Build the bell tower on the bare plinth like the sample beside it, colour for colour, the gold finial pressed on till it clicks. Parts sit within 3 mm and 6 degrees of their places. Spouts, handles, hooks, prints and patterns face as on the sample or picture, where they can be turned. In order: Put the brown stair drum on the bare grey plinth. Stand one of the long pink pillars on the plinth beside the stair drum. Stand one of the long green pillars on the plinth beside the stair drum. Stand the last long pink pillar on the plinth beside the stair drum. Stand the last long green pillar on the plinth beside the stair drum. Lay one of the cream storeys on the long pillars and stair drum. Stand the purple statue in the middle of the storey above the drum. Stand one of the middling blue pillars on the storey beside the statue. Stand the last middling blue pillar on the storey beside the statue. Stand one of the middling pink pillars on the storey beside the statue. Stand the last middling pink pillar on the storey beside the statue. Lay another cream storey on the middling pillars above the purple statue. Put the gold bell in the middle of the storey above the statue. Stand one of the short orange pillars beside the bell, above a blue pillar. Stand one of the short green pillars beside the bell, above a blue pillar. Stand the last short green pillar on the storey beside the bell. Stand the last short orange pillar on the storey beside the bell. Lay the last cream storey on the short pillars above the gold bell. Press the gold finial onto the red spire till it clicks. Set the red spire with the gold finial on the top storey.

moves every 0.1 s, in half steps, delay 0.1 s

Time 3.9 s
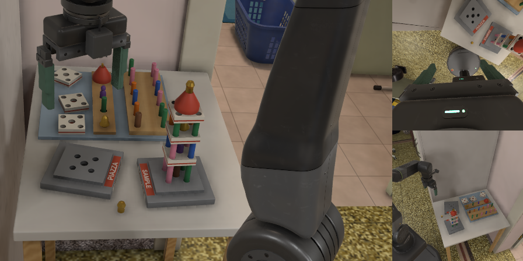C535 R474617427500600500575500567110e537517373

hold
B498498502
B494492506
B488484513
B482475520
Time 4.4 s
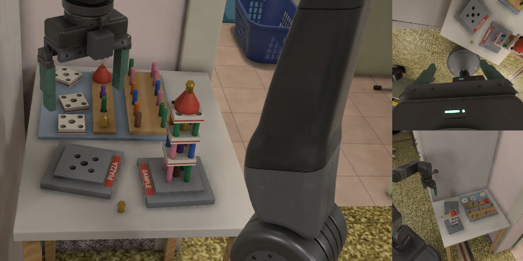C535 R476617425500600500573500568110e541517373

B477468526
B472461530
B469456535
B466451539
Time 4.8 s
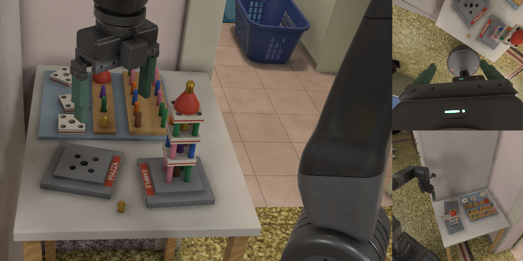C535 R490617420500600500567500574110e559517374

B463447542
B462445544
B461444545
B461444544
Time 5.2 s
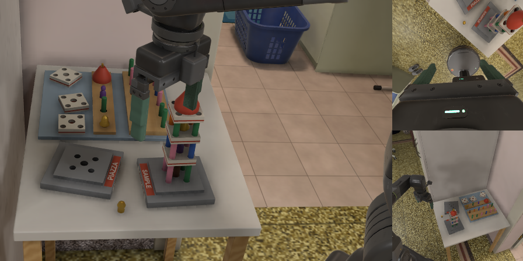C535 R511617415500600500557500582110e585517378

B462446543
B465449541
B467452538
R498500500 B470457534
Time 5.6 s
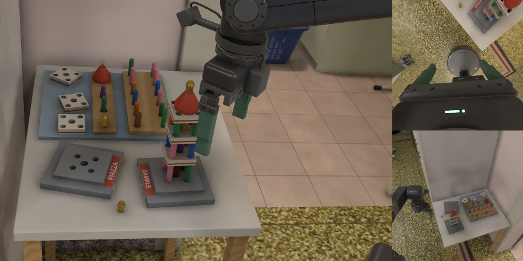C535 R531617413500600500546500589110e609517385

B474464529
B479471524
B484478518
B490486511
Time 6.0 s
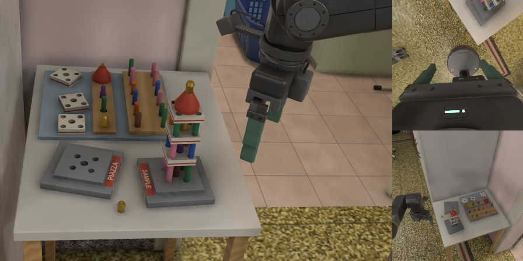C535 R544617413500600500539500592110e623517391

B496494505
B500496503
B503491504
B506483508
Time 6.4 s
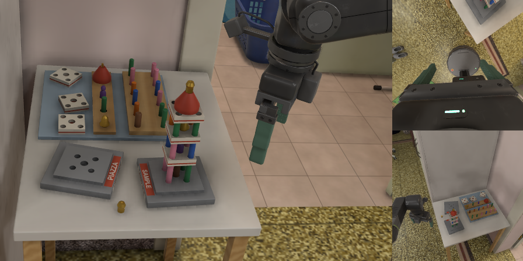C535 R544617413500600500538500593110e625517393

B509475512
B512469516
B514462519
B517457522
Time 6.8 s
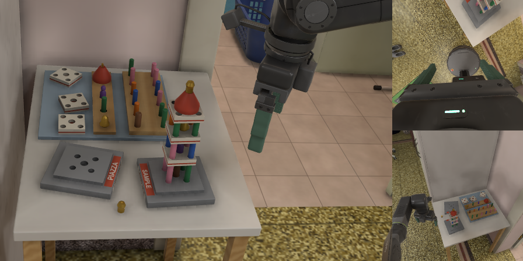C535 R544617422500600500534500594110e625517406

B519451524
B521447526
B522443529
B523439531
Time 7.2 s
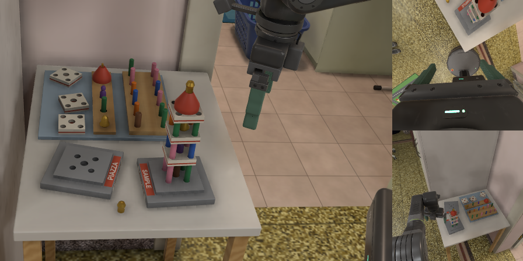C535 R541617438500600500526500597110e623517428

B525436532
B526435533
B526434533
B526434533
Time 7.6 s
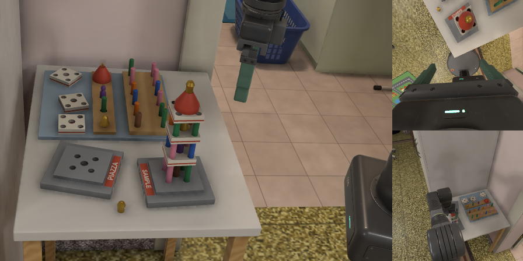C535 R537617458500600500516500599110e619517456

B526434533
B526435533
B525438532
B523441530
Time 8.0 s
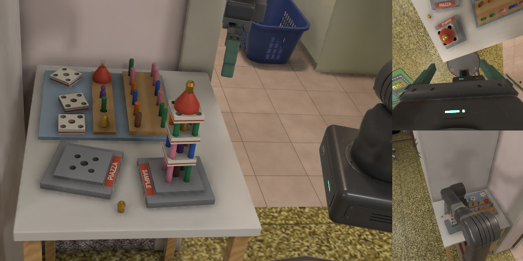C535 R530617477500600500506500600110e612517483

B521444528
B520448526
B518454523
B516460520
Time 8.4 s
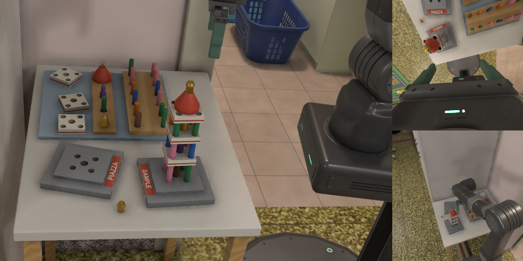C535 R523617491500600500499500600110e605517503

B513466517
B510472515
B508478511
B505486507
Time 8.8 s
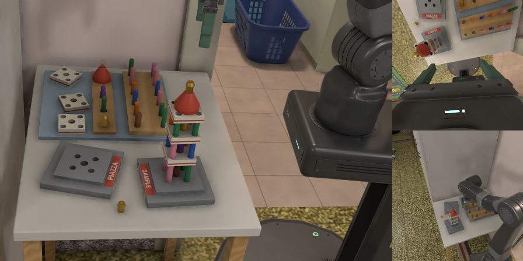C535 R519617499500600500494500600110e600517515

B503493503
hold
hold
hold
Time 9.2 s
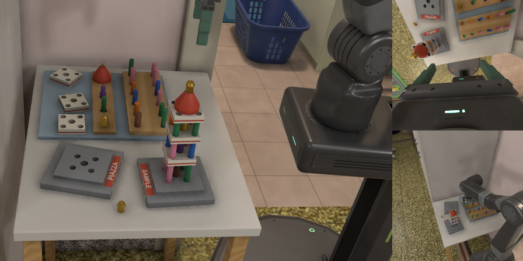C535 R518617500500600500493500600110e599517516

hold
R492510503500500500460
R481524505500498498460
R463544508499498496460
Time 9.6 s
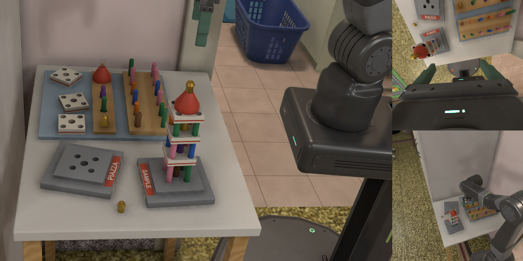C535 R516620500501600500493500600100e596517515

R447560512501496496460
R437572514501494496460
R435576514501494494460
R439576513501494494460
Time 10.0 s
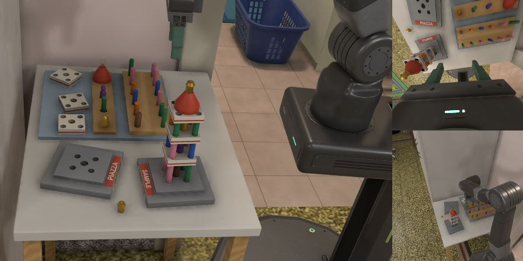C535 R504635503505600501489500599070e576522510

R443578513501494494460
R453584511501494494466
R461590510501494494500
R473586508501494496500
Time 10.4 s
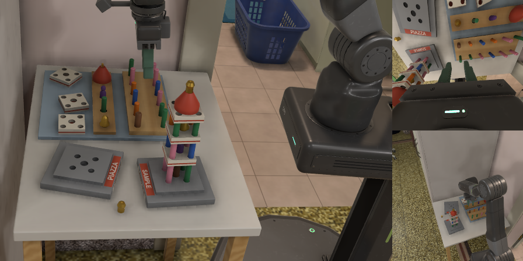C535 R492653505511599502485500599021e555533506

R484580504500496498500
R492566503
R498552502
R500534500
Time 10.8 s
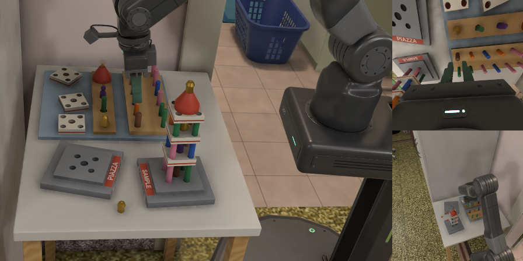C535 R490668506512599502483500599021e544541504

R502520500
hold
hold
hold
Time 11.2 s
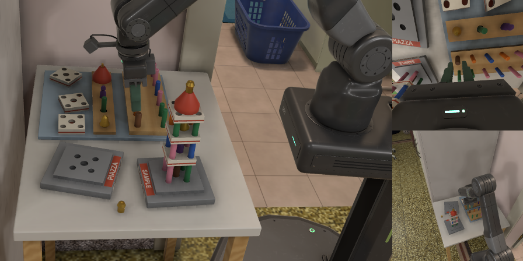C535 R490671506512599502483500599021e543542504

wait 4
R504508499
R504522499
R502540500
R502550502
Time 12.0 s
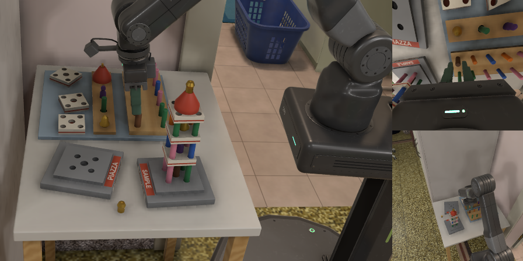C535 R490676506512599502483500599021e540544503

R502544502
R502532502
R502522500
R502514500
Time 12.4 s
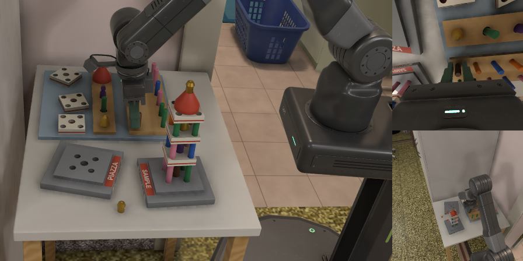C535 R490684506512599502483500599021e536549502

hold
R500502502500498500479
hold
R500504500500500500500
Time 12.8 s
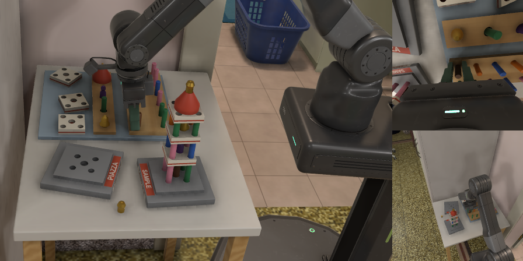C535 R490684506512599502482500598021e535549501

hold
R502504500
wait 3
R502502500500500498500
hold
R502502500501500496500
hold
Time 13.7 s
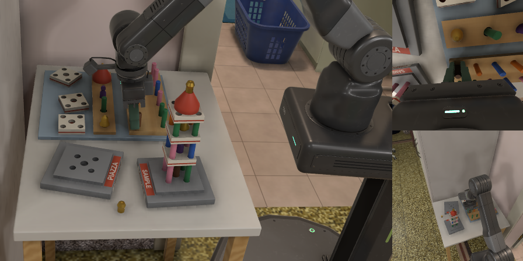C535 R490684506512599502483500598014e535550501

hold
hold
R502502500501500496500
hold
R502502500501500494500
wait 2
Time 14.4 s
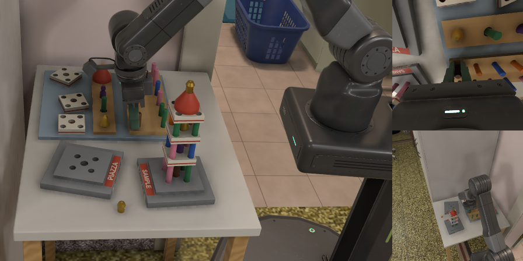C535 R490684506513599502483500598014e535550501

hold
R502502500501500494500
hold
R502502500501500494500
hold
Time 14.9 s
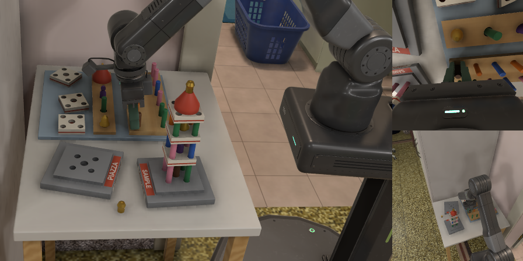C535 R490684506514599502483500598014e535550501

R502502500501500492500
hold
hold
R502502500501500494500
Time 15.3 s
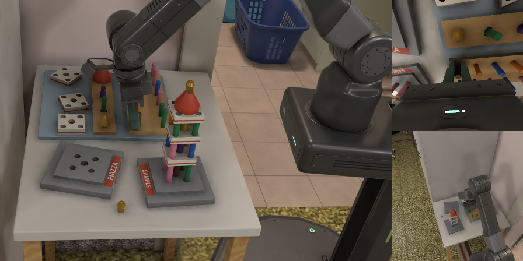C535 R490684506515599503483500598014e534550501

hold
R502502500501500494500
hold
R502502500501500494500
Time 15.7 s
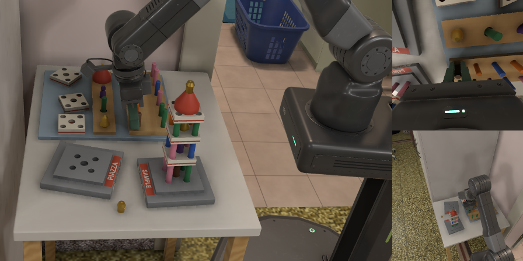C535 R490684506516599503483500598014e534551501

R502502500501500492500
hold
hold
R502502500501500494500
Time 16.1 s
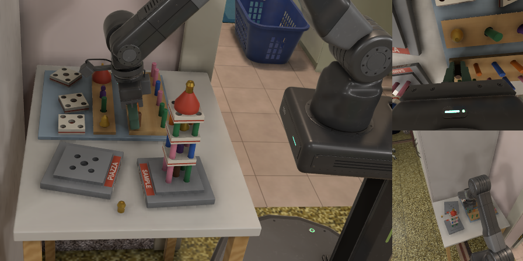C535 R490684506518598503483500598014e534551501

hold
R502502500501500494500
hold
R502502500501500494500
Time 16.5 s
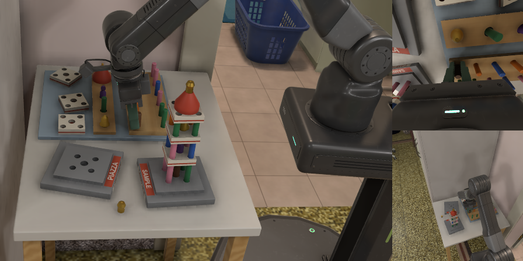C535 R490684506518598503483500598014e533551501

hold
R502502500501500494500
R502502500501500492500
hold
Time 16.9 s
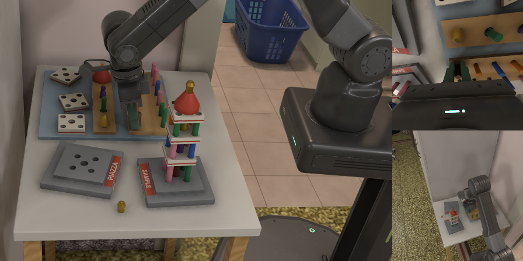C535 R490684506520598503483500598014e533552501

R502502500501500494500
hold
R502502500501500496500
hold
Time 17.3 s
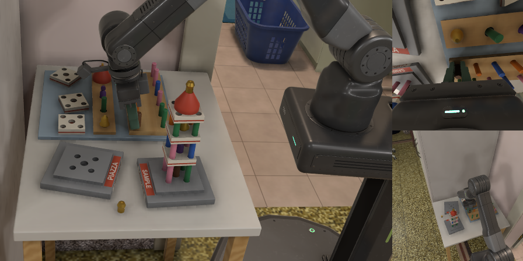C535 R490684506522598504483500598014e533552501

R502502500501500496500
hold
R502502500501500494500
hold
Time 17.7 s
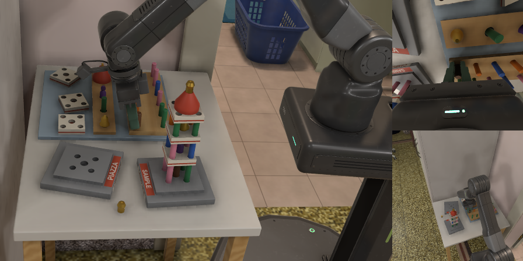C535 R490684506523597504483500598014e532553501

hold
hold
R502502500501500496500
R502502500501500494500
hold
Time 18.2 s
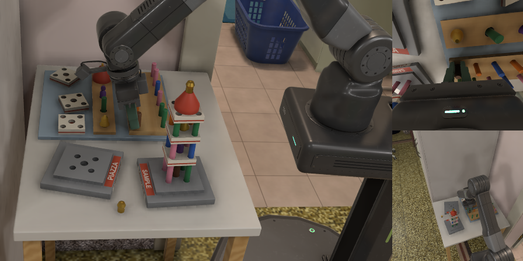C535 R490684506524597504483500598014e532553501

hold
hold
R502502500501500496500
R502502500501500494500
hold
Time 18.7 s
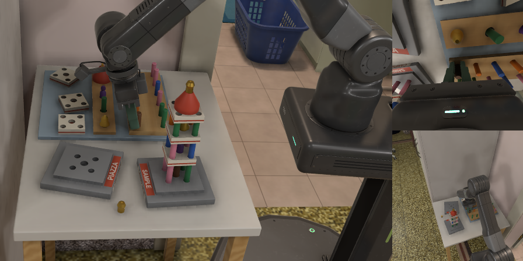C535 R490684506525597505482500598014e531554501

hold
hold
R502502500501500496500
R502502500501500494500
hold
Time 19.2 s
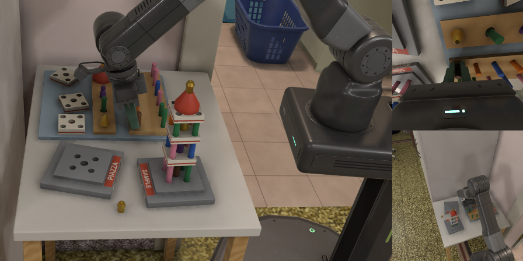C535 R490684506526596505482500598014e531554501

hold
R502502500501500496500
hold
R502502500501500496500
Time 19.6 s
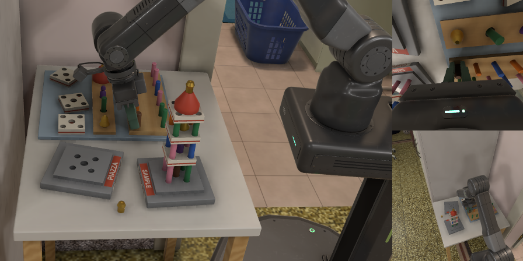C535 R490684506527596505482500598014e531554501

R502502500501500494500
hold
hold
hold
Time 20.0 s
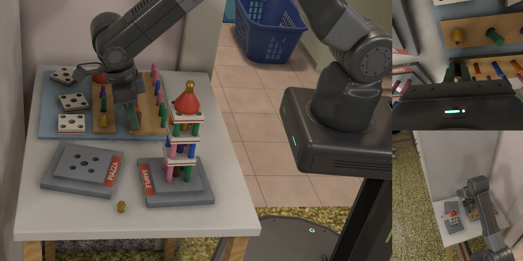C535 R490684506529596505482500598014e530555501

R502502500501500496500
hold
R502502500501500494500
hold
hold
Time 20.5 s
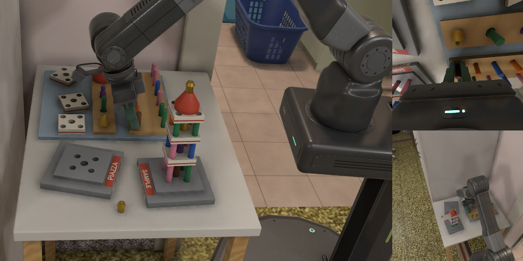C535 R490684506530595506482500598014e530555501

hold
hold
R502502502501500496500
hold
R502502500501500496500
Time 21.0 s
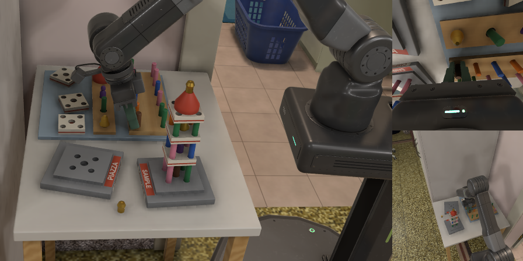C535 R490684506531595506482500598014e530556501

R502502500501500494500
hold
hold
hold
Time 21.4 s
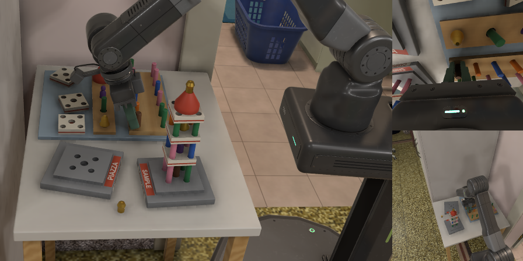C535 R490684506532594506482500598014e529556500

R502502502501500496500
hold
R502502502501500494500
hold
hold
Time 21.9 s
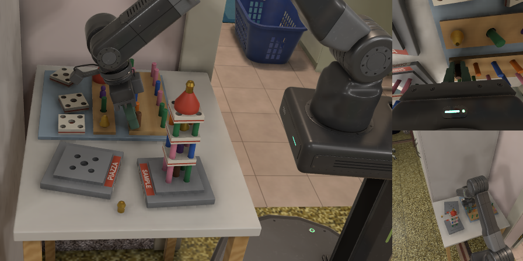C535 R490684506534594506482500598014e529557500

hold
R502502500501500496500
hold
R504502499501500494500
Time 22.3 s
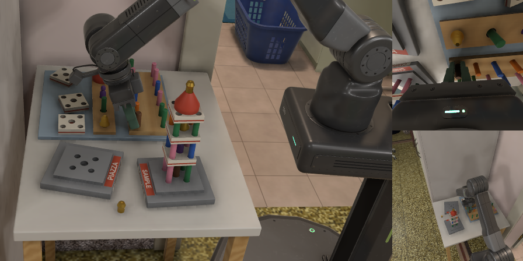C535 R490684506534594506482500598014e529557500

hold
hold
hold
R502502502501500496500
R502502502501500494500
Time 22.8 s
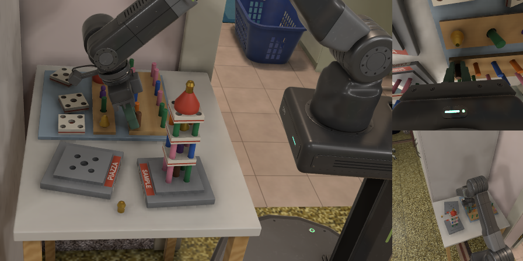C535 R490684506535593507482500598014e528557500

hold
hold
R504502499501500496500
hold
R504502499501500494500
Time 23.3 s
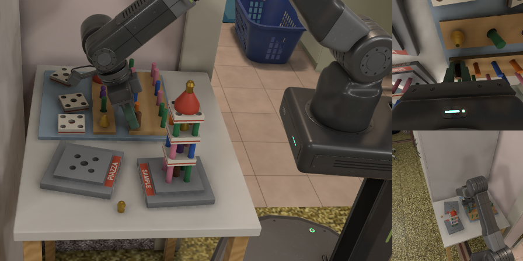C535 R490684506537593507482500598014e528558500

hold
hold
hold
R502502502501500494500
hold
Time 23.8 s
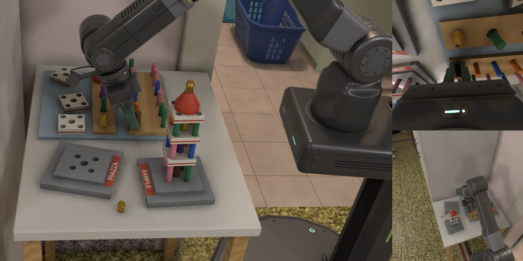C535 R490684506538592507482500598014e527559500

hold
hold
R504502499501500496500
hold
R504502499501500494500
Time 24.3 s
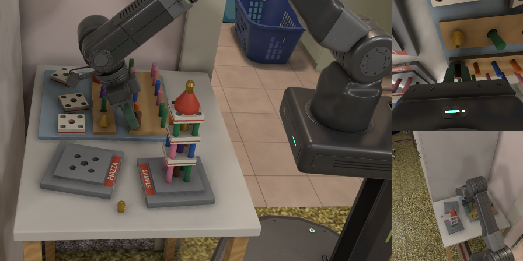C535 R490684506539592507482500598014e527559500

hold
hold
hold
R504502501501500494500
hold
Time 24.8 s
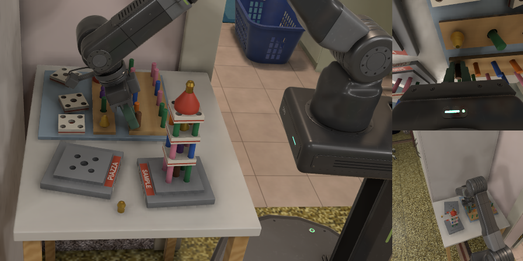C535 R490684506540591507482500598014e527560500

hold
hold
R504502501501500494500
hold
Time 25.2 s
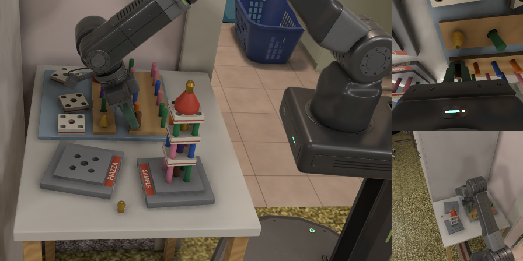C535 R490684506542591508482500598014e526560500

hold
hold
R504502499501500494500
hold
hold
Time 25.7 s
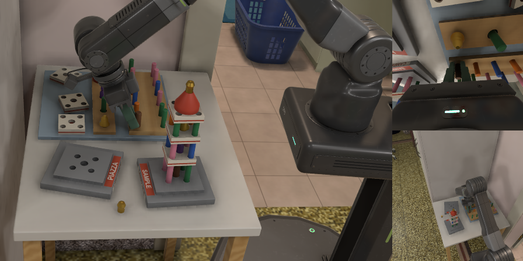C535 R490683506543590508482500598014e526561500

hold
R504502501501502494500
hold
hold
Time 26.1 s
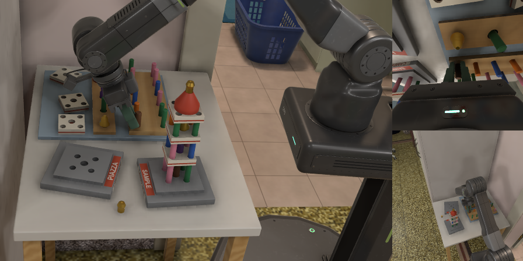C535 R490683506544589508482500598014e525561500

R504502501501500496500
R504502501501500494500
hold
hold
hold
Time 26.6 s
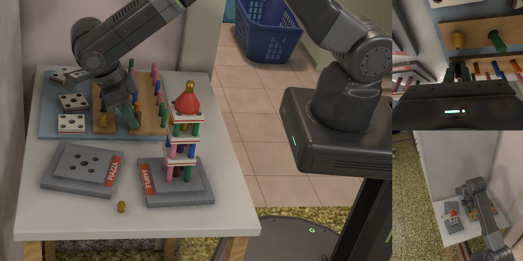C535 R490683506545589508482500598014e525562500

R504502501501500494500
hold
hold
hold
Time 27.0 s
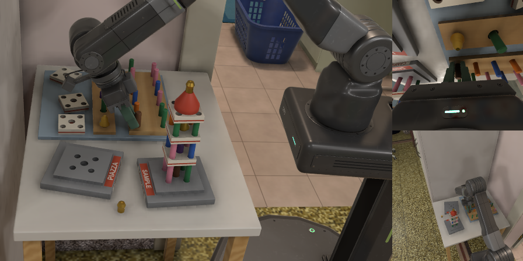C535 R490683506546588508482500598014e525562500

R504502501501500494500
hold
hold
hold
R504502501501500494500
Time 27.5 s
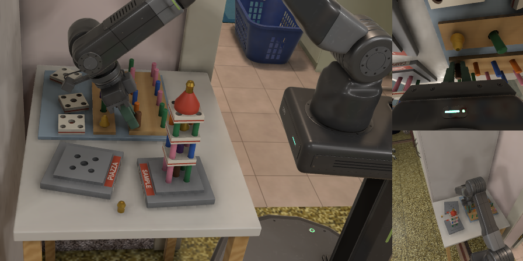C535 R490683506547588508482500598014e524563500

hold
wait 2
R504502501501500496500
hold
hold
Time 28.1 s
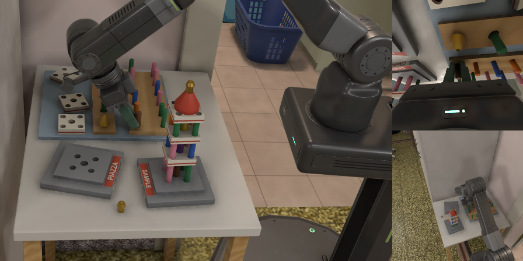C535 R490683506549587509482500598014e524563500

hold
R504502501501500496500
R504502501501500494500
hold
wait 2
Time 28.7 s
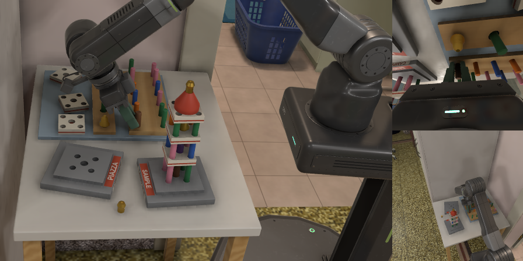C535 R490683506550586509482500598014e524564499

R504502501501500494500
hold
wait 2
R504502501501500496500
R504502501501500494500
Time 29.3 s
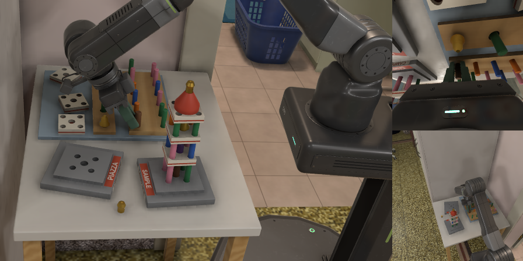C535 R490683506551586509482500598014e523565499

hold
hold
hold
R504502501501500494500
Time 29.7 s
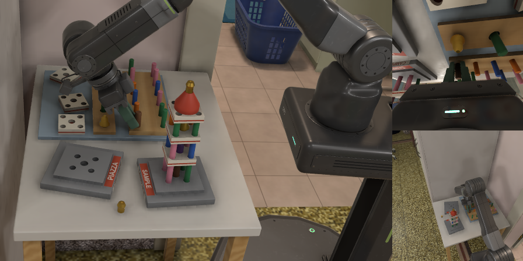C535 R490683506552585509482500598014e523565499

hold
hold
hold
R504502501501500494500
hold
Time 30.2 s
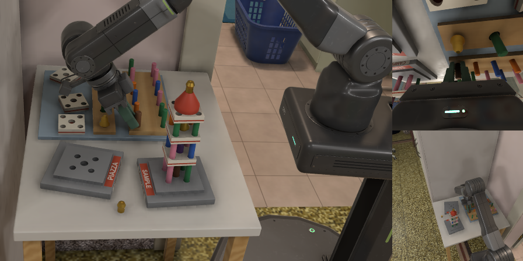C535 R490683506553584510482500598014e522566499

R504502501501502496510
R504502501501502496507
hold
hold
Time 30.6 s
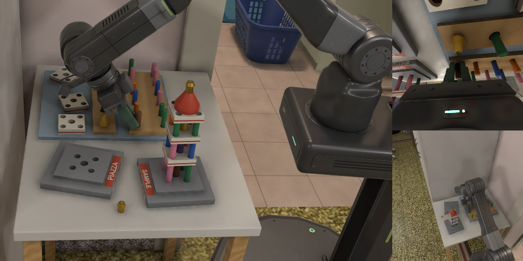C535 R490683506554584510482500598014e522566499

hold
R504502499
R504502499500500502500
R504500499498500512500
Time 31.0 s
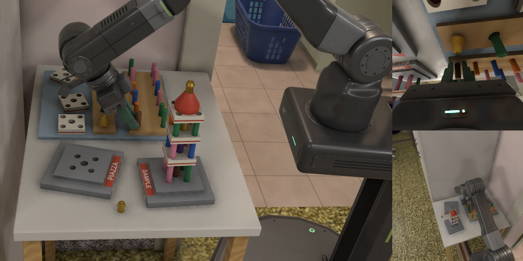C535 R490683506555583510483500598020e522566499

R504498499495500523500
R502500500494500529500
R500500500495500531500
R500500500493500531500
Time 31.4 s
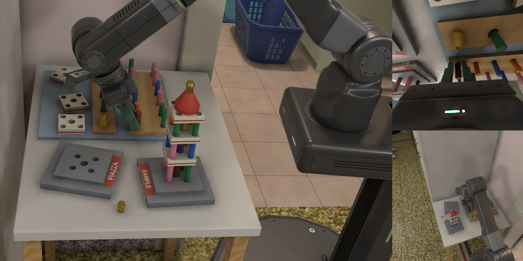C535 R490684506540592507483500598021e528558500

R500500500493500531500
R500502500495500531500
R500504500494500529500
R502504502497500519500
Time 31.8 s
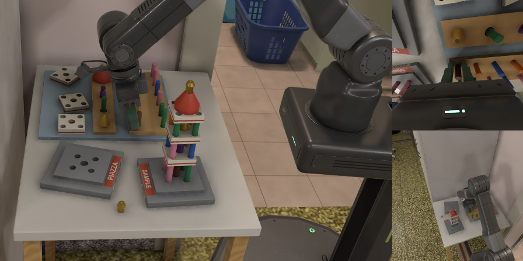C535 R490684506517598503483500598021e534550501

hold
hold
R500502500500500500480
hold
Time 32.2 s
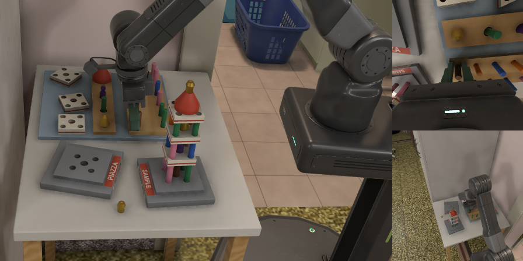C535 R490684506512599502483500598021e535549501

hold
R502502502
hold
hold
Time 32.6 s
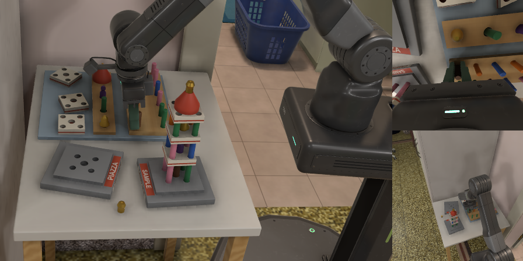C535 R490684506511599502483500598014e535549501

hold
hold
R502502502502500498500
R502502502501500496500
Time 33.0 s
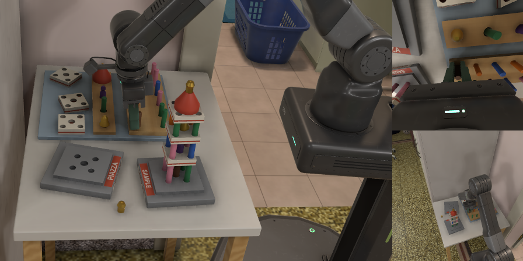C535 R490684506512599502483500598014e535549501

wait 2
R502502502501500496500
hold
R502502502501500494500
hold
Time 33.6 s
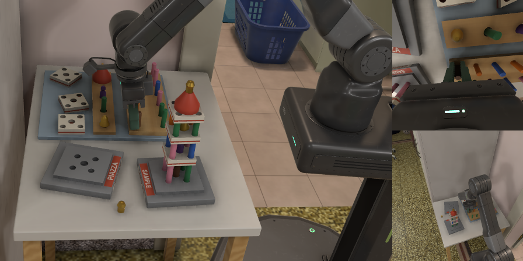C535 R490684506512599502483500598014e535550501

hold
R502502502501500494500
hold
R502502502501500494500
hold
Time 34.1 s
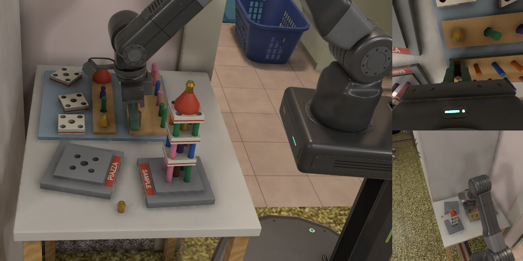C535 R490684506513599502483500598014e535550501

R502502502501500492500
hold
hold
R502502502503500491500
hold
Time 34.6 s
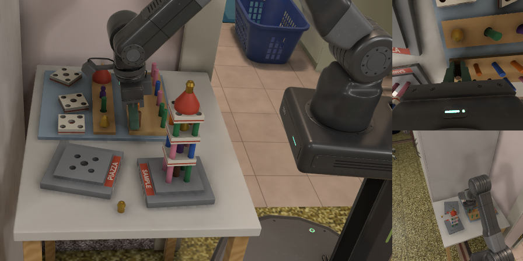C535 R490684506514599502483500598014e534550501

hold
hold
R502502502501500492500
hold
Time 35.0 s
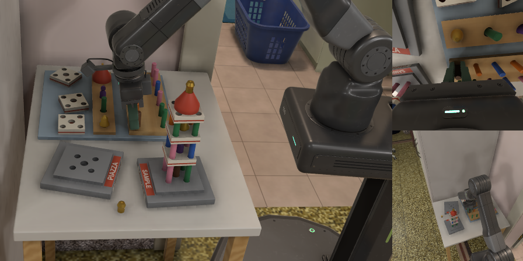C535 R490684506516599503483500599014e534550501

hold
R502502502503500491500
hold
hold
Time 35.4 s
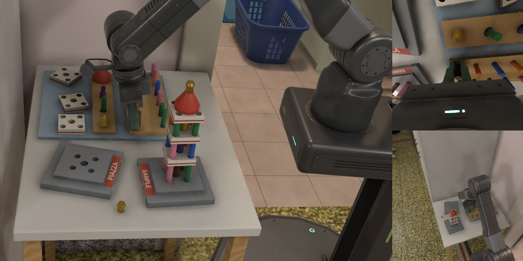C535 R490684506517599503483500599014e534551501

hold
R502502502501500492500
hold
hold
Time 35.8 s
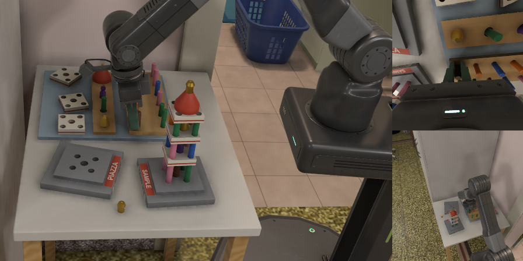C535 R490684506518598503483500599014e533551501

hold
R502502502503500491500
hold
hold
hold
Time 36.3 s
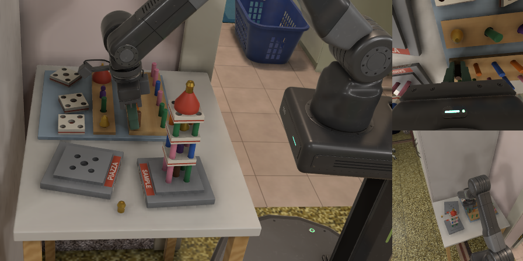C535 R490684506520598503483500599014e533552501

R502502502501498494500
hold
R502502502501500494500
R502502502501500494500
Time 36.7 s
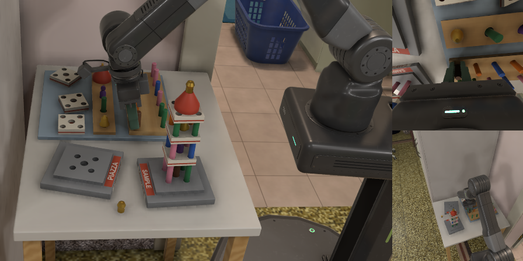C535 R490684506521598504482500598014e533552501

R502502502501500494500
R502502502501500494500
R502502502501500494500
hold
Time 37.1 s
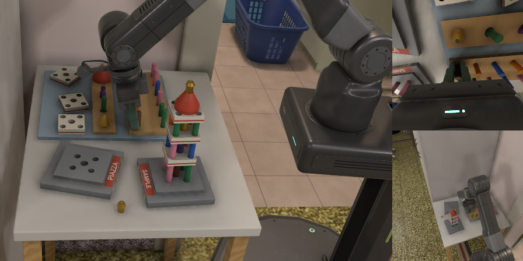C535 R490684506522597504483500598014e532552501

R502502502501500494500
hold
R502502502501500494500
hold
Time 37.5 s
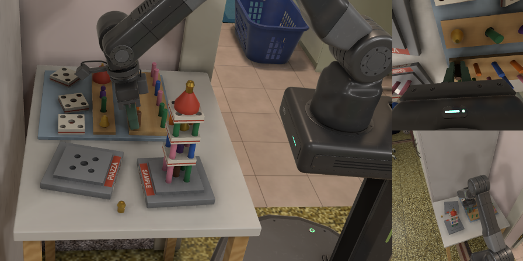C535 R490684506523597504483500598014e532553501

R502502502501500494500
hold
hold
R502502502501500494500
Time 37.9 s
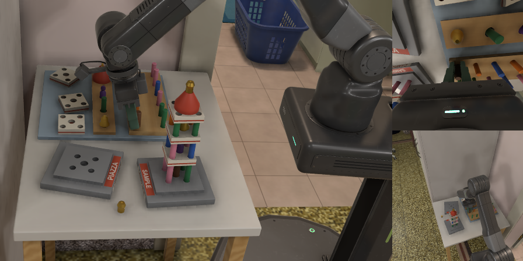C535 R490684506524597504483500598014e532553501

hold
R502502502501500494500
hold
R502502502501500494500
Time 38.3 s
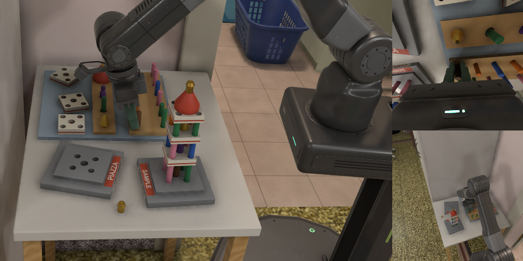C535 R490684506526597504483500598014e531554501

hold
hold
R502502502501500494500
hold
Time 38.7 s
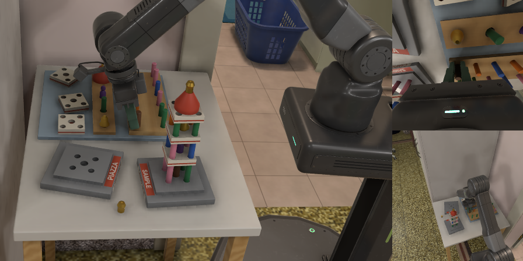C535 R490684506526596505483500598014e531554501

hold
R502502502501500494500
hold
hold
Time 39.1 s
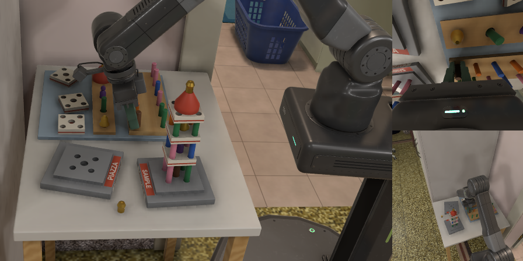C535 R490684506528596505483500598014e531554501

R502502502501500494500
hold
hold
R502502502501500494500
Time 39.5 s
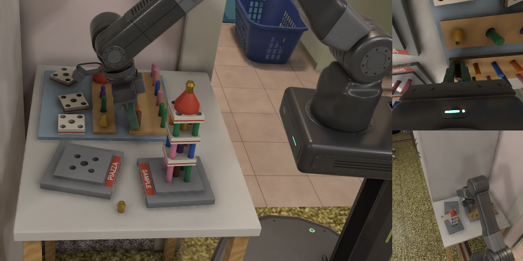C535 R490684506529596505482500598014e530555501

hold
hold
R504502501501500494500
hold
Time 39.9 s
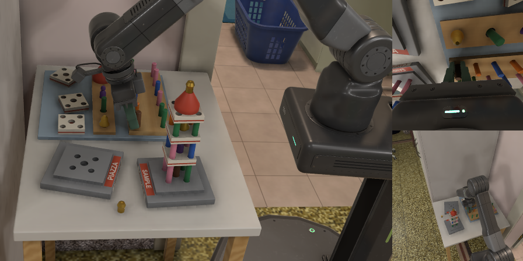C535 R490684506530595505482500598014e530555501

hold
hold
R504502501501500494500
hold
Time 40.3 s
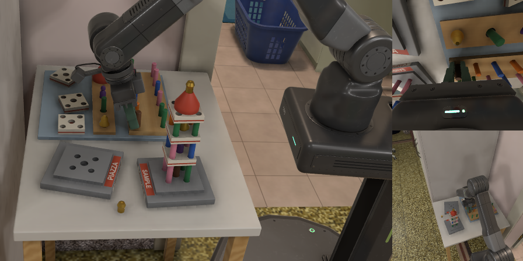C535 R490684506531595505482500598014e530555501

hold
R502502502501500494500
hold
R504502501501500494500
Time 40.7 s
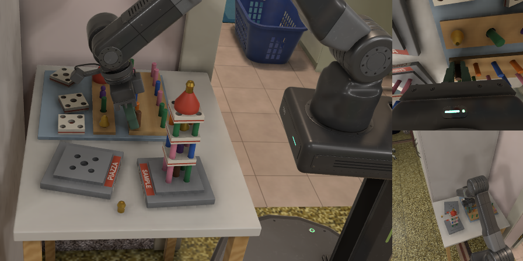C535 R490684506532595506482500598014e529556501

hold
R504502501501500494500
hold
R504502501501500494500
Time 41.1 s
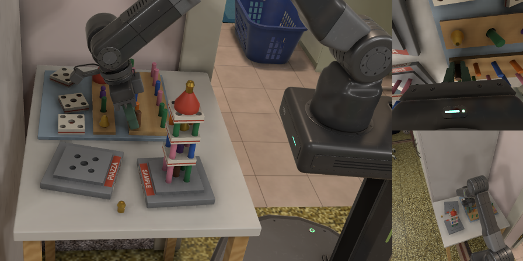C535 R490684506532594506482500598014e529556500

hold
R504502501501500494500
hold
R504502501501500494500
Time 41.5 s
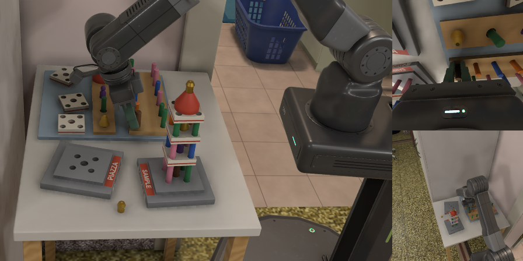C535 R490684506533594506482500598014e529556500

R504502501501500492500
hold
hold
R504502501501500494500
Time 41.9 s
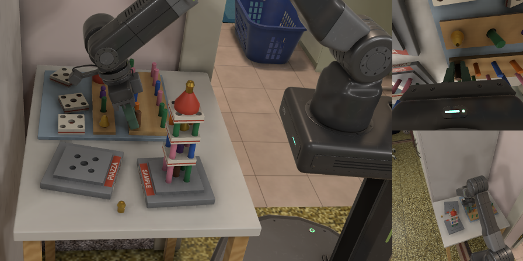C535 R490684506535594506482500598014e529557500

hold
R504502501501500494500
hold
R504502501501500494500
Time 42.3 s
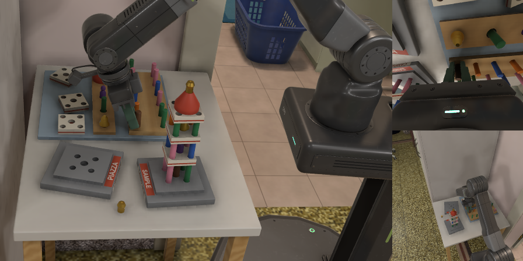C535 R490684506535593506482500598014e528557500

hold
R504502501501500492500
hold
hold
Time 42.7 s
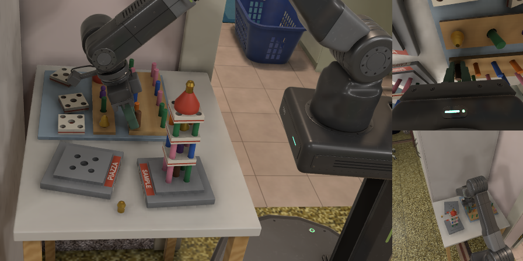C535 R490684506537593506482500598014e528558500

R504502501501500494500
hold
R504502501501500494500
hold
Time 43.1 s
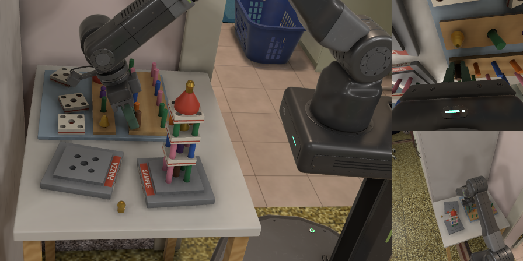C535 R490684506538592507482500598014e528558500

R504502501501500494500
hold
R504502501501500494500
hold
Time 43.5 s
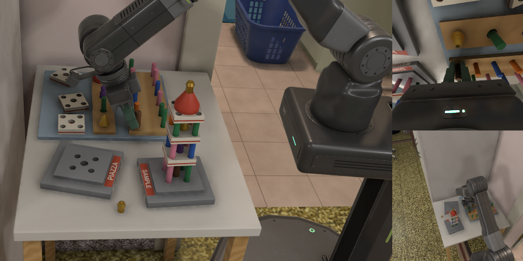C535 R490684506539592507482500598014e527559500

R504502501501500494500
R504502501501500492500
hold
hold
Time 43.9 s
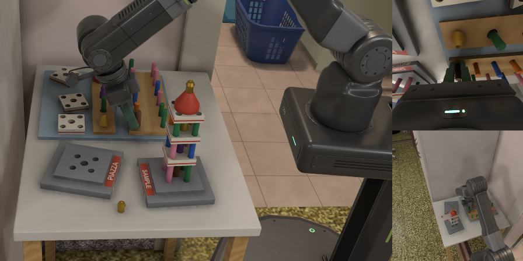C535 R490684506540591507482500598014e527559500

R504502501501500494500
hold
R504502501501500494500
hold
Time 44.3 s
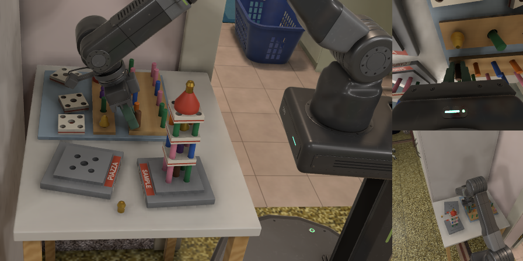C535 R490684506541591507482500598014e526560500

R504502501501500494500
hold
R504502501501500494500
hold
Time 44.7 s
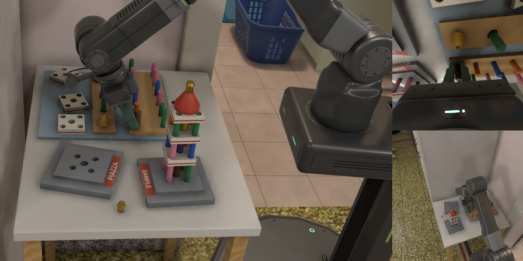C535 R490684506542591508482500598014e526560500

R504502501501500494500
hold
R504502501501500492500
hold
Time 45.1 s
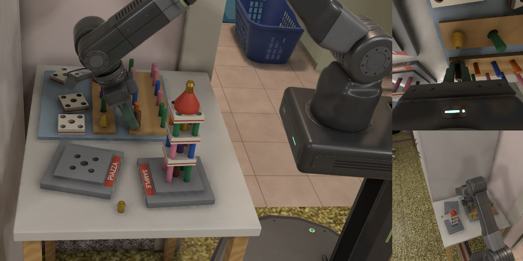C535 R490683506543590508482500598014e526561500

hold
R504502501501502494500
hold
R504502501501500494500
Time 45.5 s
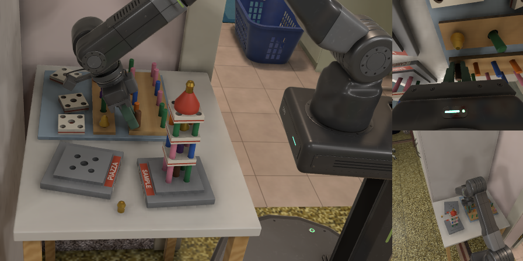C535 R490683506544589508482500598014e525561500

hold
R504502501501500494500
hold
R504502501501500494500
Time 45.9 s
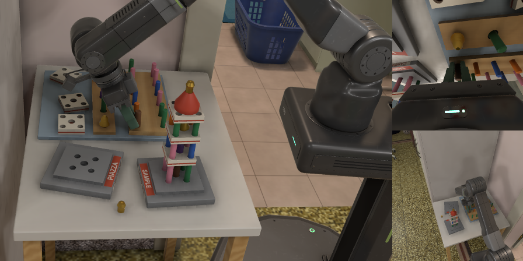C535 R490683506545589508482500598014e525562500

hold
R504502501501500494500
hold
R504502501501500494500
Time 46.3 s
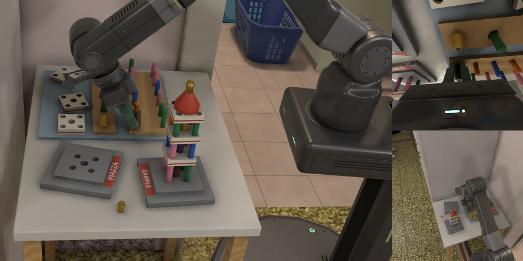C535 R490683506546588508482500598014e525562500

hold
R504502501501500494500
hold
R504502501501500494500
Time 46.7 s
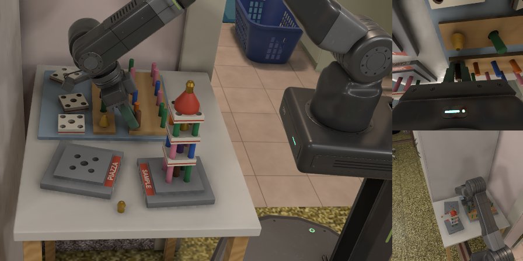C535 R490683506547588508482500598014e524563500

hold
R504502501501500494500
hold
R504502501501500494500
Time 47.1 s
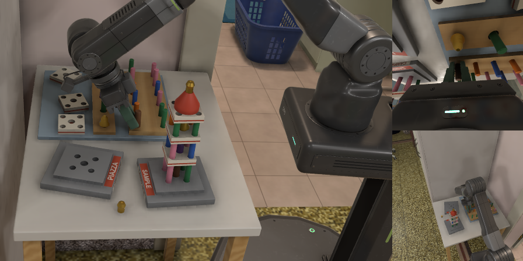C535 R490683506548588509482500598014e524563500

R504502501501500492500
hold
hold
hold
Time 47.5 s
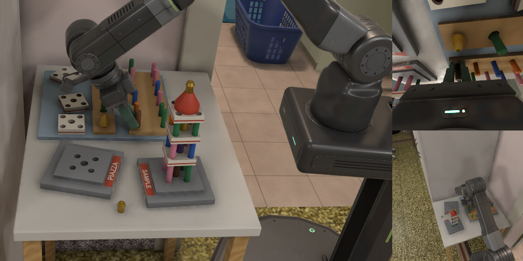C535 R490683506549587509482500598014e524564499

R504502501501502494500
hold
R504502501501500494500
hold
R504502501501500494500
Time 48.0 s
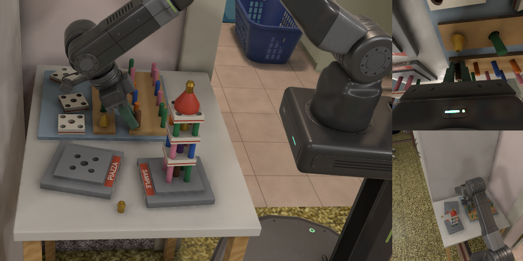C535 R490683506550586509482500598014e523564499

hold
hold
R504502501501500494500
hold
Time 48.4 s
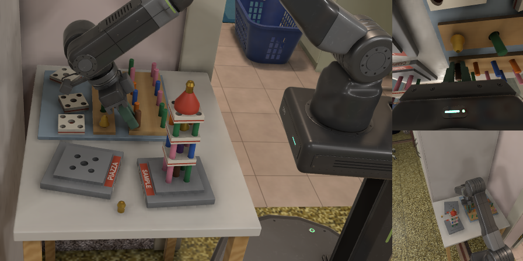C535 R490683506551586509482500598014e523565499

R504502501501500494500
hold
R504502501501500494500
hold
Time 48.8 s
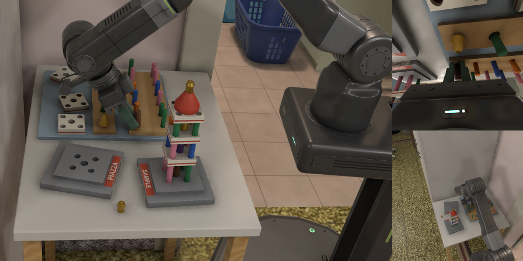C535 R490683506552585509482500598014e523565499

R504502501501500494500
hold
R504502501501500494500
R504502501501500494510
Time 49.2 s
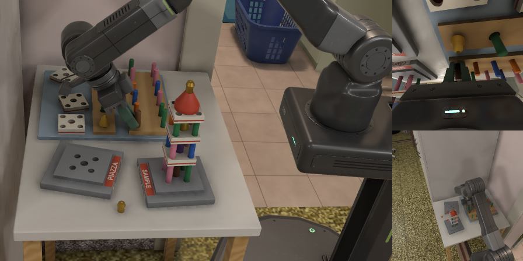C535 R490683506553584510482500598014e522566499

R504502501501500494507
hold
hold
hold
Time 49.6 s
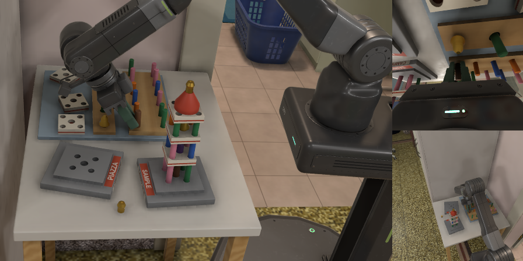C535 R490683506554584510482500598022e522566499

hold
R504502501500500500500
R504500501498500512500
R507500503495502523500
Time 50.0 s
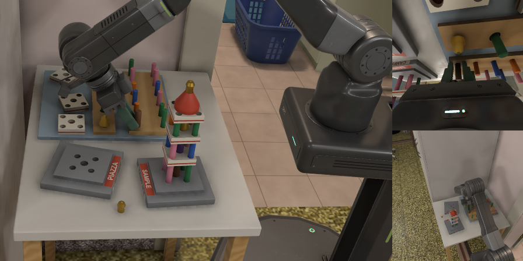C535 R490683506553584510482500598021e523565499

R507500503494502529500
R506500501495500531500
R506500501495500531500
R504500501495500531500
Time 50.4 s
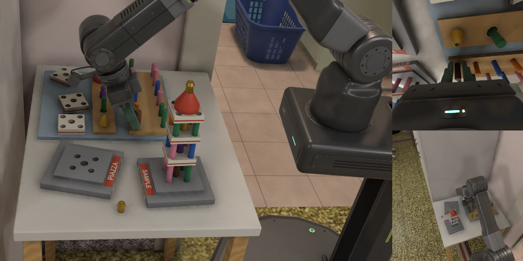C535 R491684506534594506483500598021e530555501

R502500502495500531500
R504500499493498531500
R504504501493500531500
R502506502494500529500
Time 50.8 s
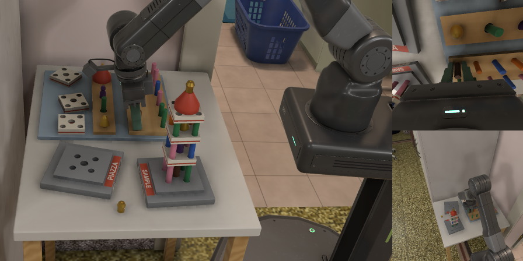C535 R492684506511599502482500598021e537548502

R502504502497500519500
hold
hold
R502502500500500498479
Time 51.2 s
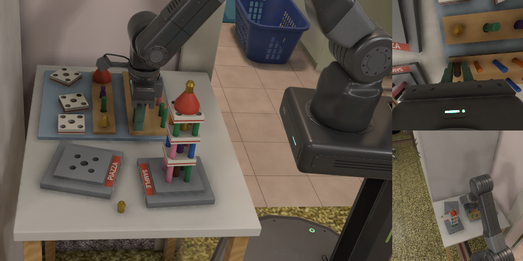C535 R492685506499600500482500598021e539546502

hold
hold
hold
hold
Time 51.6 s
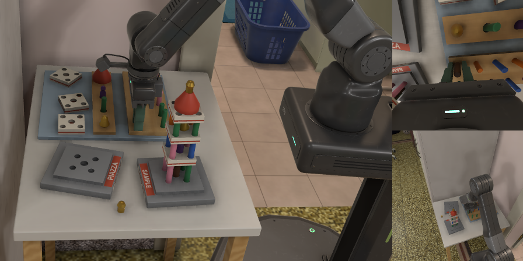C535 R492685506500600500482500598014e539546502

hold
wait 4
R502502500496500499500
hold
R502502500496500499500
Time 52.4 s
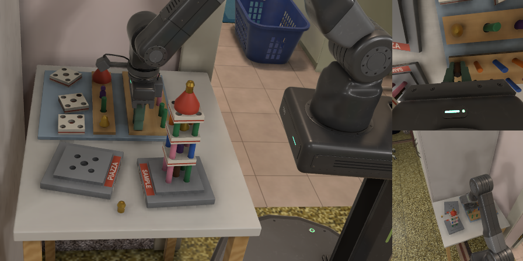C535 R492685506500600499482501598014e539546502

R502502500494500499500
hold
R502502500494500499500
hold
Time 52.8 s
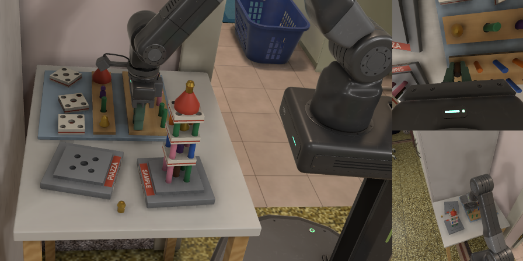C535 R492685506500600498482502598014e539546503

R502500500491500497500
hold
hold
R502500500491500497500
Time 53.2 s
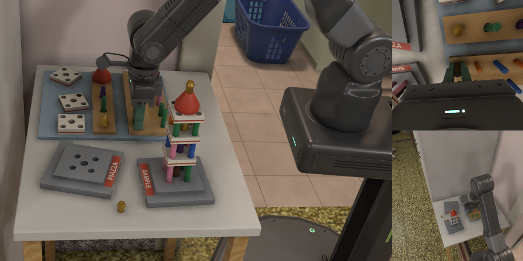C535 R492684506500600497482503598014e538546503

hold
R502500500491500497500
hold
R502500500492500499500
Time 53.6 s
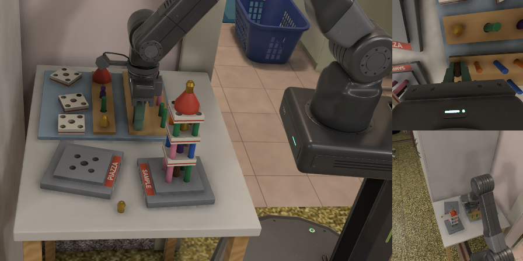C535 R492684506501600495482505598014e538546504

R502500500490500498500
hold
R502500500490500498500
hold
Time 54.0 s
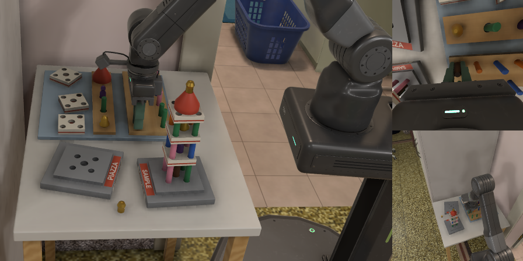C535 R492684506501600493482507598014e538546505

R502500500490500498500
hold
R502500500490500498500
hold
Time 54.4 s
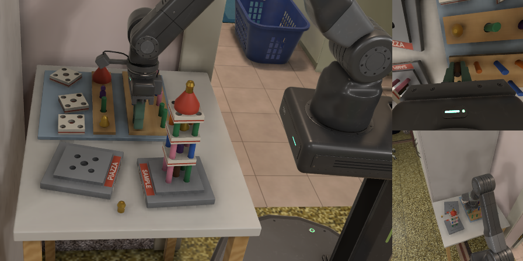C535 R492684506502600491482509598014e538546505

R502500500490500498500
hold
R502500500490500498500
R502500500488500498500
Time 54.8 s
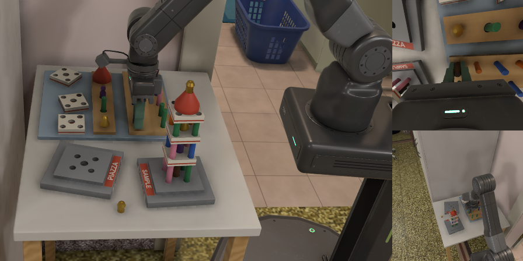C535 R492684506502599490482510598014e538546506

hold
R502500500490500498500
R502500500488500498500
hold
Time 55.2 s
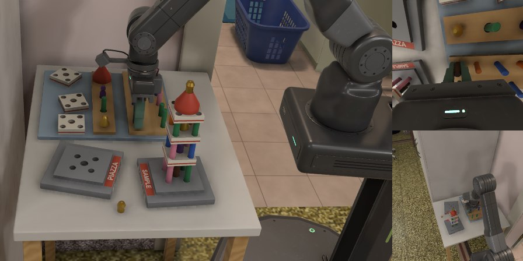C535 R492684506502599488482513598014e538546507

R502500500490500498500
R502500500490500498500
R502500500488500498500
hold
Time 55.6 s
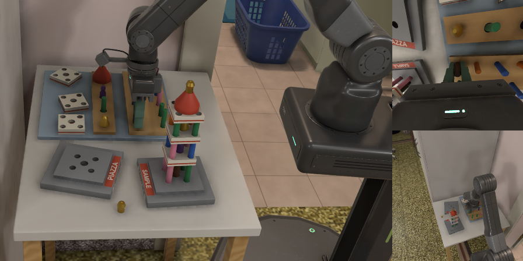C535 R492684506503599486482515597014e537546508

R502500500488500498500
hold
R502500500490500498500
R502500500490500498500
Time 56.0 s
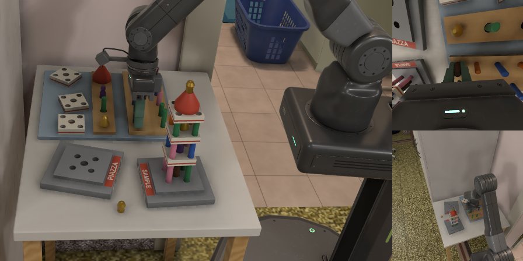C535 R492684506503599483482517597014e537546508

R502500500488500498500
hold
R502500500488500498500
hold
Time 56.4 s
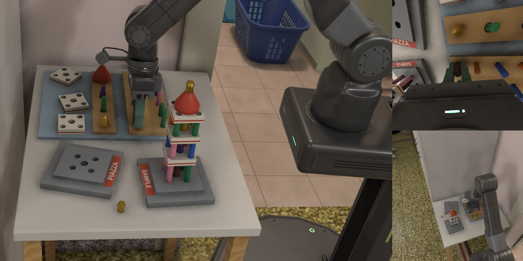C535 R492684506503598481482519597014e537546509

R502500500490500498500
R502500500488500498500
hold
R502500500490500498500
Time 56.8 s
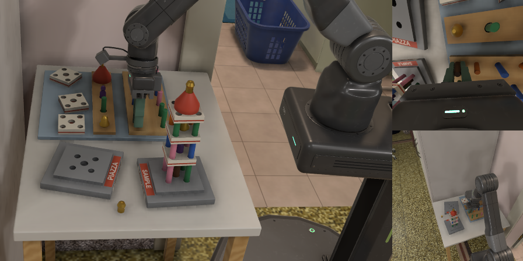C535 R492684506504598479482521596014e537546510

R502500500490500498500
R502500500488500498500
hold
R502500500490500498500
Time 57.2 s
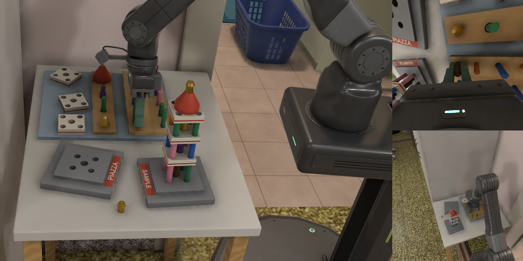C535 R492684506504597476483524595014e536546511

hold
R502500500491500497500
hold
R502500500492500499500
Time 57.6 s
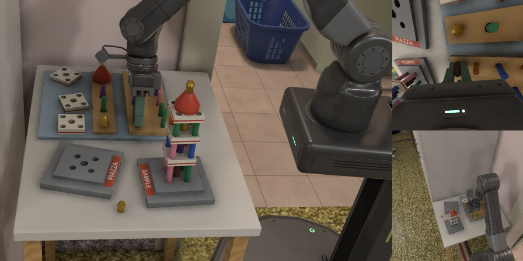C535 R492683506505596474483527595014e536547512

hold
R502500500492500499500
hold
R502500500491500497500
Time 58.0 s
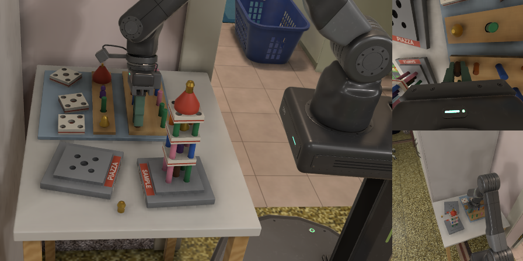C535 R492683506505596472483529594014e536547513

hold
hold
R502500500492500499500
hold
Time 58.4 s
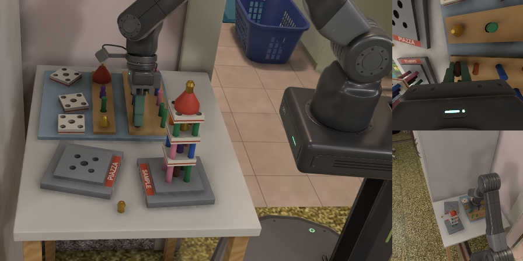C535 R492683506505595470483531594014e535547514

R502500500491500497500
hold
R502500500494500499500
R502500500494500499500
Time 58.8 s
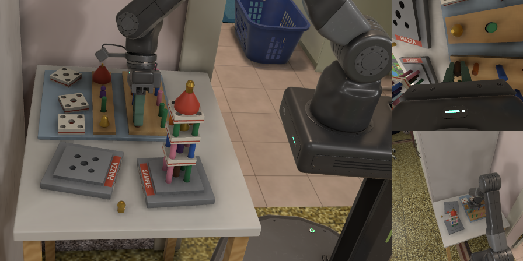C535 R492683506506594467483533593014e535547515

R502500500494500499500
R502500500494500499500
R502502502496500499500
hold
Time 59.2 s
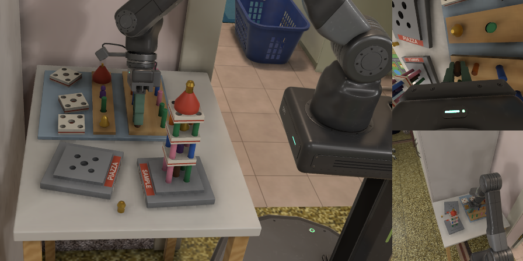C535 R492683506506593464483537591014e534548517

hold
R502502500509500503500
R502502500517500504500
R502500498521500503500
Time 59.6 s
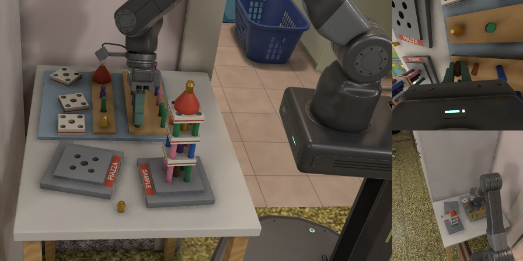C535 R492683506506594467483534593014e535547514

R502500498521500503500
R502500498519500505500
R502500498519500505500
R502500498521500503500
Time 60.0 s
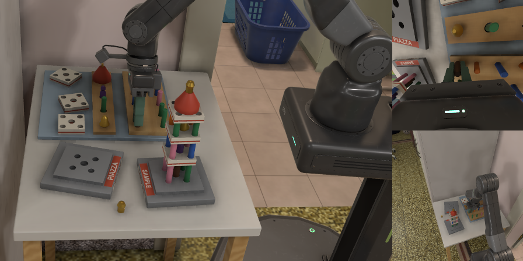C535 R492683506503598481483519597014e538545508

R502498498521500503500
R502498498519500505500
R502498498519500505500
R502496500
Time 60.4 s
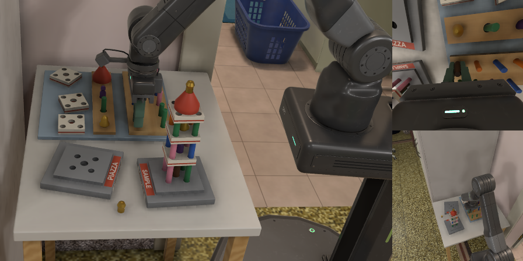C535 R492683506500600497482504598014e540545502

R502492500
hold
hold
hold
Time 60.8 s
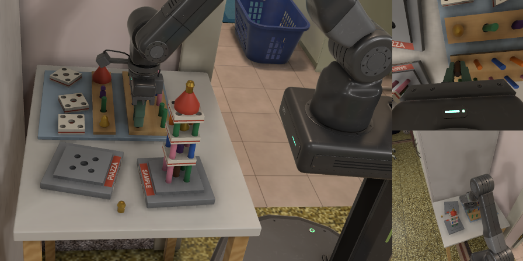C535 R492682506500600500482500598014e540544502

hold
R502498502
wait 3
R500484498
R495468491
R483458468
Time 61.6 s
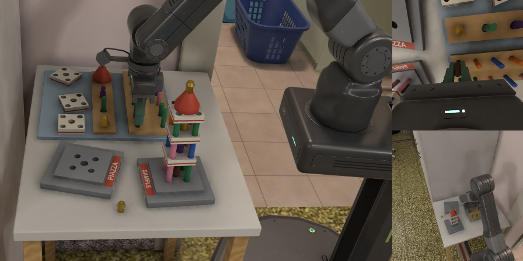C535 R491679505500600500482500598014e543542502

R469458444
R456468424
R448480411
R445490405500500500500
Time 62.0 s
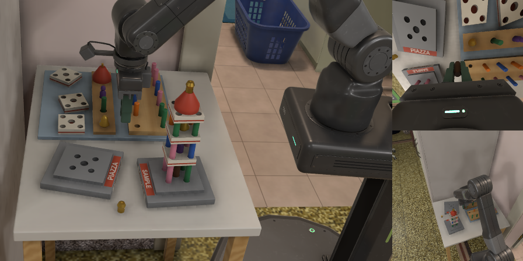C535 R482672489500600500482500598014e543544495

R447496407
R453504416
R459508429
R470516448
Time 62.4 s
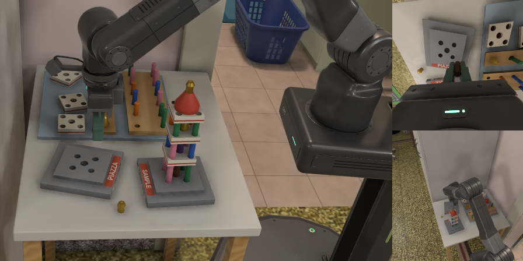C535 R471672471500600500482500598014e539552486

R480520465
R491522483
R497518496
hold
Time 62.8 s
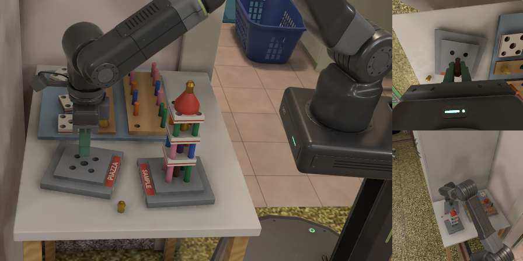C535 R468677466500600500482500598014e536557483

R503502504
hold
R502498502
hold
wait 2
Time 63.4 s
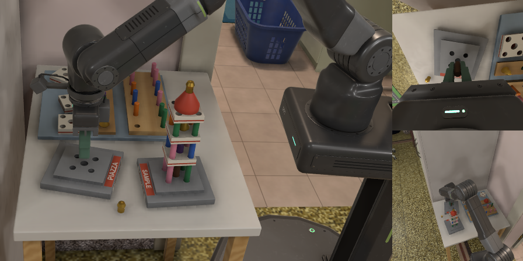C535 R468678466500600500482500598014e535557483

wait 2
R502510502
R503520504
R503526504
R502522502
R502514500
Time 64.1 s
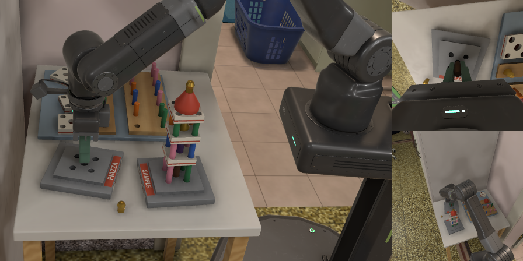C535 R468682467500600500482500598014e534559482

R502506500500500500510
R500502502500500500508
hold
hold
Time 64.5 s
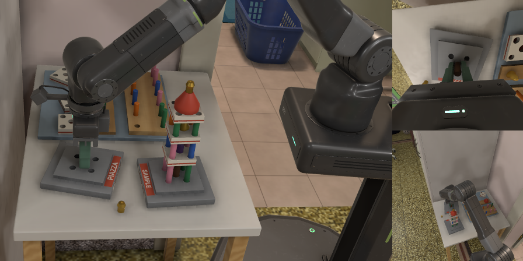C535 R468684466500600500482500598024e533560481

R502498502
hold
hold
hold
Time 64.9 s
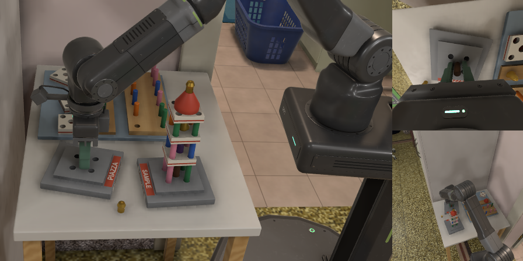C535 R468684466500600500482500598022e533560481

hold
R502482502
R502464502
R502450502
R503446508
R511454531
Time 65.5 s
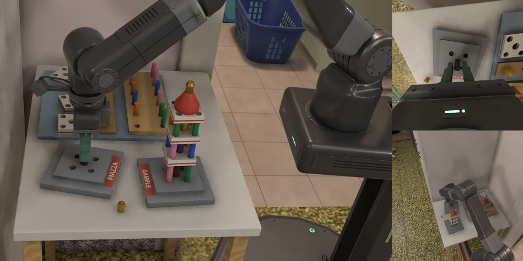C535 R468676467500600500482500598022e537555483

R519464558
R527472583
R533478598
R536484606
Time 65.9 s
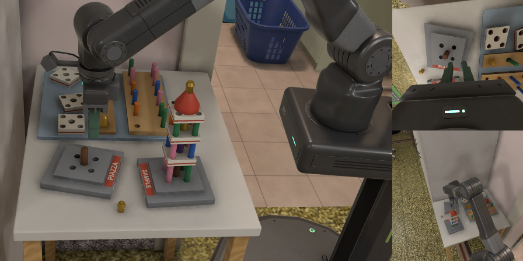C535 R473669480500600500482500598022e541546493

R536488606
R536490606
R536490606
R536490606
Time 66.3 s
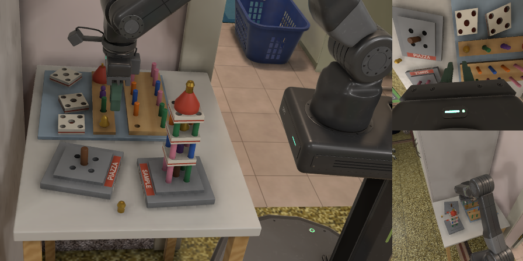C535 R481666503500600500482500598022e545540505

R536492606
R536492604
R536494604
R536494604
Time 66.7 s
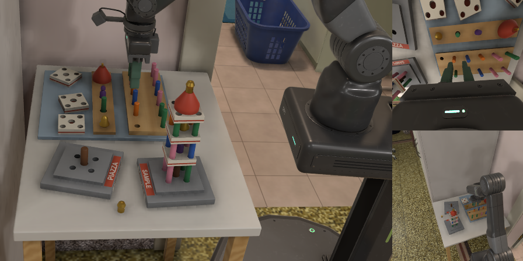C535 R489665526500600500482500598022e549536517

R534498602
R532502592
R528506579
R521510560
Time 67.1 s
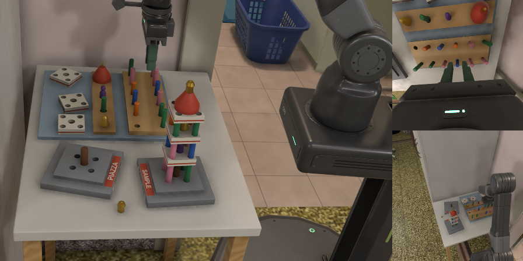C535 R496665547500600500482500598022e550534527

R516516540
R509518521
R503516506
R502508500
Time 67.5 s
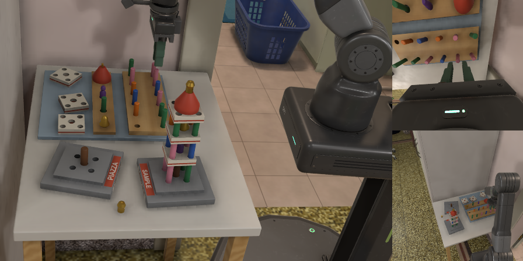C535 R498669554500600500482500598022e548536531

hold
R502498500
hold
R500502498
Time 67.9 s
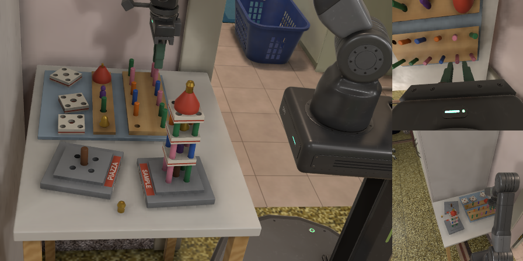C535 R498670554500600500482500598022e548536531

R502514498
R502524498
R502526498
R502522500
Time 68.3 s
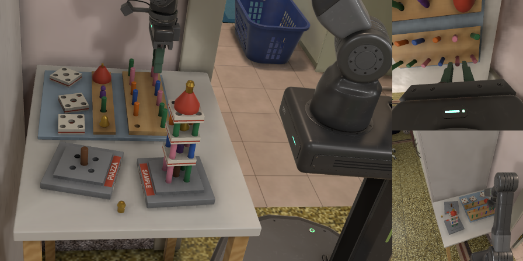C535 R498674554500600500482500598022e545539531

R502512500
hold
hold
R502498500500500500478
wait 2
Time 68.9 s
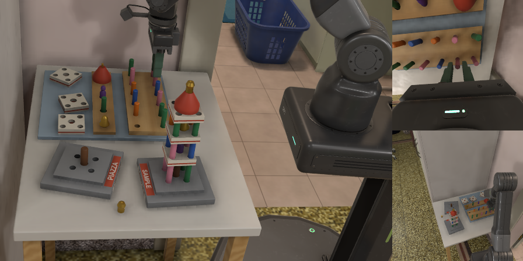C535 R498676554500600500482500598022e544540531

hold
hold
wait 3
R502486500
R502470498
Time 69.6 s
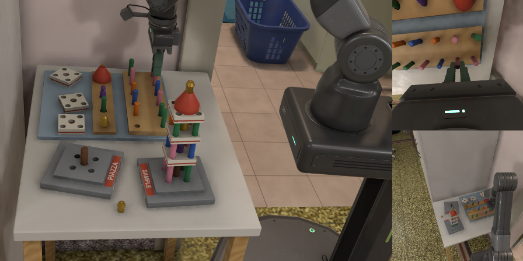C535 R498675554500600500482500598010e545539531

R498446488500502500500
R496430474500504500500
R488428449500506500500
R483438426500508500500
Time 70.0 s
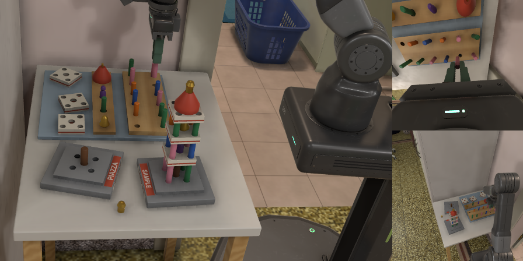C535 R497661548500600500485500599010e553533527

R478454408500510500500
R475468399500512500500
R474482395500512500500
R474490395498512500500
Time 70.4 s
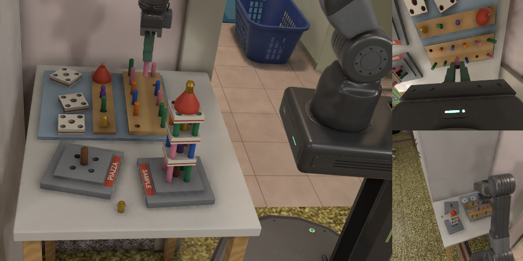C535 R491654527500600501494499600010e556531516

R474496395498512500500
R474498395498514500500
R474500395498514500500
R474500395500514500500
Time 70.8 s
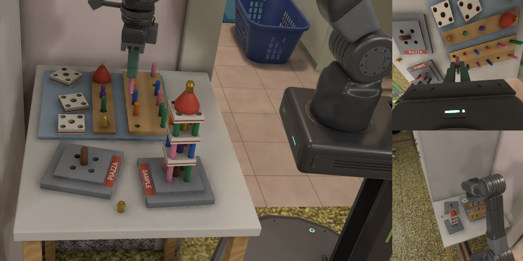C535 R484654504500600500504500600010e554534506

R474502395500512500500
R474502395498512502500
R474504397498510502500
R475506399498510500500
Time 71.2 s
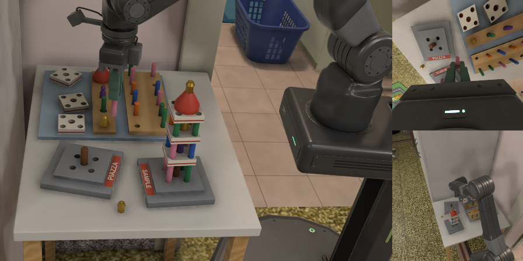C535 R478654481500600501513500599010e550539495

R478510408500508500500
R480512420500506500500
R485514442
R490518461
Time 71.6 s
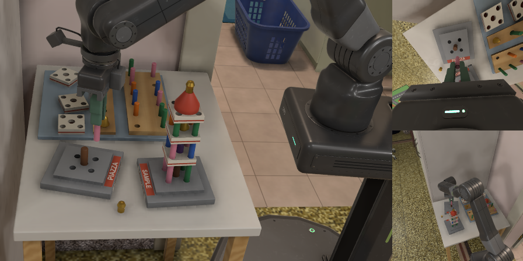C535 R473657464501600501517499598010e546546485

R497520480
R501516496
R503508504
hold
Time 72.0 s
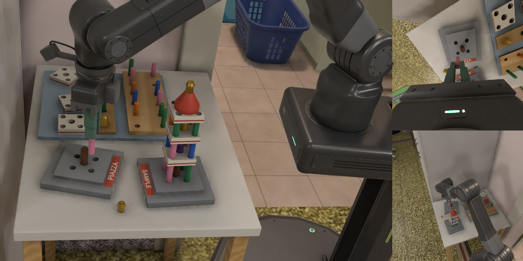C535 R473661461500600501517499598010e544548483

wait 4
R501498504
hold
hold
hold
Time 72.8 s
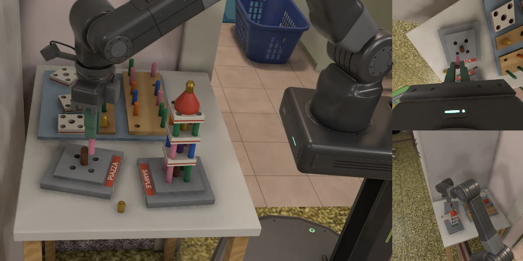C535 R472661461500600500517499599010e544548483

R504510501
R506524501
R504538501
R502544502
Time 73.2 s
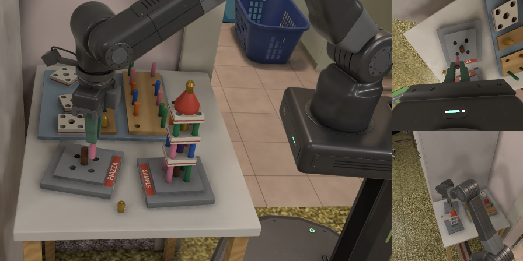C535 R473666461500600501517499599010e543550482

R502540502
R502528502498500502500
R502518502
R500514502500500500512
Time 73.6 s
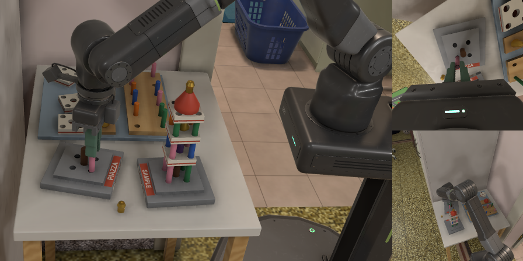C535 R473673461500600500517500599010e540553481

hold
hold
hold
R502498502
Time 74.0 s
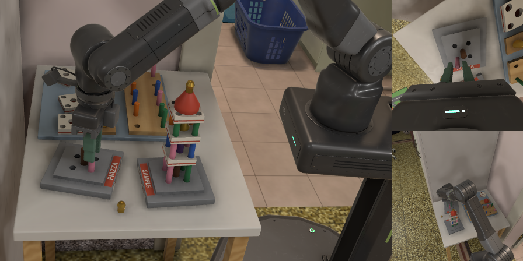C535 R473674461500600500517500599022e539554481

hold
hold
hold
R502484502
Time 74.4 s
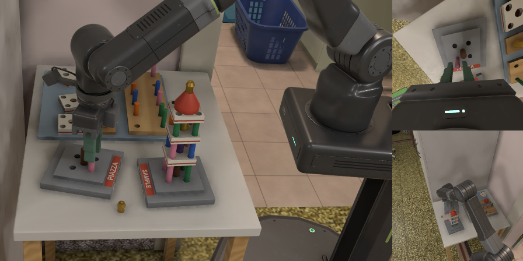C535 R473674461500600500517500599022e540554481

R503472506
R504466526
R504470552500496500500
R506476580498494500500
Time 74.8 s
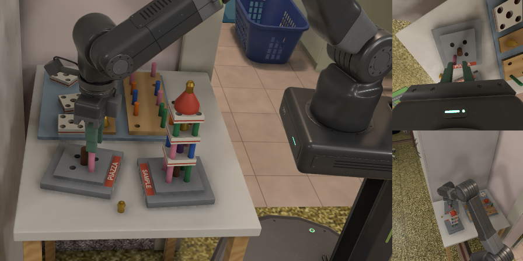C535 R473668467500600500516500599022e542549485

R509482600500492500500
R508486608500490500500
R511490610500488500500
R511492610500488500500
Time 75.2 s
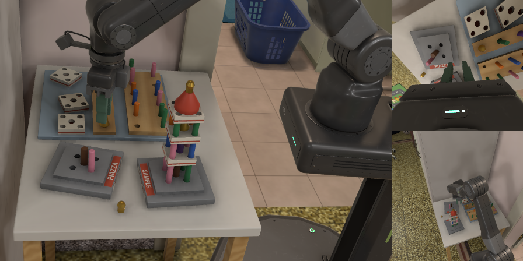C535 R475665489500600500509500600022e543544497

R509492610500488500500
R509496610502486500500
R511496610502486500500
R510494608500486500500
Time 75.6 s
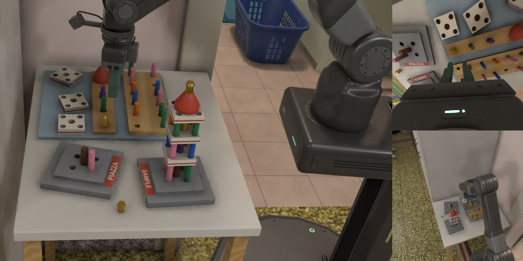C535 R477664513500600500499500600022e543541509

R510496608500486500500
R508498608502488500500
R509498610502488500500
R510498608500488500500
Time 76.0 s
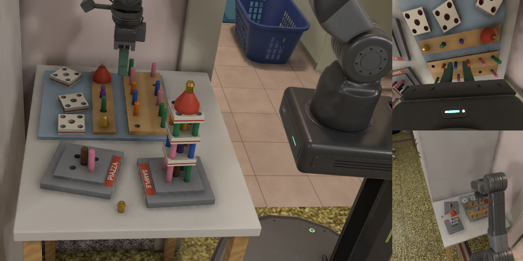C535 R479664537500600500489500599022e543540521

R510500606500490502500
R508506596502494502500
R506510582502496500500
R505514560
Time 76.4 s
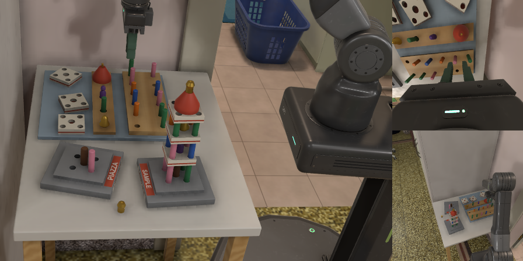C535 R481665557500600500483500599022e542541532

R506516540500498500500
R503516520
R503516506
R502510498
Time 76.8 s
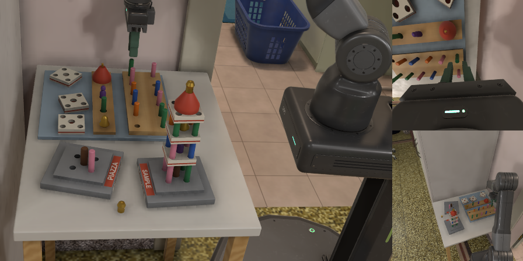C535 R482669563500600499482501598022e540544535

hold
hold
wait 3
R501498496
hold
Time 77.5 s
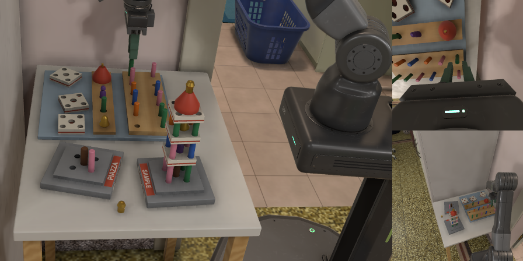C535 R482670563500600500482500598022e539544535

hold
hold
R502512500
R500524502
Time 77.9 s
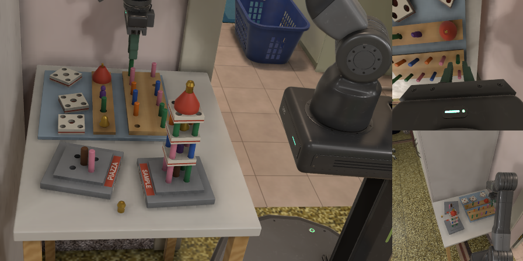C535 R482671563500600500482500598022e539544535

R500528502
R502522500
hold
R502502500
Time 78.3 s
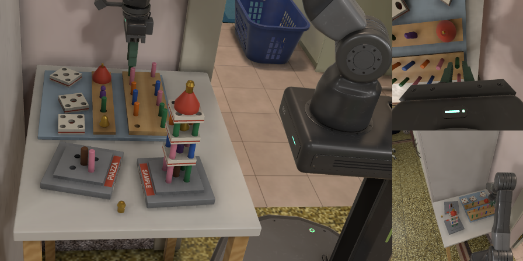C535 R482675563500600500482500598022e536547536

R502500500500500500478
hold
hold
hold
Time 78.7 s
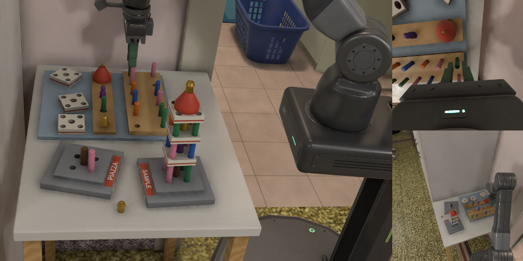C535 R482676563500600500482500598011e536547536

hold
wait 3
R502486498
R502468498
R500444490500502500500
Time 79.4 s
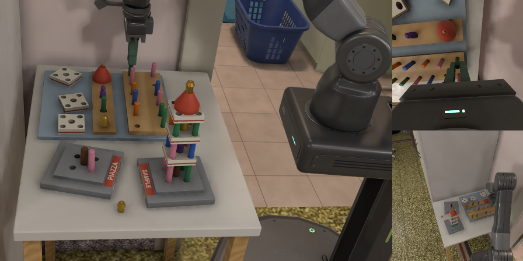C535 R482673563500600500482500598011e538545535

R496428476500504500500
R493426451502506500500
R489432427502508500500
R486448409500510500500
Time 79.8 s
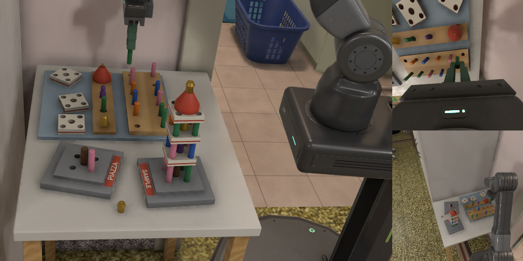C535 R480659555500600500486500599011e544540531

R483462401498512500500
R482474397498512500500
R482480395500512500500
R484486393500514500500
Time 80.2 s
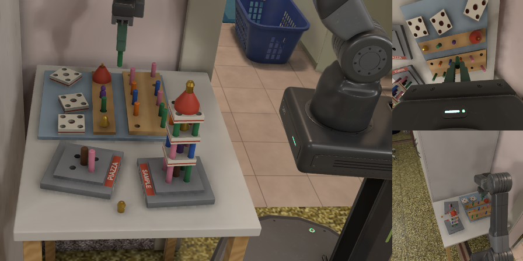C535 R475651531500600500496500600011e548536518

R484490393498514500500
R482492395498514500500
R482494395500512500500
R482496395500512502500
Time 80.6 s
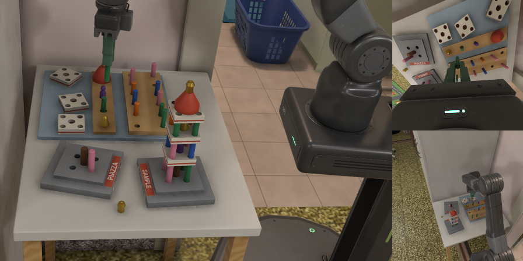C535 R471650508500600501506499600011e547538507

R482496395498512502500
R482498395498512500500
R482504397498510500500
R486512407500506500500
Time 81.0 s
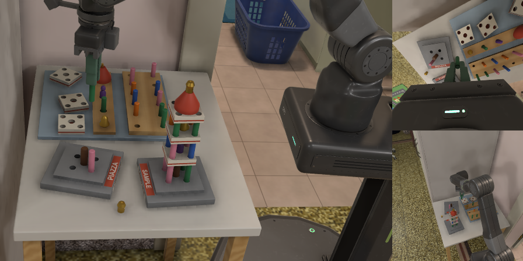C535 R466650485500600500515500599011e544542497

R488516421500506500500
R492524445
R495530466
R498526486
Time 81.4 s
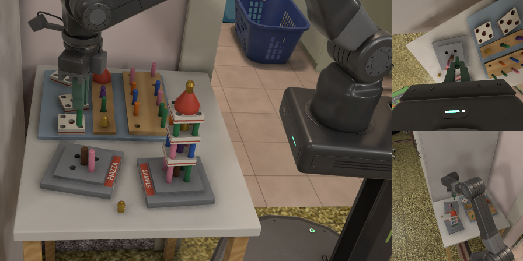C535 R464655472500600501517499598011e541548489

R499518496
hold
R502502502
hold
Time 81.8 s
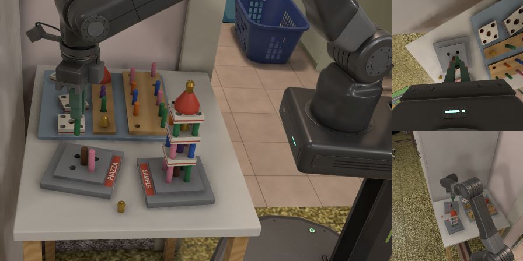C535 R464658471500600500517500598011e540549488

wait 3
R503498504
hold
R501498504
hold
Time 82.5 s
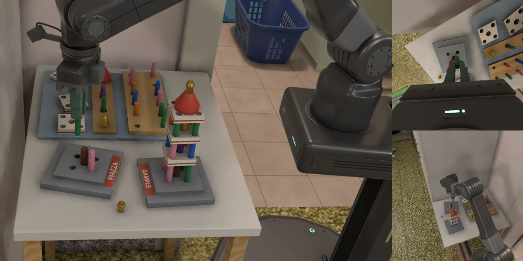C535 R464658472500600500517500598011e540549489

R502498502
hold
R502504502
R504518501
R504538501
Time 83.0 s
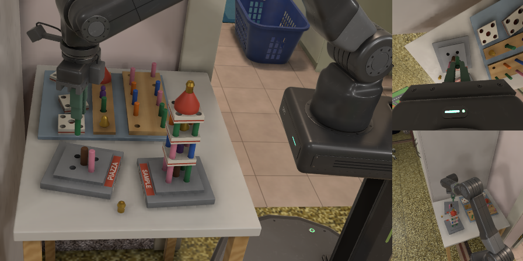C535 R464659472500600500517500598011e539550488

R504554499
R502556500
R502544502
R502528502
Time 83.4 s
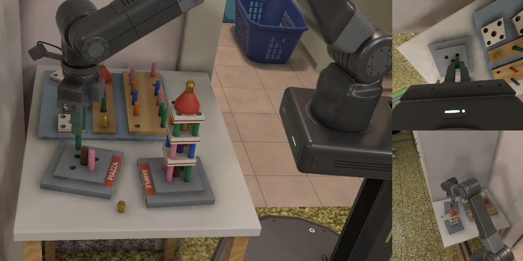C535 R464670471500600500517499598011e535555486

R502518502
R502512502498500500511
hold
hold
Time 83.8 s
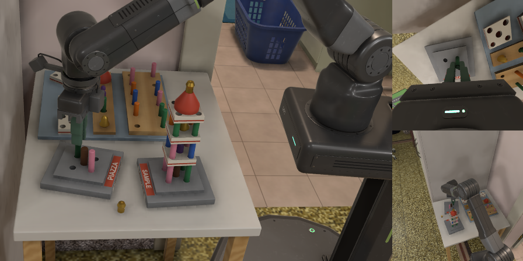C535 R464674471500600500517500598011e534556486

hold
hold
hold
hold
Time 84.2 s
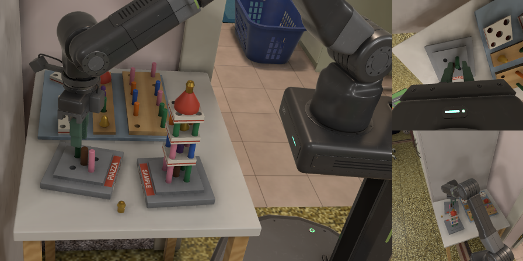C535 R464674472500600500517500598022e534556486

hold
R500484502
R501470506
R508464527500498502500
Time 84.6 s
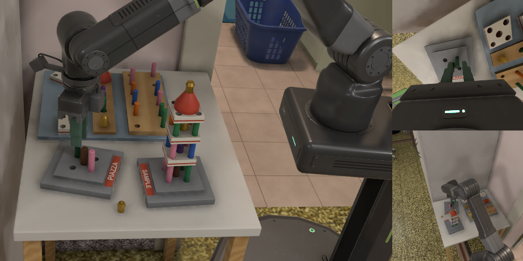C535 R464672472500600500517500598022e535555487

R514470554500494500500
R521474584500488500500
R524482604500484500500
R527486611500480500500
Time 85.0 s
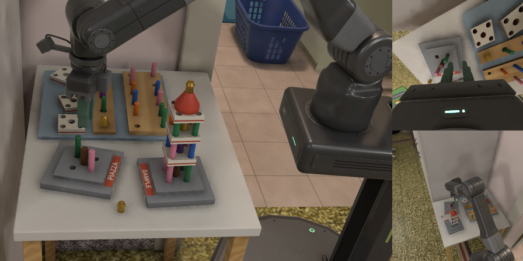C535 R468666485500600500511500599022e539547496

R527490611500476500500
R527492609502476500500
R527494611502476500500
R527494611500476500500
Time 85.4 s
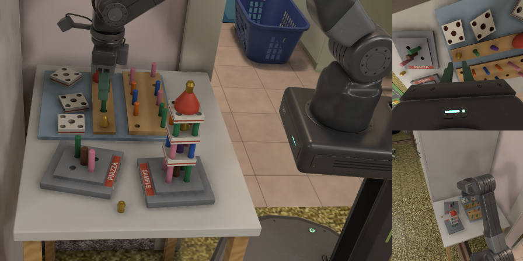C535 R473665509500600500494500600022e542542508

R527496611500476500500
R527496609502476500500
R526500607502480500500
R525504597500484500500
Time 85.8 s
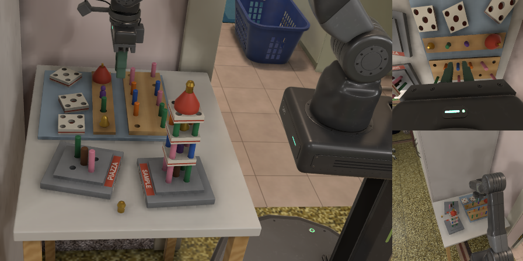C535 R479664533500600500476500597022e543540521

R521508586500488500500
R516512564
R511516545
R508518523
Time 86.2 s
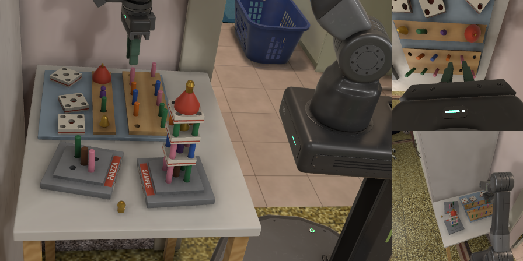C535 R483666550500600499469501595022e543540529

R505518505
R502510500
hold
R502498500
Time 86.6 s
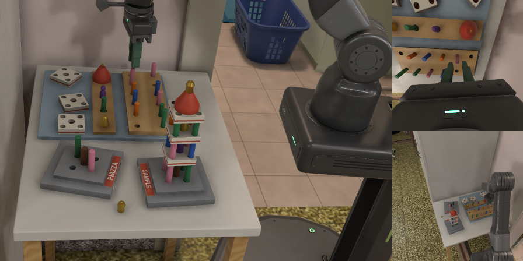C535 R484670552500600500469500595022e541542529

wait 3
R502498498
R501498496
hold
hold
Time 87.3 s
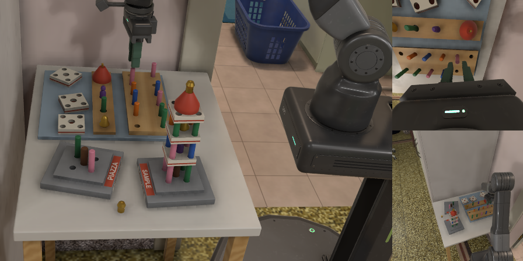C535 R484669551500600500469500595022e541542529

hold
R502514500
R500526500
R500528500
R502522500
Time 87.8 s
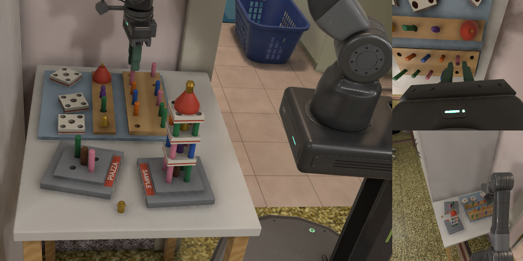C535 R483673551500600500469500595022e539544529

R504512499
hold
hold
R500498500500498500478
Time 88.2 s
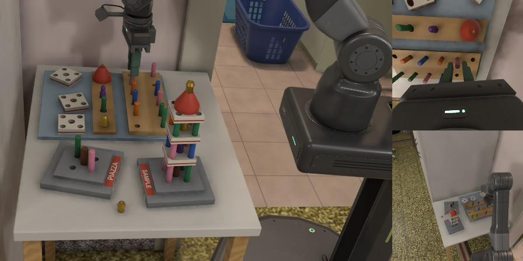C535 R484676551500600500469500595022e538545529

hold
R502500500
hold
hold
hold
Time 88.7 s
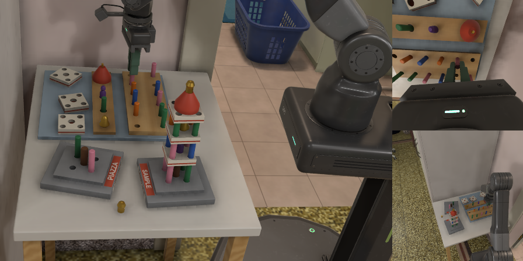C535 R484676552500600500469500595010e538545529

R502486500
R502470498
R500446490
R498428476
R496426450
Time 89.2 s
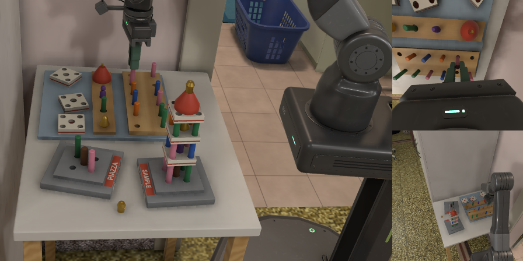C535 R483667550500600500469500595010e544539527

R493436424
R492452408
R491464400
R490476396
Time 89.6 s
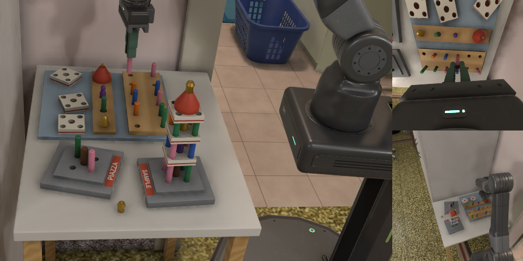C535 R481655533500600500469500595010e550535518

R490484394
R490492394
R490496394
R490498394
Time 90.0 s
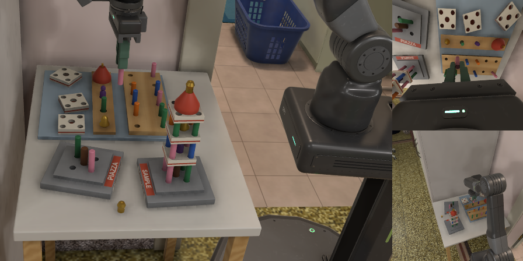C535 R479652511500600500469500595010e550535507

R488498395
R490500394
R491504398
R490506410
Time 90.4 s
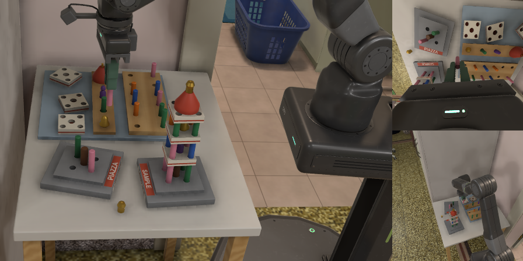C535 R476652487500600500469500595010e549539497

R493510424
R496512444
R496516462
R497518482
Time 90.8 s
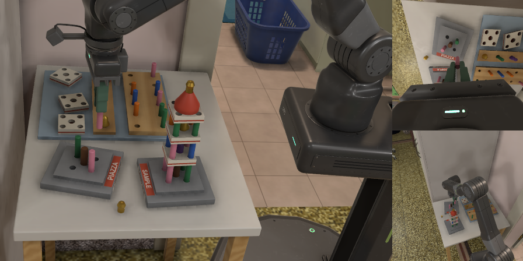C535 R474655472500600500469500595010e547543490

R501518496
R502508502
hold
hold
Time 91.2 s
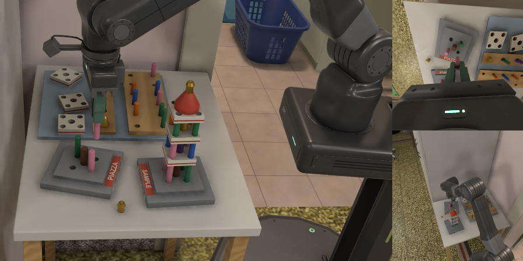C535 R473658471500600500469500595010e546544489

hold
hold
R503498504
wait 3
R500512502
R500528502
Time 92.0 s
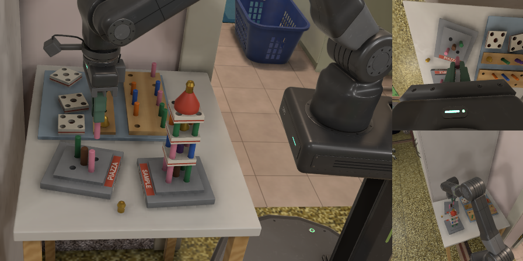C535 R473658471500600500469500595010e545544489

R500548502
R502558502
R502550502
R502536502
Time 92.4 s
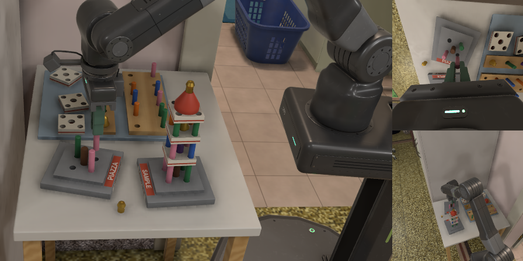C535 R473669471500600500469500595010e541549487

R502524502
R500516502500500502512
R500506502
R502500502
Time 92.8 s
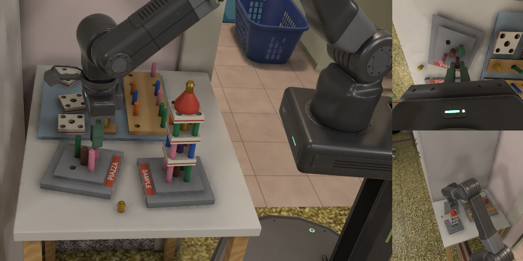C535 R473674471500600500469500595010e539551486

hold
hold
hold
hold
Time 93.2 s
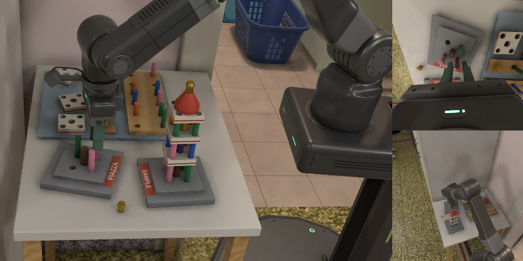C535 R473674471499600500469500595022e539551486

hold
hold
hold
R502484502
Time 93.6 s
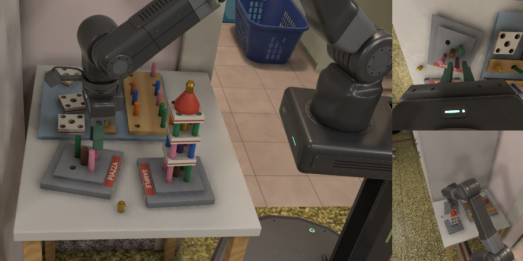C535 R473674471499600500469500595022e539551486

R505472503
R515464518
R530466536
R547470556
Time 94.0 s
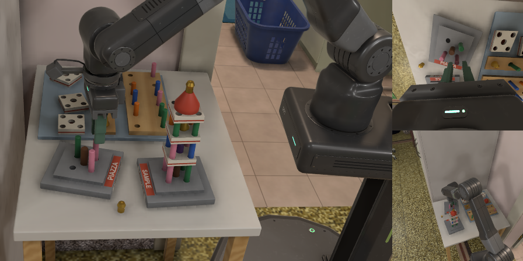C535 R475669473499600500469500595022e544546489

R561478572
R569486579
R569490581
R569494581
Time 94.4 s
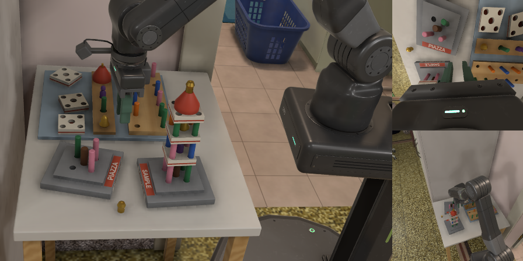C535 R489665488499600500469500595022e552536498

R567496579
R559502570
R549506557
R537514541
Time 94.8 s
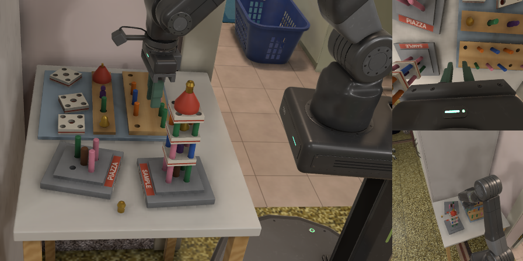C535 R502665504499600500469500595022e558531505

R524520527
R514520514
R505516505
R502508502
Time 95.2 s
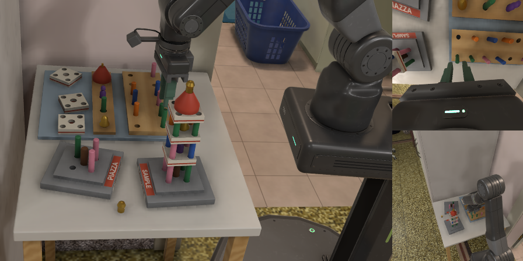C535 R506668509499600500469500595022e557532506

R502502500
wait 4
R502500500
hold
R500500500
hold
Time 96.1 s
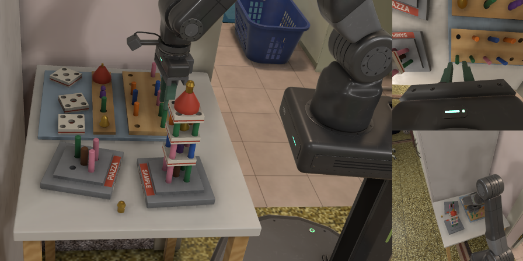C535 R506670509499600500469500595022e556532506

R502498500
hold
R502506500
R502520500
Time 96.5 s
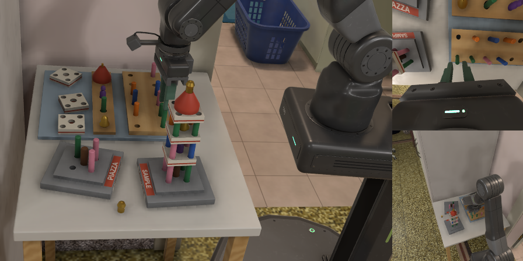C535 R506670509499600500469500595022e555533506

R504526499500502498500
R504524499
R502516502500500500500
R502506502
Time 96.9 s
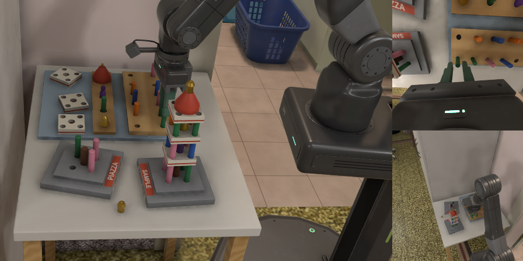C535 R507675509500600500469500595022e551536504

hold
R500498500500500502478
hold
R502498500500500500500
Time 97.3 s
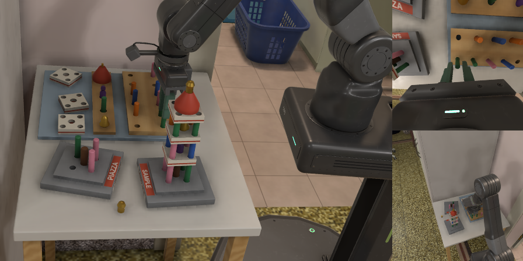C535 R506675509500600500469500595022e551536504

hold
hold
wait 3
R502486502
R500470498
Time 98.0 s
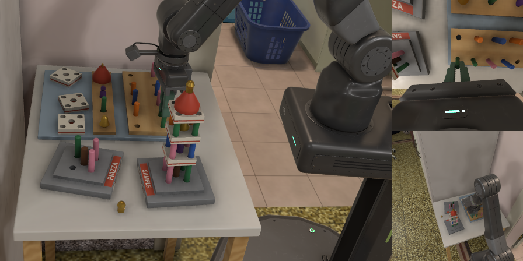C535 R507674509500600500469500595010e552535505

R490454487
R475446471
R456448450
R441454432
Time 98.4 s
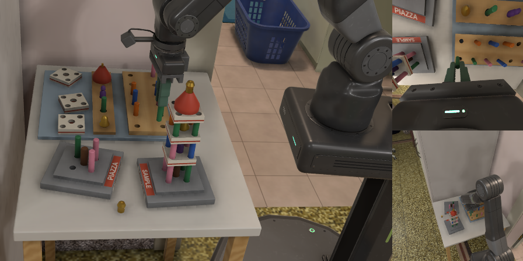C535 R501664503500600500469500595010e557532504

R432464423
R429470422
R427476420
R429478420
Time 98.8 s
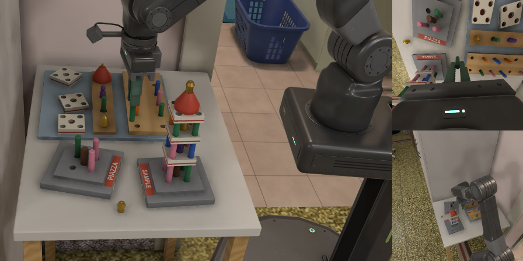C535 R485657486500600500469500595010e553536497

R429482422
R432484423
R437490431
R447496441
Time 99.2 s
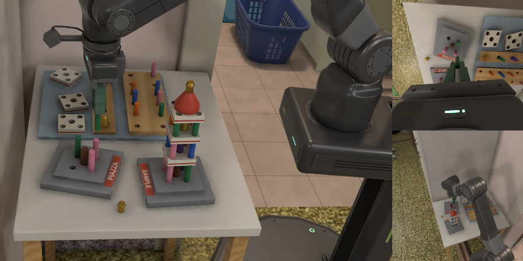C535 R470654469500600501469500595010e545545488

R461506457
R475512469
R488516486
R497516496
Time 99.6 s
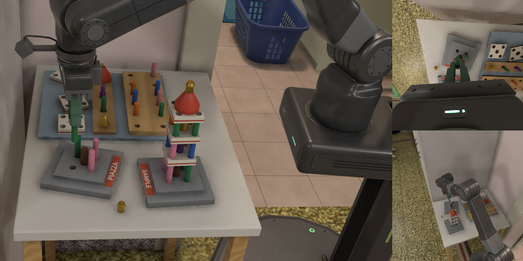C535 R463657462500600500469500595010e540551484

R500508502
hold
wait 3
R503498504
hold
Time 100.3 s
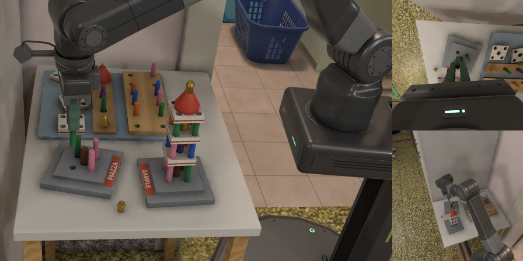C535 R463658462500600500469500595010e540552484

hold
hold
R502512502
R502528502
R500546502
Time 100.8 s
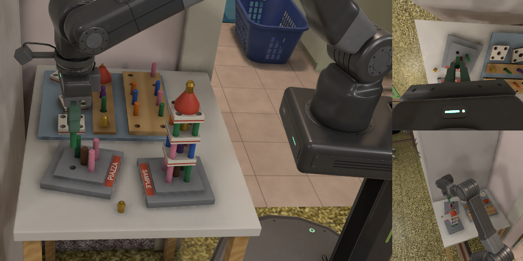C535 R463661462500600500469500595010e539553483

R500558502
R503552504
R502536502
R502520502
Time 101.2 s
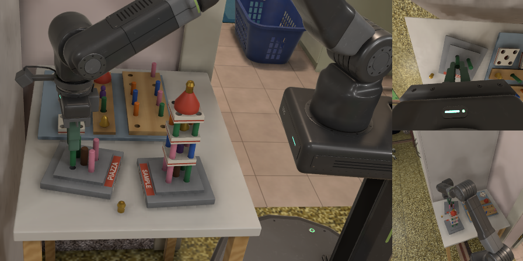C535 R463672462500600500469500595010e535558482

R502516502500500500512
hold
hold
hold
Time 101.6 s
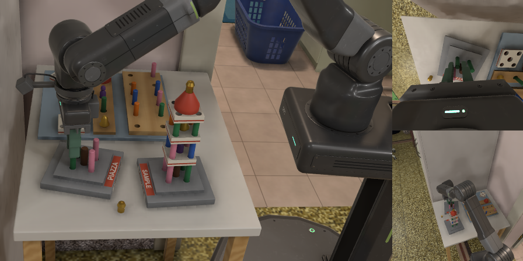C535 R463674462500600500469500595022e534559481

hold
hold
R500484502
R501470506500500500540
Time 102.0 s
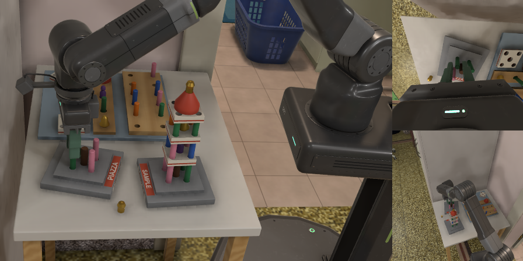C535 R463673462500600500469500595022e535558481

R497466523500500500540
R493472546500502500540
R485484575500506500540
R480496598500508500540
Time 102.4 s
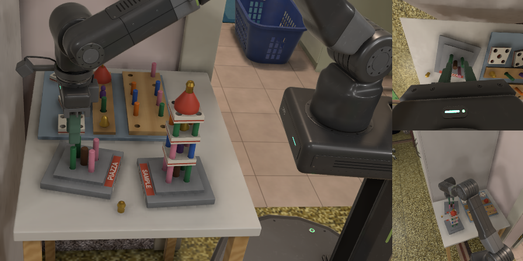C535 R461667471500600500471500596050e535555487

R478508607500510500520
R477514605500510500500
R480524594500510500500
R484532579
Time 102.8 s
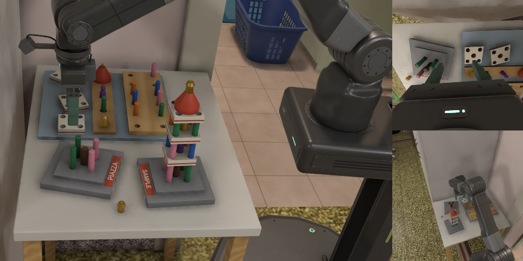C535 R457671494501600500478500598070e530556498

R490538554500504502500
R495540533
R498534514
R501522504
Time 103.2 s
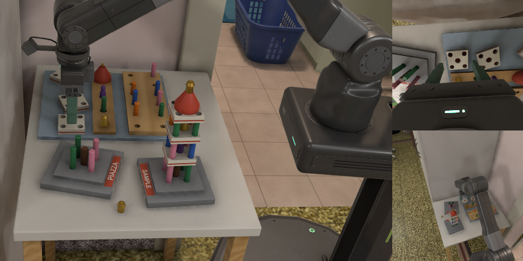C535 R455679502500600500480500598070e526560502

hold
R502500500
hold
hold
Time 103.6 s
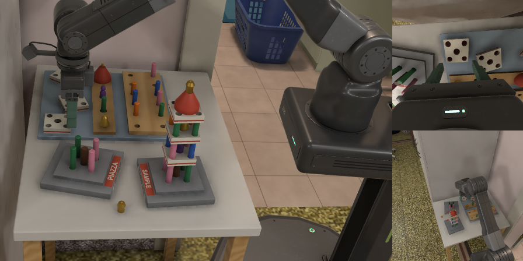C535 R455681502500600500480500598070e525561501

hold
hold
R502498500
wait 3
R488500498500504500500
R473502496500508500500
R467508495500506500500
R471512494
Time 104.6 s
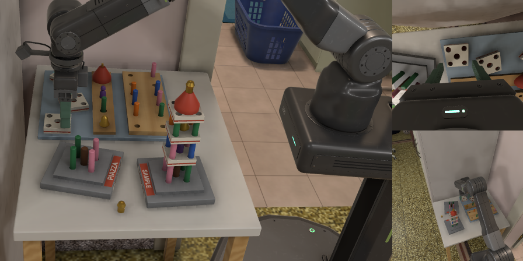C535 R450682501500600500484500599070e523565501

R481516497
R494522499
R500520500
R502514502
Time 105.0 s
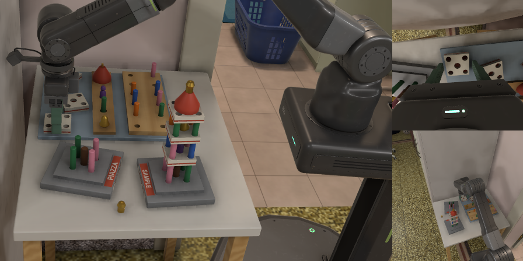C535 R447686500500600500484500599070e520569500

R502506502
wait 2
R502498500500500500460
R500498500500500500460
R500500500500500500460
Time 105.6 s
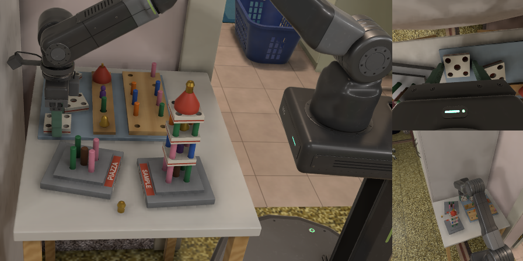C535 R447687500500600500484500599070e520570500

hold
hold
R502496502500500500490
R502496502500500500490
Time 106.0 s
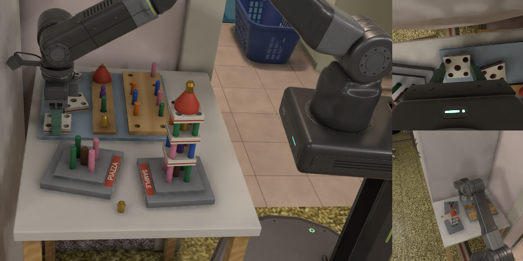C535 R447687500500600500484500599057e519570500

R502498500500500500490
hold
hold
hold
R502482500
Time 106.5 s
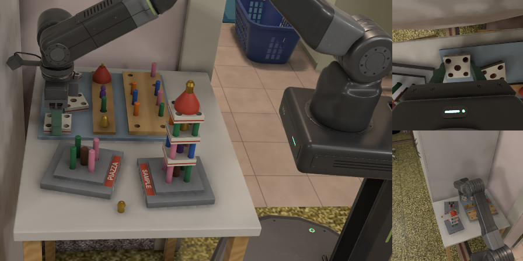C535 R447687500500600500484500599057e519570500

R507462493500502500500
R520442473500508500500
R533432452500512500500
R542434433500516500500
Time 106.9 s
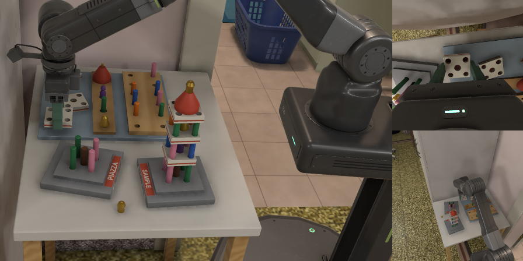C535 R450678496500600500488500599057e525562498

R551444422500520500500
R554452419500520500500
R553456421500516500500
R546466430498512498500
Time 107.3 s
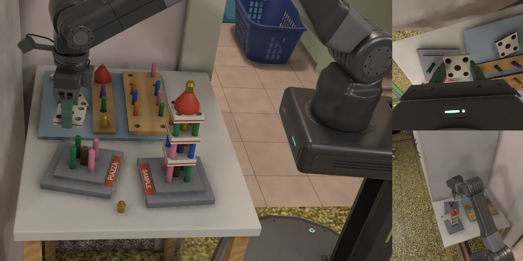C535 R460667479500600501501499600057e536552490

R540478441498510498500
R530494457
R520506471
R510516486
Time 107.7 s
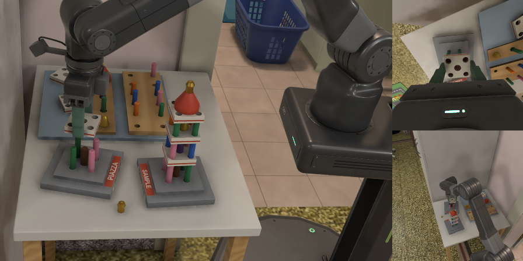C535 R468663467500600500507500600057e540550486

R504518497
R502510502
hold
hold
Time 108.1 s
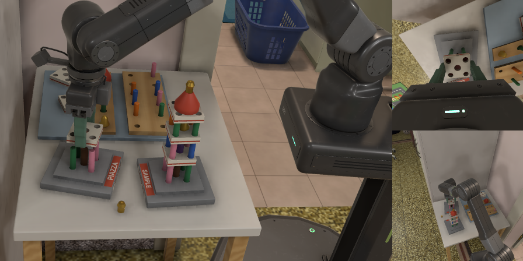C535 R468666466501600500507500600057e540551485

hold
R500506502
R500514502
R502518502
R502518502500498502500
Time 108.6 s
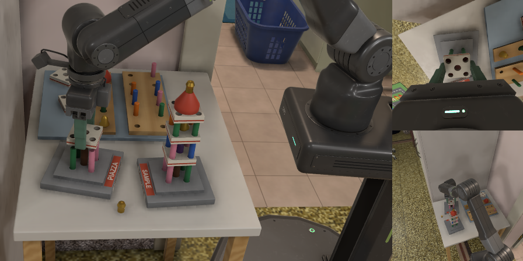C535 R468669466500600500507500600057e538553484

R502514502
R502510502500500500512
hold
R500500502
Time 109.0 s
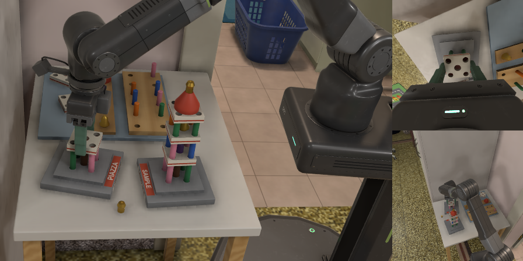C535 R468672466500600500506500600057e538554484

hold
hold
R502498502
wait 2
R502482502
R501466506500500500460
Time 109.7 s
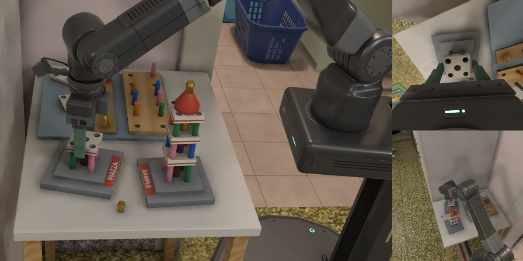C535 R468672466500600500506500600069e538553484

R502456524500500500460
R501458546500500500460
R500468577
R499482601
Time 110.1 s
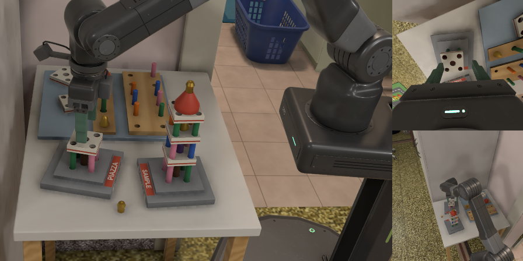C535 R468663473500600500506500600059e541548490

R499492611500500500478
R499498613
R501504613
R501508611
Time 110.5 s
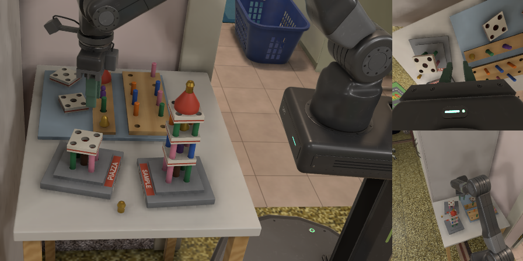C535 R468662497500600500506500600026e540545503

R499510611
R498510609
R501516599
R501518585
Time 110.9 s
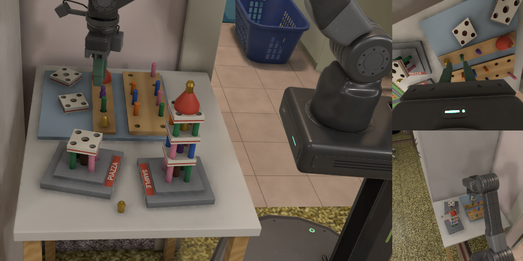C535 R468664518500600500506500600026e538545511

R500522565
R501522544
R501522522
R501518508
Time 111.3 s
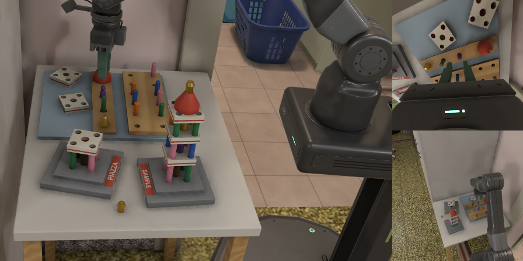C535 R468669534500600500506500600026e534548519

R502510500
hold
hold
hold
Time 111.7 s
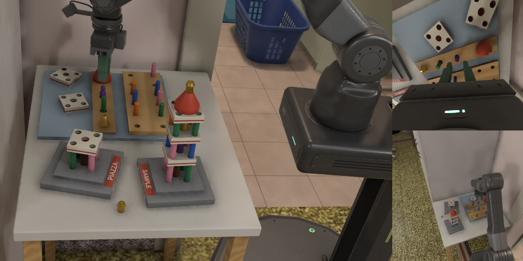C535 R468672534500600500506500600026e533549519

R502512498
R502528498
R502544498
R502550500
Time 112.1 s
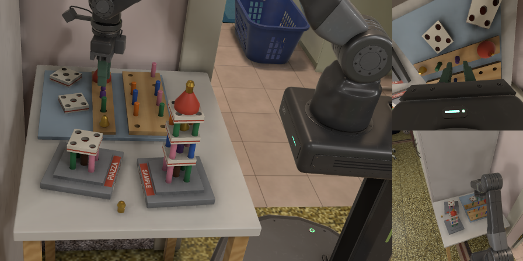C535 R468677534500600500506500600026e530552519

R502540500
R502524500
R500510500
hold
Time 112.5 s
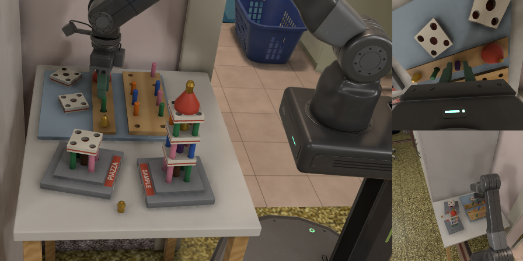C535 R468684534500600500506500600026e527555519

hold
R502498500500500500474
hold
R502498500
hold
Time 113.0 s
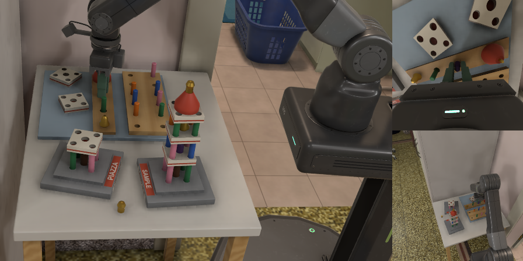C535 R468684534500600500506500600014e527555519

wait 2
R502486500
R502468498
R502448484
R503434465
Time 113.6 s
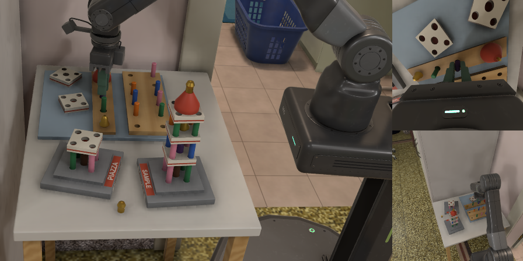C535 R468679533500600500506500600014e530552518

R503432443
R504440422
R502452409
R504462404
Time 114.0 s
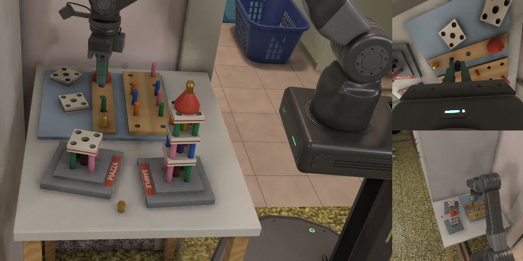C535 R468666519500600500506500600014e538545510

R503470402
R503474400
R503476398
R505478398
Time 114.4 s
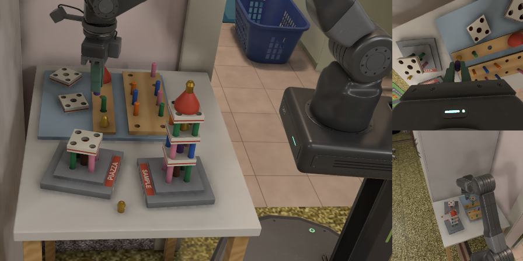C535 R468660498500600500506500600014e541544500

R503482400
R504486406
R504490417
R504496431
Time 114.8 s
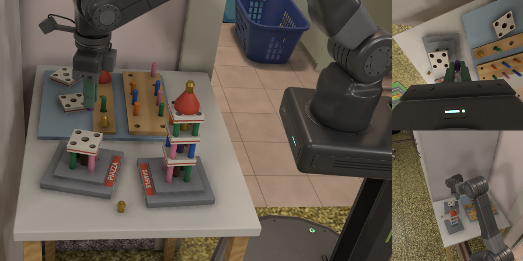C535 R468656476500600500506500600014e543545490

R503506451
R501512469
R502516486
R501514496
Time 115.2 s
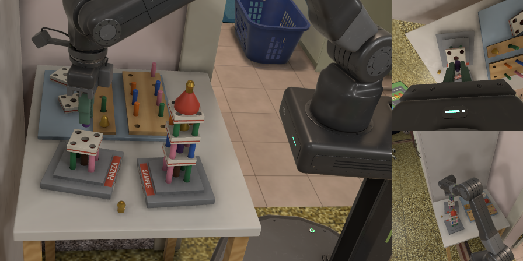C535 R468658466500600500506500600014e542548486

R500508502
hold
hold
hold
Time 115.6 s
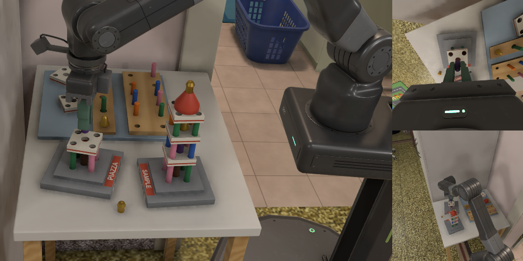C535 R468660466500600500506500600014e542549486

R502498502
hold
hold
R502498502
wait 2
R503508504
R503520504
R503526504
R502524502
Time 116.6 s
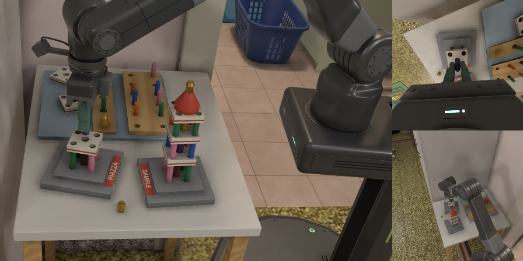C535 R468663466500600500506500600014e541550485

R502518502
R500512502500500502512
hold
R502500502
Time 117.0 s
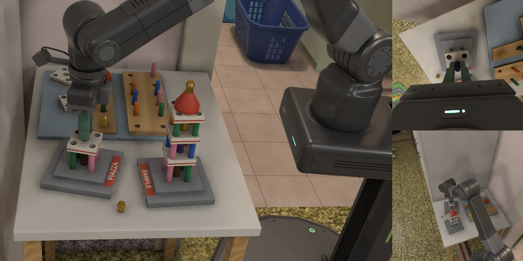C535 R468667467500600500506500600014e540551485

hold
hold
hold
R502484502
R502468502
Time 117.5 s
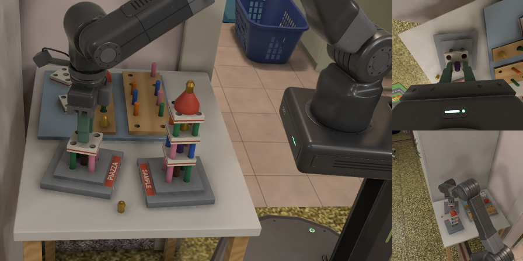C535 R468667467500600500506500600026e540551485

R503454506
R504452516500500500496
R512460541
R522476567
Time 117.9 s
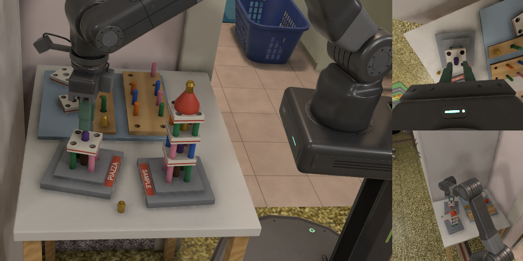C535 R469657469499600500506500600026e544545489

R528490589
R529502597
R531510600
R531516598
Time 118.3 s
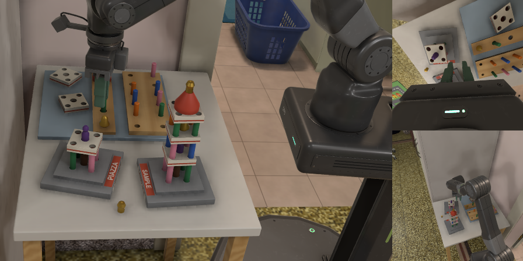C535 R475656488500600500506500600022e547539499

R531518598
R531520598
R531522596
R528524593
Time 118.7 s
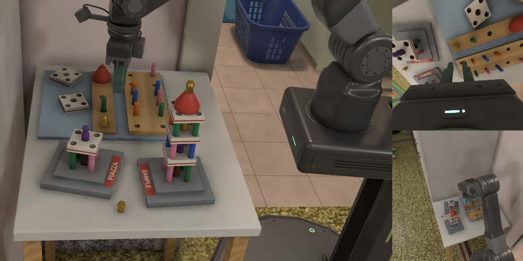C535 R482661509500600500506500600022e548537508

R527526583
R523526571
R518526552
R511526535
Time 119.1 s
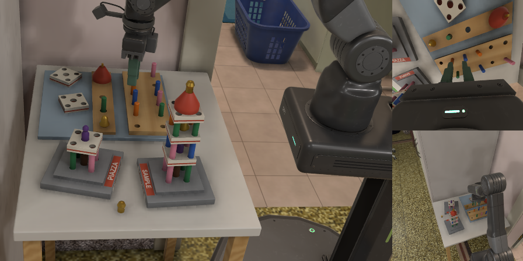C535 R487667526500600500506500600022e546538516

R507524517
R503518506
R502508500
hold
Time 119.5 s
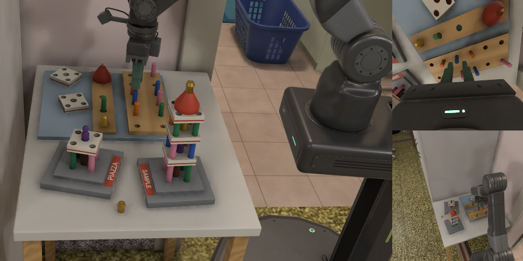C535 R488671529500600500506500600022e543540517

hold
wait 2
R500500498
hold
hold
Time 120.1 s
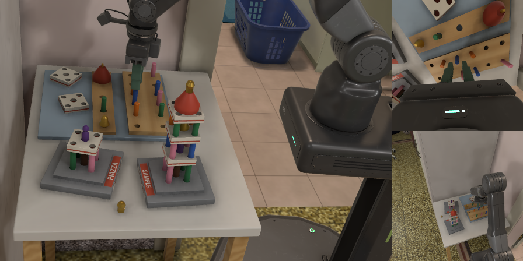C535 R488672529500600500506500600022e543540516

R502498500
hold
R502500500
R502512500
R502524500
R502528500
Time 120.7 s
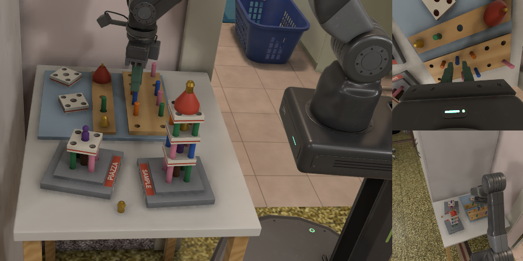C535 R488674529500600500506500600022e542541516

R504522499
R502510500
hold
hold
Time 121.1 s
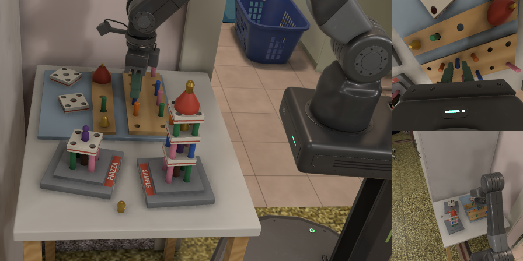C535 R488677529500600500506500600022e540543516

R502500502498500500478
hold
hold
hold
hold
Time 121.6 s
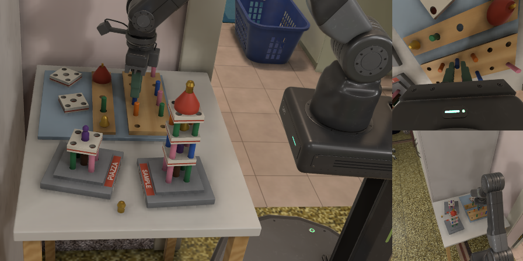C535 R488678529500600500506501600011e540543516

hold
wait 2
R502486500
R502468498
R498446486
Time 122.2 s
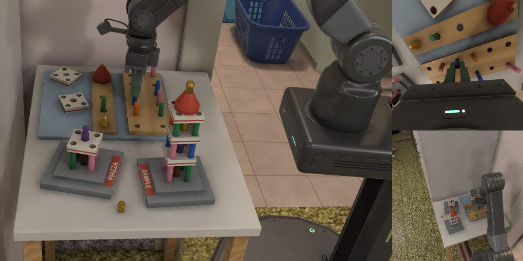C535 R488676529500600500506500600011e542541516

R496430470
R492428447
R487436425
R482446410
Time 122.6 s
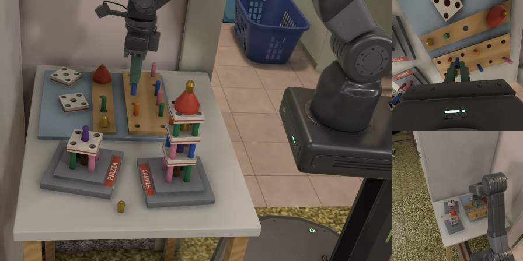C535 R486663523499600500506500600011e549536514

R481454404
R481462402
R481468400500500500500
R478472398
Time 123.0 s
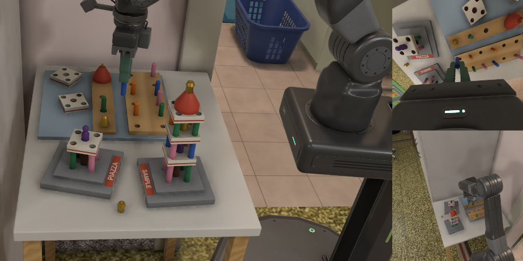C535 R481652499500600500506500600011e553535503

R478474398
R481476400
R481480404
R483486414
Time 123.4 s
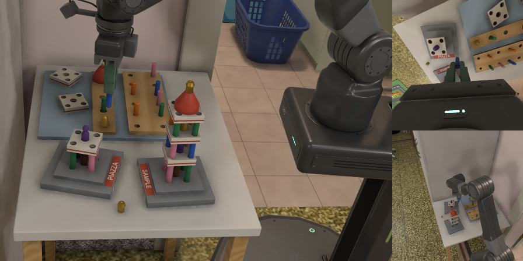C535 R476647477500600501506499600011e552538493

R487492427
R492502447
R495510464
R497514482
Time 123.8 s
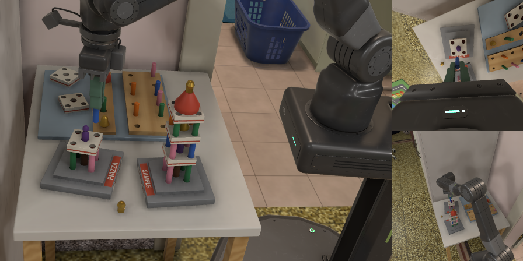C535 R473647463500600500506500600011e550542487

R499514496
hold
hold
hold
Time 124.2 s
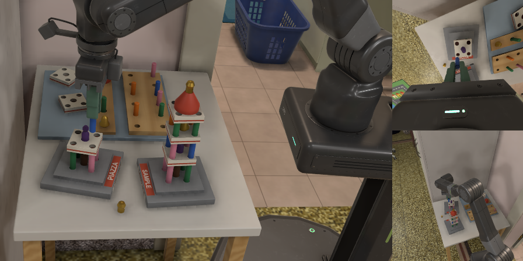C535 R473649461500600500506500600011e549543486

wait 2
R501500504
hold
R503498504
hold
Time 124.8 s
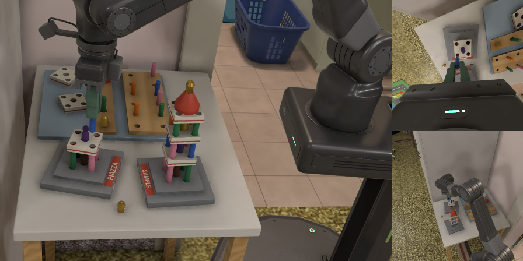C535 R473649461500600500506500600011e549543486

hold
R502516502
R502534502
R500542502
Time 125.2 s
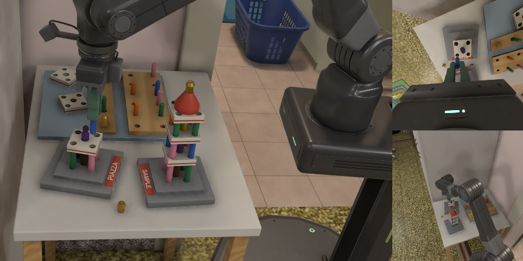C535 R473653461500600500506500600011e547544485

R500540502
R502532502
R502520502500500500511
R502508502
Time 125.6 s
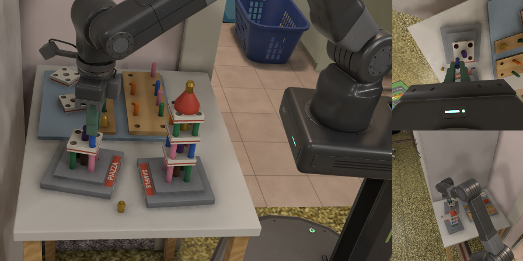C535 R473660461500600500506500600011e545547484

hold
hold
hold
hold
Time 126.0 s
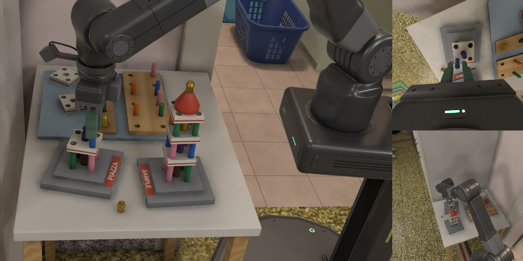C535 R473661462500600500506500600022e545547484

hold
hold
hold
R500484502
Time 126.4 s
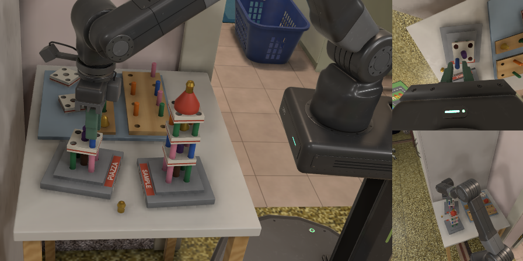C535 R473661462500600500506500600022e545547484

R503472506
R510470523
R517474546
R526480575
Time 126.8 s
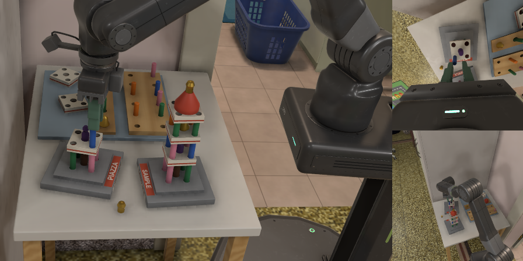C535 R474655466500600500506500600022e548543487

R532488594
R534494604
R534498604
R536500604
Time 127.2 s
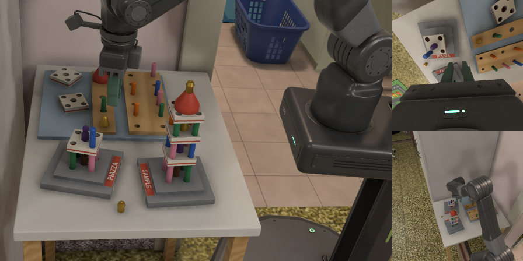C535 R482654487500600500506500600022e552536498

R536502604
R534502604
R536504604
R536508602
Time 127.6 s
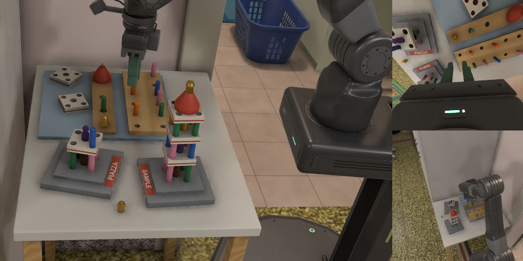C535 R489655510500600500506500600022e556532509

R536512602
R534518602
R533524598
R529534585
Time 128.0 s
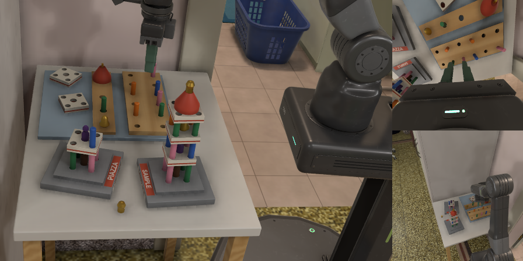C535 R497659532500600500506500600022e557531519

R525542569
R517546546
R510544525
R505536509
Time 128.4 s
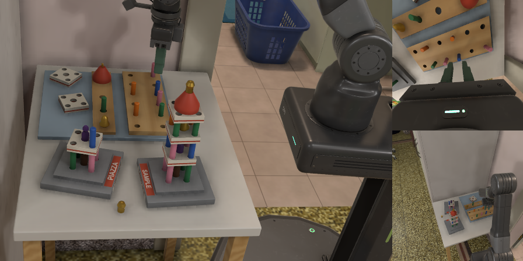C535 R500668543500600500506500600022e551534524

R505522503
R502508500
R502500500
hold
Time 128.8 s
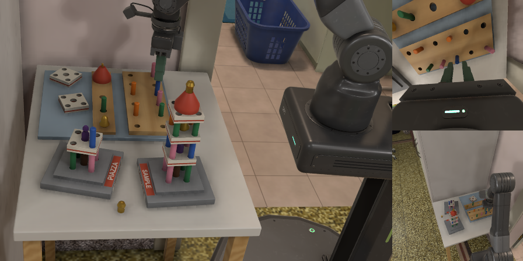C535 R501672543500600500506500600022e548536524

hold
hold
hold
R502500498
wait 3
R502512498
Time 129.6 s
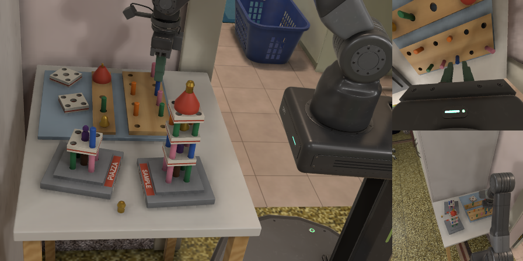C535 R500672543500600500506500600022e548536524

R500524498
R500526500
R502520502
R504512499
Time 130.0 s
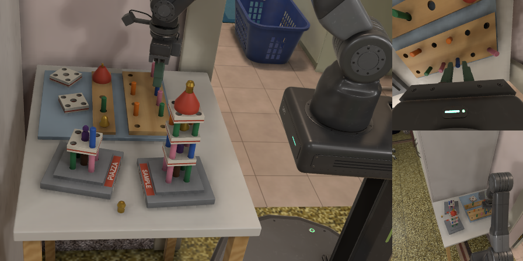C535 R500677543500600500506500600022e544539524

hold
hold
R500498500500500500478
hold
hold
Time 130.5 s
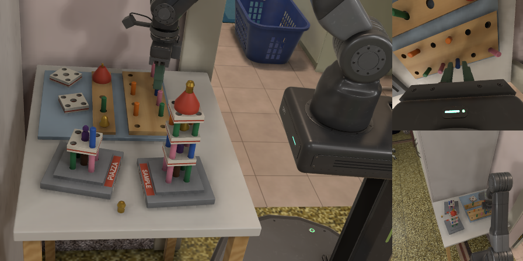C535 R500678543500600500506500600022e544539524

hold
hold
R502498500
hold
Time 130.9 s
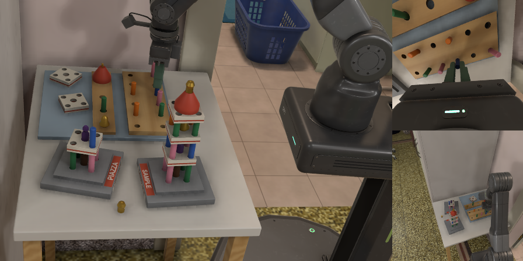C535 R500677543500600500506500600011e544539524

hold
R502486500
R502470498
R496448488
R488432474
R476430451
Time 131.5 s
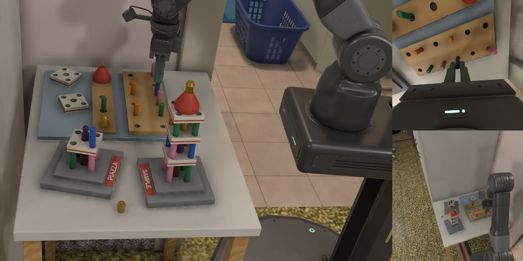C535 R499669541500600500506500600011e551534522

R467436430
R461446417
R459454413
R456460410
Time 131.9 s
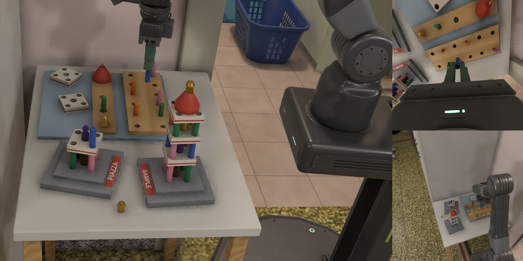C535 R492656526500600501506499600011e556531515

R456466410
R456470408
R456472408
R456474408
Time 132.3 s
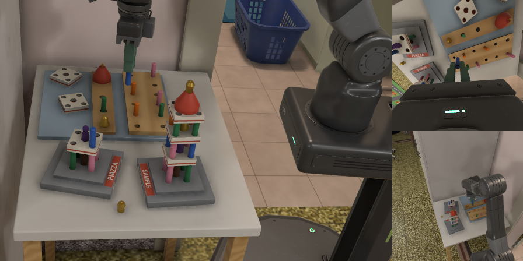C535 R481649506500600501506499600011e553534506

R456474408
R456476408
R458480411
R462486423
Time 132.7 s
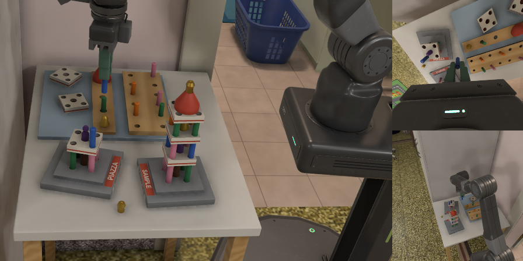C535 R471644486500600501506499600011e549539497

R468492434
R476500451
R485510468
R494514487
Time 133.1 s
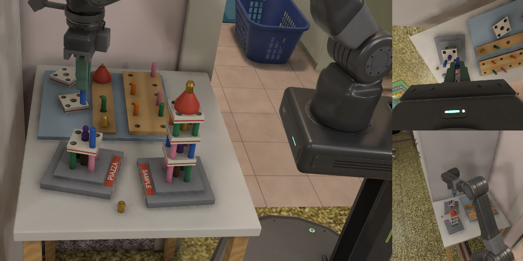C535 R464643472500600500506500600011e545544491

R499514496
R502508502
hold
hold
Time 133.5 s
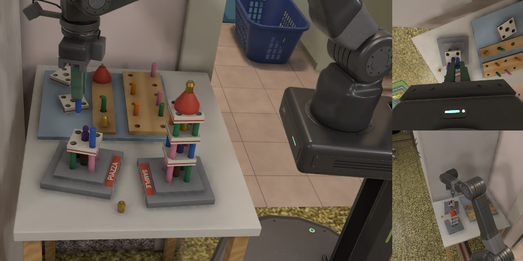C535 R464646471500600500506500600011e544545490

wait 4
R503498504
hold
hold
hold
R502512500
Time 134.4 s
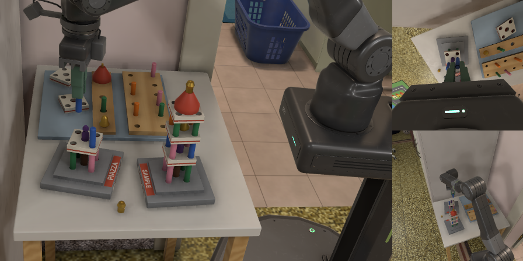C535 R464646472500600500506500600011e544545491

R502526500
R502542500
R502550500
R502546502
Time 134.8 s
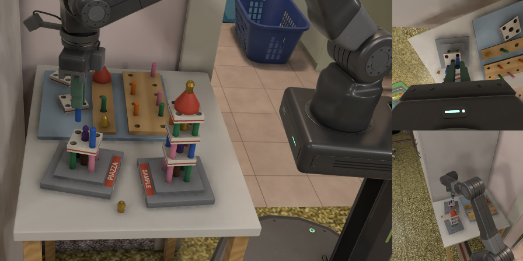C535 R464655471500600500506500600011e541548489

R502532502
R502520502
R502514502498500500511
hold
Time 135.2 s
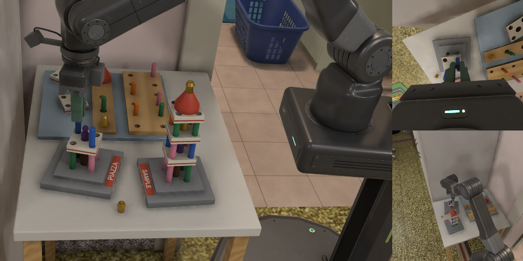C535 R464660471500600500506500600011e539550488

hold
hold
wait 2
R502486502
R503474506
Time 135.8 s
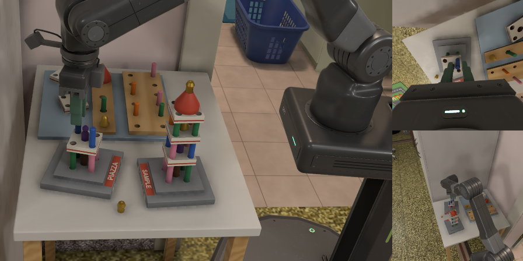C535 R464660471500600499506501600022e539550489

R510470523
R517476544
R525486571500498500500
R530496593500494500500
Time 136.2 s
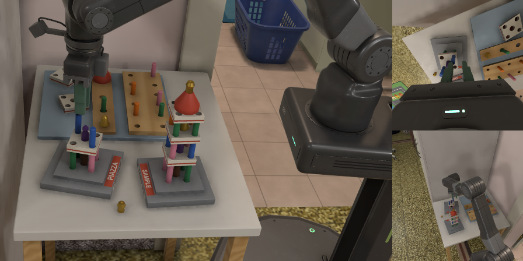C535 R466655478500600499506501600022e543544494

R534502604500494500500
R536506604500494500500
R536510604502492500500
R536512602502492500500
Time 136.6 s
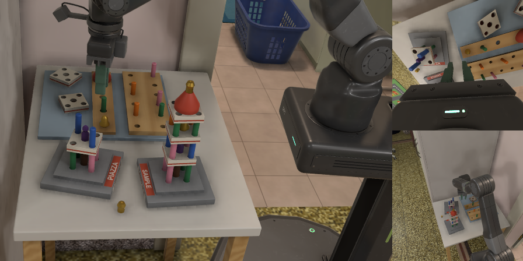C535 R474656500500600499501501600022e546539505

R536512602500492500500
R536512602500492500500
R536512602502492500500
R536512602502492500500
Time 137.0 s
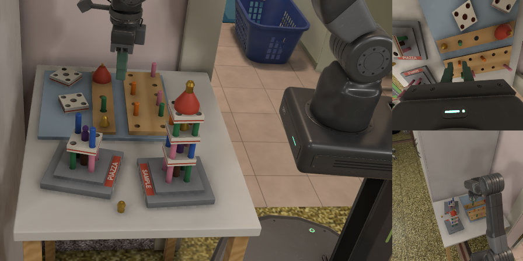C535 R481659522500600499495501600022e548536515

R536512602500492500500
R535514600500492500500
R535516600502494502500
R535518598502494500500
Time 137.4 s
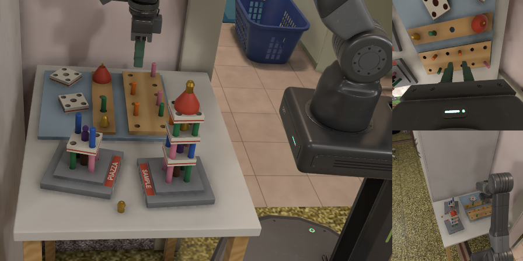C535 R489663544500600499489501599022e549536526

R532520588
R526522575500496500500
R521522556
R516522538
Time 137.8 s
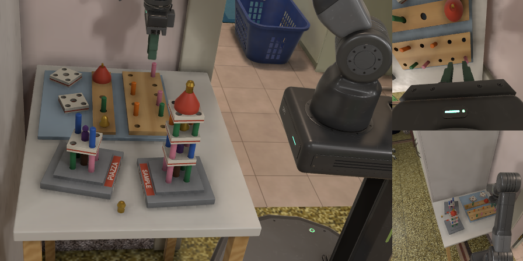C535 R495667562500600499486501599022e547538535

R509522519
R503518506
R502508500
R502500498
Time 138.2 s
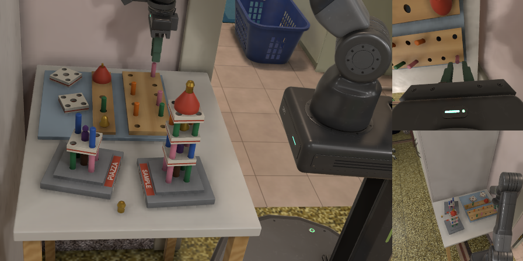C535 R496672566500600499486501599022e545540537

R502498498
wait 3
R502498498
R501498496
hold
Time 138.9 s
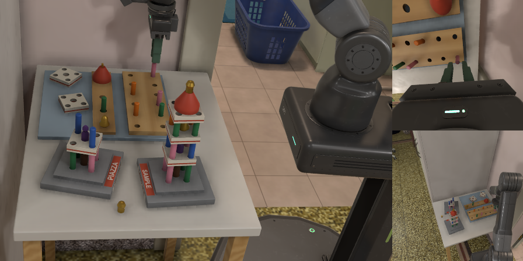C535 R496672565500600499486500599022e545539537

hold
hold
R502512500
R500524502
R500528502
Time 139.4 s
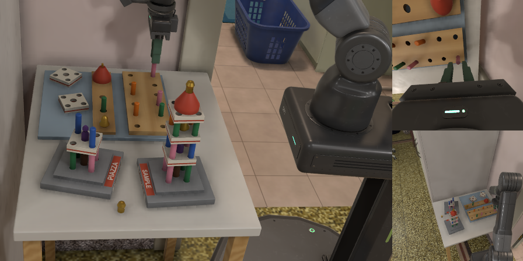C535 R496674565500600500486500599022e543541537

R502522500
hold
R502502500
hold
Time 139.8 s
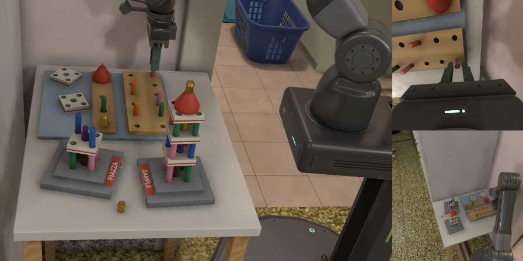C535 R496678565500600499486500599022e541543538

R502500500502500500478
hold
R502498498500500500500
hold
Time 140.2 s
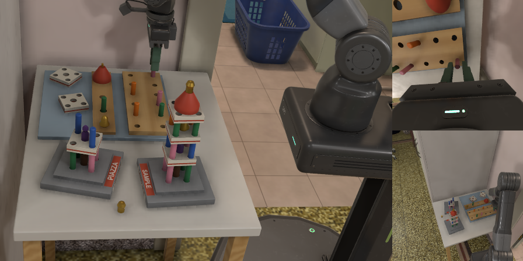C535 R496678565500600500486500599022e541543538

hold
hold
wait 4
R502486500
R501470496
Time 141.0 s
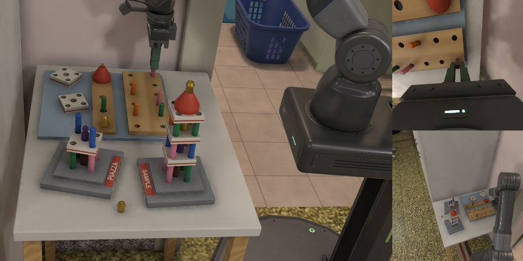C535 R496677565500600500486500599010e542542538

R497452480
R492444461
R486444433
R483448412
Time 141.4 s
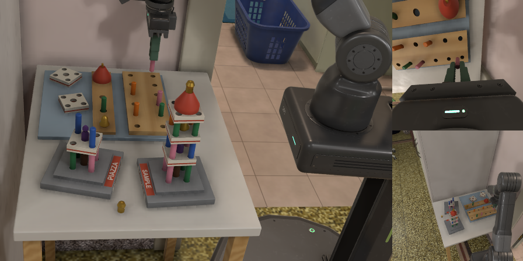C535 R494666557500600500486500599010e548536532

R479454402
R478460398
R478466398
R478468396
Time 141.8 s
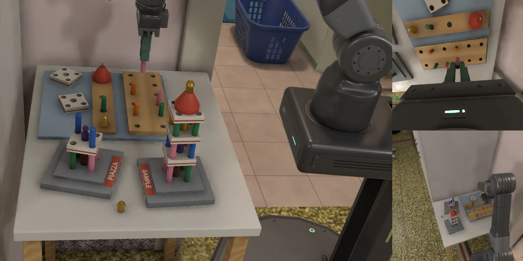C535 R489657536500600501486500599010e553533520

R478470396
R478472396
R478472396
R478472396
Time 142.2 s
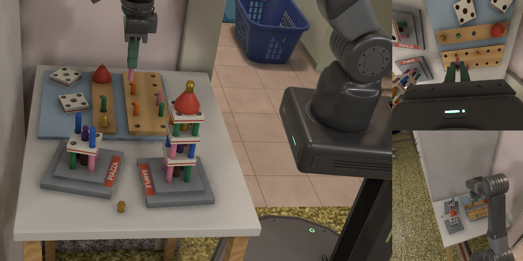C535 R483651513500600500486500599010e554533510

R478472398
R477472398
R477474398
R478478398
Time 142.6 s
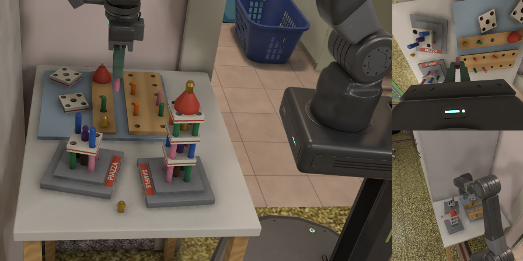C535 R478645490500600500486500599010e554534501

R480484410
R484490423
R487500443
R492508461
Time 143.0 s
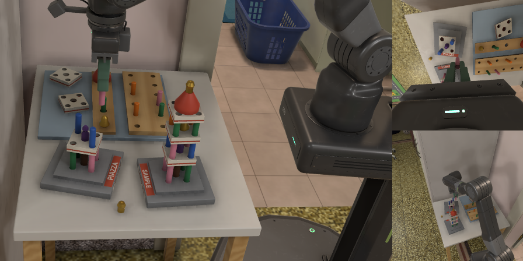C535 R474643473500600500486500599010e552538493

R497514480
R499514496
R502508502
hold
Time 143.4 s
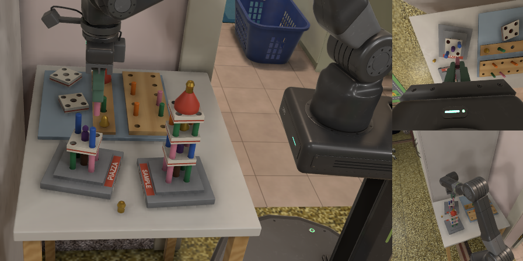C535 R473646471500600500486500599010e550540491

hold
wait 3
R501498504
hold
hold
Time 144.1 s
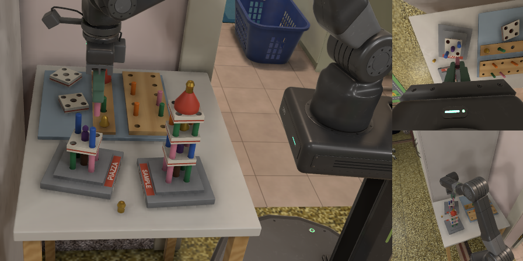C535 R473646471500600500486500599010e550540491

hold
R505510503
R507526503
R504542501
R502550502
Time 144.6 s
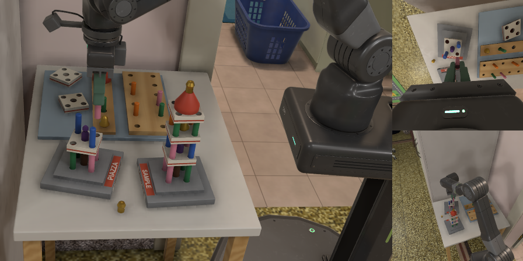C535 R474650471500600500486500599010e548542490

R502544502
R502532502
R502520502
R502514502500500502512
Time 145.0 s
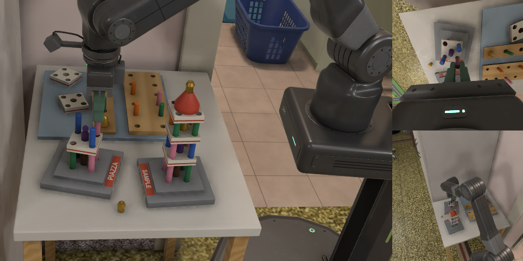C535 R474659471500600500486500599010e545544489

hold
R500500500500500500500
R500500502
hold
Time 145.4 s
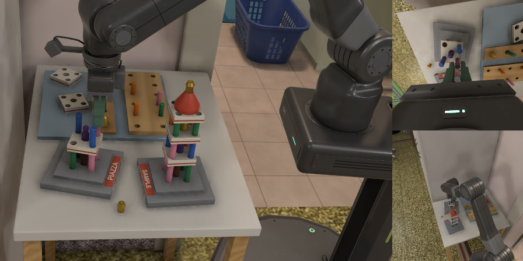C535 R474661471500600500486500599022e545545488

R502498502
hold
hold
R502484502
R503472506
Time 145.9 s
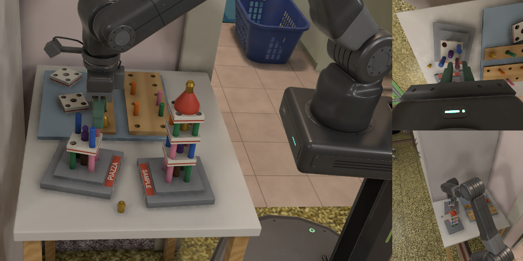C535 R474660471500600500486500599022e545544489

R512470523
R523480545
R535492574
R542502593
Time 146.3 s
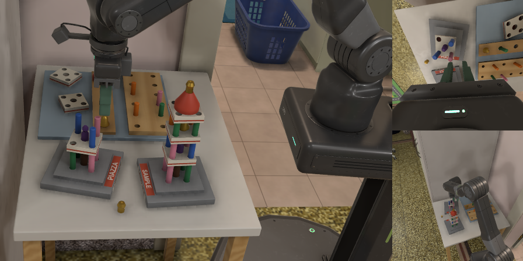C535 R478656480500600500486500599022e550539494

R548510600
R548514600
R548518600
R548520600
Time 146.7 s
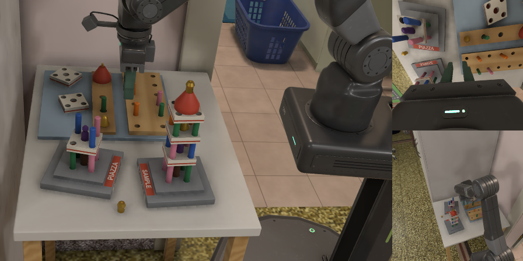C535 R488659502500600500486500599022e553534504

R548522600
R547522598
R544524588
R538526577
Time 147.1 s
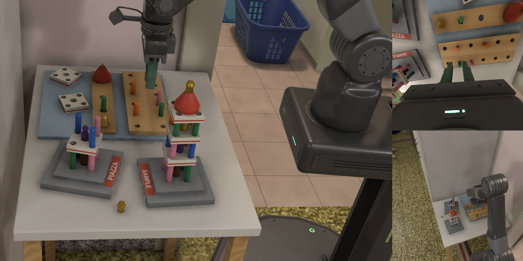C535 R498664522500600500486500599022e554532514

R529528558
R520528539
R511526521
R505520507
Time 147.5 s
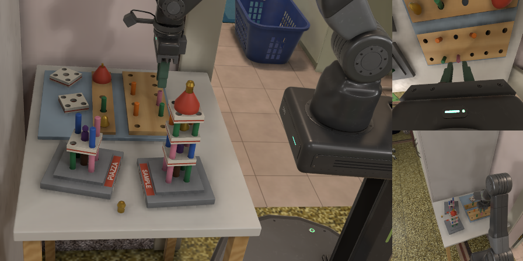C535 R503670532500600500486500599022e551534518

R502510500
hold
hold
hold
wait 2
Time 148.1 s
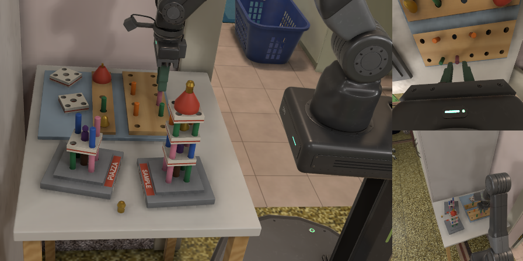C535 R503672532500600500486500599022e550535518

hold
R502498498
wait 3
R502512500
R502526502
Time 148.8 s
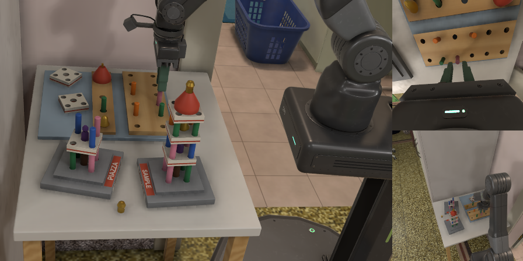C535 R502673531500600500486500599022e549535518

R502528502
R502522500
hold
R502502500
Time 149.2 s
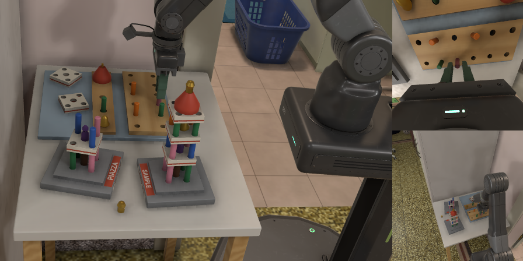C535 R503678531500600500486500599022e546538518

hold
R502500500500500500478
hold
hold
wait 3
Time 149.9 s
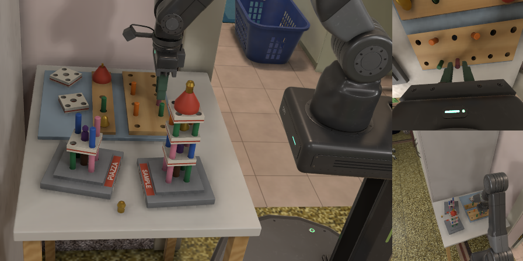C535 R503678531500600500486500599016e545538517

hold
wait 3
R500486500
R500468498
R496446488
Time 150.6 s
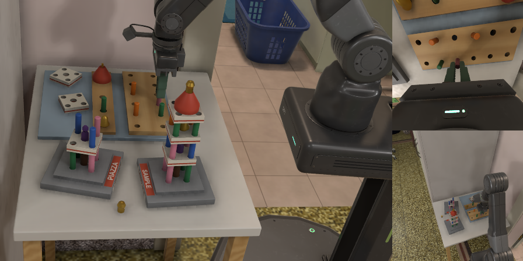C535 R502676531500600500486500599010e548536518

R488432475
R475430453
R464436433
R457446419
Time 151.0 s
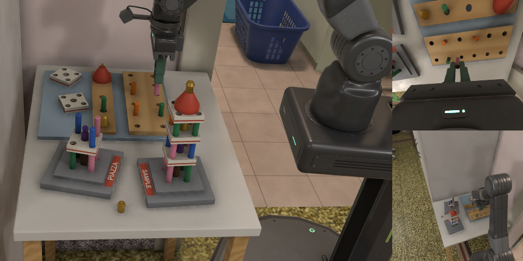C535 R498662524500600500486500599010e556531514

R455454416
R452462412
R452466410
R452470410
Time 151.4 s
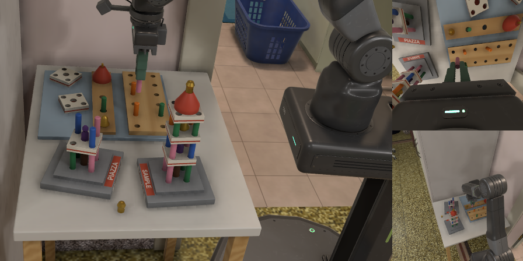C535 R488653505500600501486499599010e556532506

R452472412
R452474410
R452474410
R452476412
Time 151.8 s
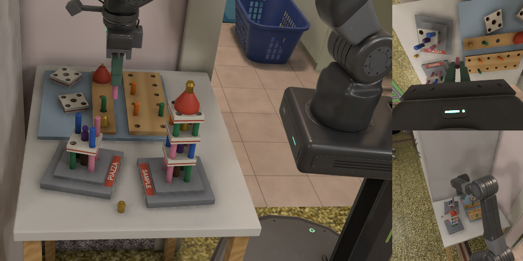C535 R476647486500600501486499599010e552537497

R455480414
R460486423
R466492436
R475500453
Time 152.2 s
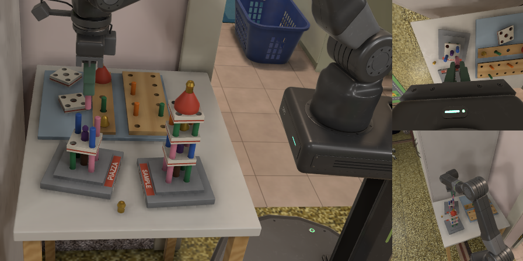C535 R467643468500600501486499599010e546544489

R483508468
R492514485
R498514498
R503508504
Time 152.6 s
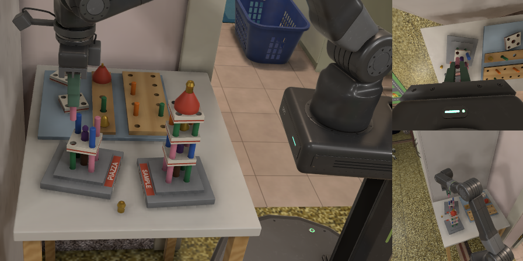C535 R463645462500600500486500599010e543547486

R503502504
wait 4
R503498504
hold
hold
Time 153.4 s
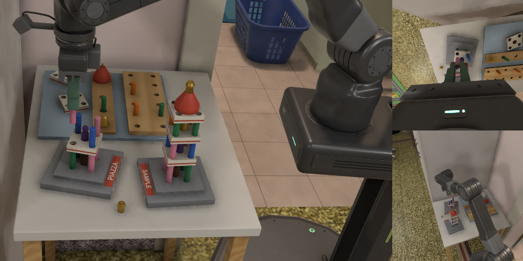C535 R463646462500600500486500599010e543547486

hold
R502510502
R504524501
R504542501
R502550500
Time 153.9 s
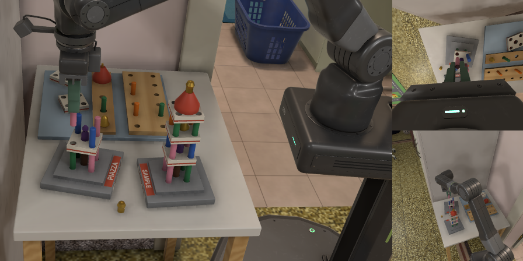C535 R463650462500600500486500599010e542549485

R500544502
R502532502
R502520502
R502514502500500500512
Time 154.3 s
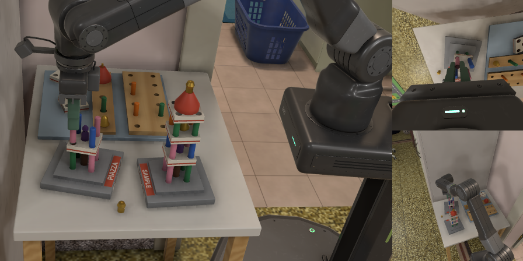C535 R463659462500600500486500599010e540552484

hold
hold
R502500502
hold
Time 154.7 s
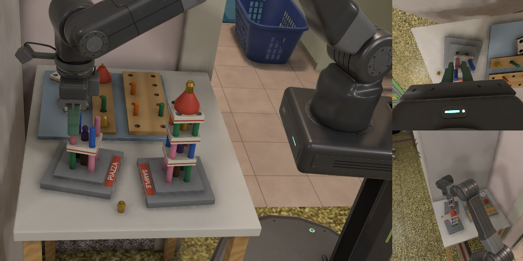C535 R463661462500600500486500599022e539552484

hold
hold
R500484502
R501470504498500500540
R499460518498498500540
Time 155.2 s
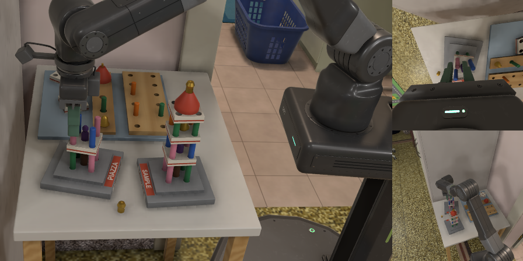C535 R463659462500600500486500599022e540551484

R496462537500496500540
R488474565500494500540
R483488588500490500526
R481500602500488500500
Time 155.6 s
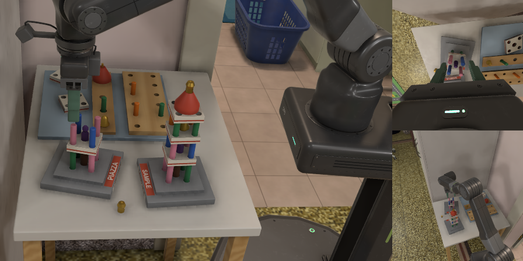C535 R461653472500600500482500598062e540548491

R483508602500486500500
R483514600500484500500
R481518600500484500500
R481524600502484502500
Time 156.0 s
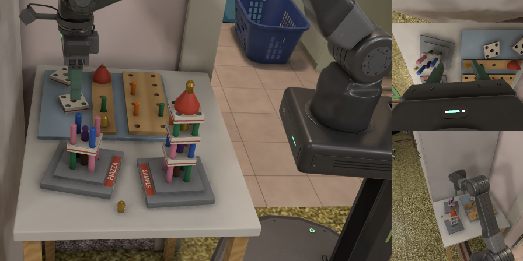C535 R457655494500600499471501596070e536549502

R482532596502484502500
R485542589500484500500
R486552581500486500500
R488562565500490500500
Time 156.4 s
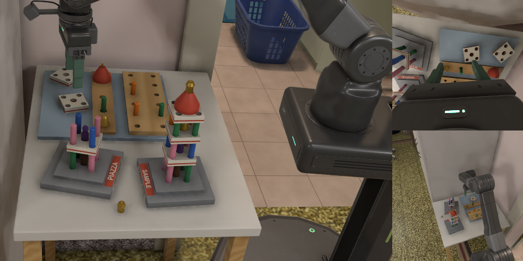C535 R453663514500600500460501592070e529554510

R491566546500492500500
R496560527
R500548512
R501534504
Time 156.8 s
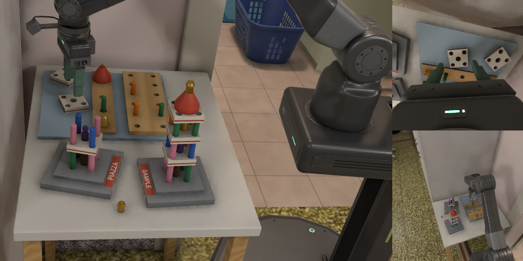C535 R452677523501600499455501589070e523561514

R502522502
R502508500
hold
hold
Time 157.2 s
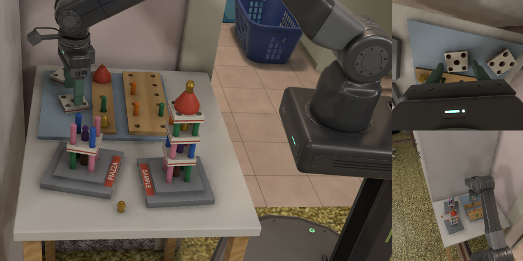C535 R452681524500600500455501590070e522563514

hold
hold
R502498498
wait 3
R502512500
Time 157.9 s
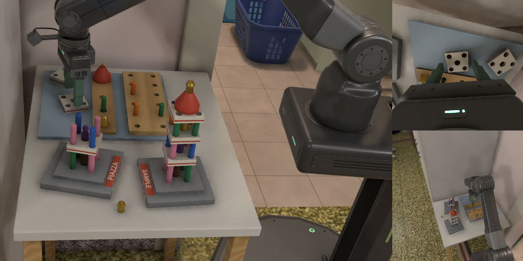C535 R452681523500600500455501590070e522563513

R502526500
R502528500
R502520500500500502500
R502512500
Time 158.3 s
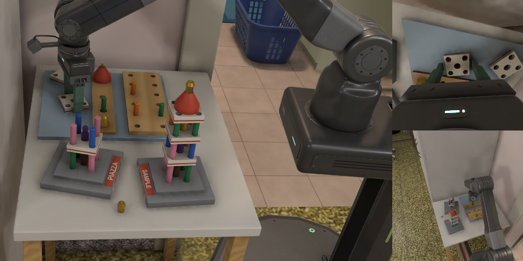C535 R452686523500600500456500590070e520565513

hold
hold
R502498502500500500460
R502498502500500500460
R502498500500500500460
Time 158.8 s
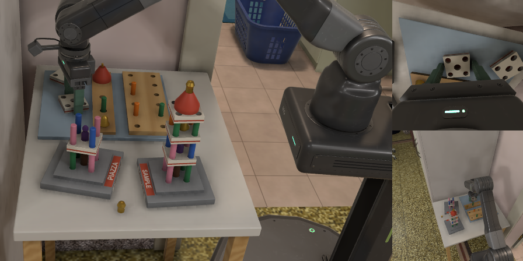C535 R452687523500600500455500590068e520566513

R502498500500500500460
R502498500500500500490
R502498500500500500490
R502498500500500500490
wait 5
R502482498
R503462493500502500500
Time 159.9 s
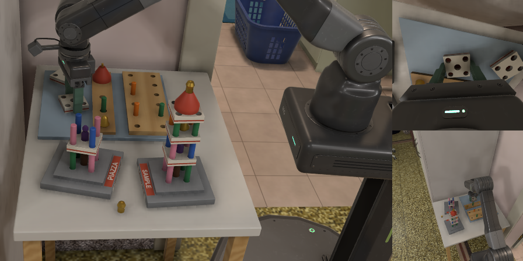C535 R452687523500600500456500590057e520565513

R509438476500508500500
R515424455500516500500
R522422434500522500500
R525428421500526500500
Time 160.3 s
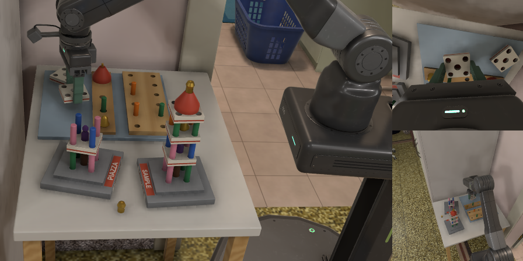C535 R454673516500600500463500593057e528556509

R527438413500528500500
R529446409500530500500
R530450406500530500500
R530452406500530500500
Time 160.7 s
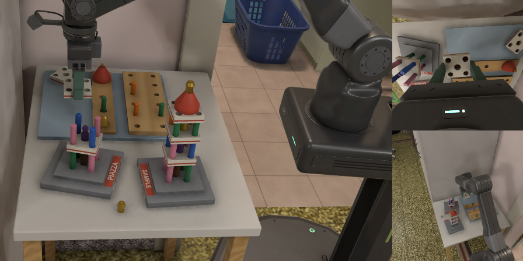C535 R459660497499600500484500599057e537548500

R530456406500526500500
R531462408498524500500
R528470419498518498500
R522478432500512498500
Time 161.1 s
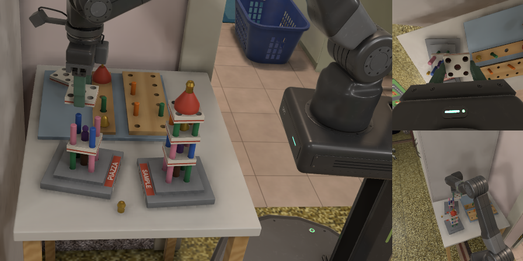C535 R465652479499600501502499600057e543545493

R517492449
R511502466
R506512485
R503514495
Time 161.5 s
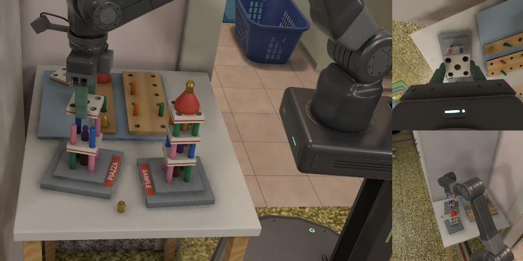C535 R468651466500600501507499600057e545545487

R502510502
hold
hold
hold
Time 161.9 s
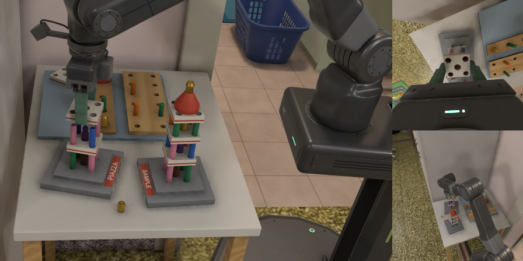C535 R468653466500600500507500600057e545546487

hold
hold
R503498504
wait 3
R502510502
R502522502498500502500
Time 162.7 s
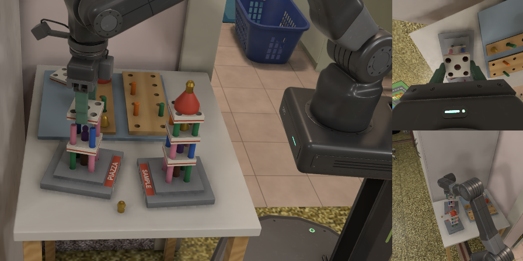C535 R468653466500600500507500600057e544546487

R500524502
R502518502500502500513
R502510502
R502502500500500500500
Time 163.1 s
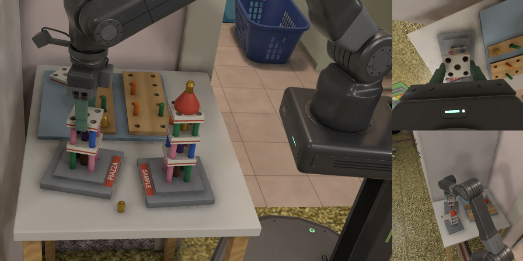C535 R468658466500600500508500600057e543547486

hold
hold
hold
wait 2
R502484502
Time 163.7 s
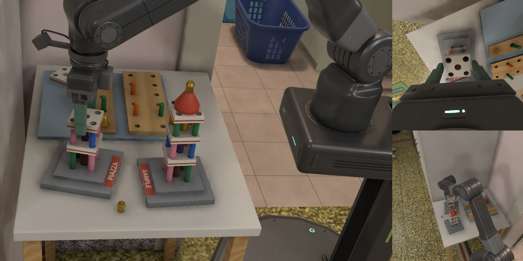C535 R468658466500600500507500600070e543547486

R503470504500500500460
R502460516500500500460
R505458532500500500460
R507472558
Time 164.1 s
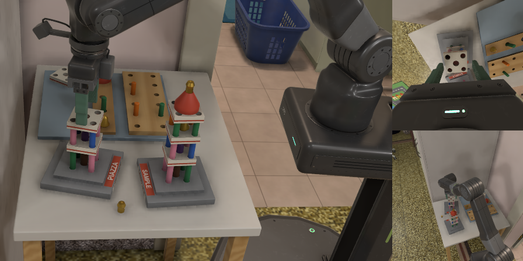C535 R469651469500600500507500600056e546544489

R510492581500500500472
R510510594
R513520597
R512532593
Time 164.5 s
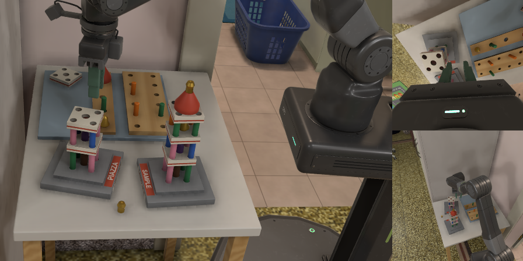C535 R471652488500600500507500600028e547540498

R511542583
R508552564
R507558545
R506556527
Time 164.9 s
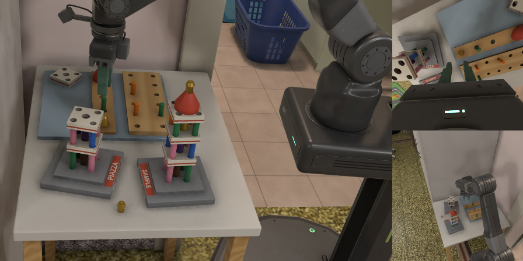C535 R473663503500600500507500600028e542543504

R504548514
R503534504
R500520500
R502508500
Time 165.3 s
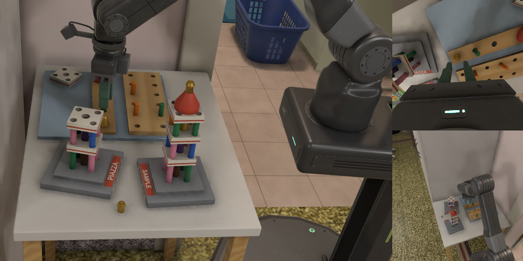C535 R473671504500600500507500600028e538546503

hold
hold
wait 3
R500510500
R500526500
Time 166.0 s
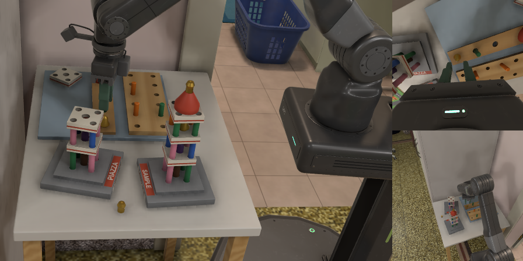C535 R473672504500600500507500600028e537547503

R502540500
R502544502
R502536502
R502524500
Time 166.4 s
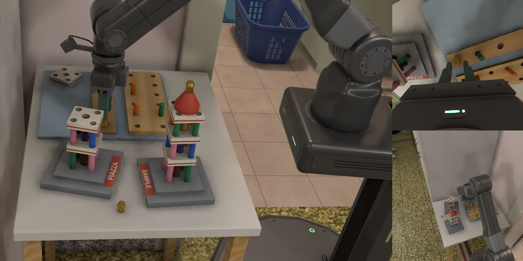C535 R473680504500600500507500600028e533552502

hold
hold
R502498502500500500472
hold
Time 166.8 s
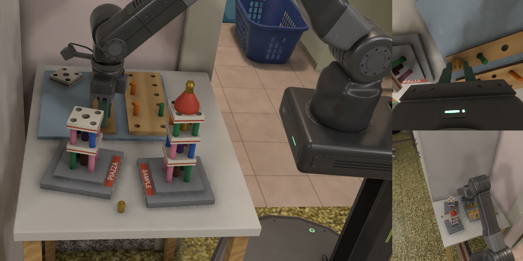C535 R473682504500600500507500600028e532552502

hold
hold
hold
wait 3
R502484500
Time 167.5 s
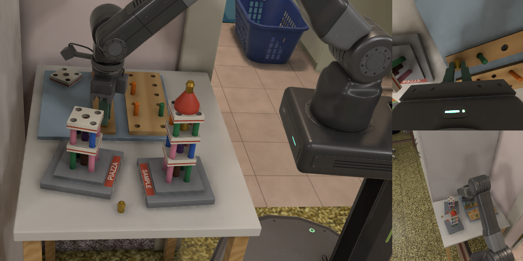C535 R473682504500600500507500600015e532552502

R502466498
R500440484
R497420466
R496412448
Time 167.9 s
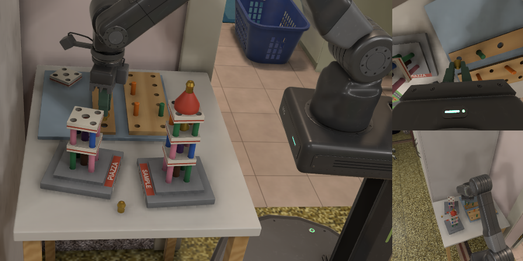C535 R472671500500600500507500600015e538546501

R494416434
R492422422
R492428420
R492432422
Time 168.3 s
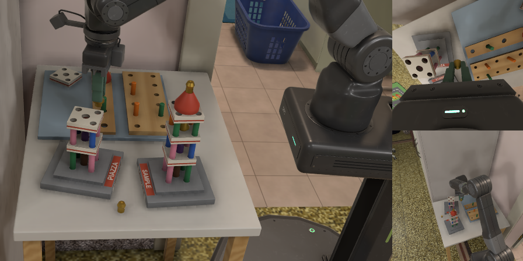C535 R471654485500600501508499600015e546542496

R493436426
R494446436
R496462446
R496484462
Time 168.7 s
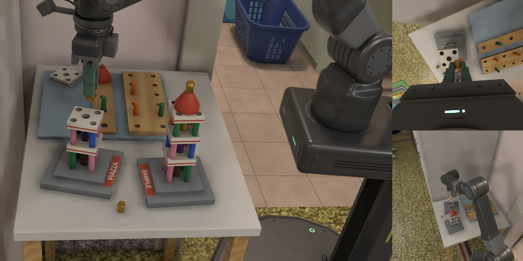C535 R469643470500600500507500600015e548541491

R498500474
R498510488
R501514496
R502510502
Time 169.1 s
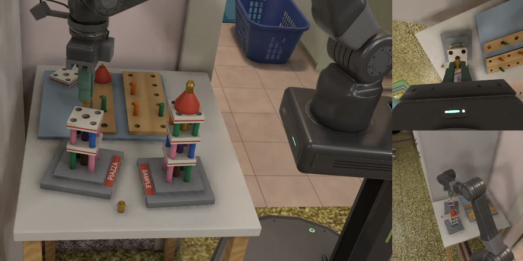C535 R468644466500600500507500600015e547543489

hold
hold
hold
R501510504
R501520504
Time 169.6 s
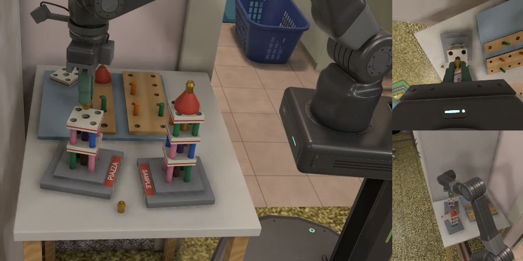C535 R468646467500600500507500600015e547543489

R500524502
R502522502
R502518502
R502514502498500500513
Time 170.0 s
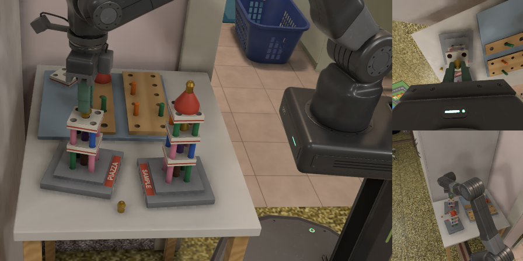C535 R468651467500600500507500600015e545545488

hold
hold
hold
hold
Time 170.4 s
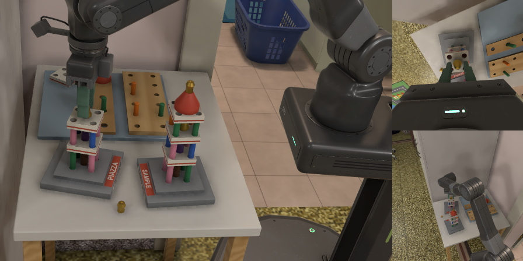C535 R468652467500600499508501600028e545545488

hold
R502484502
R503472504
R505470519
R510478541500500500494
R517492570
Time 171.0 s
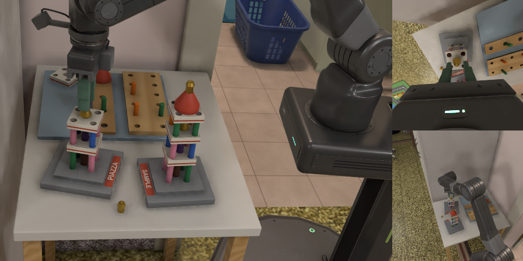C535 R469647469500600500507500600028e547542491

R523506596
R524514606
R526518607
R526522607
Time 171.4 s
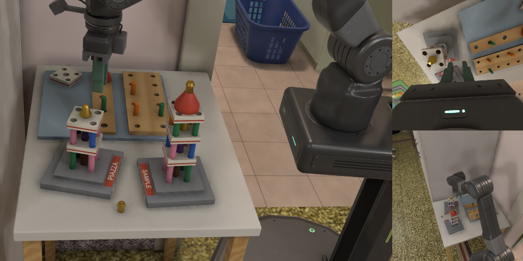C535 R473649489500600499507501600022e550537501

R526524607
R524524606
R524526604
R526530603
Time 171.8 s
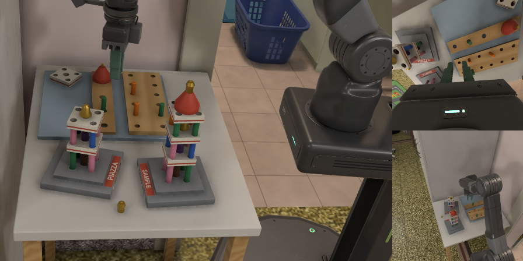C535 R479654512500600499507501600022e549536511

R525534601
R522540594
R520542582
R515544560
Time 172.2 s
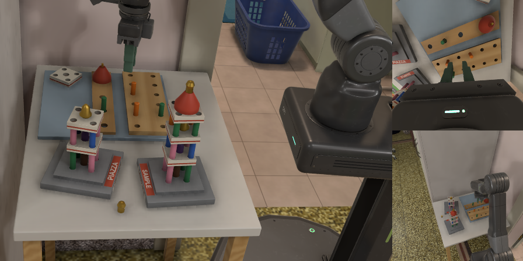C535 R484663533500600499507501600022e546538520

R510542539
R507534517
R503520506
R502508500
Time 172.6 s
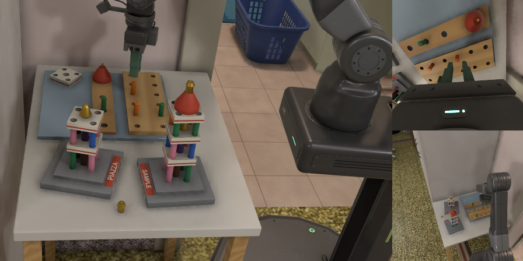C535 R486671541500600499507501600022e542541523

R502502498
hold
hold
hold
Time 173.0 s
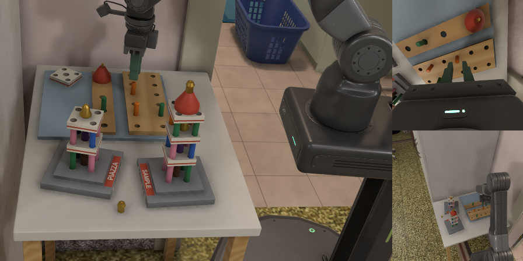C535 R486672540500600500507500600022e541541523

hold
hold
R502498498
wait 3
R502508500
R502518500
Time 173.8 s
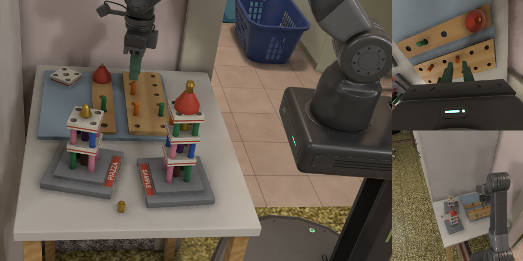C535 R486672540500600500507500600022e541541523

R500526500
R502528500
R502524500
R502514500
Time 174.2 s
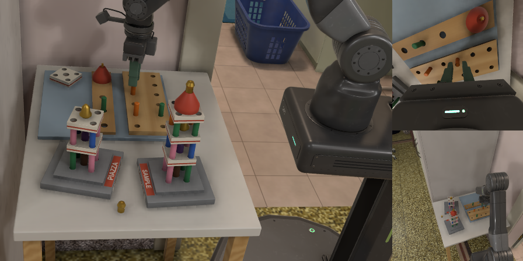C535 R486678540500600500507500600022e537545523

R502506500
hold
hold
R502498500500500502478
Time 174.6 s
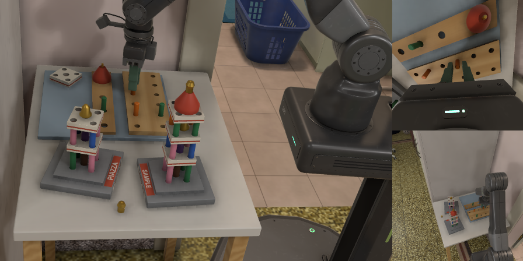C535 R486679540500600500507500600022e537545523

hold
hold
hold
hold
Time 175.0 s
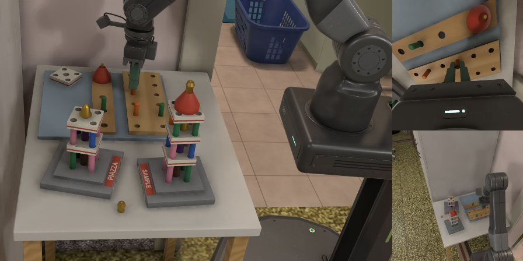C535 R486679540499600500507500600011e537545523

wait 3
R502486500
R502470498
R499450482
R496438462
R492434436
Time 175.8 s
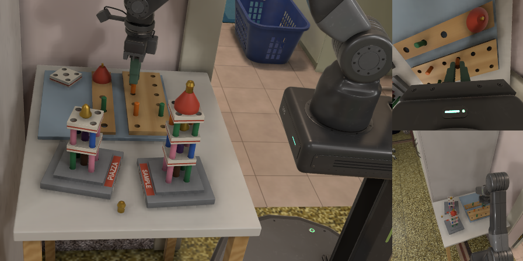C535 R485671538499600500508500600011e543540521

R490436419
R486440409
R488446405
R487452403
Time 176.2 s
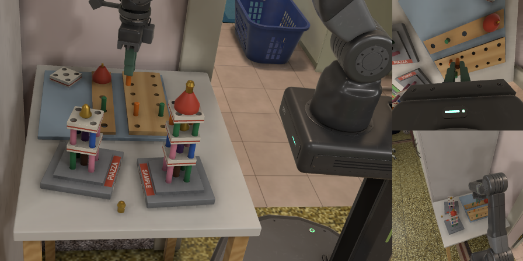C535 R482658520499600500508500600011e550535512

R487452403
R485454401
R487456401
R487456403
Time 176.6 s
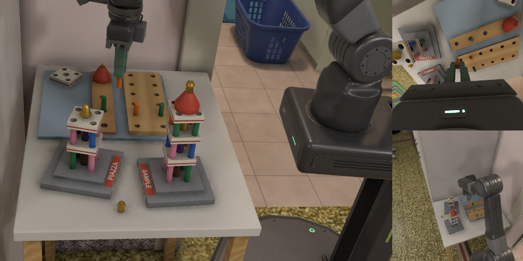C535 R479648498499600500508500600011e554534503

R487456403
R487460403
R488464405
R489470415
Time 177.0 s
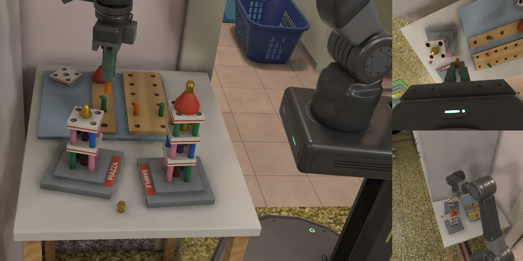C535 R475639477499600500508500600011e555536494

R491478429
R492492449
R495502464
R499510482
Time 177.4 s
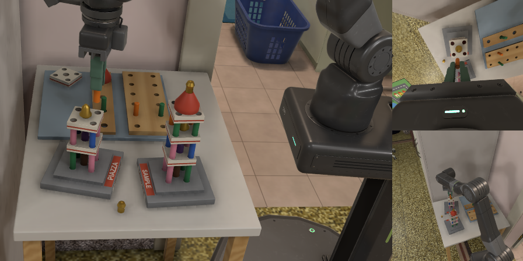C535 R473636463499600500507500600011e553539489

R501514496
hold
R503502504
hold
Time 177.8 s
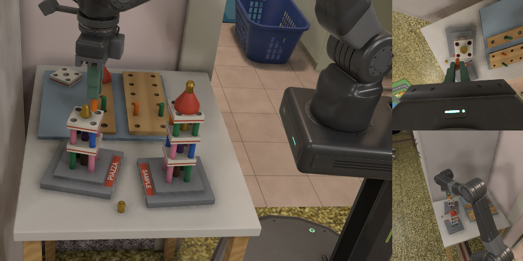C535 R473638461499600500507500600011e552539488

hold
R500498502
hold
R500506502
R501522504
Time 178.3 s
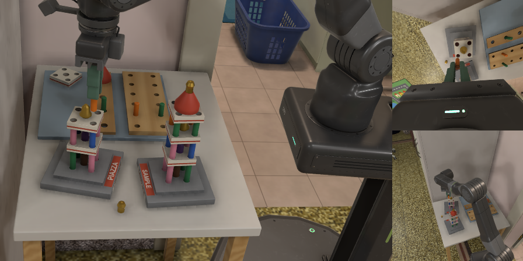C535 R473639461499600500507500600011e552540488

R501534504
R501536504
R502530502
R502522502500500500500
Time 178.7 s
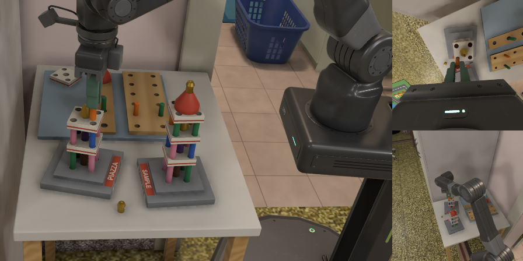C535 R472646461500600500507500600011e550542487

R502512502500500500511
hold
R502500502
hold
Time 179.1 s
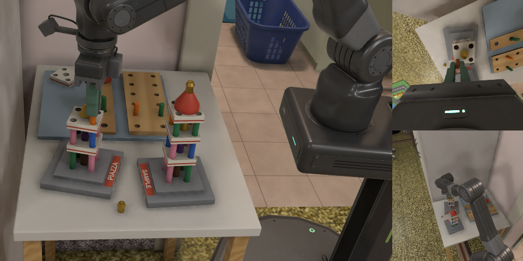C535 R473648461500600500507500600012e549543486

hold
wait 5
R503498504
hold
R501498504
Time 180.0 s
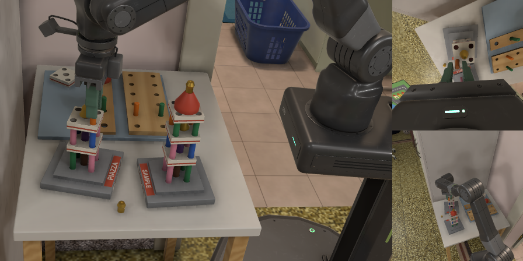C535 R473648462500600500507500600022e549542486

hold
hold
R502484502
R503472506
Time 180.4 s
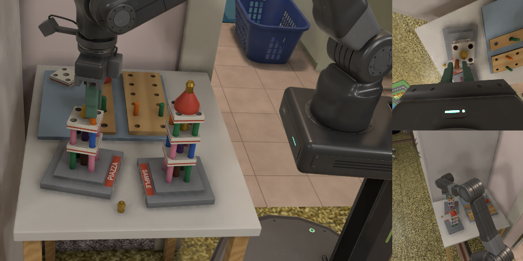C535 R472647462500600500507500600022e549542487

R502470524
R499478549
R498490577
R495502600
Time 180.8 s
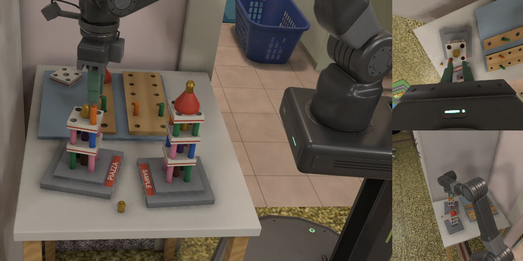C535 R472643471500600500508500600022e551539492

R496510610
R496516610
R496522608
R496528606
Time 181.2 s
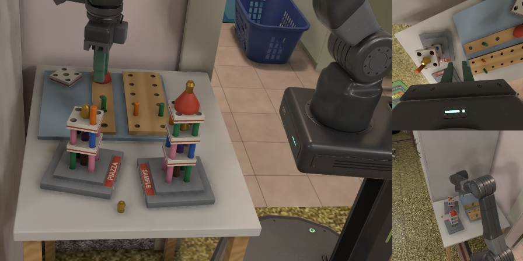C535 R471647495500600499508501600022e549537502

R497540602
R496550594
R497562575
R498568555
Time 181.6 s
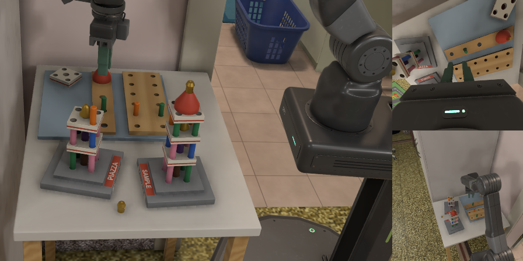C535 R470658515500600499507501600022e543541510

R501566532
R500556516
R501540506
R502524500
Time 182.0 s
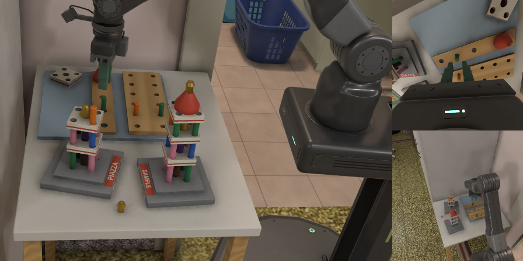C535 R470670520500600500507500600022e536546512

R502508498
hold
hold
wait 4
R502508498
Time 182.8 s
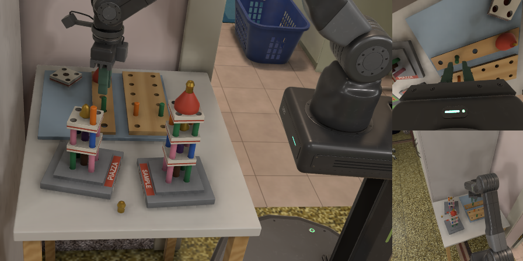C535 R470671519500600500507500600022e535547511

R504518497
R504526497
R502530500
R502526500
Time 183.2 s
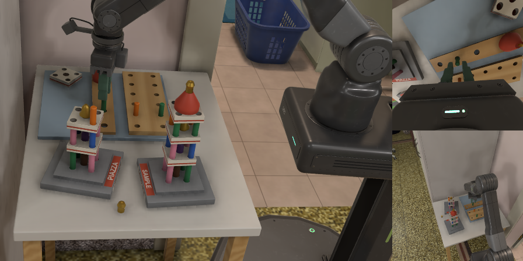C535 R470677519500600500507500600022e533550511

R502516500
R502506500
hold
hold
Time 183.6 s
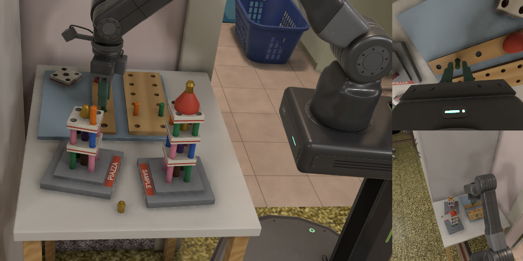C535 R470679519500600500507500600022e532551511

R502498502500500500478
hold
hold
hold
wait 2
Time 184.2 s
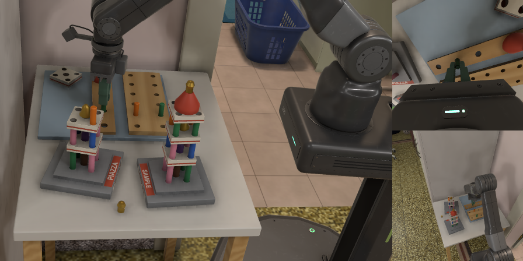C535 R470679519500600500507500600011e532551511

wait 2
R502484500
R501468496
R499448478
R495434456
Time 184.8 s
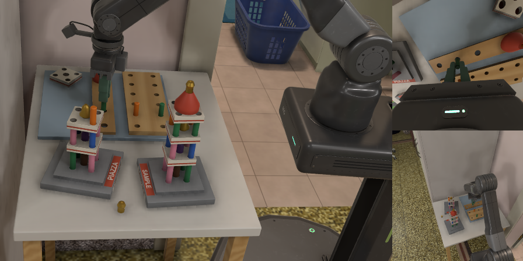C535 R470675518500600500508500600011e535548510

R493424438
R493424428
R493424424
R493426424
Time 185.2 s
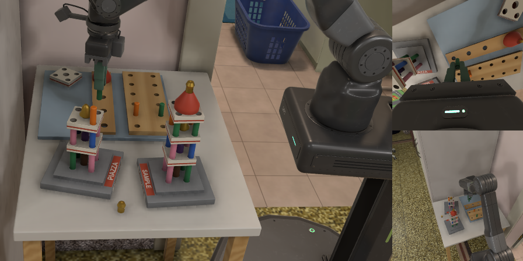C535 R468659504500600500507500600011e542542504

R492428422
R490430423
R490432423
R493438426
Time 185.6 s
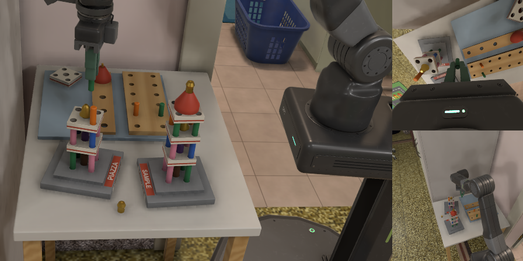C535 R466643487500600500508500600011e547540498

R494450436
R496464448
R496480462
R498496472
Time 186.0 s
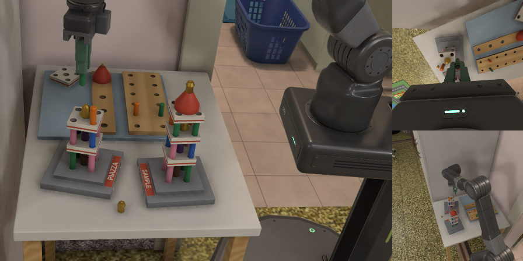C535 R464634474500600500507500600011e548540493

R500508486
R502512498
R502508502
hold
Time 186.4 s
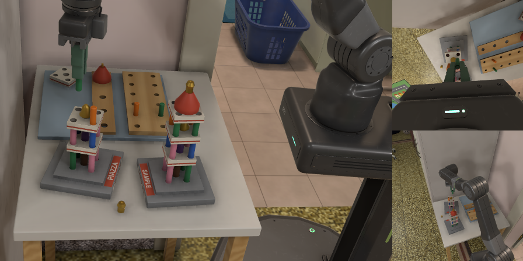C535 R464635471500600500508500600011e547542492

hold
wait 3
R501498504
hold
R503498504
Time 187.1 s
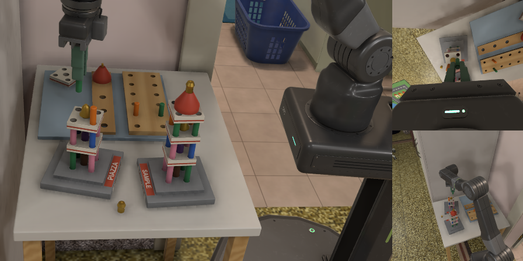C535 R464636471500600500507500600011e547542492

hold
hold
R502510502
R502522502
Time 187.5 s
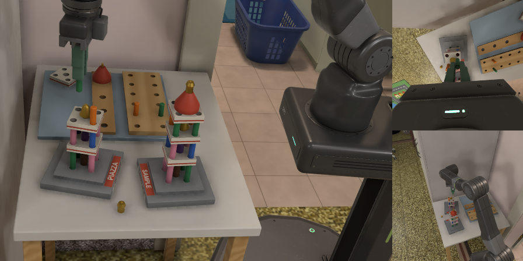C535 R464637472500600500507500600011e547542492

R502536502
R502544502
R502540502
R502526502
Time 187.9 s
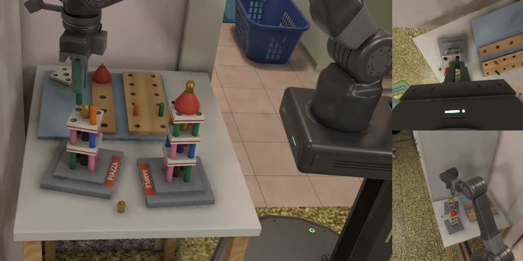C535 R464645472500600500507500600011e545544491

R500516502
R502512502500500500511
R502508502
hold
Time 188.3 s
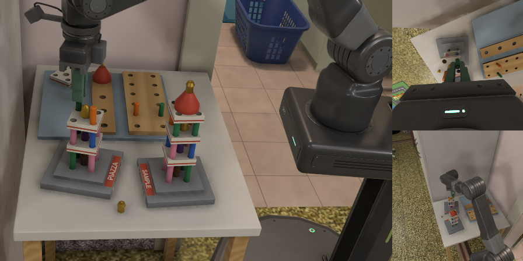C535 R464648472500600500507500600011e544545490

hold
hold
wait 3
R502484502
R505470503
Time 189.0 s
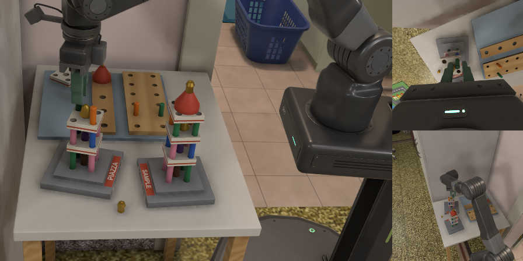C535 R464647472500600500507500600022e544545491

R517472520
R532482540
R550496563
R565508579
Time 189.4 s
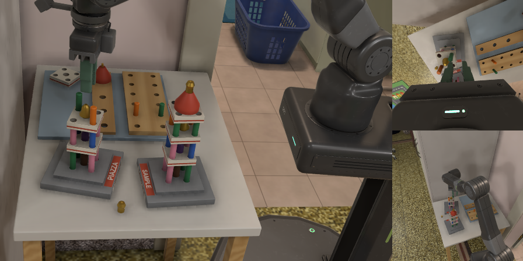C535 R470644479500600500508500600022e550539495

R570518587
R570522589
R570526587
R569528585
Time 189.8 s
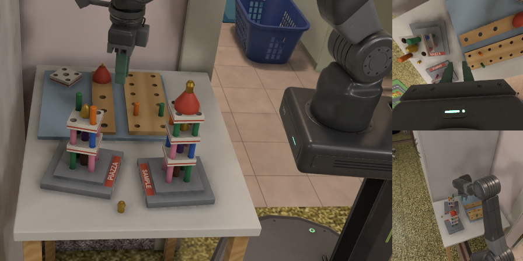C535 R486649498500600500507500600022e558532504

R569536583
R567544579
R557552570
R549558559
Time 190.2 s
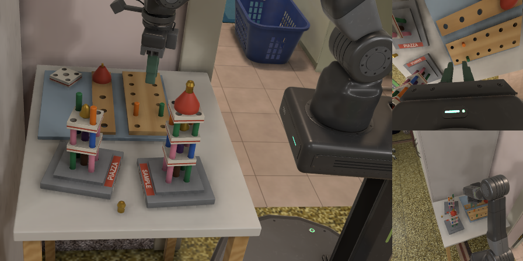C535 R499658515500600499507501600022e560529511

R534560539
R519554521
R507540509
R503524504
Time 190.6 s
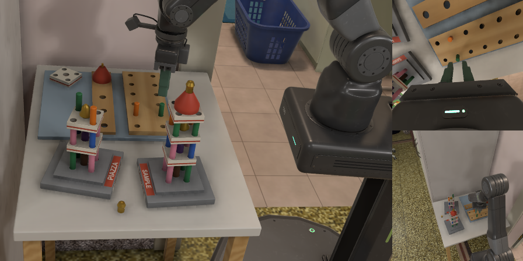C535 R504670520500600500507500600022e553533512

R502510500
R502502500
hold
hold
R502506500
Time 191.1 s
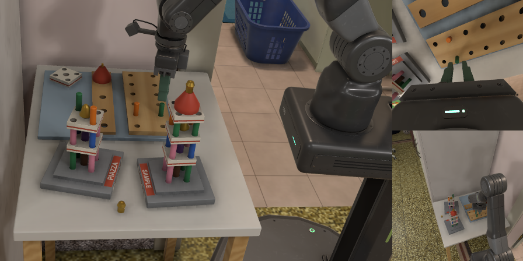C535 R504672520500600500507500600022e552534512

R504516497
R504526497
R502530500
R502524502
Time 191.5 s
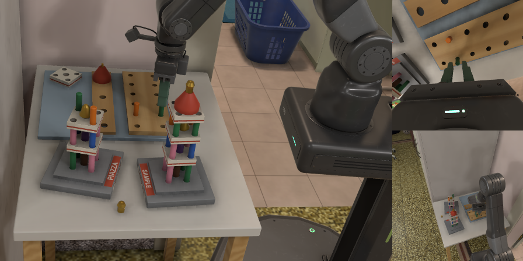C535 R504677520500600500507500600022e548537511

R502516502
R502506500
hold
hold
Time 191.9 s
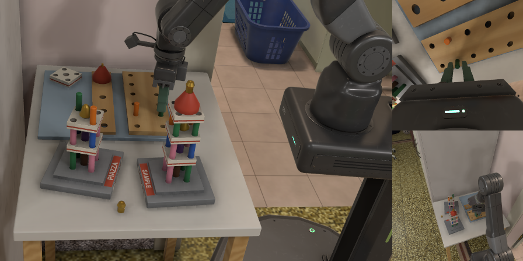C535 R505679520500600500507500600022e546538511

R500500500500500500478
hold
R502498502
hold
hold
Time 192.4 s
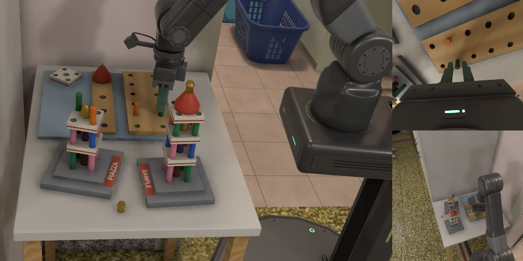C535 R504679520500600500507500600022e546538511

hold
hold
hold
hold
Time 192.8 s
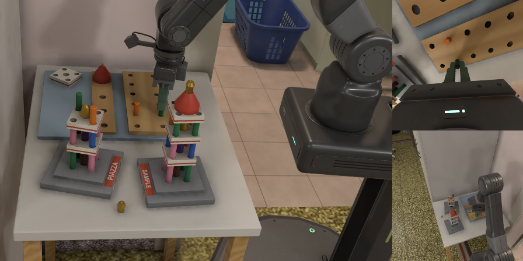C535 R504679520500600500507500600010e546538511

hold
hold
hold
R502500498
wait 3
R502488500
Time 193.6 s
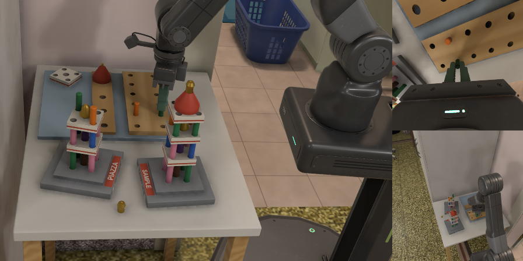C535 R504679520500600500507500600010e546538510

R502470498
R497444492
R489426481
R478418463
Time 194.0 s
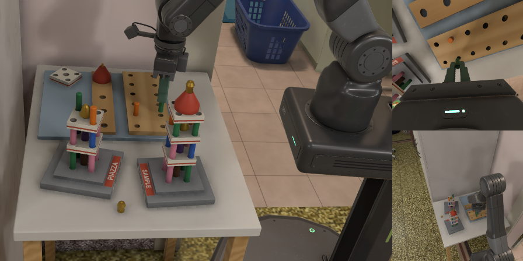C535 R503668518500600500508500600010e554533511

R470420448
R462428437
R459434429
R456440426
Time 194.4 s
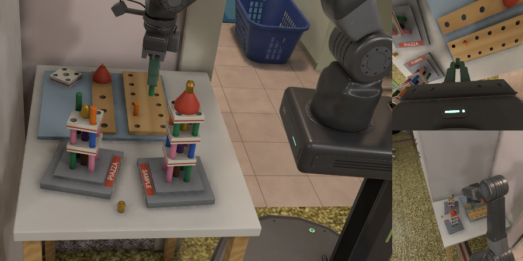C535 R495652505500600500508500600010e561529507

R454444424
R454446424
R454448422
R454452424
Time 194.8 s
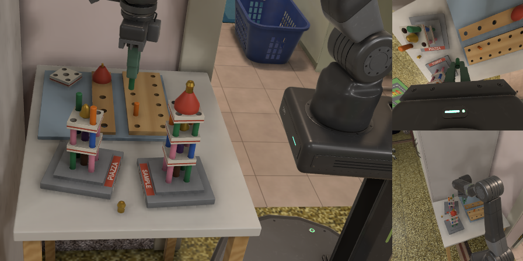C535 R485641488500600500508500600010e561530501

R457458428
R462466437
R470476446
R478490461
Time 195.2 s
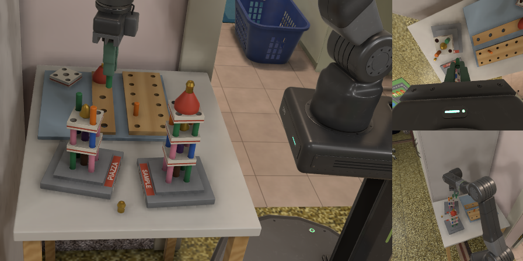C535 R476633474500600500507500600010e557534495

R486502476
R494510489
R499512496
R502510502
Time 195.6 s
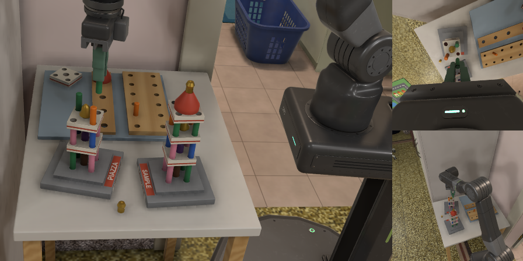C535 R473635470500600500508500600010e554536493

hold
hold
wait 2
R501508504
R501522504
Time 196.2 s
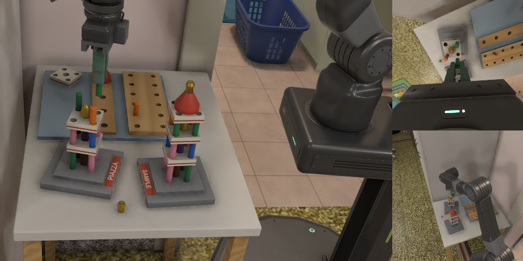C535 R474636470500600500507500600010e554537493

R501536504
R500544502
R502538502
R502528502
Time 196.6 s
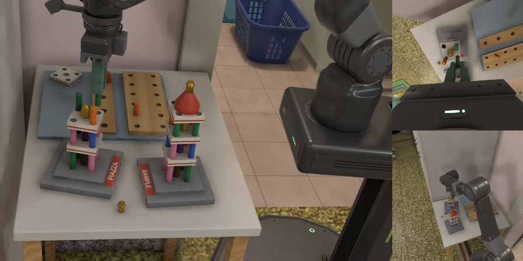C535 R473644471500600500507500600010e551539491

R502516502
R502512502500500500512
R502506502
hold
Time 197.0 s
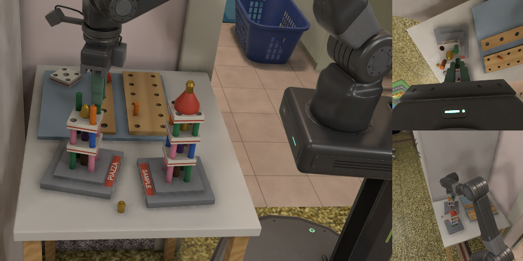C535 R473648471500600500507500600010e550540491

hold
hold
hold
R500484502
R503472506
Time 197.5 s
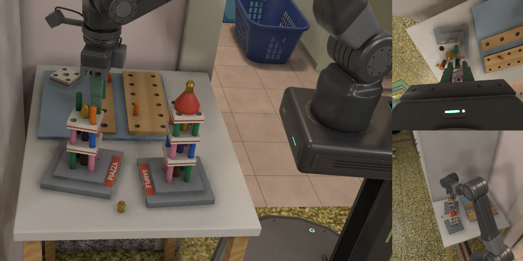C535 R473647471500600500507500600022e550540491

R510472525
R517484548500498500500
R526500575
R532516594500496500500
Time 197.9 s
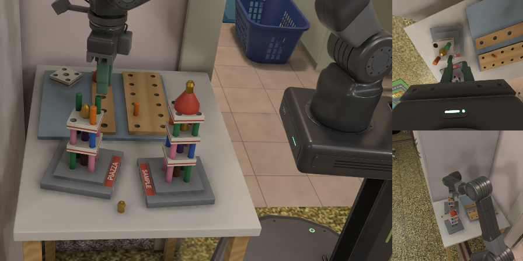C535 R477644480500600500507500600022e553536496

R536526602500496500500
R536532602500494500500
R533540600
R533548596500496500500
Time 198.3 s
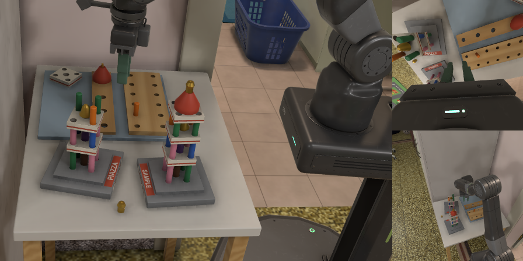C535 R484651502500600500503500600022e555533506

R529558583502496500500
R524564567502496500500
R517562544
R510556523
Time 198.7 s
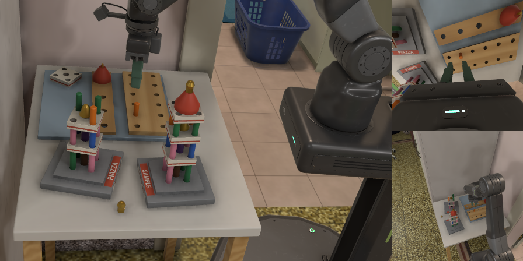C535 R489665517500600500500500600022e549536511

R505540509
R502524502
R502510500
hold
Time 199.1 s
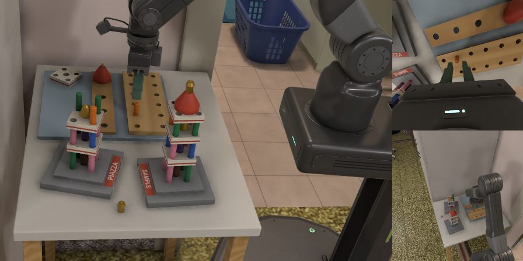C535 R489671518500600500500500600022e545539510

hold
R502508500
R502518498
R502526498
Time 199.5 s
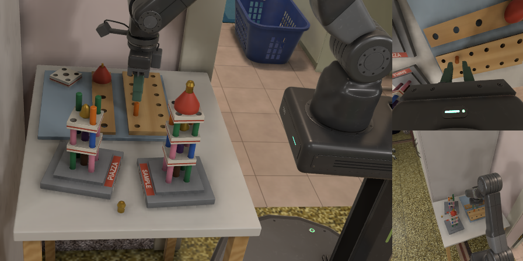C535 R489673518500600500500500600022e544540510

R504528499
R502524502
R502516502
R502508500
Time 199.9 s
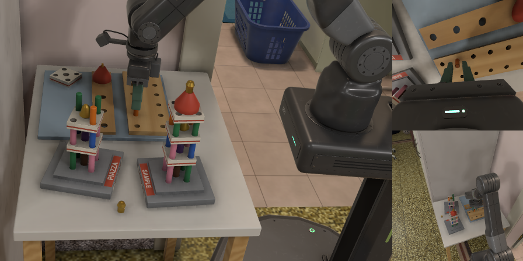C535 R490679518500600500500500600022e540543509

hold
hold
R502498502500500502478
hold
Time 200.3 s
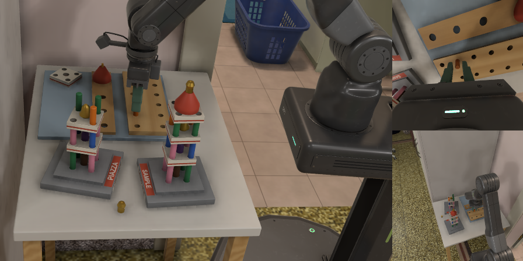C535 R490679517500600500500500600022e540543509

hold
hold
hold
hold
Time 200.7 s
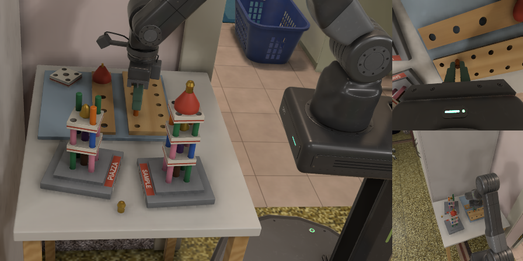C535 R490679518500600500500500600011e540543509

R500484500
R500466498
R499440494
R496416488
R490404475
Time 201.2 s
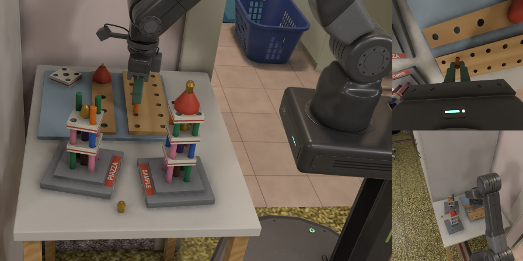C535 R489672517499600500500500600011e545539510

R484404458
R475412441
R469422428
R463436419
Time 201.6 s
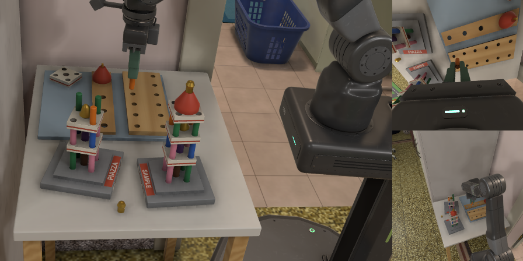C535 R484650506500600501500499600011e556532507

R461446413
R460454409
R460460407
R458466407
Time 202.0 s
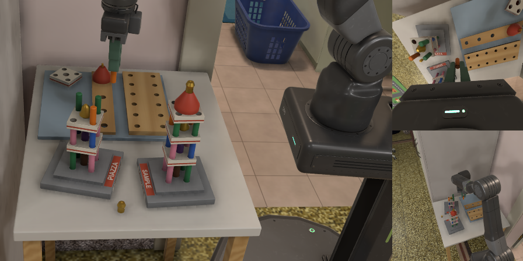C535 R475639487500600501500499600011e554535499

R460470409
R463476417
R469484430498500500500
R478496449
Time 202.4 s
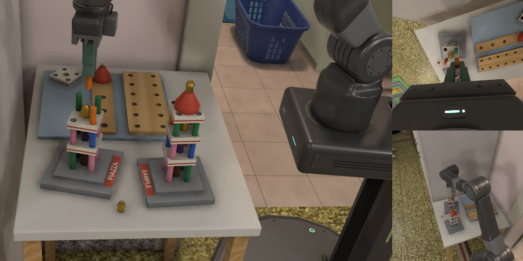C535 R466633468500600501500499600011e549541490

R485506466
R494512485
R500516498
hold
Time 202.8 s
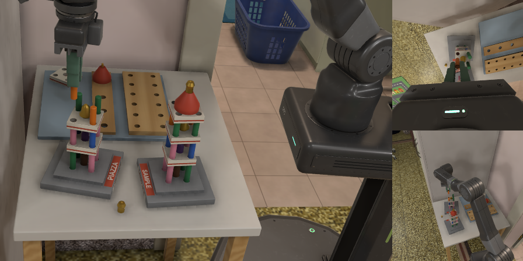C535 R463635462500600500500500600011e547544487

hold
hold
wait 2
R501498504
hold
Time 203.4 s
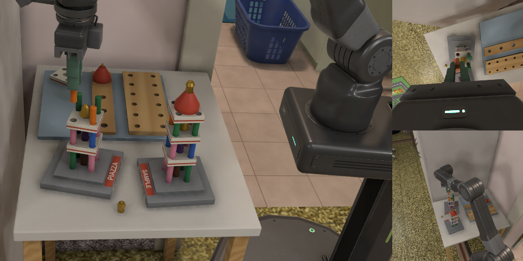C535 R463635462500600500500500600011e546544487

hold
hold
R502510502
R504524501
R502538502
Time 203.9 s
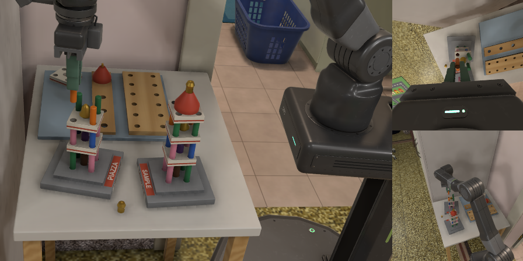C535 R463637462500600500500500600011e546545487

R502544502
R502538502
R502526502
R502518502
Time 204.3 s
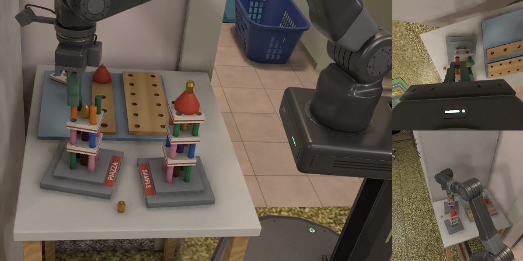C535 R463646462500600500500500600011e544547486

R502514502500500500511
hold
hold
hold
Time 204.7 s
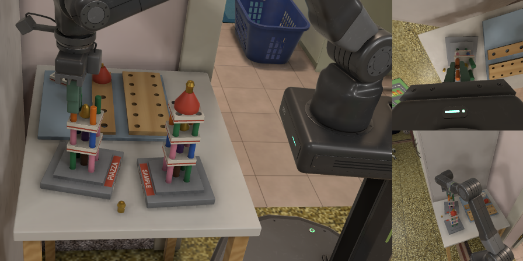C535 R463648462500600500500500600021e543548486

hold
hold
R500484502
R499470506500500500540
R493468523500500500540
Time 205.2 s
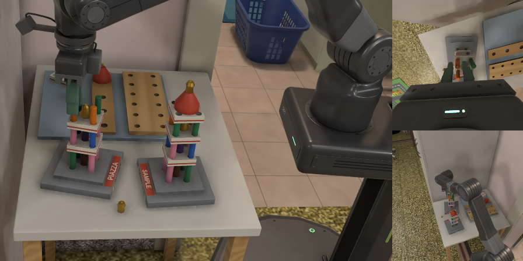C535 R463646462500600500500500600022e544547486

R482476543500502500540
R468492570500506500540
R461506591500510500540
R461516601500512500525
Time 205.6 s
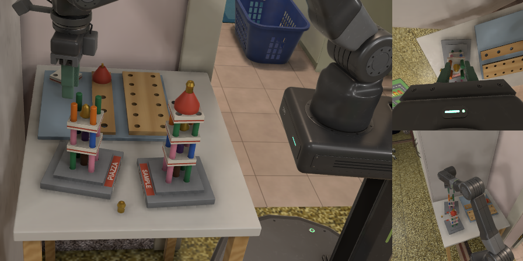C535 R458643473500600500504500600056e540547493

R463520603500512500500
R467522604500514500500
R473522605500516502500
R477522605500516502500
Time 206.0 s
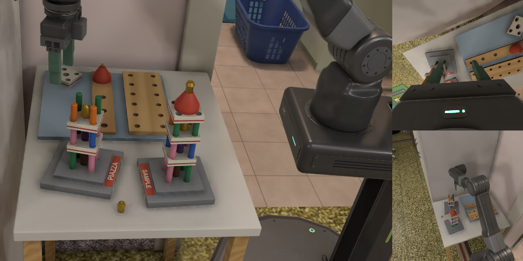C535 R450648496500600500514500599070e534550503

R480522606500516500500
R482522606500516500500
R484522608500516500500
R486526605502516500500
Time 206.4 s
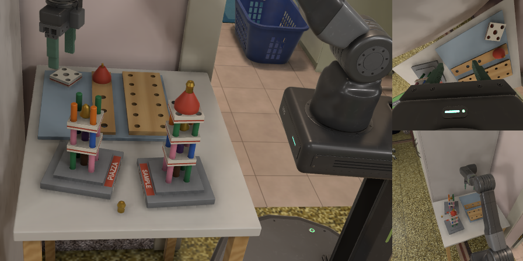C535 R446653519500600499525500597070e529554514

R485532603502514502500
R487542599500512502500
R488552593500512500500
R489564574500510500500
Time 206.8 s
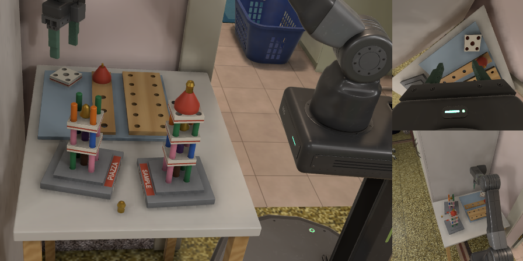C535 R443661541500600500535500594070e523561525

R492570556500508500500
R497566533502506502500
R500556516
R503540504
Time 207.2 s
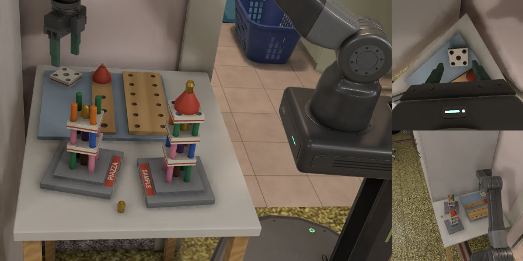C535 R441676552500600500540500591070e517570529

R502524502500500500500
hold
hold
R502498498
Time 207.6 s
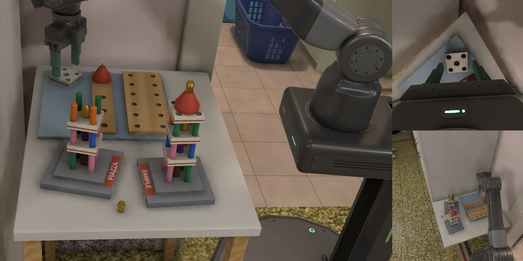C535 R441681552500600500541500591070e516572529

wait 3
R502498498
hold
R502498498
hold
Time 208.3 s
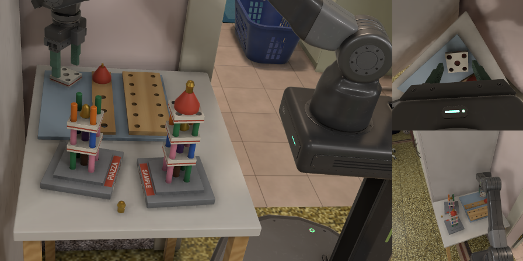C535 R441681552500600500540500591070e516572529

hold
R502512500
R504526499
R504528499
R502520500
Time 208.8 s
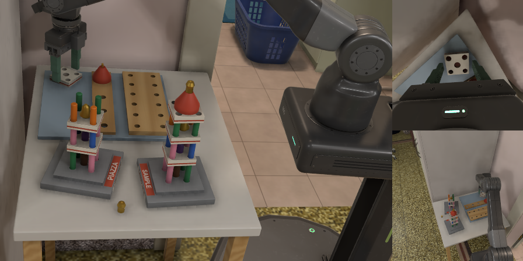C535 R442685552500600500540500591070e515574529

R502512500
hold
hold
R502496498500500500460
R500498498500500500460
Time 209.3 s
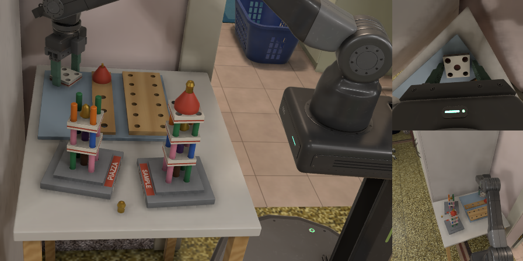C535 R442687552500600500540500591070e515575529

R500498500500500500460
R502498500500500500460
R502498500500500500490
R502498500500500500490
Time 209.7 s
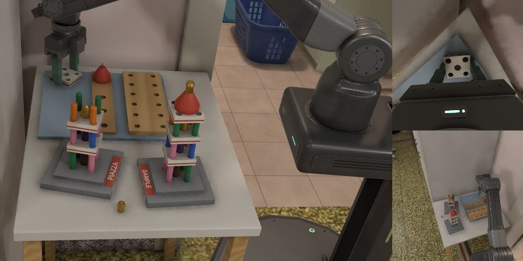C535 R441687552500600500540500591057e514575529

R502498500500500500490
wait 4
R502484498
R505464491
R510442474500496502500
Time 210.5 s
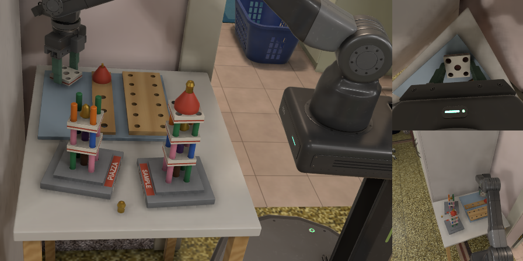C535 R442684551500600500540500591057e516573529

R515426455500494502500
R523424436500492500500
R529432423500490498500
R530440415500488498500
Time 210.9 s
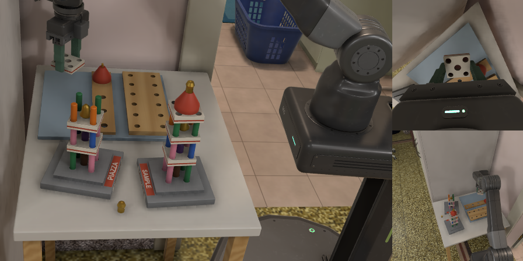C535 R446669538500600500535500594057e523561522

R529444413500488500500
R531450410500488500500
R533452408500488500500
R533454408500486500500
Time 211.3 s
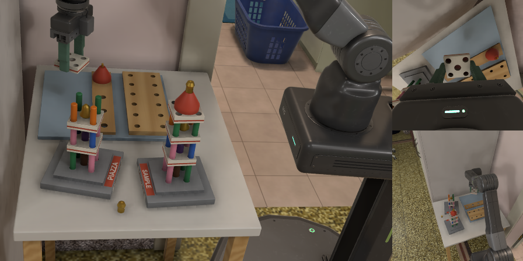C535 R452657519500600501526500597057e532551512

R533456408498486500500
R533456408498488498500
R533456408500488498500
R532458406500488500500
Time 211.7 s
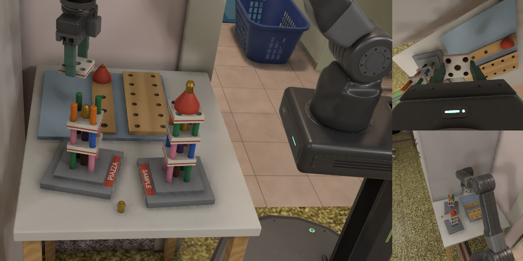C535 R458648499500600500516500599057e540545503

R532458406500488500500
R531460408500490500500
R529464413498492500500
R527472423498494500500
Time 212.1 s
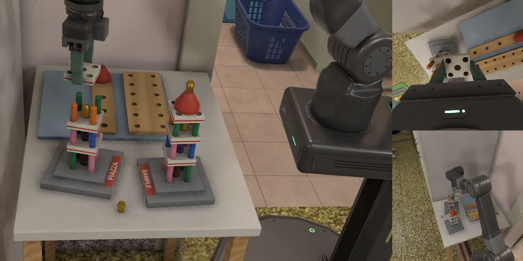C535 R465640478500600500509500600057e547541495

R525480436500496500500
R519494451
R513504468
R506510485
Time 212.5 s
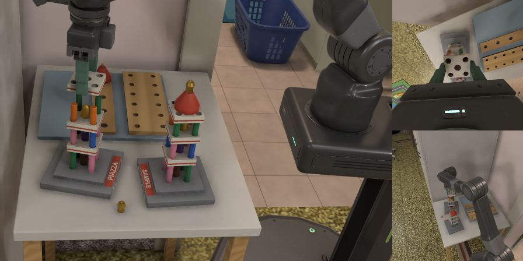C535 R468638467500600501507499600057e549541490

R503512495
R502508502
R503502504
hold
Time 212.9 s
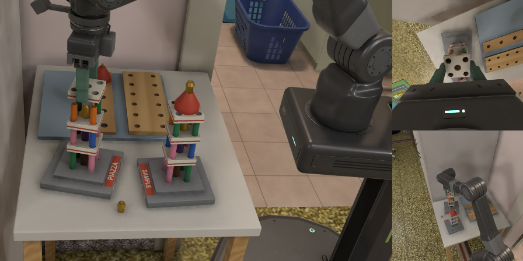C535 R469640466500600500507500600057e549541489

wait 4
R501498504
hold
hold
hold
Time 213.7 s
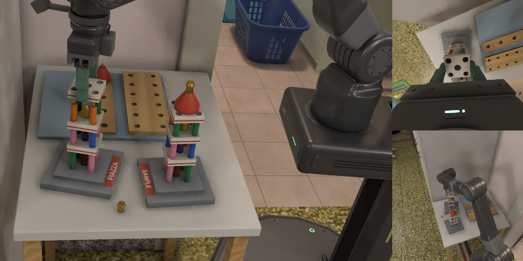C535 R468640466500600500507500600057e549541489

R502506502498498500500
R500514502
R500518502
R500518502
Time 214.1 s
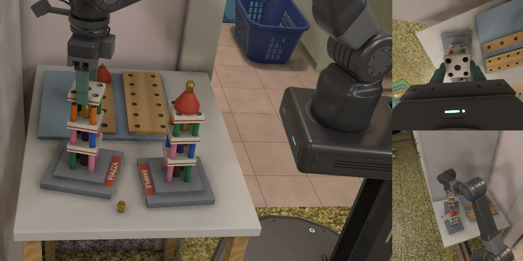C535 R468643467500600500506500600057e548542489

R502516502
R502510502500500500513
R502504500
hold
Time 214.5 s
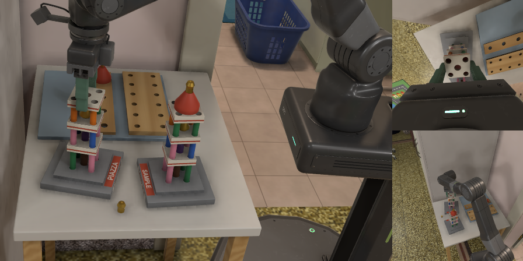C535 R468646467500600500506500600057e547543489

hold
hold
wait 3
R502484502
R504470499500500500460
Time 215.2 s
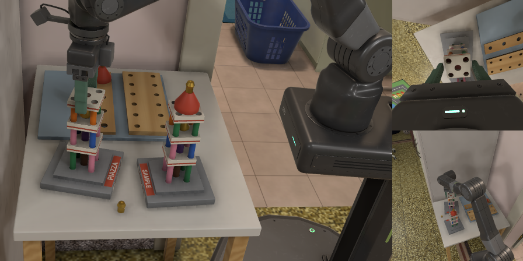C535 R468646466500600500506500600070e547543489

R516462485
R532466469
R553474448500502500500
R567488433500504500500
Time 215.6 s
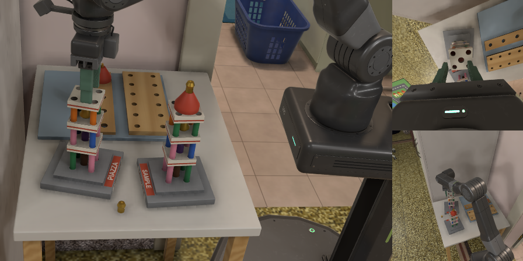C535 R473638461500600500507500600030e553539487

R564508432
R556532441500504500500
R546560455
R537582464500504500500
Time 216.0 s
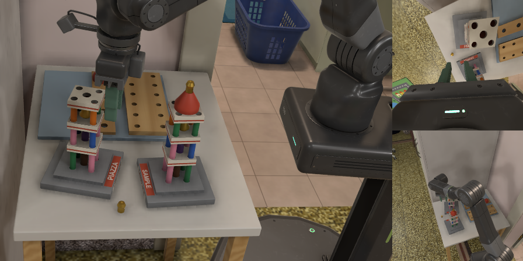C535 R484641448500600500509500600030e558538483

R525598476500504500500
R518602485498504500500
R511598492498504500500
R507590495
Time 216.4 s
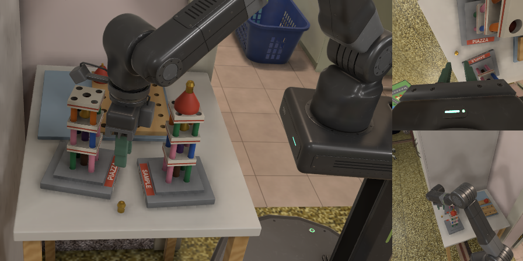C535 R490664442500600500512500599030e553547473

R504574497
R504558501
R503538504
R502522502
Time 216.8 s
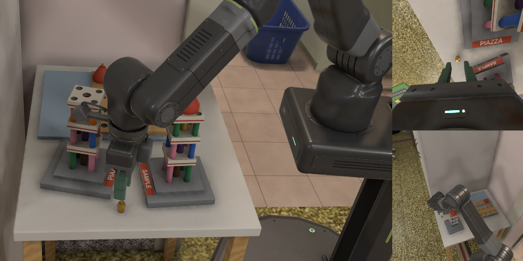C535 R491680441500600500513500599030e548554468

R500508502
hold
hold
hold
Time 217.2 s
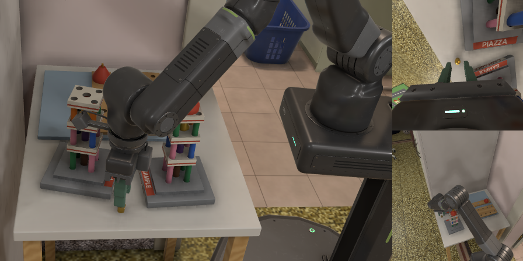C535 R491682441500600500513500599030e547555468

R502506500
R502516500
R500524500
R500526502
R502522502
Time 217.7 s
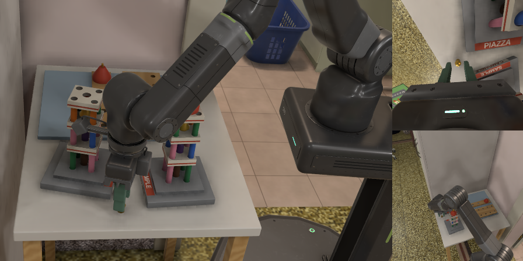C535 R491686441500600500513500599030e546558466

R502514502
hold
R500500502
R500498502500502500470
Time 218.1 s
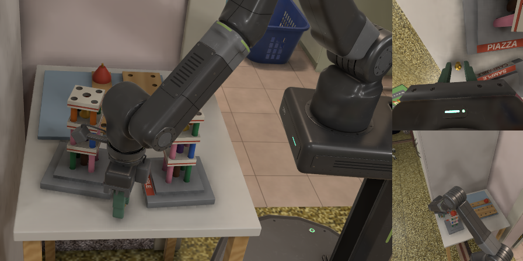C535 R491689441500600500513500599030e545559466

hold
R502498502
hold
hold
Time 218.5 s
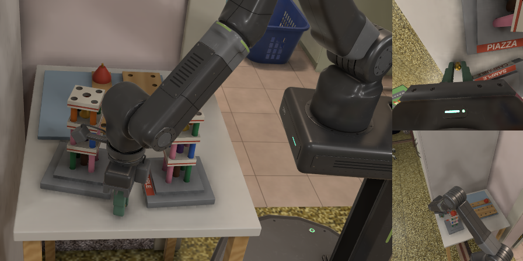C535 R491689441500600500514500599015e545559466

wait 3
R500482502
R501462504
R501432508
R500410512
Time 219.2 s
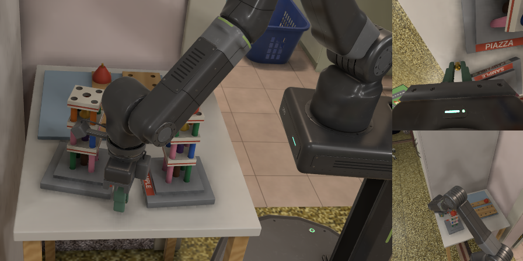C535 R491684441500600500514500599015e548554468

R495398523
R491398536
R488406552
R486418567
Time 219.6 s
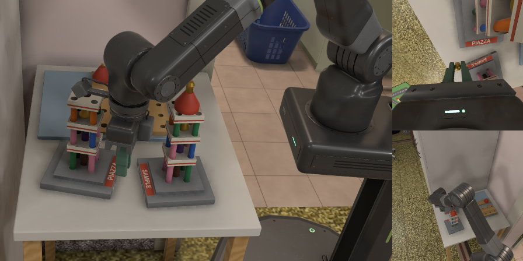C535 R489662447500600500514500599015e554542479

R482436584
R478452594
R477468601
R477482605
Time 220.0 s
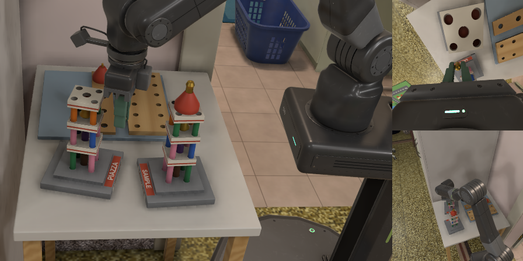C535 R485650466500600500514500599015e556536491

R476496607
R474502607
R476506607
R478506607
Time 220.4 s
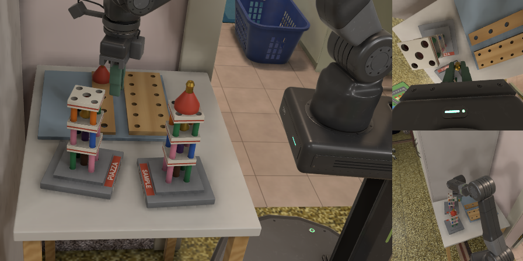C535 R479649489500600500514500599015e553535501

R475506605
R475506605
R476508607
R476508607
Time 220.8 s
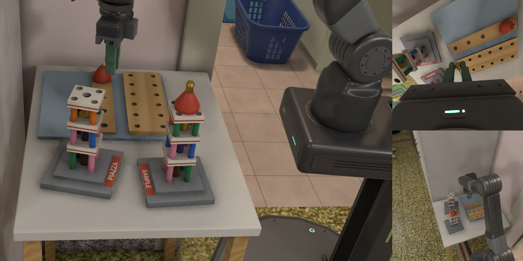C535 R474651512500600500514500599015e548537511

R475510605500500500500
R475512603
R475520603
R476526599
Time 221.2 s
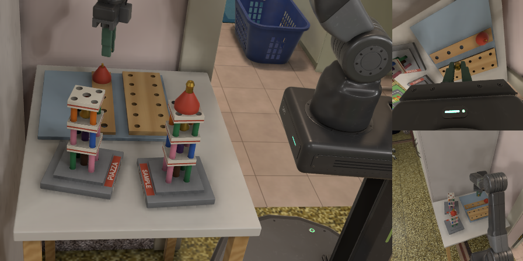C535 R468653535500600499514501599015e541541521

R481536588
R485544573
R489548548
R494546527
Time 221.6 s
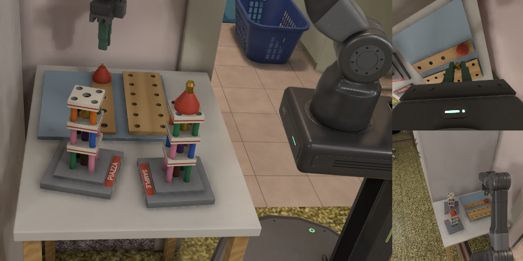C535 R464662553500600499514501599015e534549530

R498534510
R502522502
hold
R502500498
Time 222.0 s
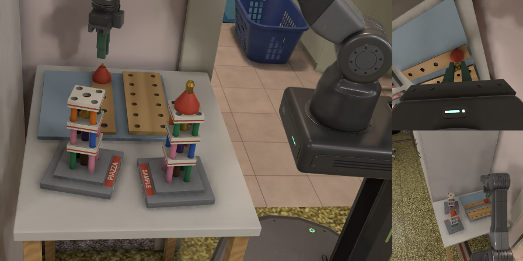C535 R464669555500600500514500599015e531551531

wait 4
R502498498
hold
R502500498
hold
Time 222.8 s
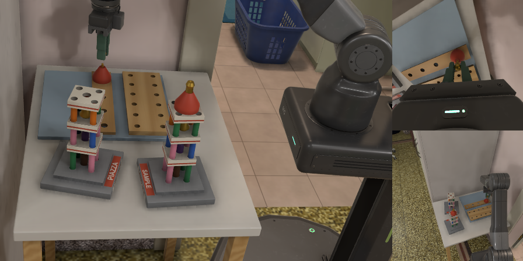C535 R464669555500600500514500599015e531551530

hold
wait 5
R502506500
R504514497
R504518497
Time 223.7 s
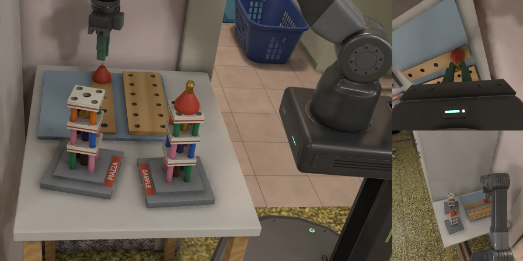C535 R464670554500600500514500599015e530552530

R502518500
R502518500
R502516500
R502514500
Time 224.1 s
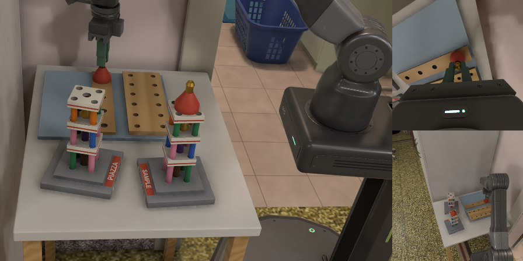C535 R464675554500600500514500599015e529554531

R502514500
R502518500
R502524500
R502526500
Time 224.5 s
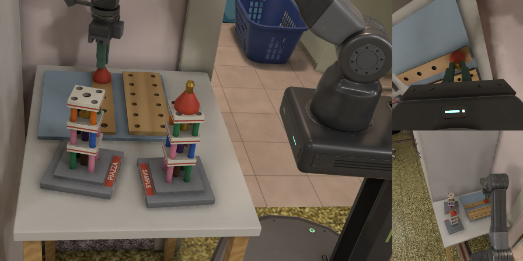C535 R464675554500600500514500599015e528555531

R502528500
hold
hold
hold
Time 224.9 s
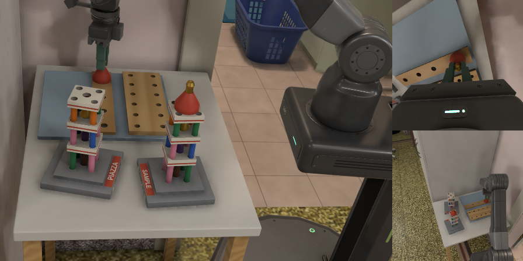C535 R464676554500600500514500599015e528555531

R504510499
R504500499
R504490499
R504478499
R502472500
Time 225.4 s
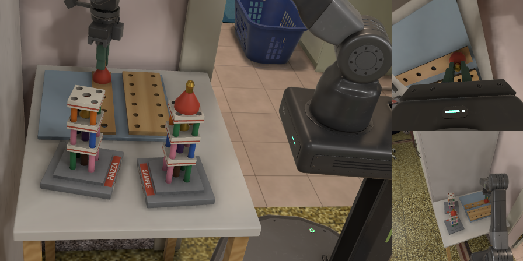C535 R464675554500600500514500599015e529554531

R502476500
R502484500
R502490500
hold
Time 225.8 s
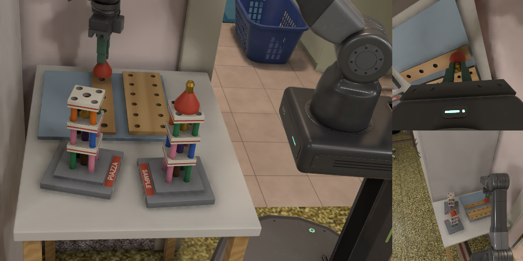C535 R464671554500600500514500599015e531552531

hold
hold
R501484496
R501466492
R504444473500498500500
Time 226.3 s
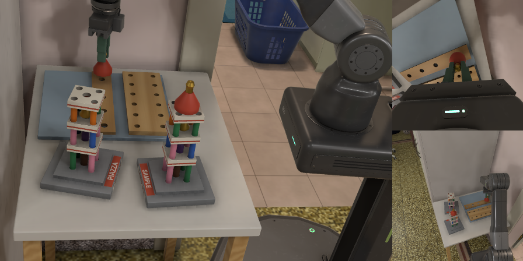C535 R464669554500600500514500599015e532550530

R505430453
R506426432
R506434420500498500500
R507442412
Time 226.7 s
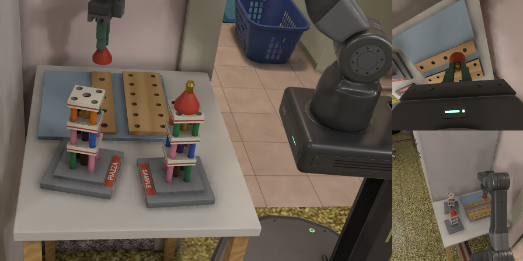C535 R464654543500600500513500599015e540543523

R508446408500498500500
R508450406500496500500
R508454406
R508456406
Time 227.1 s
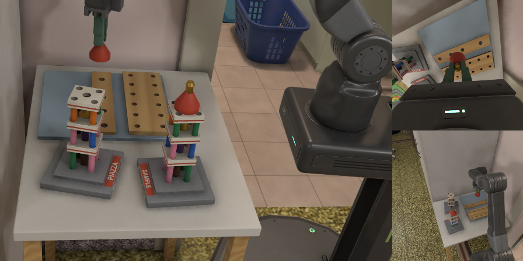C535 R465643523500600500510500599015e546538513

R508458404498498500500
R508458404498496500500
R508460404500496500500
R508460404
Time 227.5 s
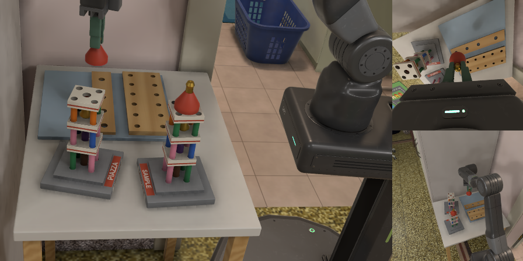C535 R467634502500600500509500600015e551536505

R506460404500498500500
R508462406
R509468410498498500500
R506474422498498500500
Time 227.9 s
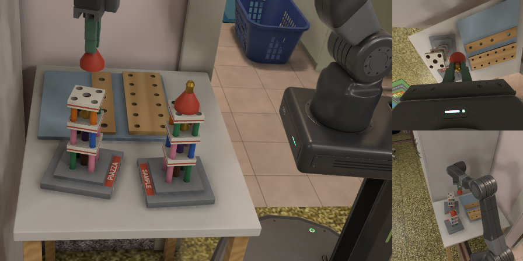C535 R468626481500600501507499600015e553536497

R504482435
R505494451
R505506467
R504512485
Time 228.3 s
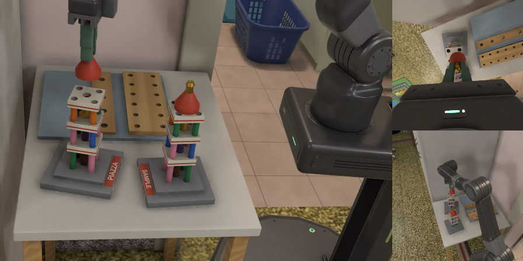C535 R468624467500600500507500600015e553537492

R502512498
R500508502
hold
hold
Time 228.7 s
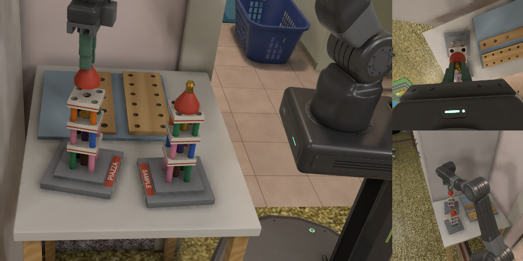C535 R468626466500600500507500600015e553538491

hold
hold
hold
R503498504
R503498506
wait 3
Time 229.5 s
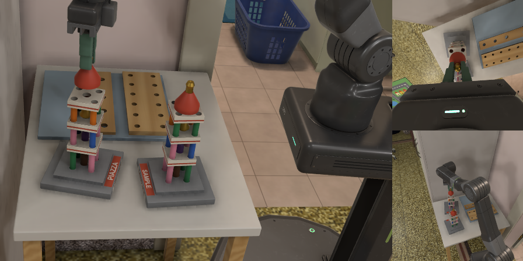C535 R468626467500600500507500600015e553538492

R502508500
R500520500
R500524500
R500522502
R502518502
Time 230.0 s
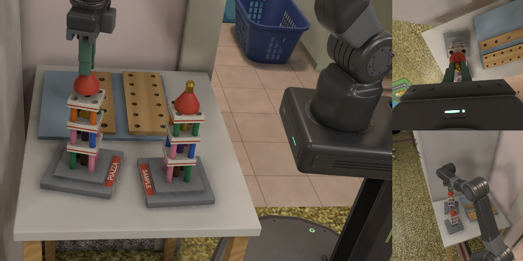C535 R468631466500600500507500600015e551539491

R502512502500500500515
R502504502
R502500502
hold
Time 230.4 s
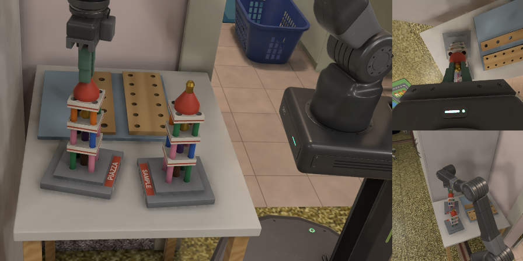C535 R468633466500600500507500600015e551540491

hold
hold
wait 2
R502482502
R502466502
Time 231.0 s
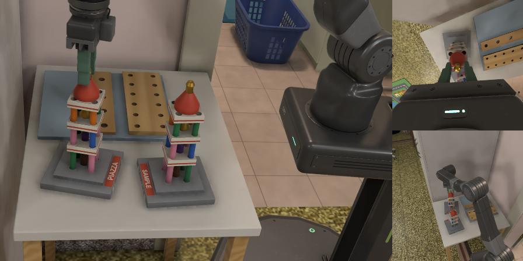C535 R468633466500600500507500600030e551539491

R505454507
R511450517500500500540
R523456535500500500540
R537466555500500500540
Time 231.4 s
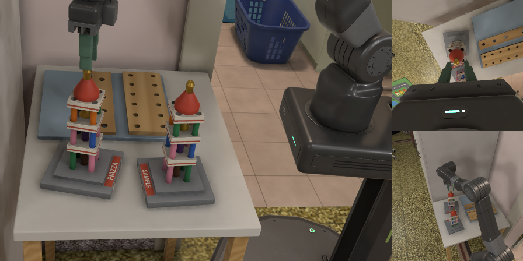C535 R469623469500600500507500600030e556535494

R545478570500500500540
R548486574500500500540
R544492564500500500540
R534496551500500500536
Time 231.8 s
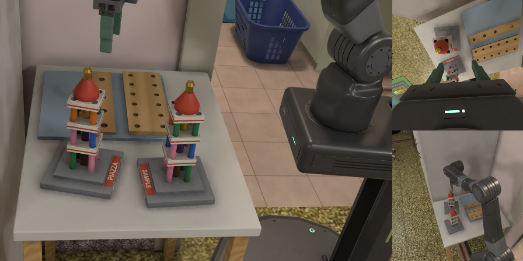C535 R479619483500600500507500600085e565528502

R523498535
R513498520
R507498509
hold
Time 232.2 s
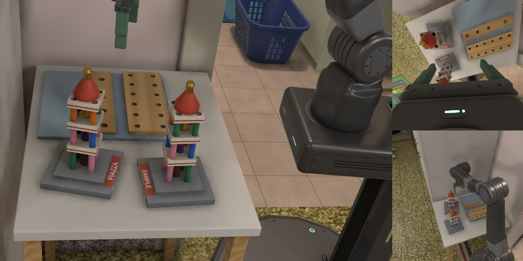C535 R483619489500600500506500600110e568526505

hold
hold
hold
hold
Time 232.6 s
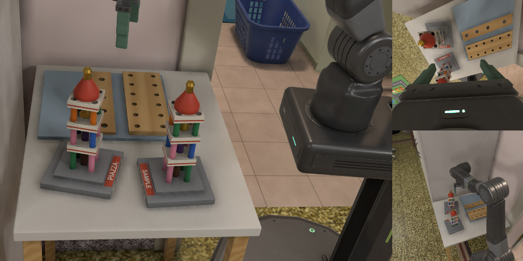C535 R483619489500600500507500600110e568526505

hold
hold
hold
hold
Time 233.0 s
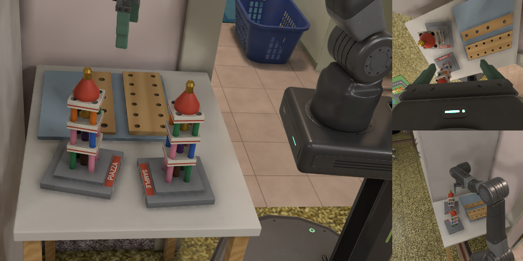C535 R483619489500600500507500600110e568526505

done
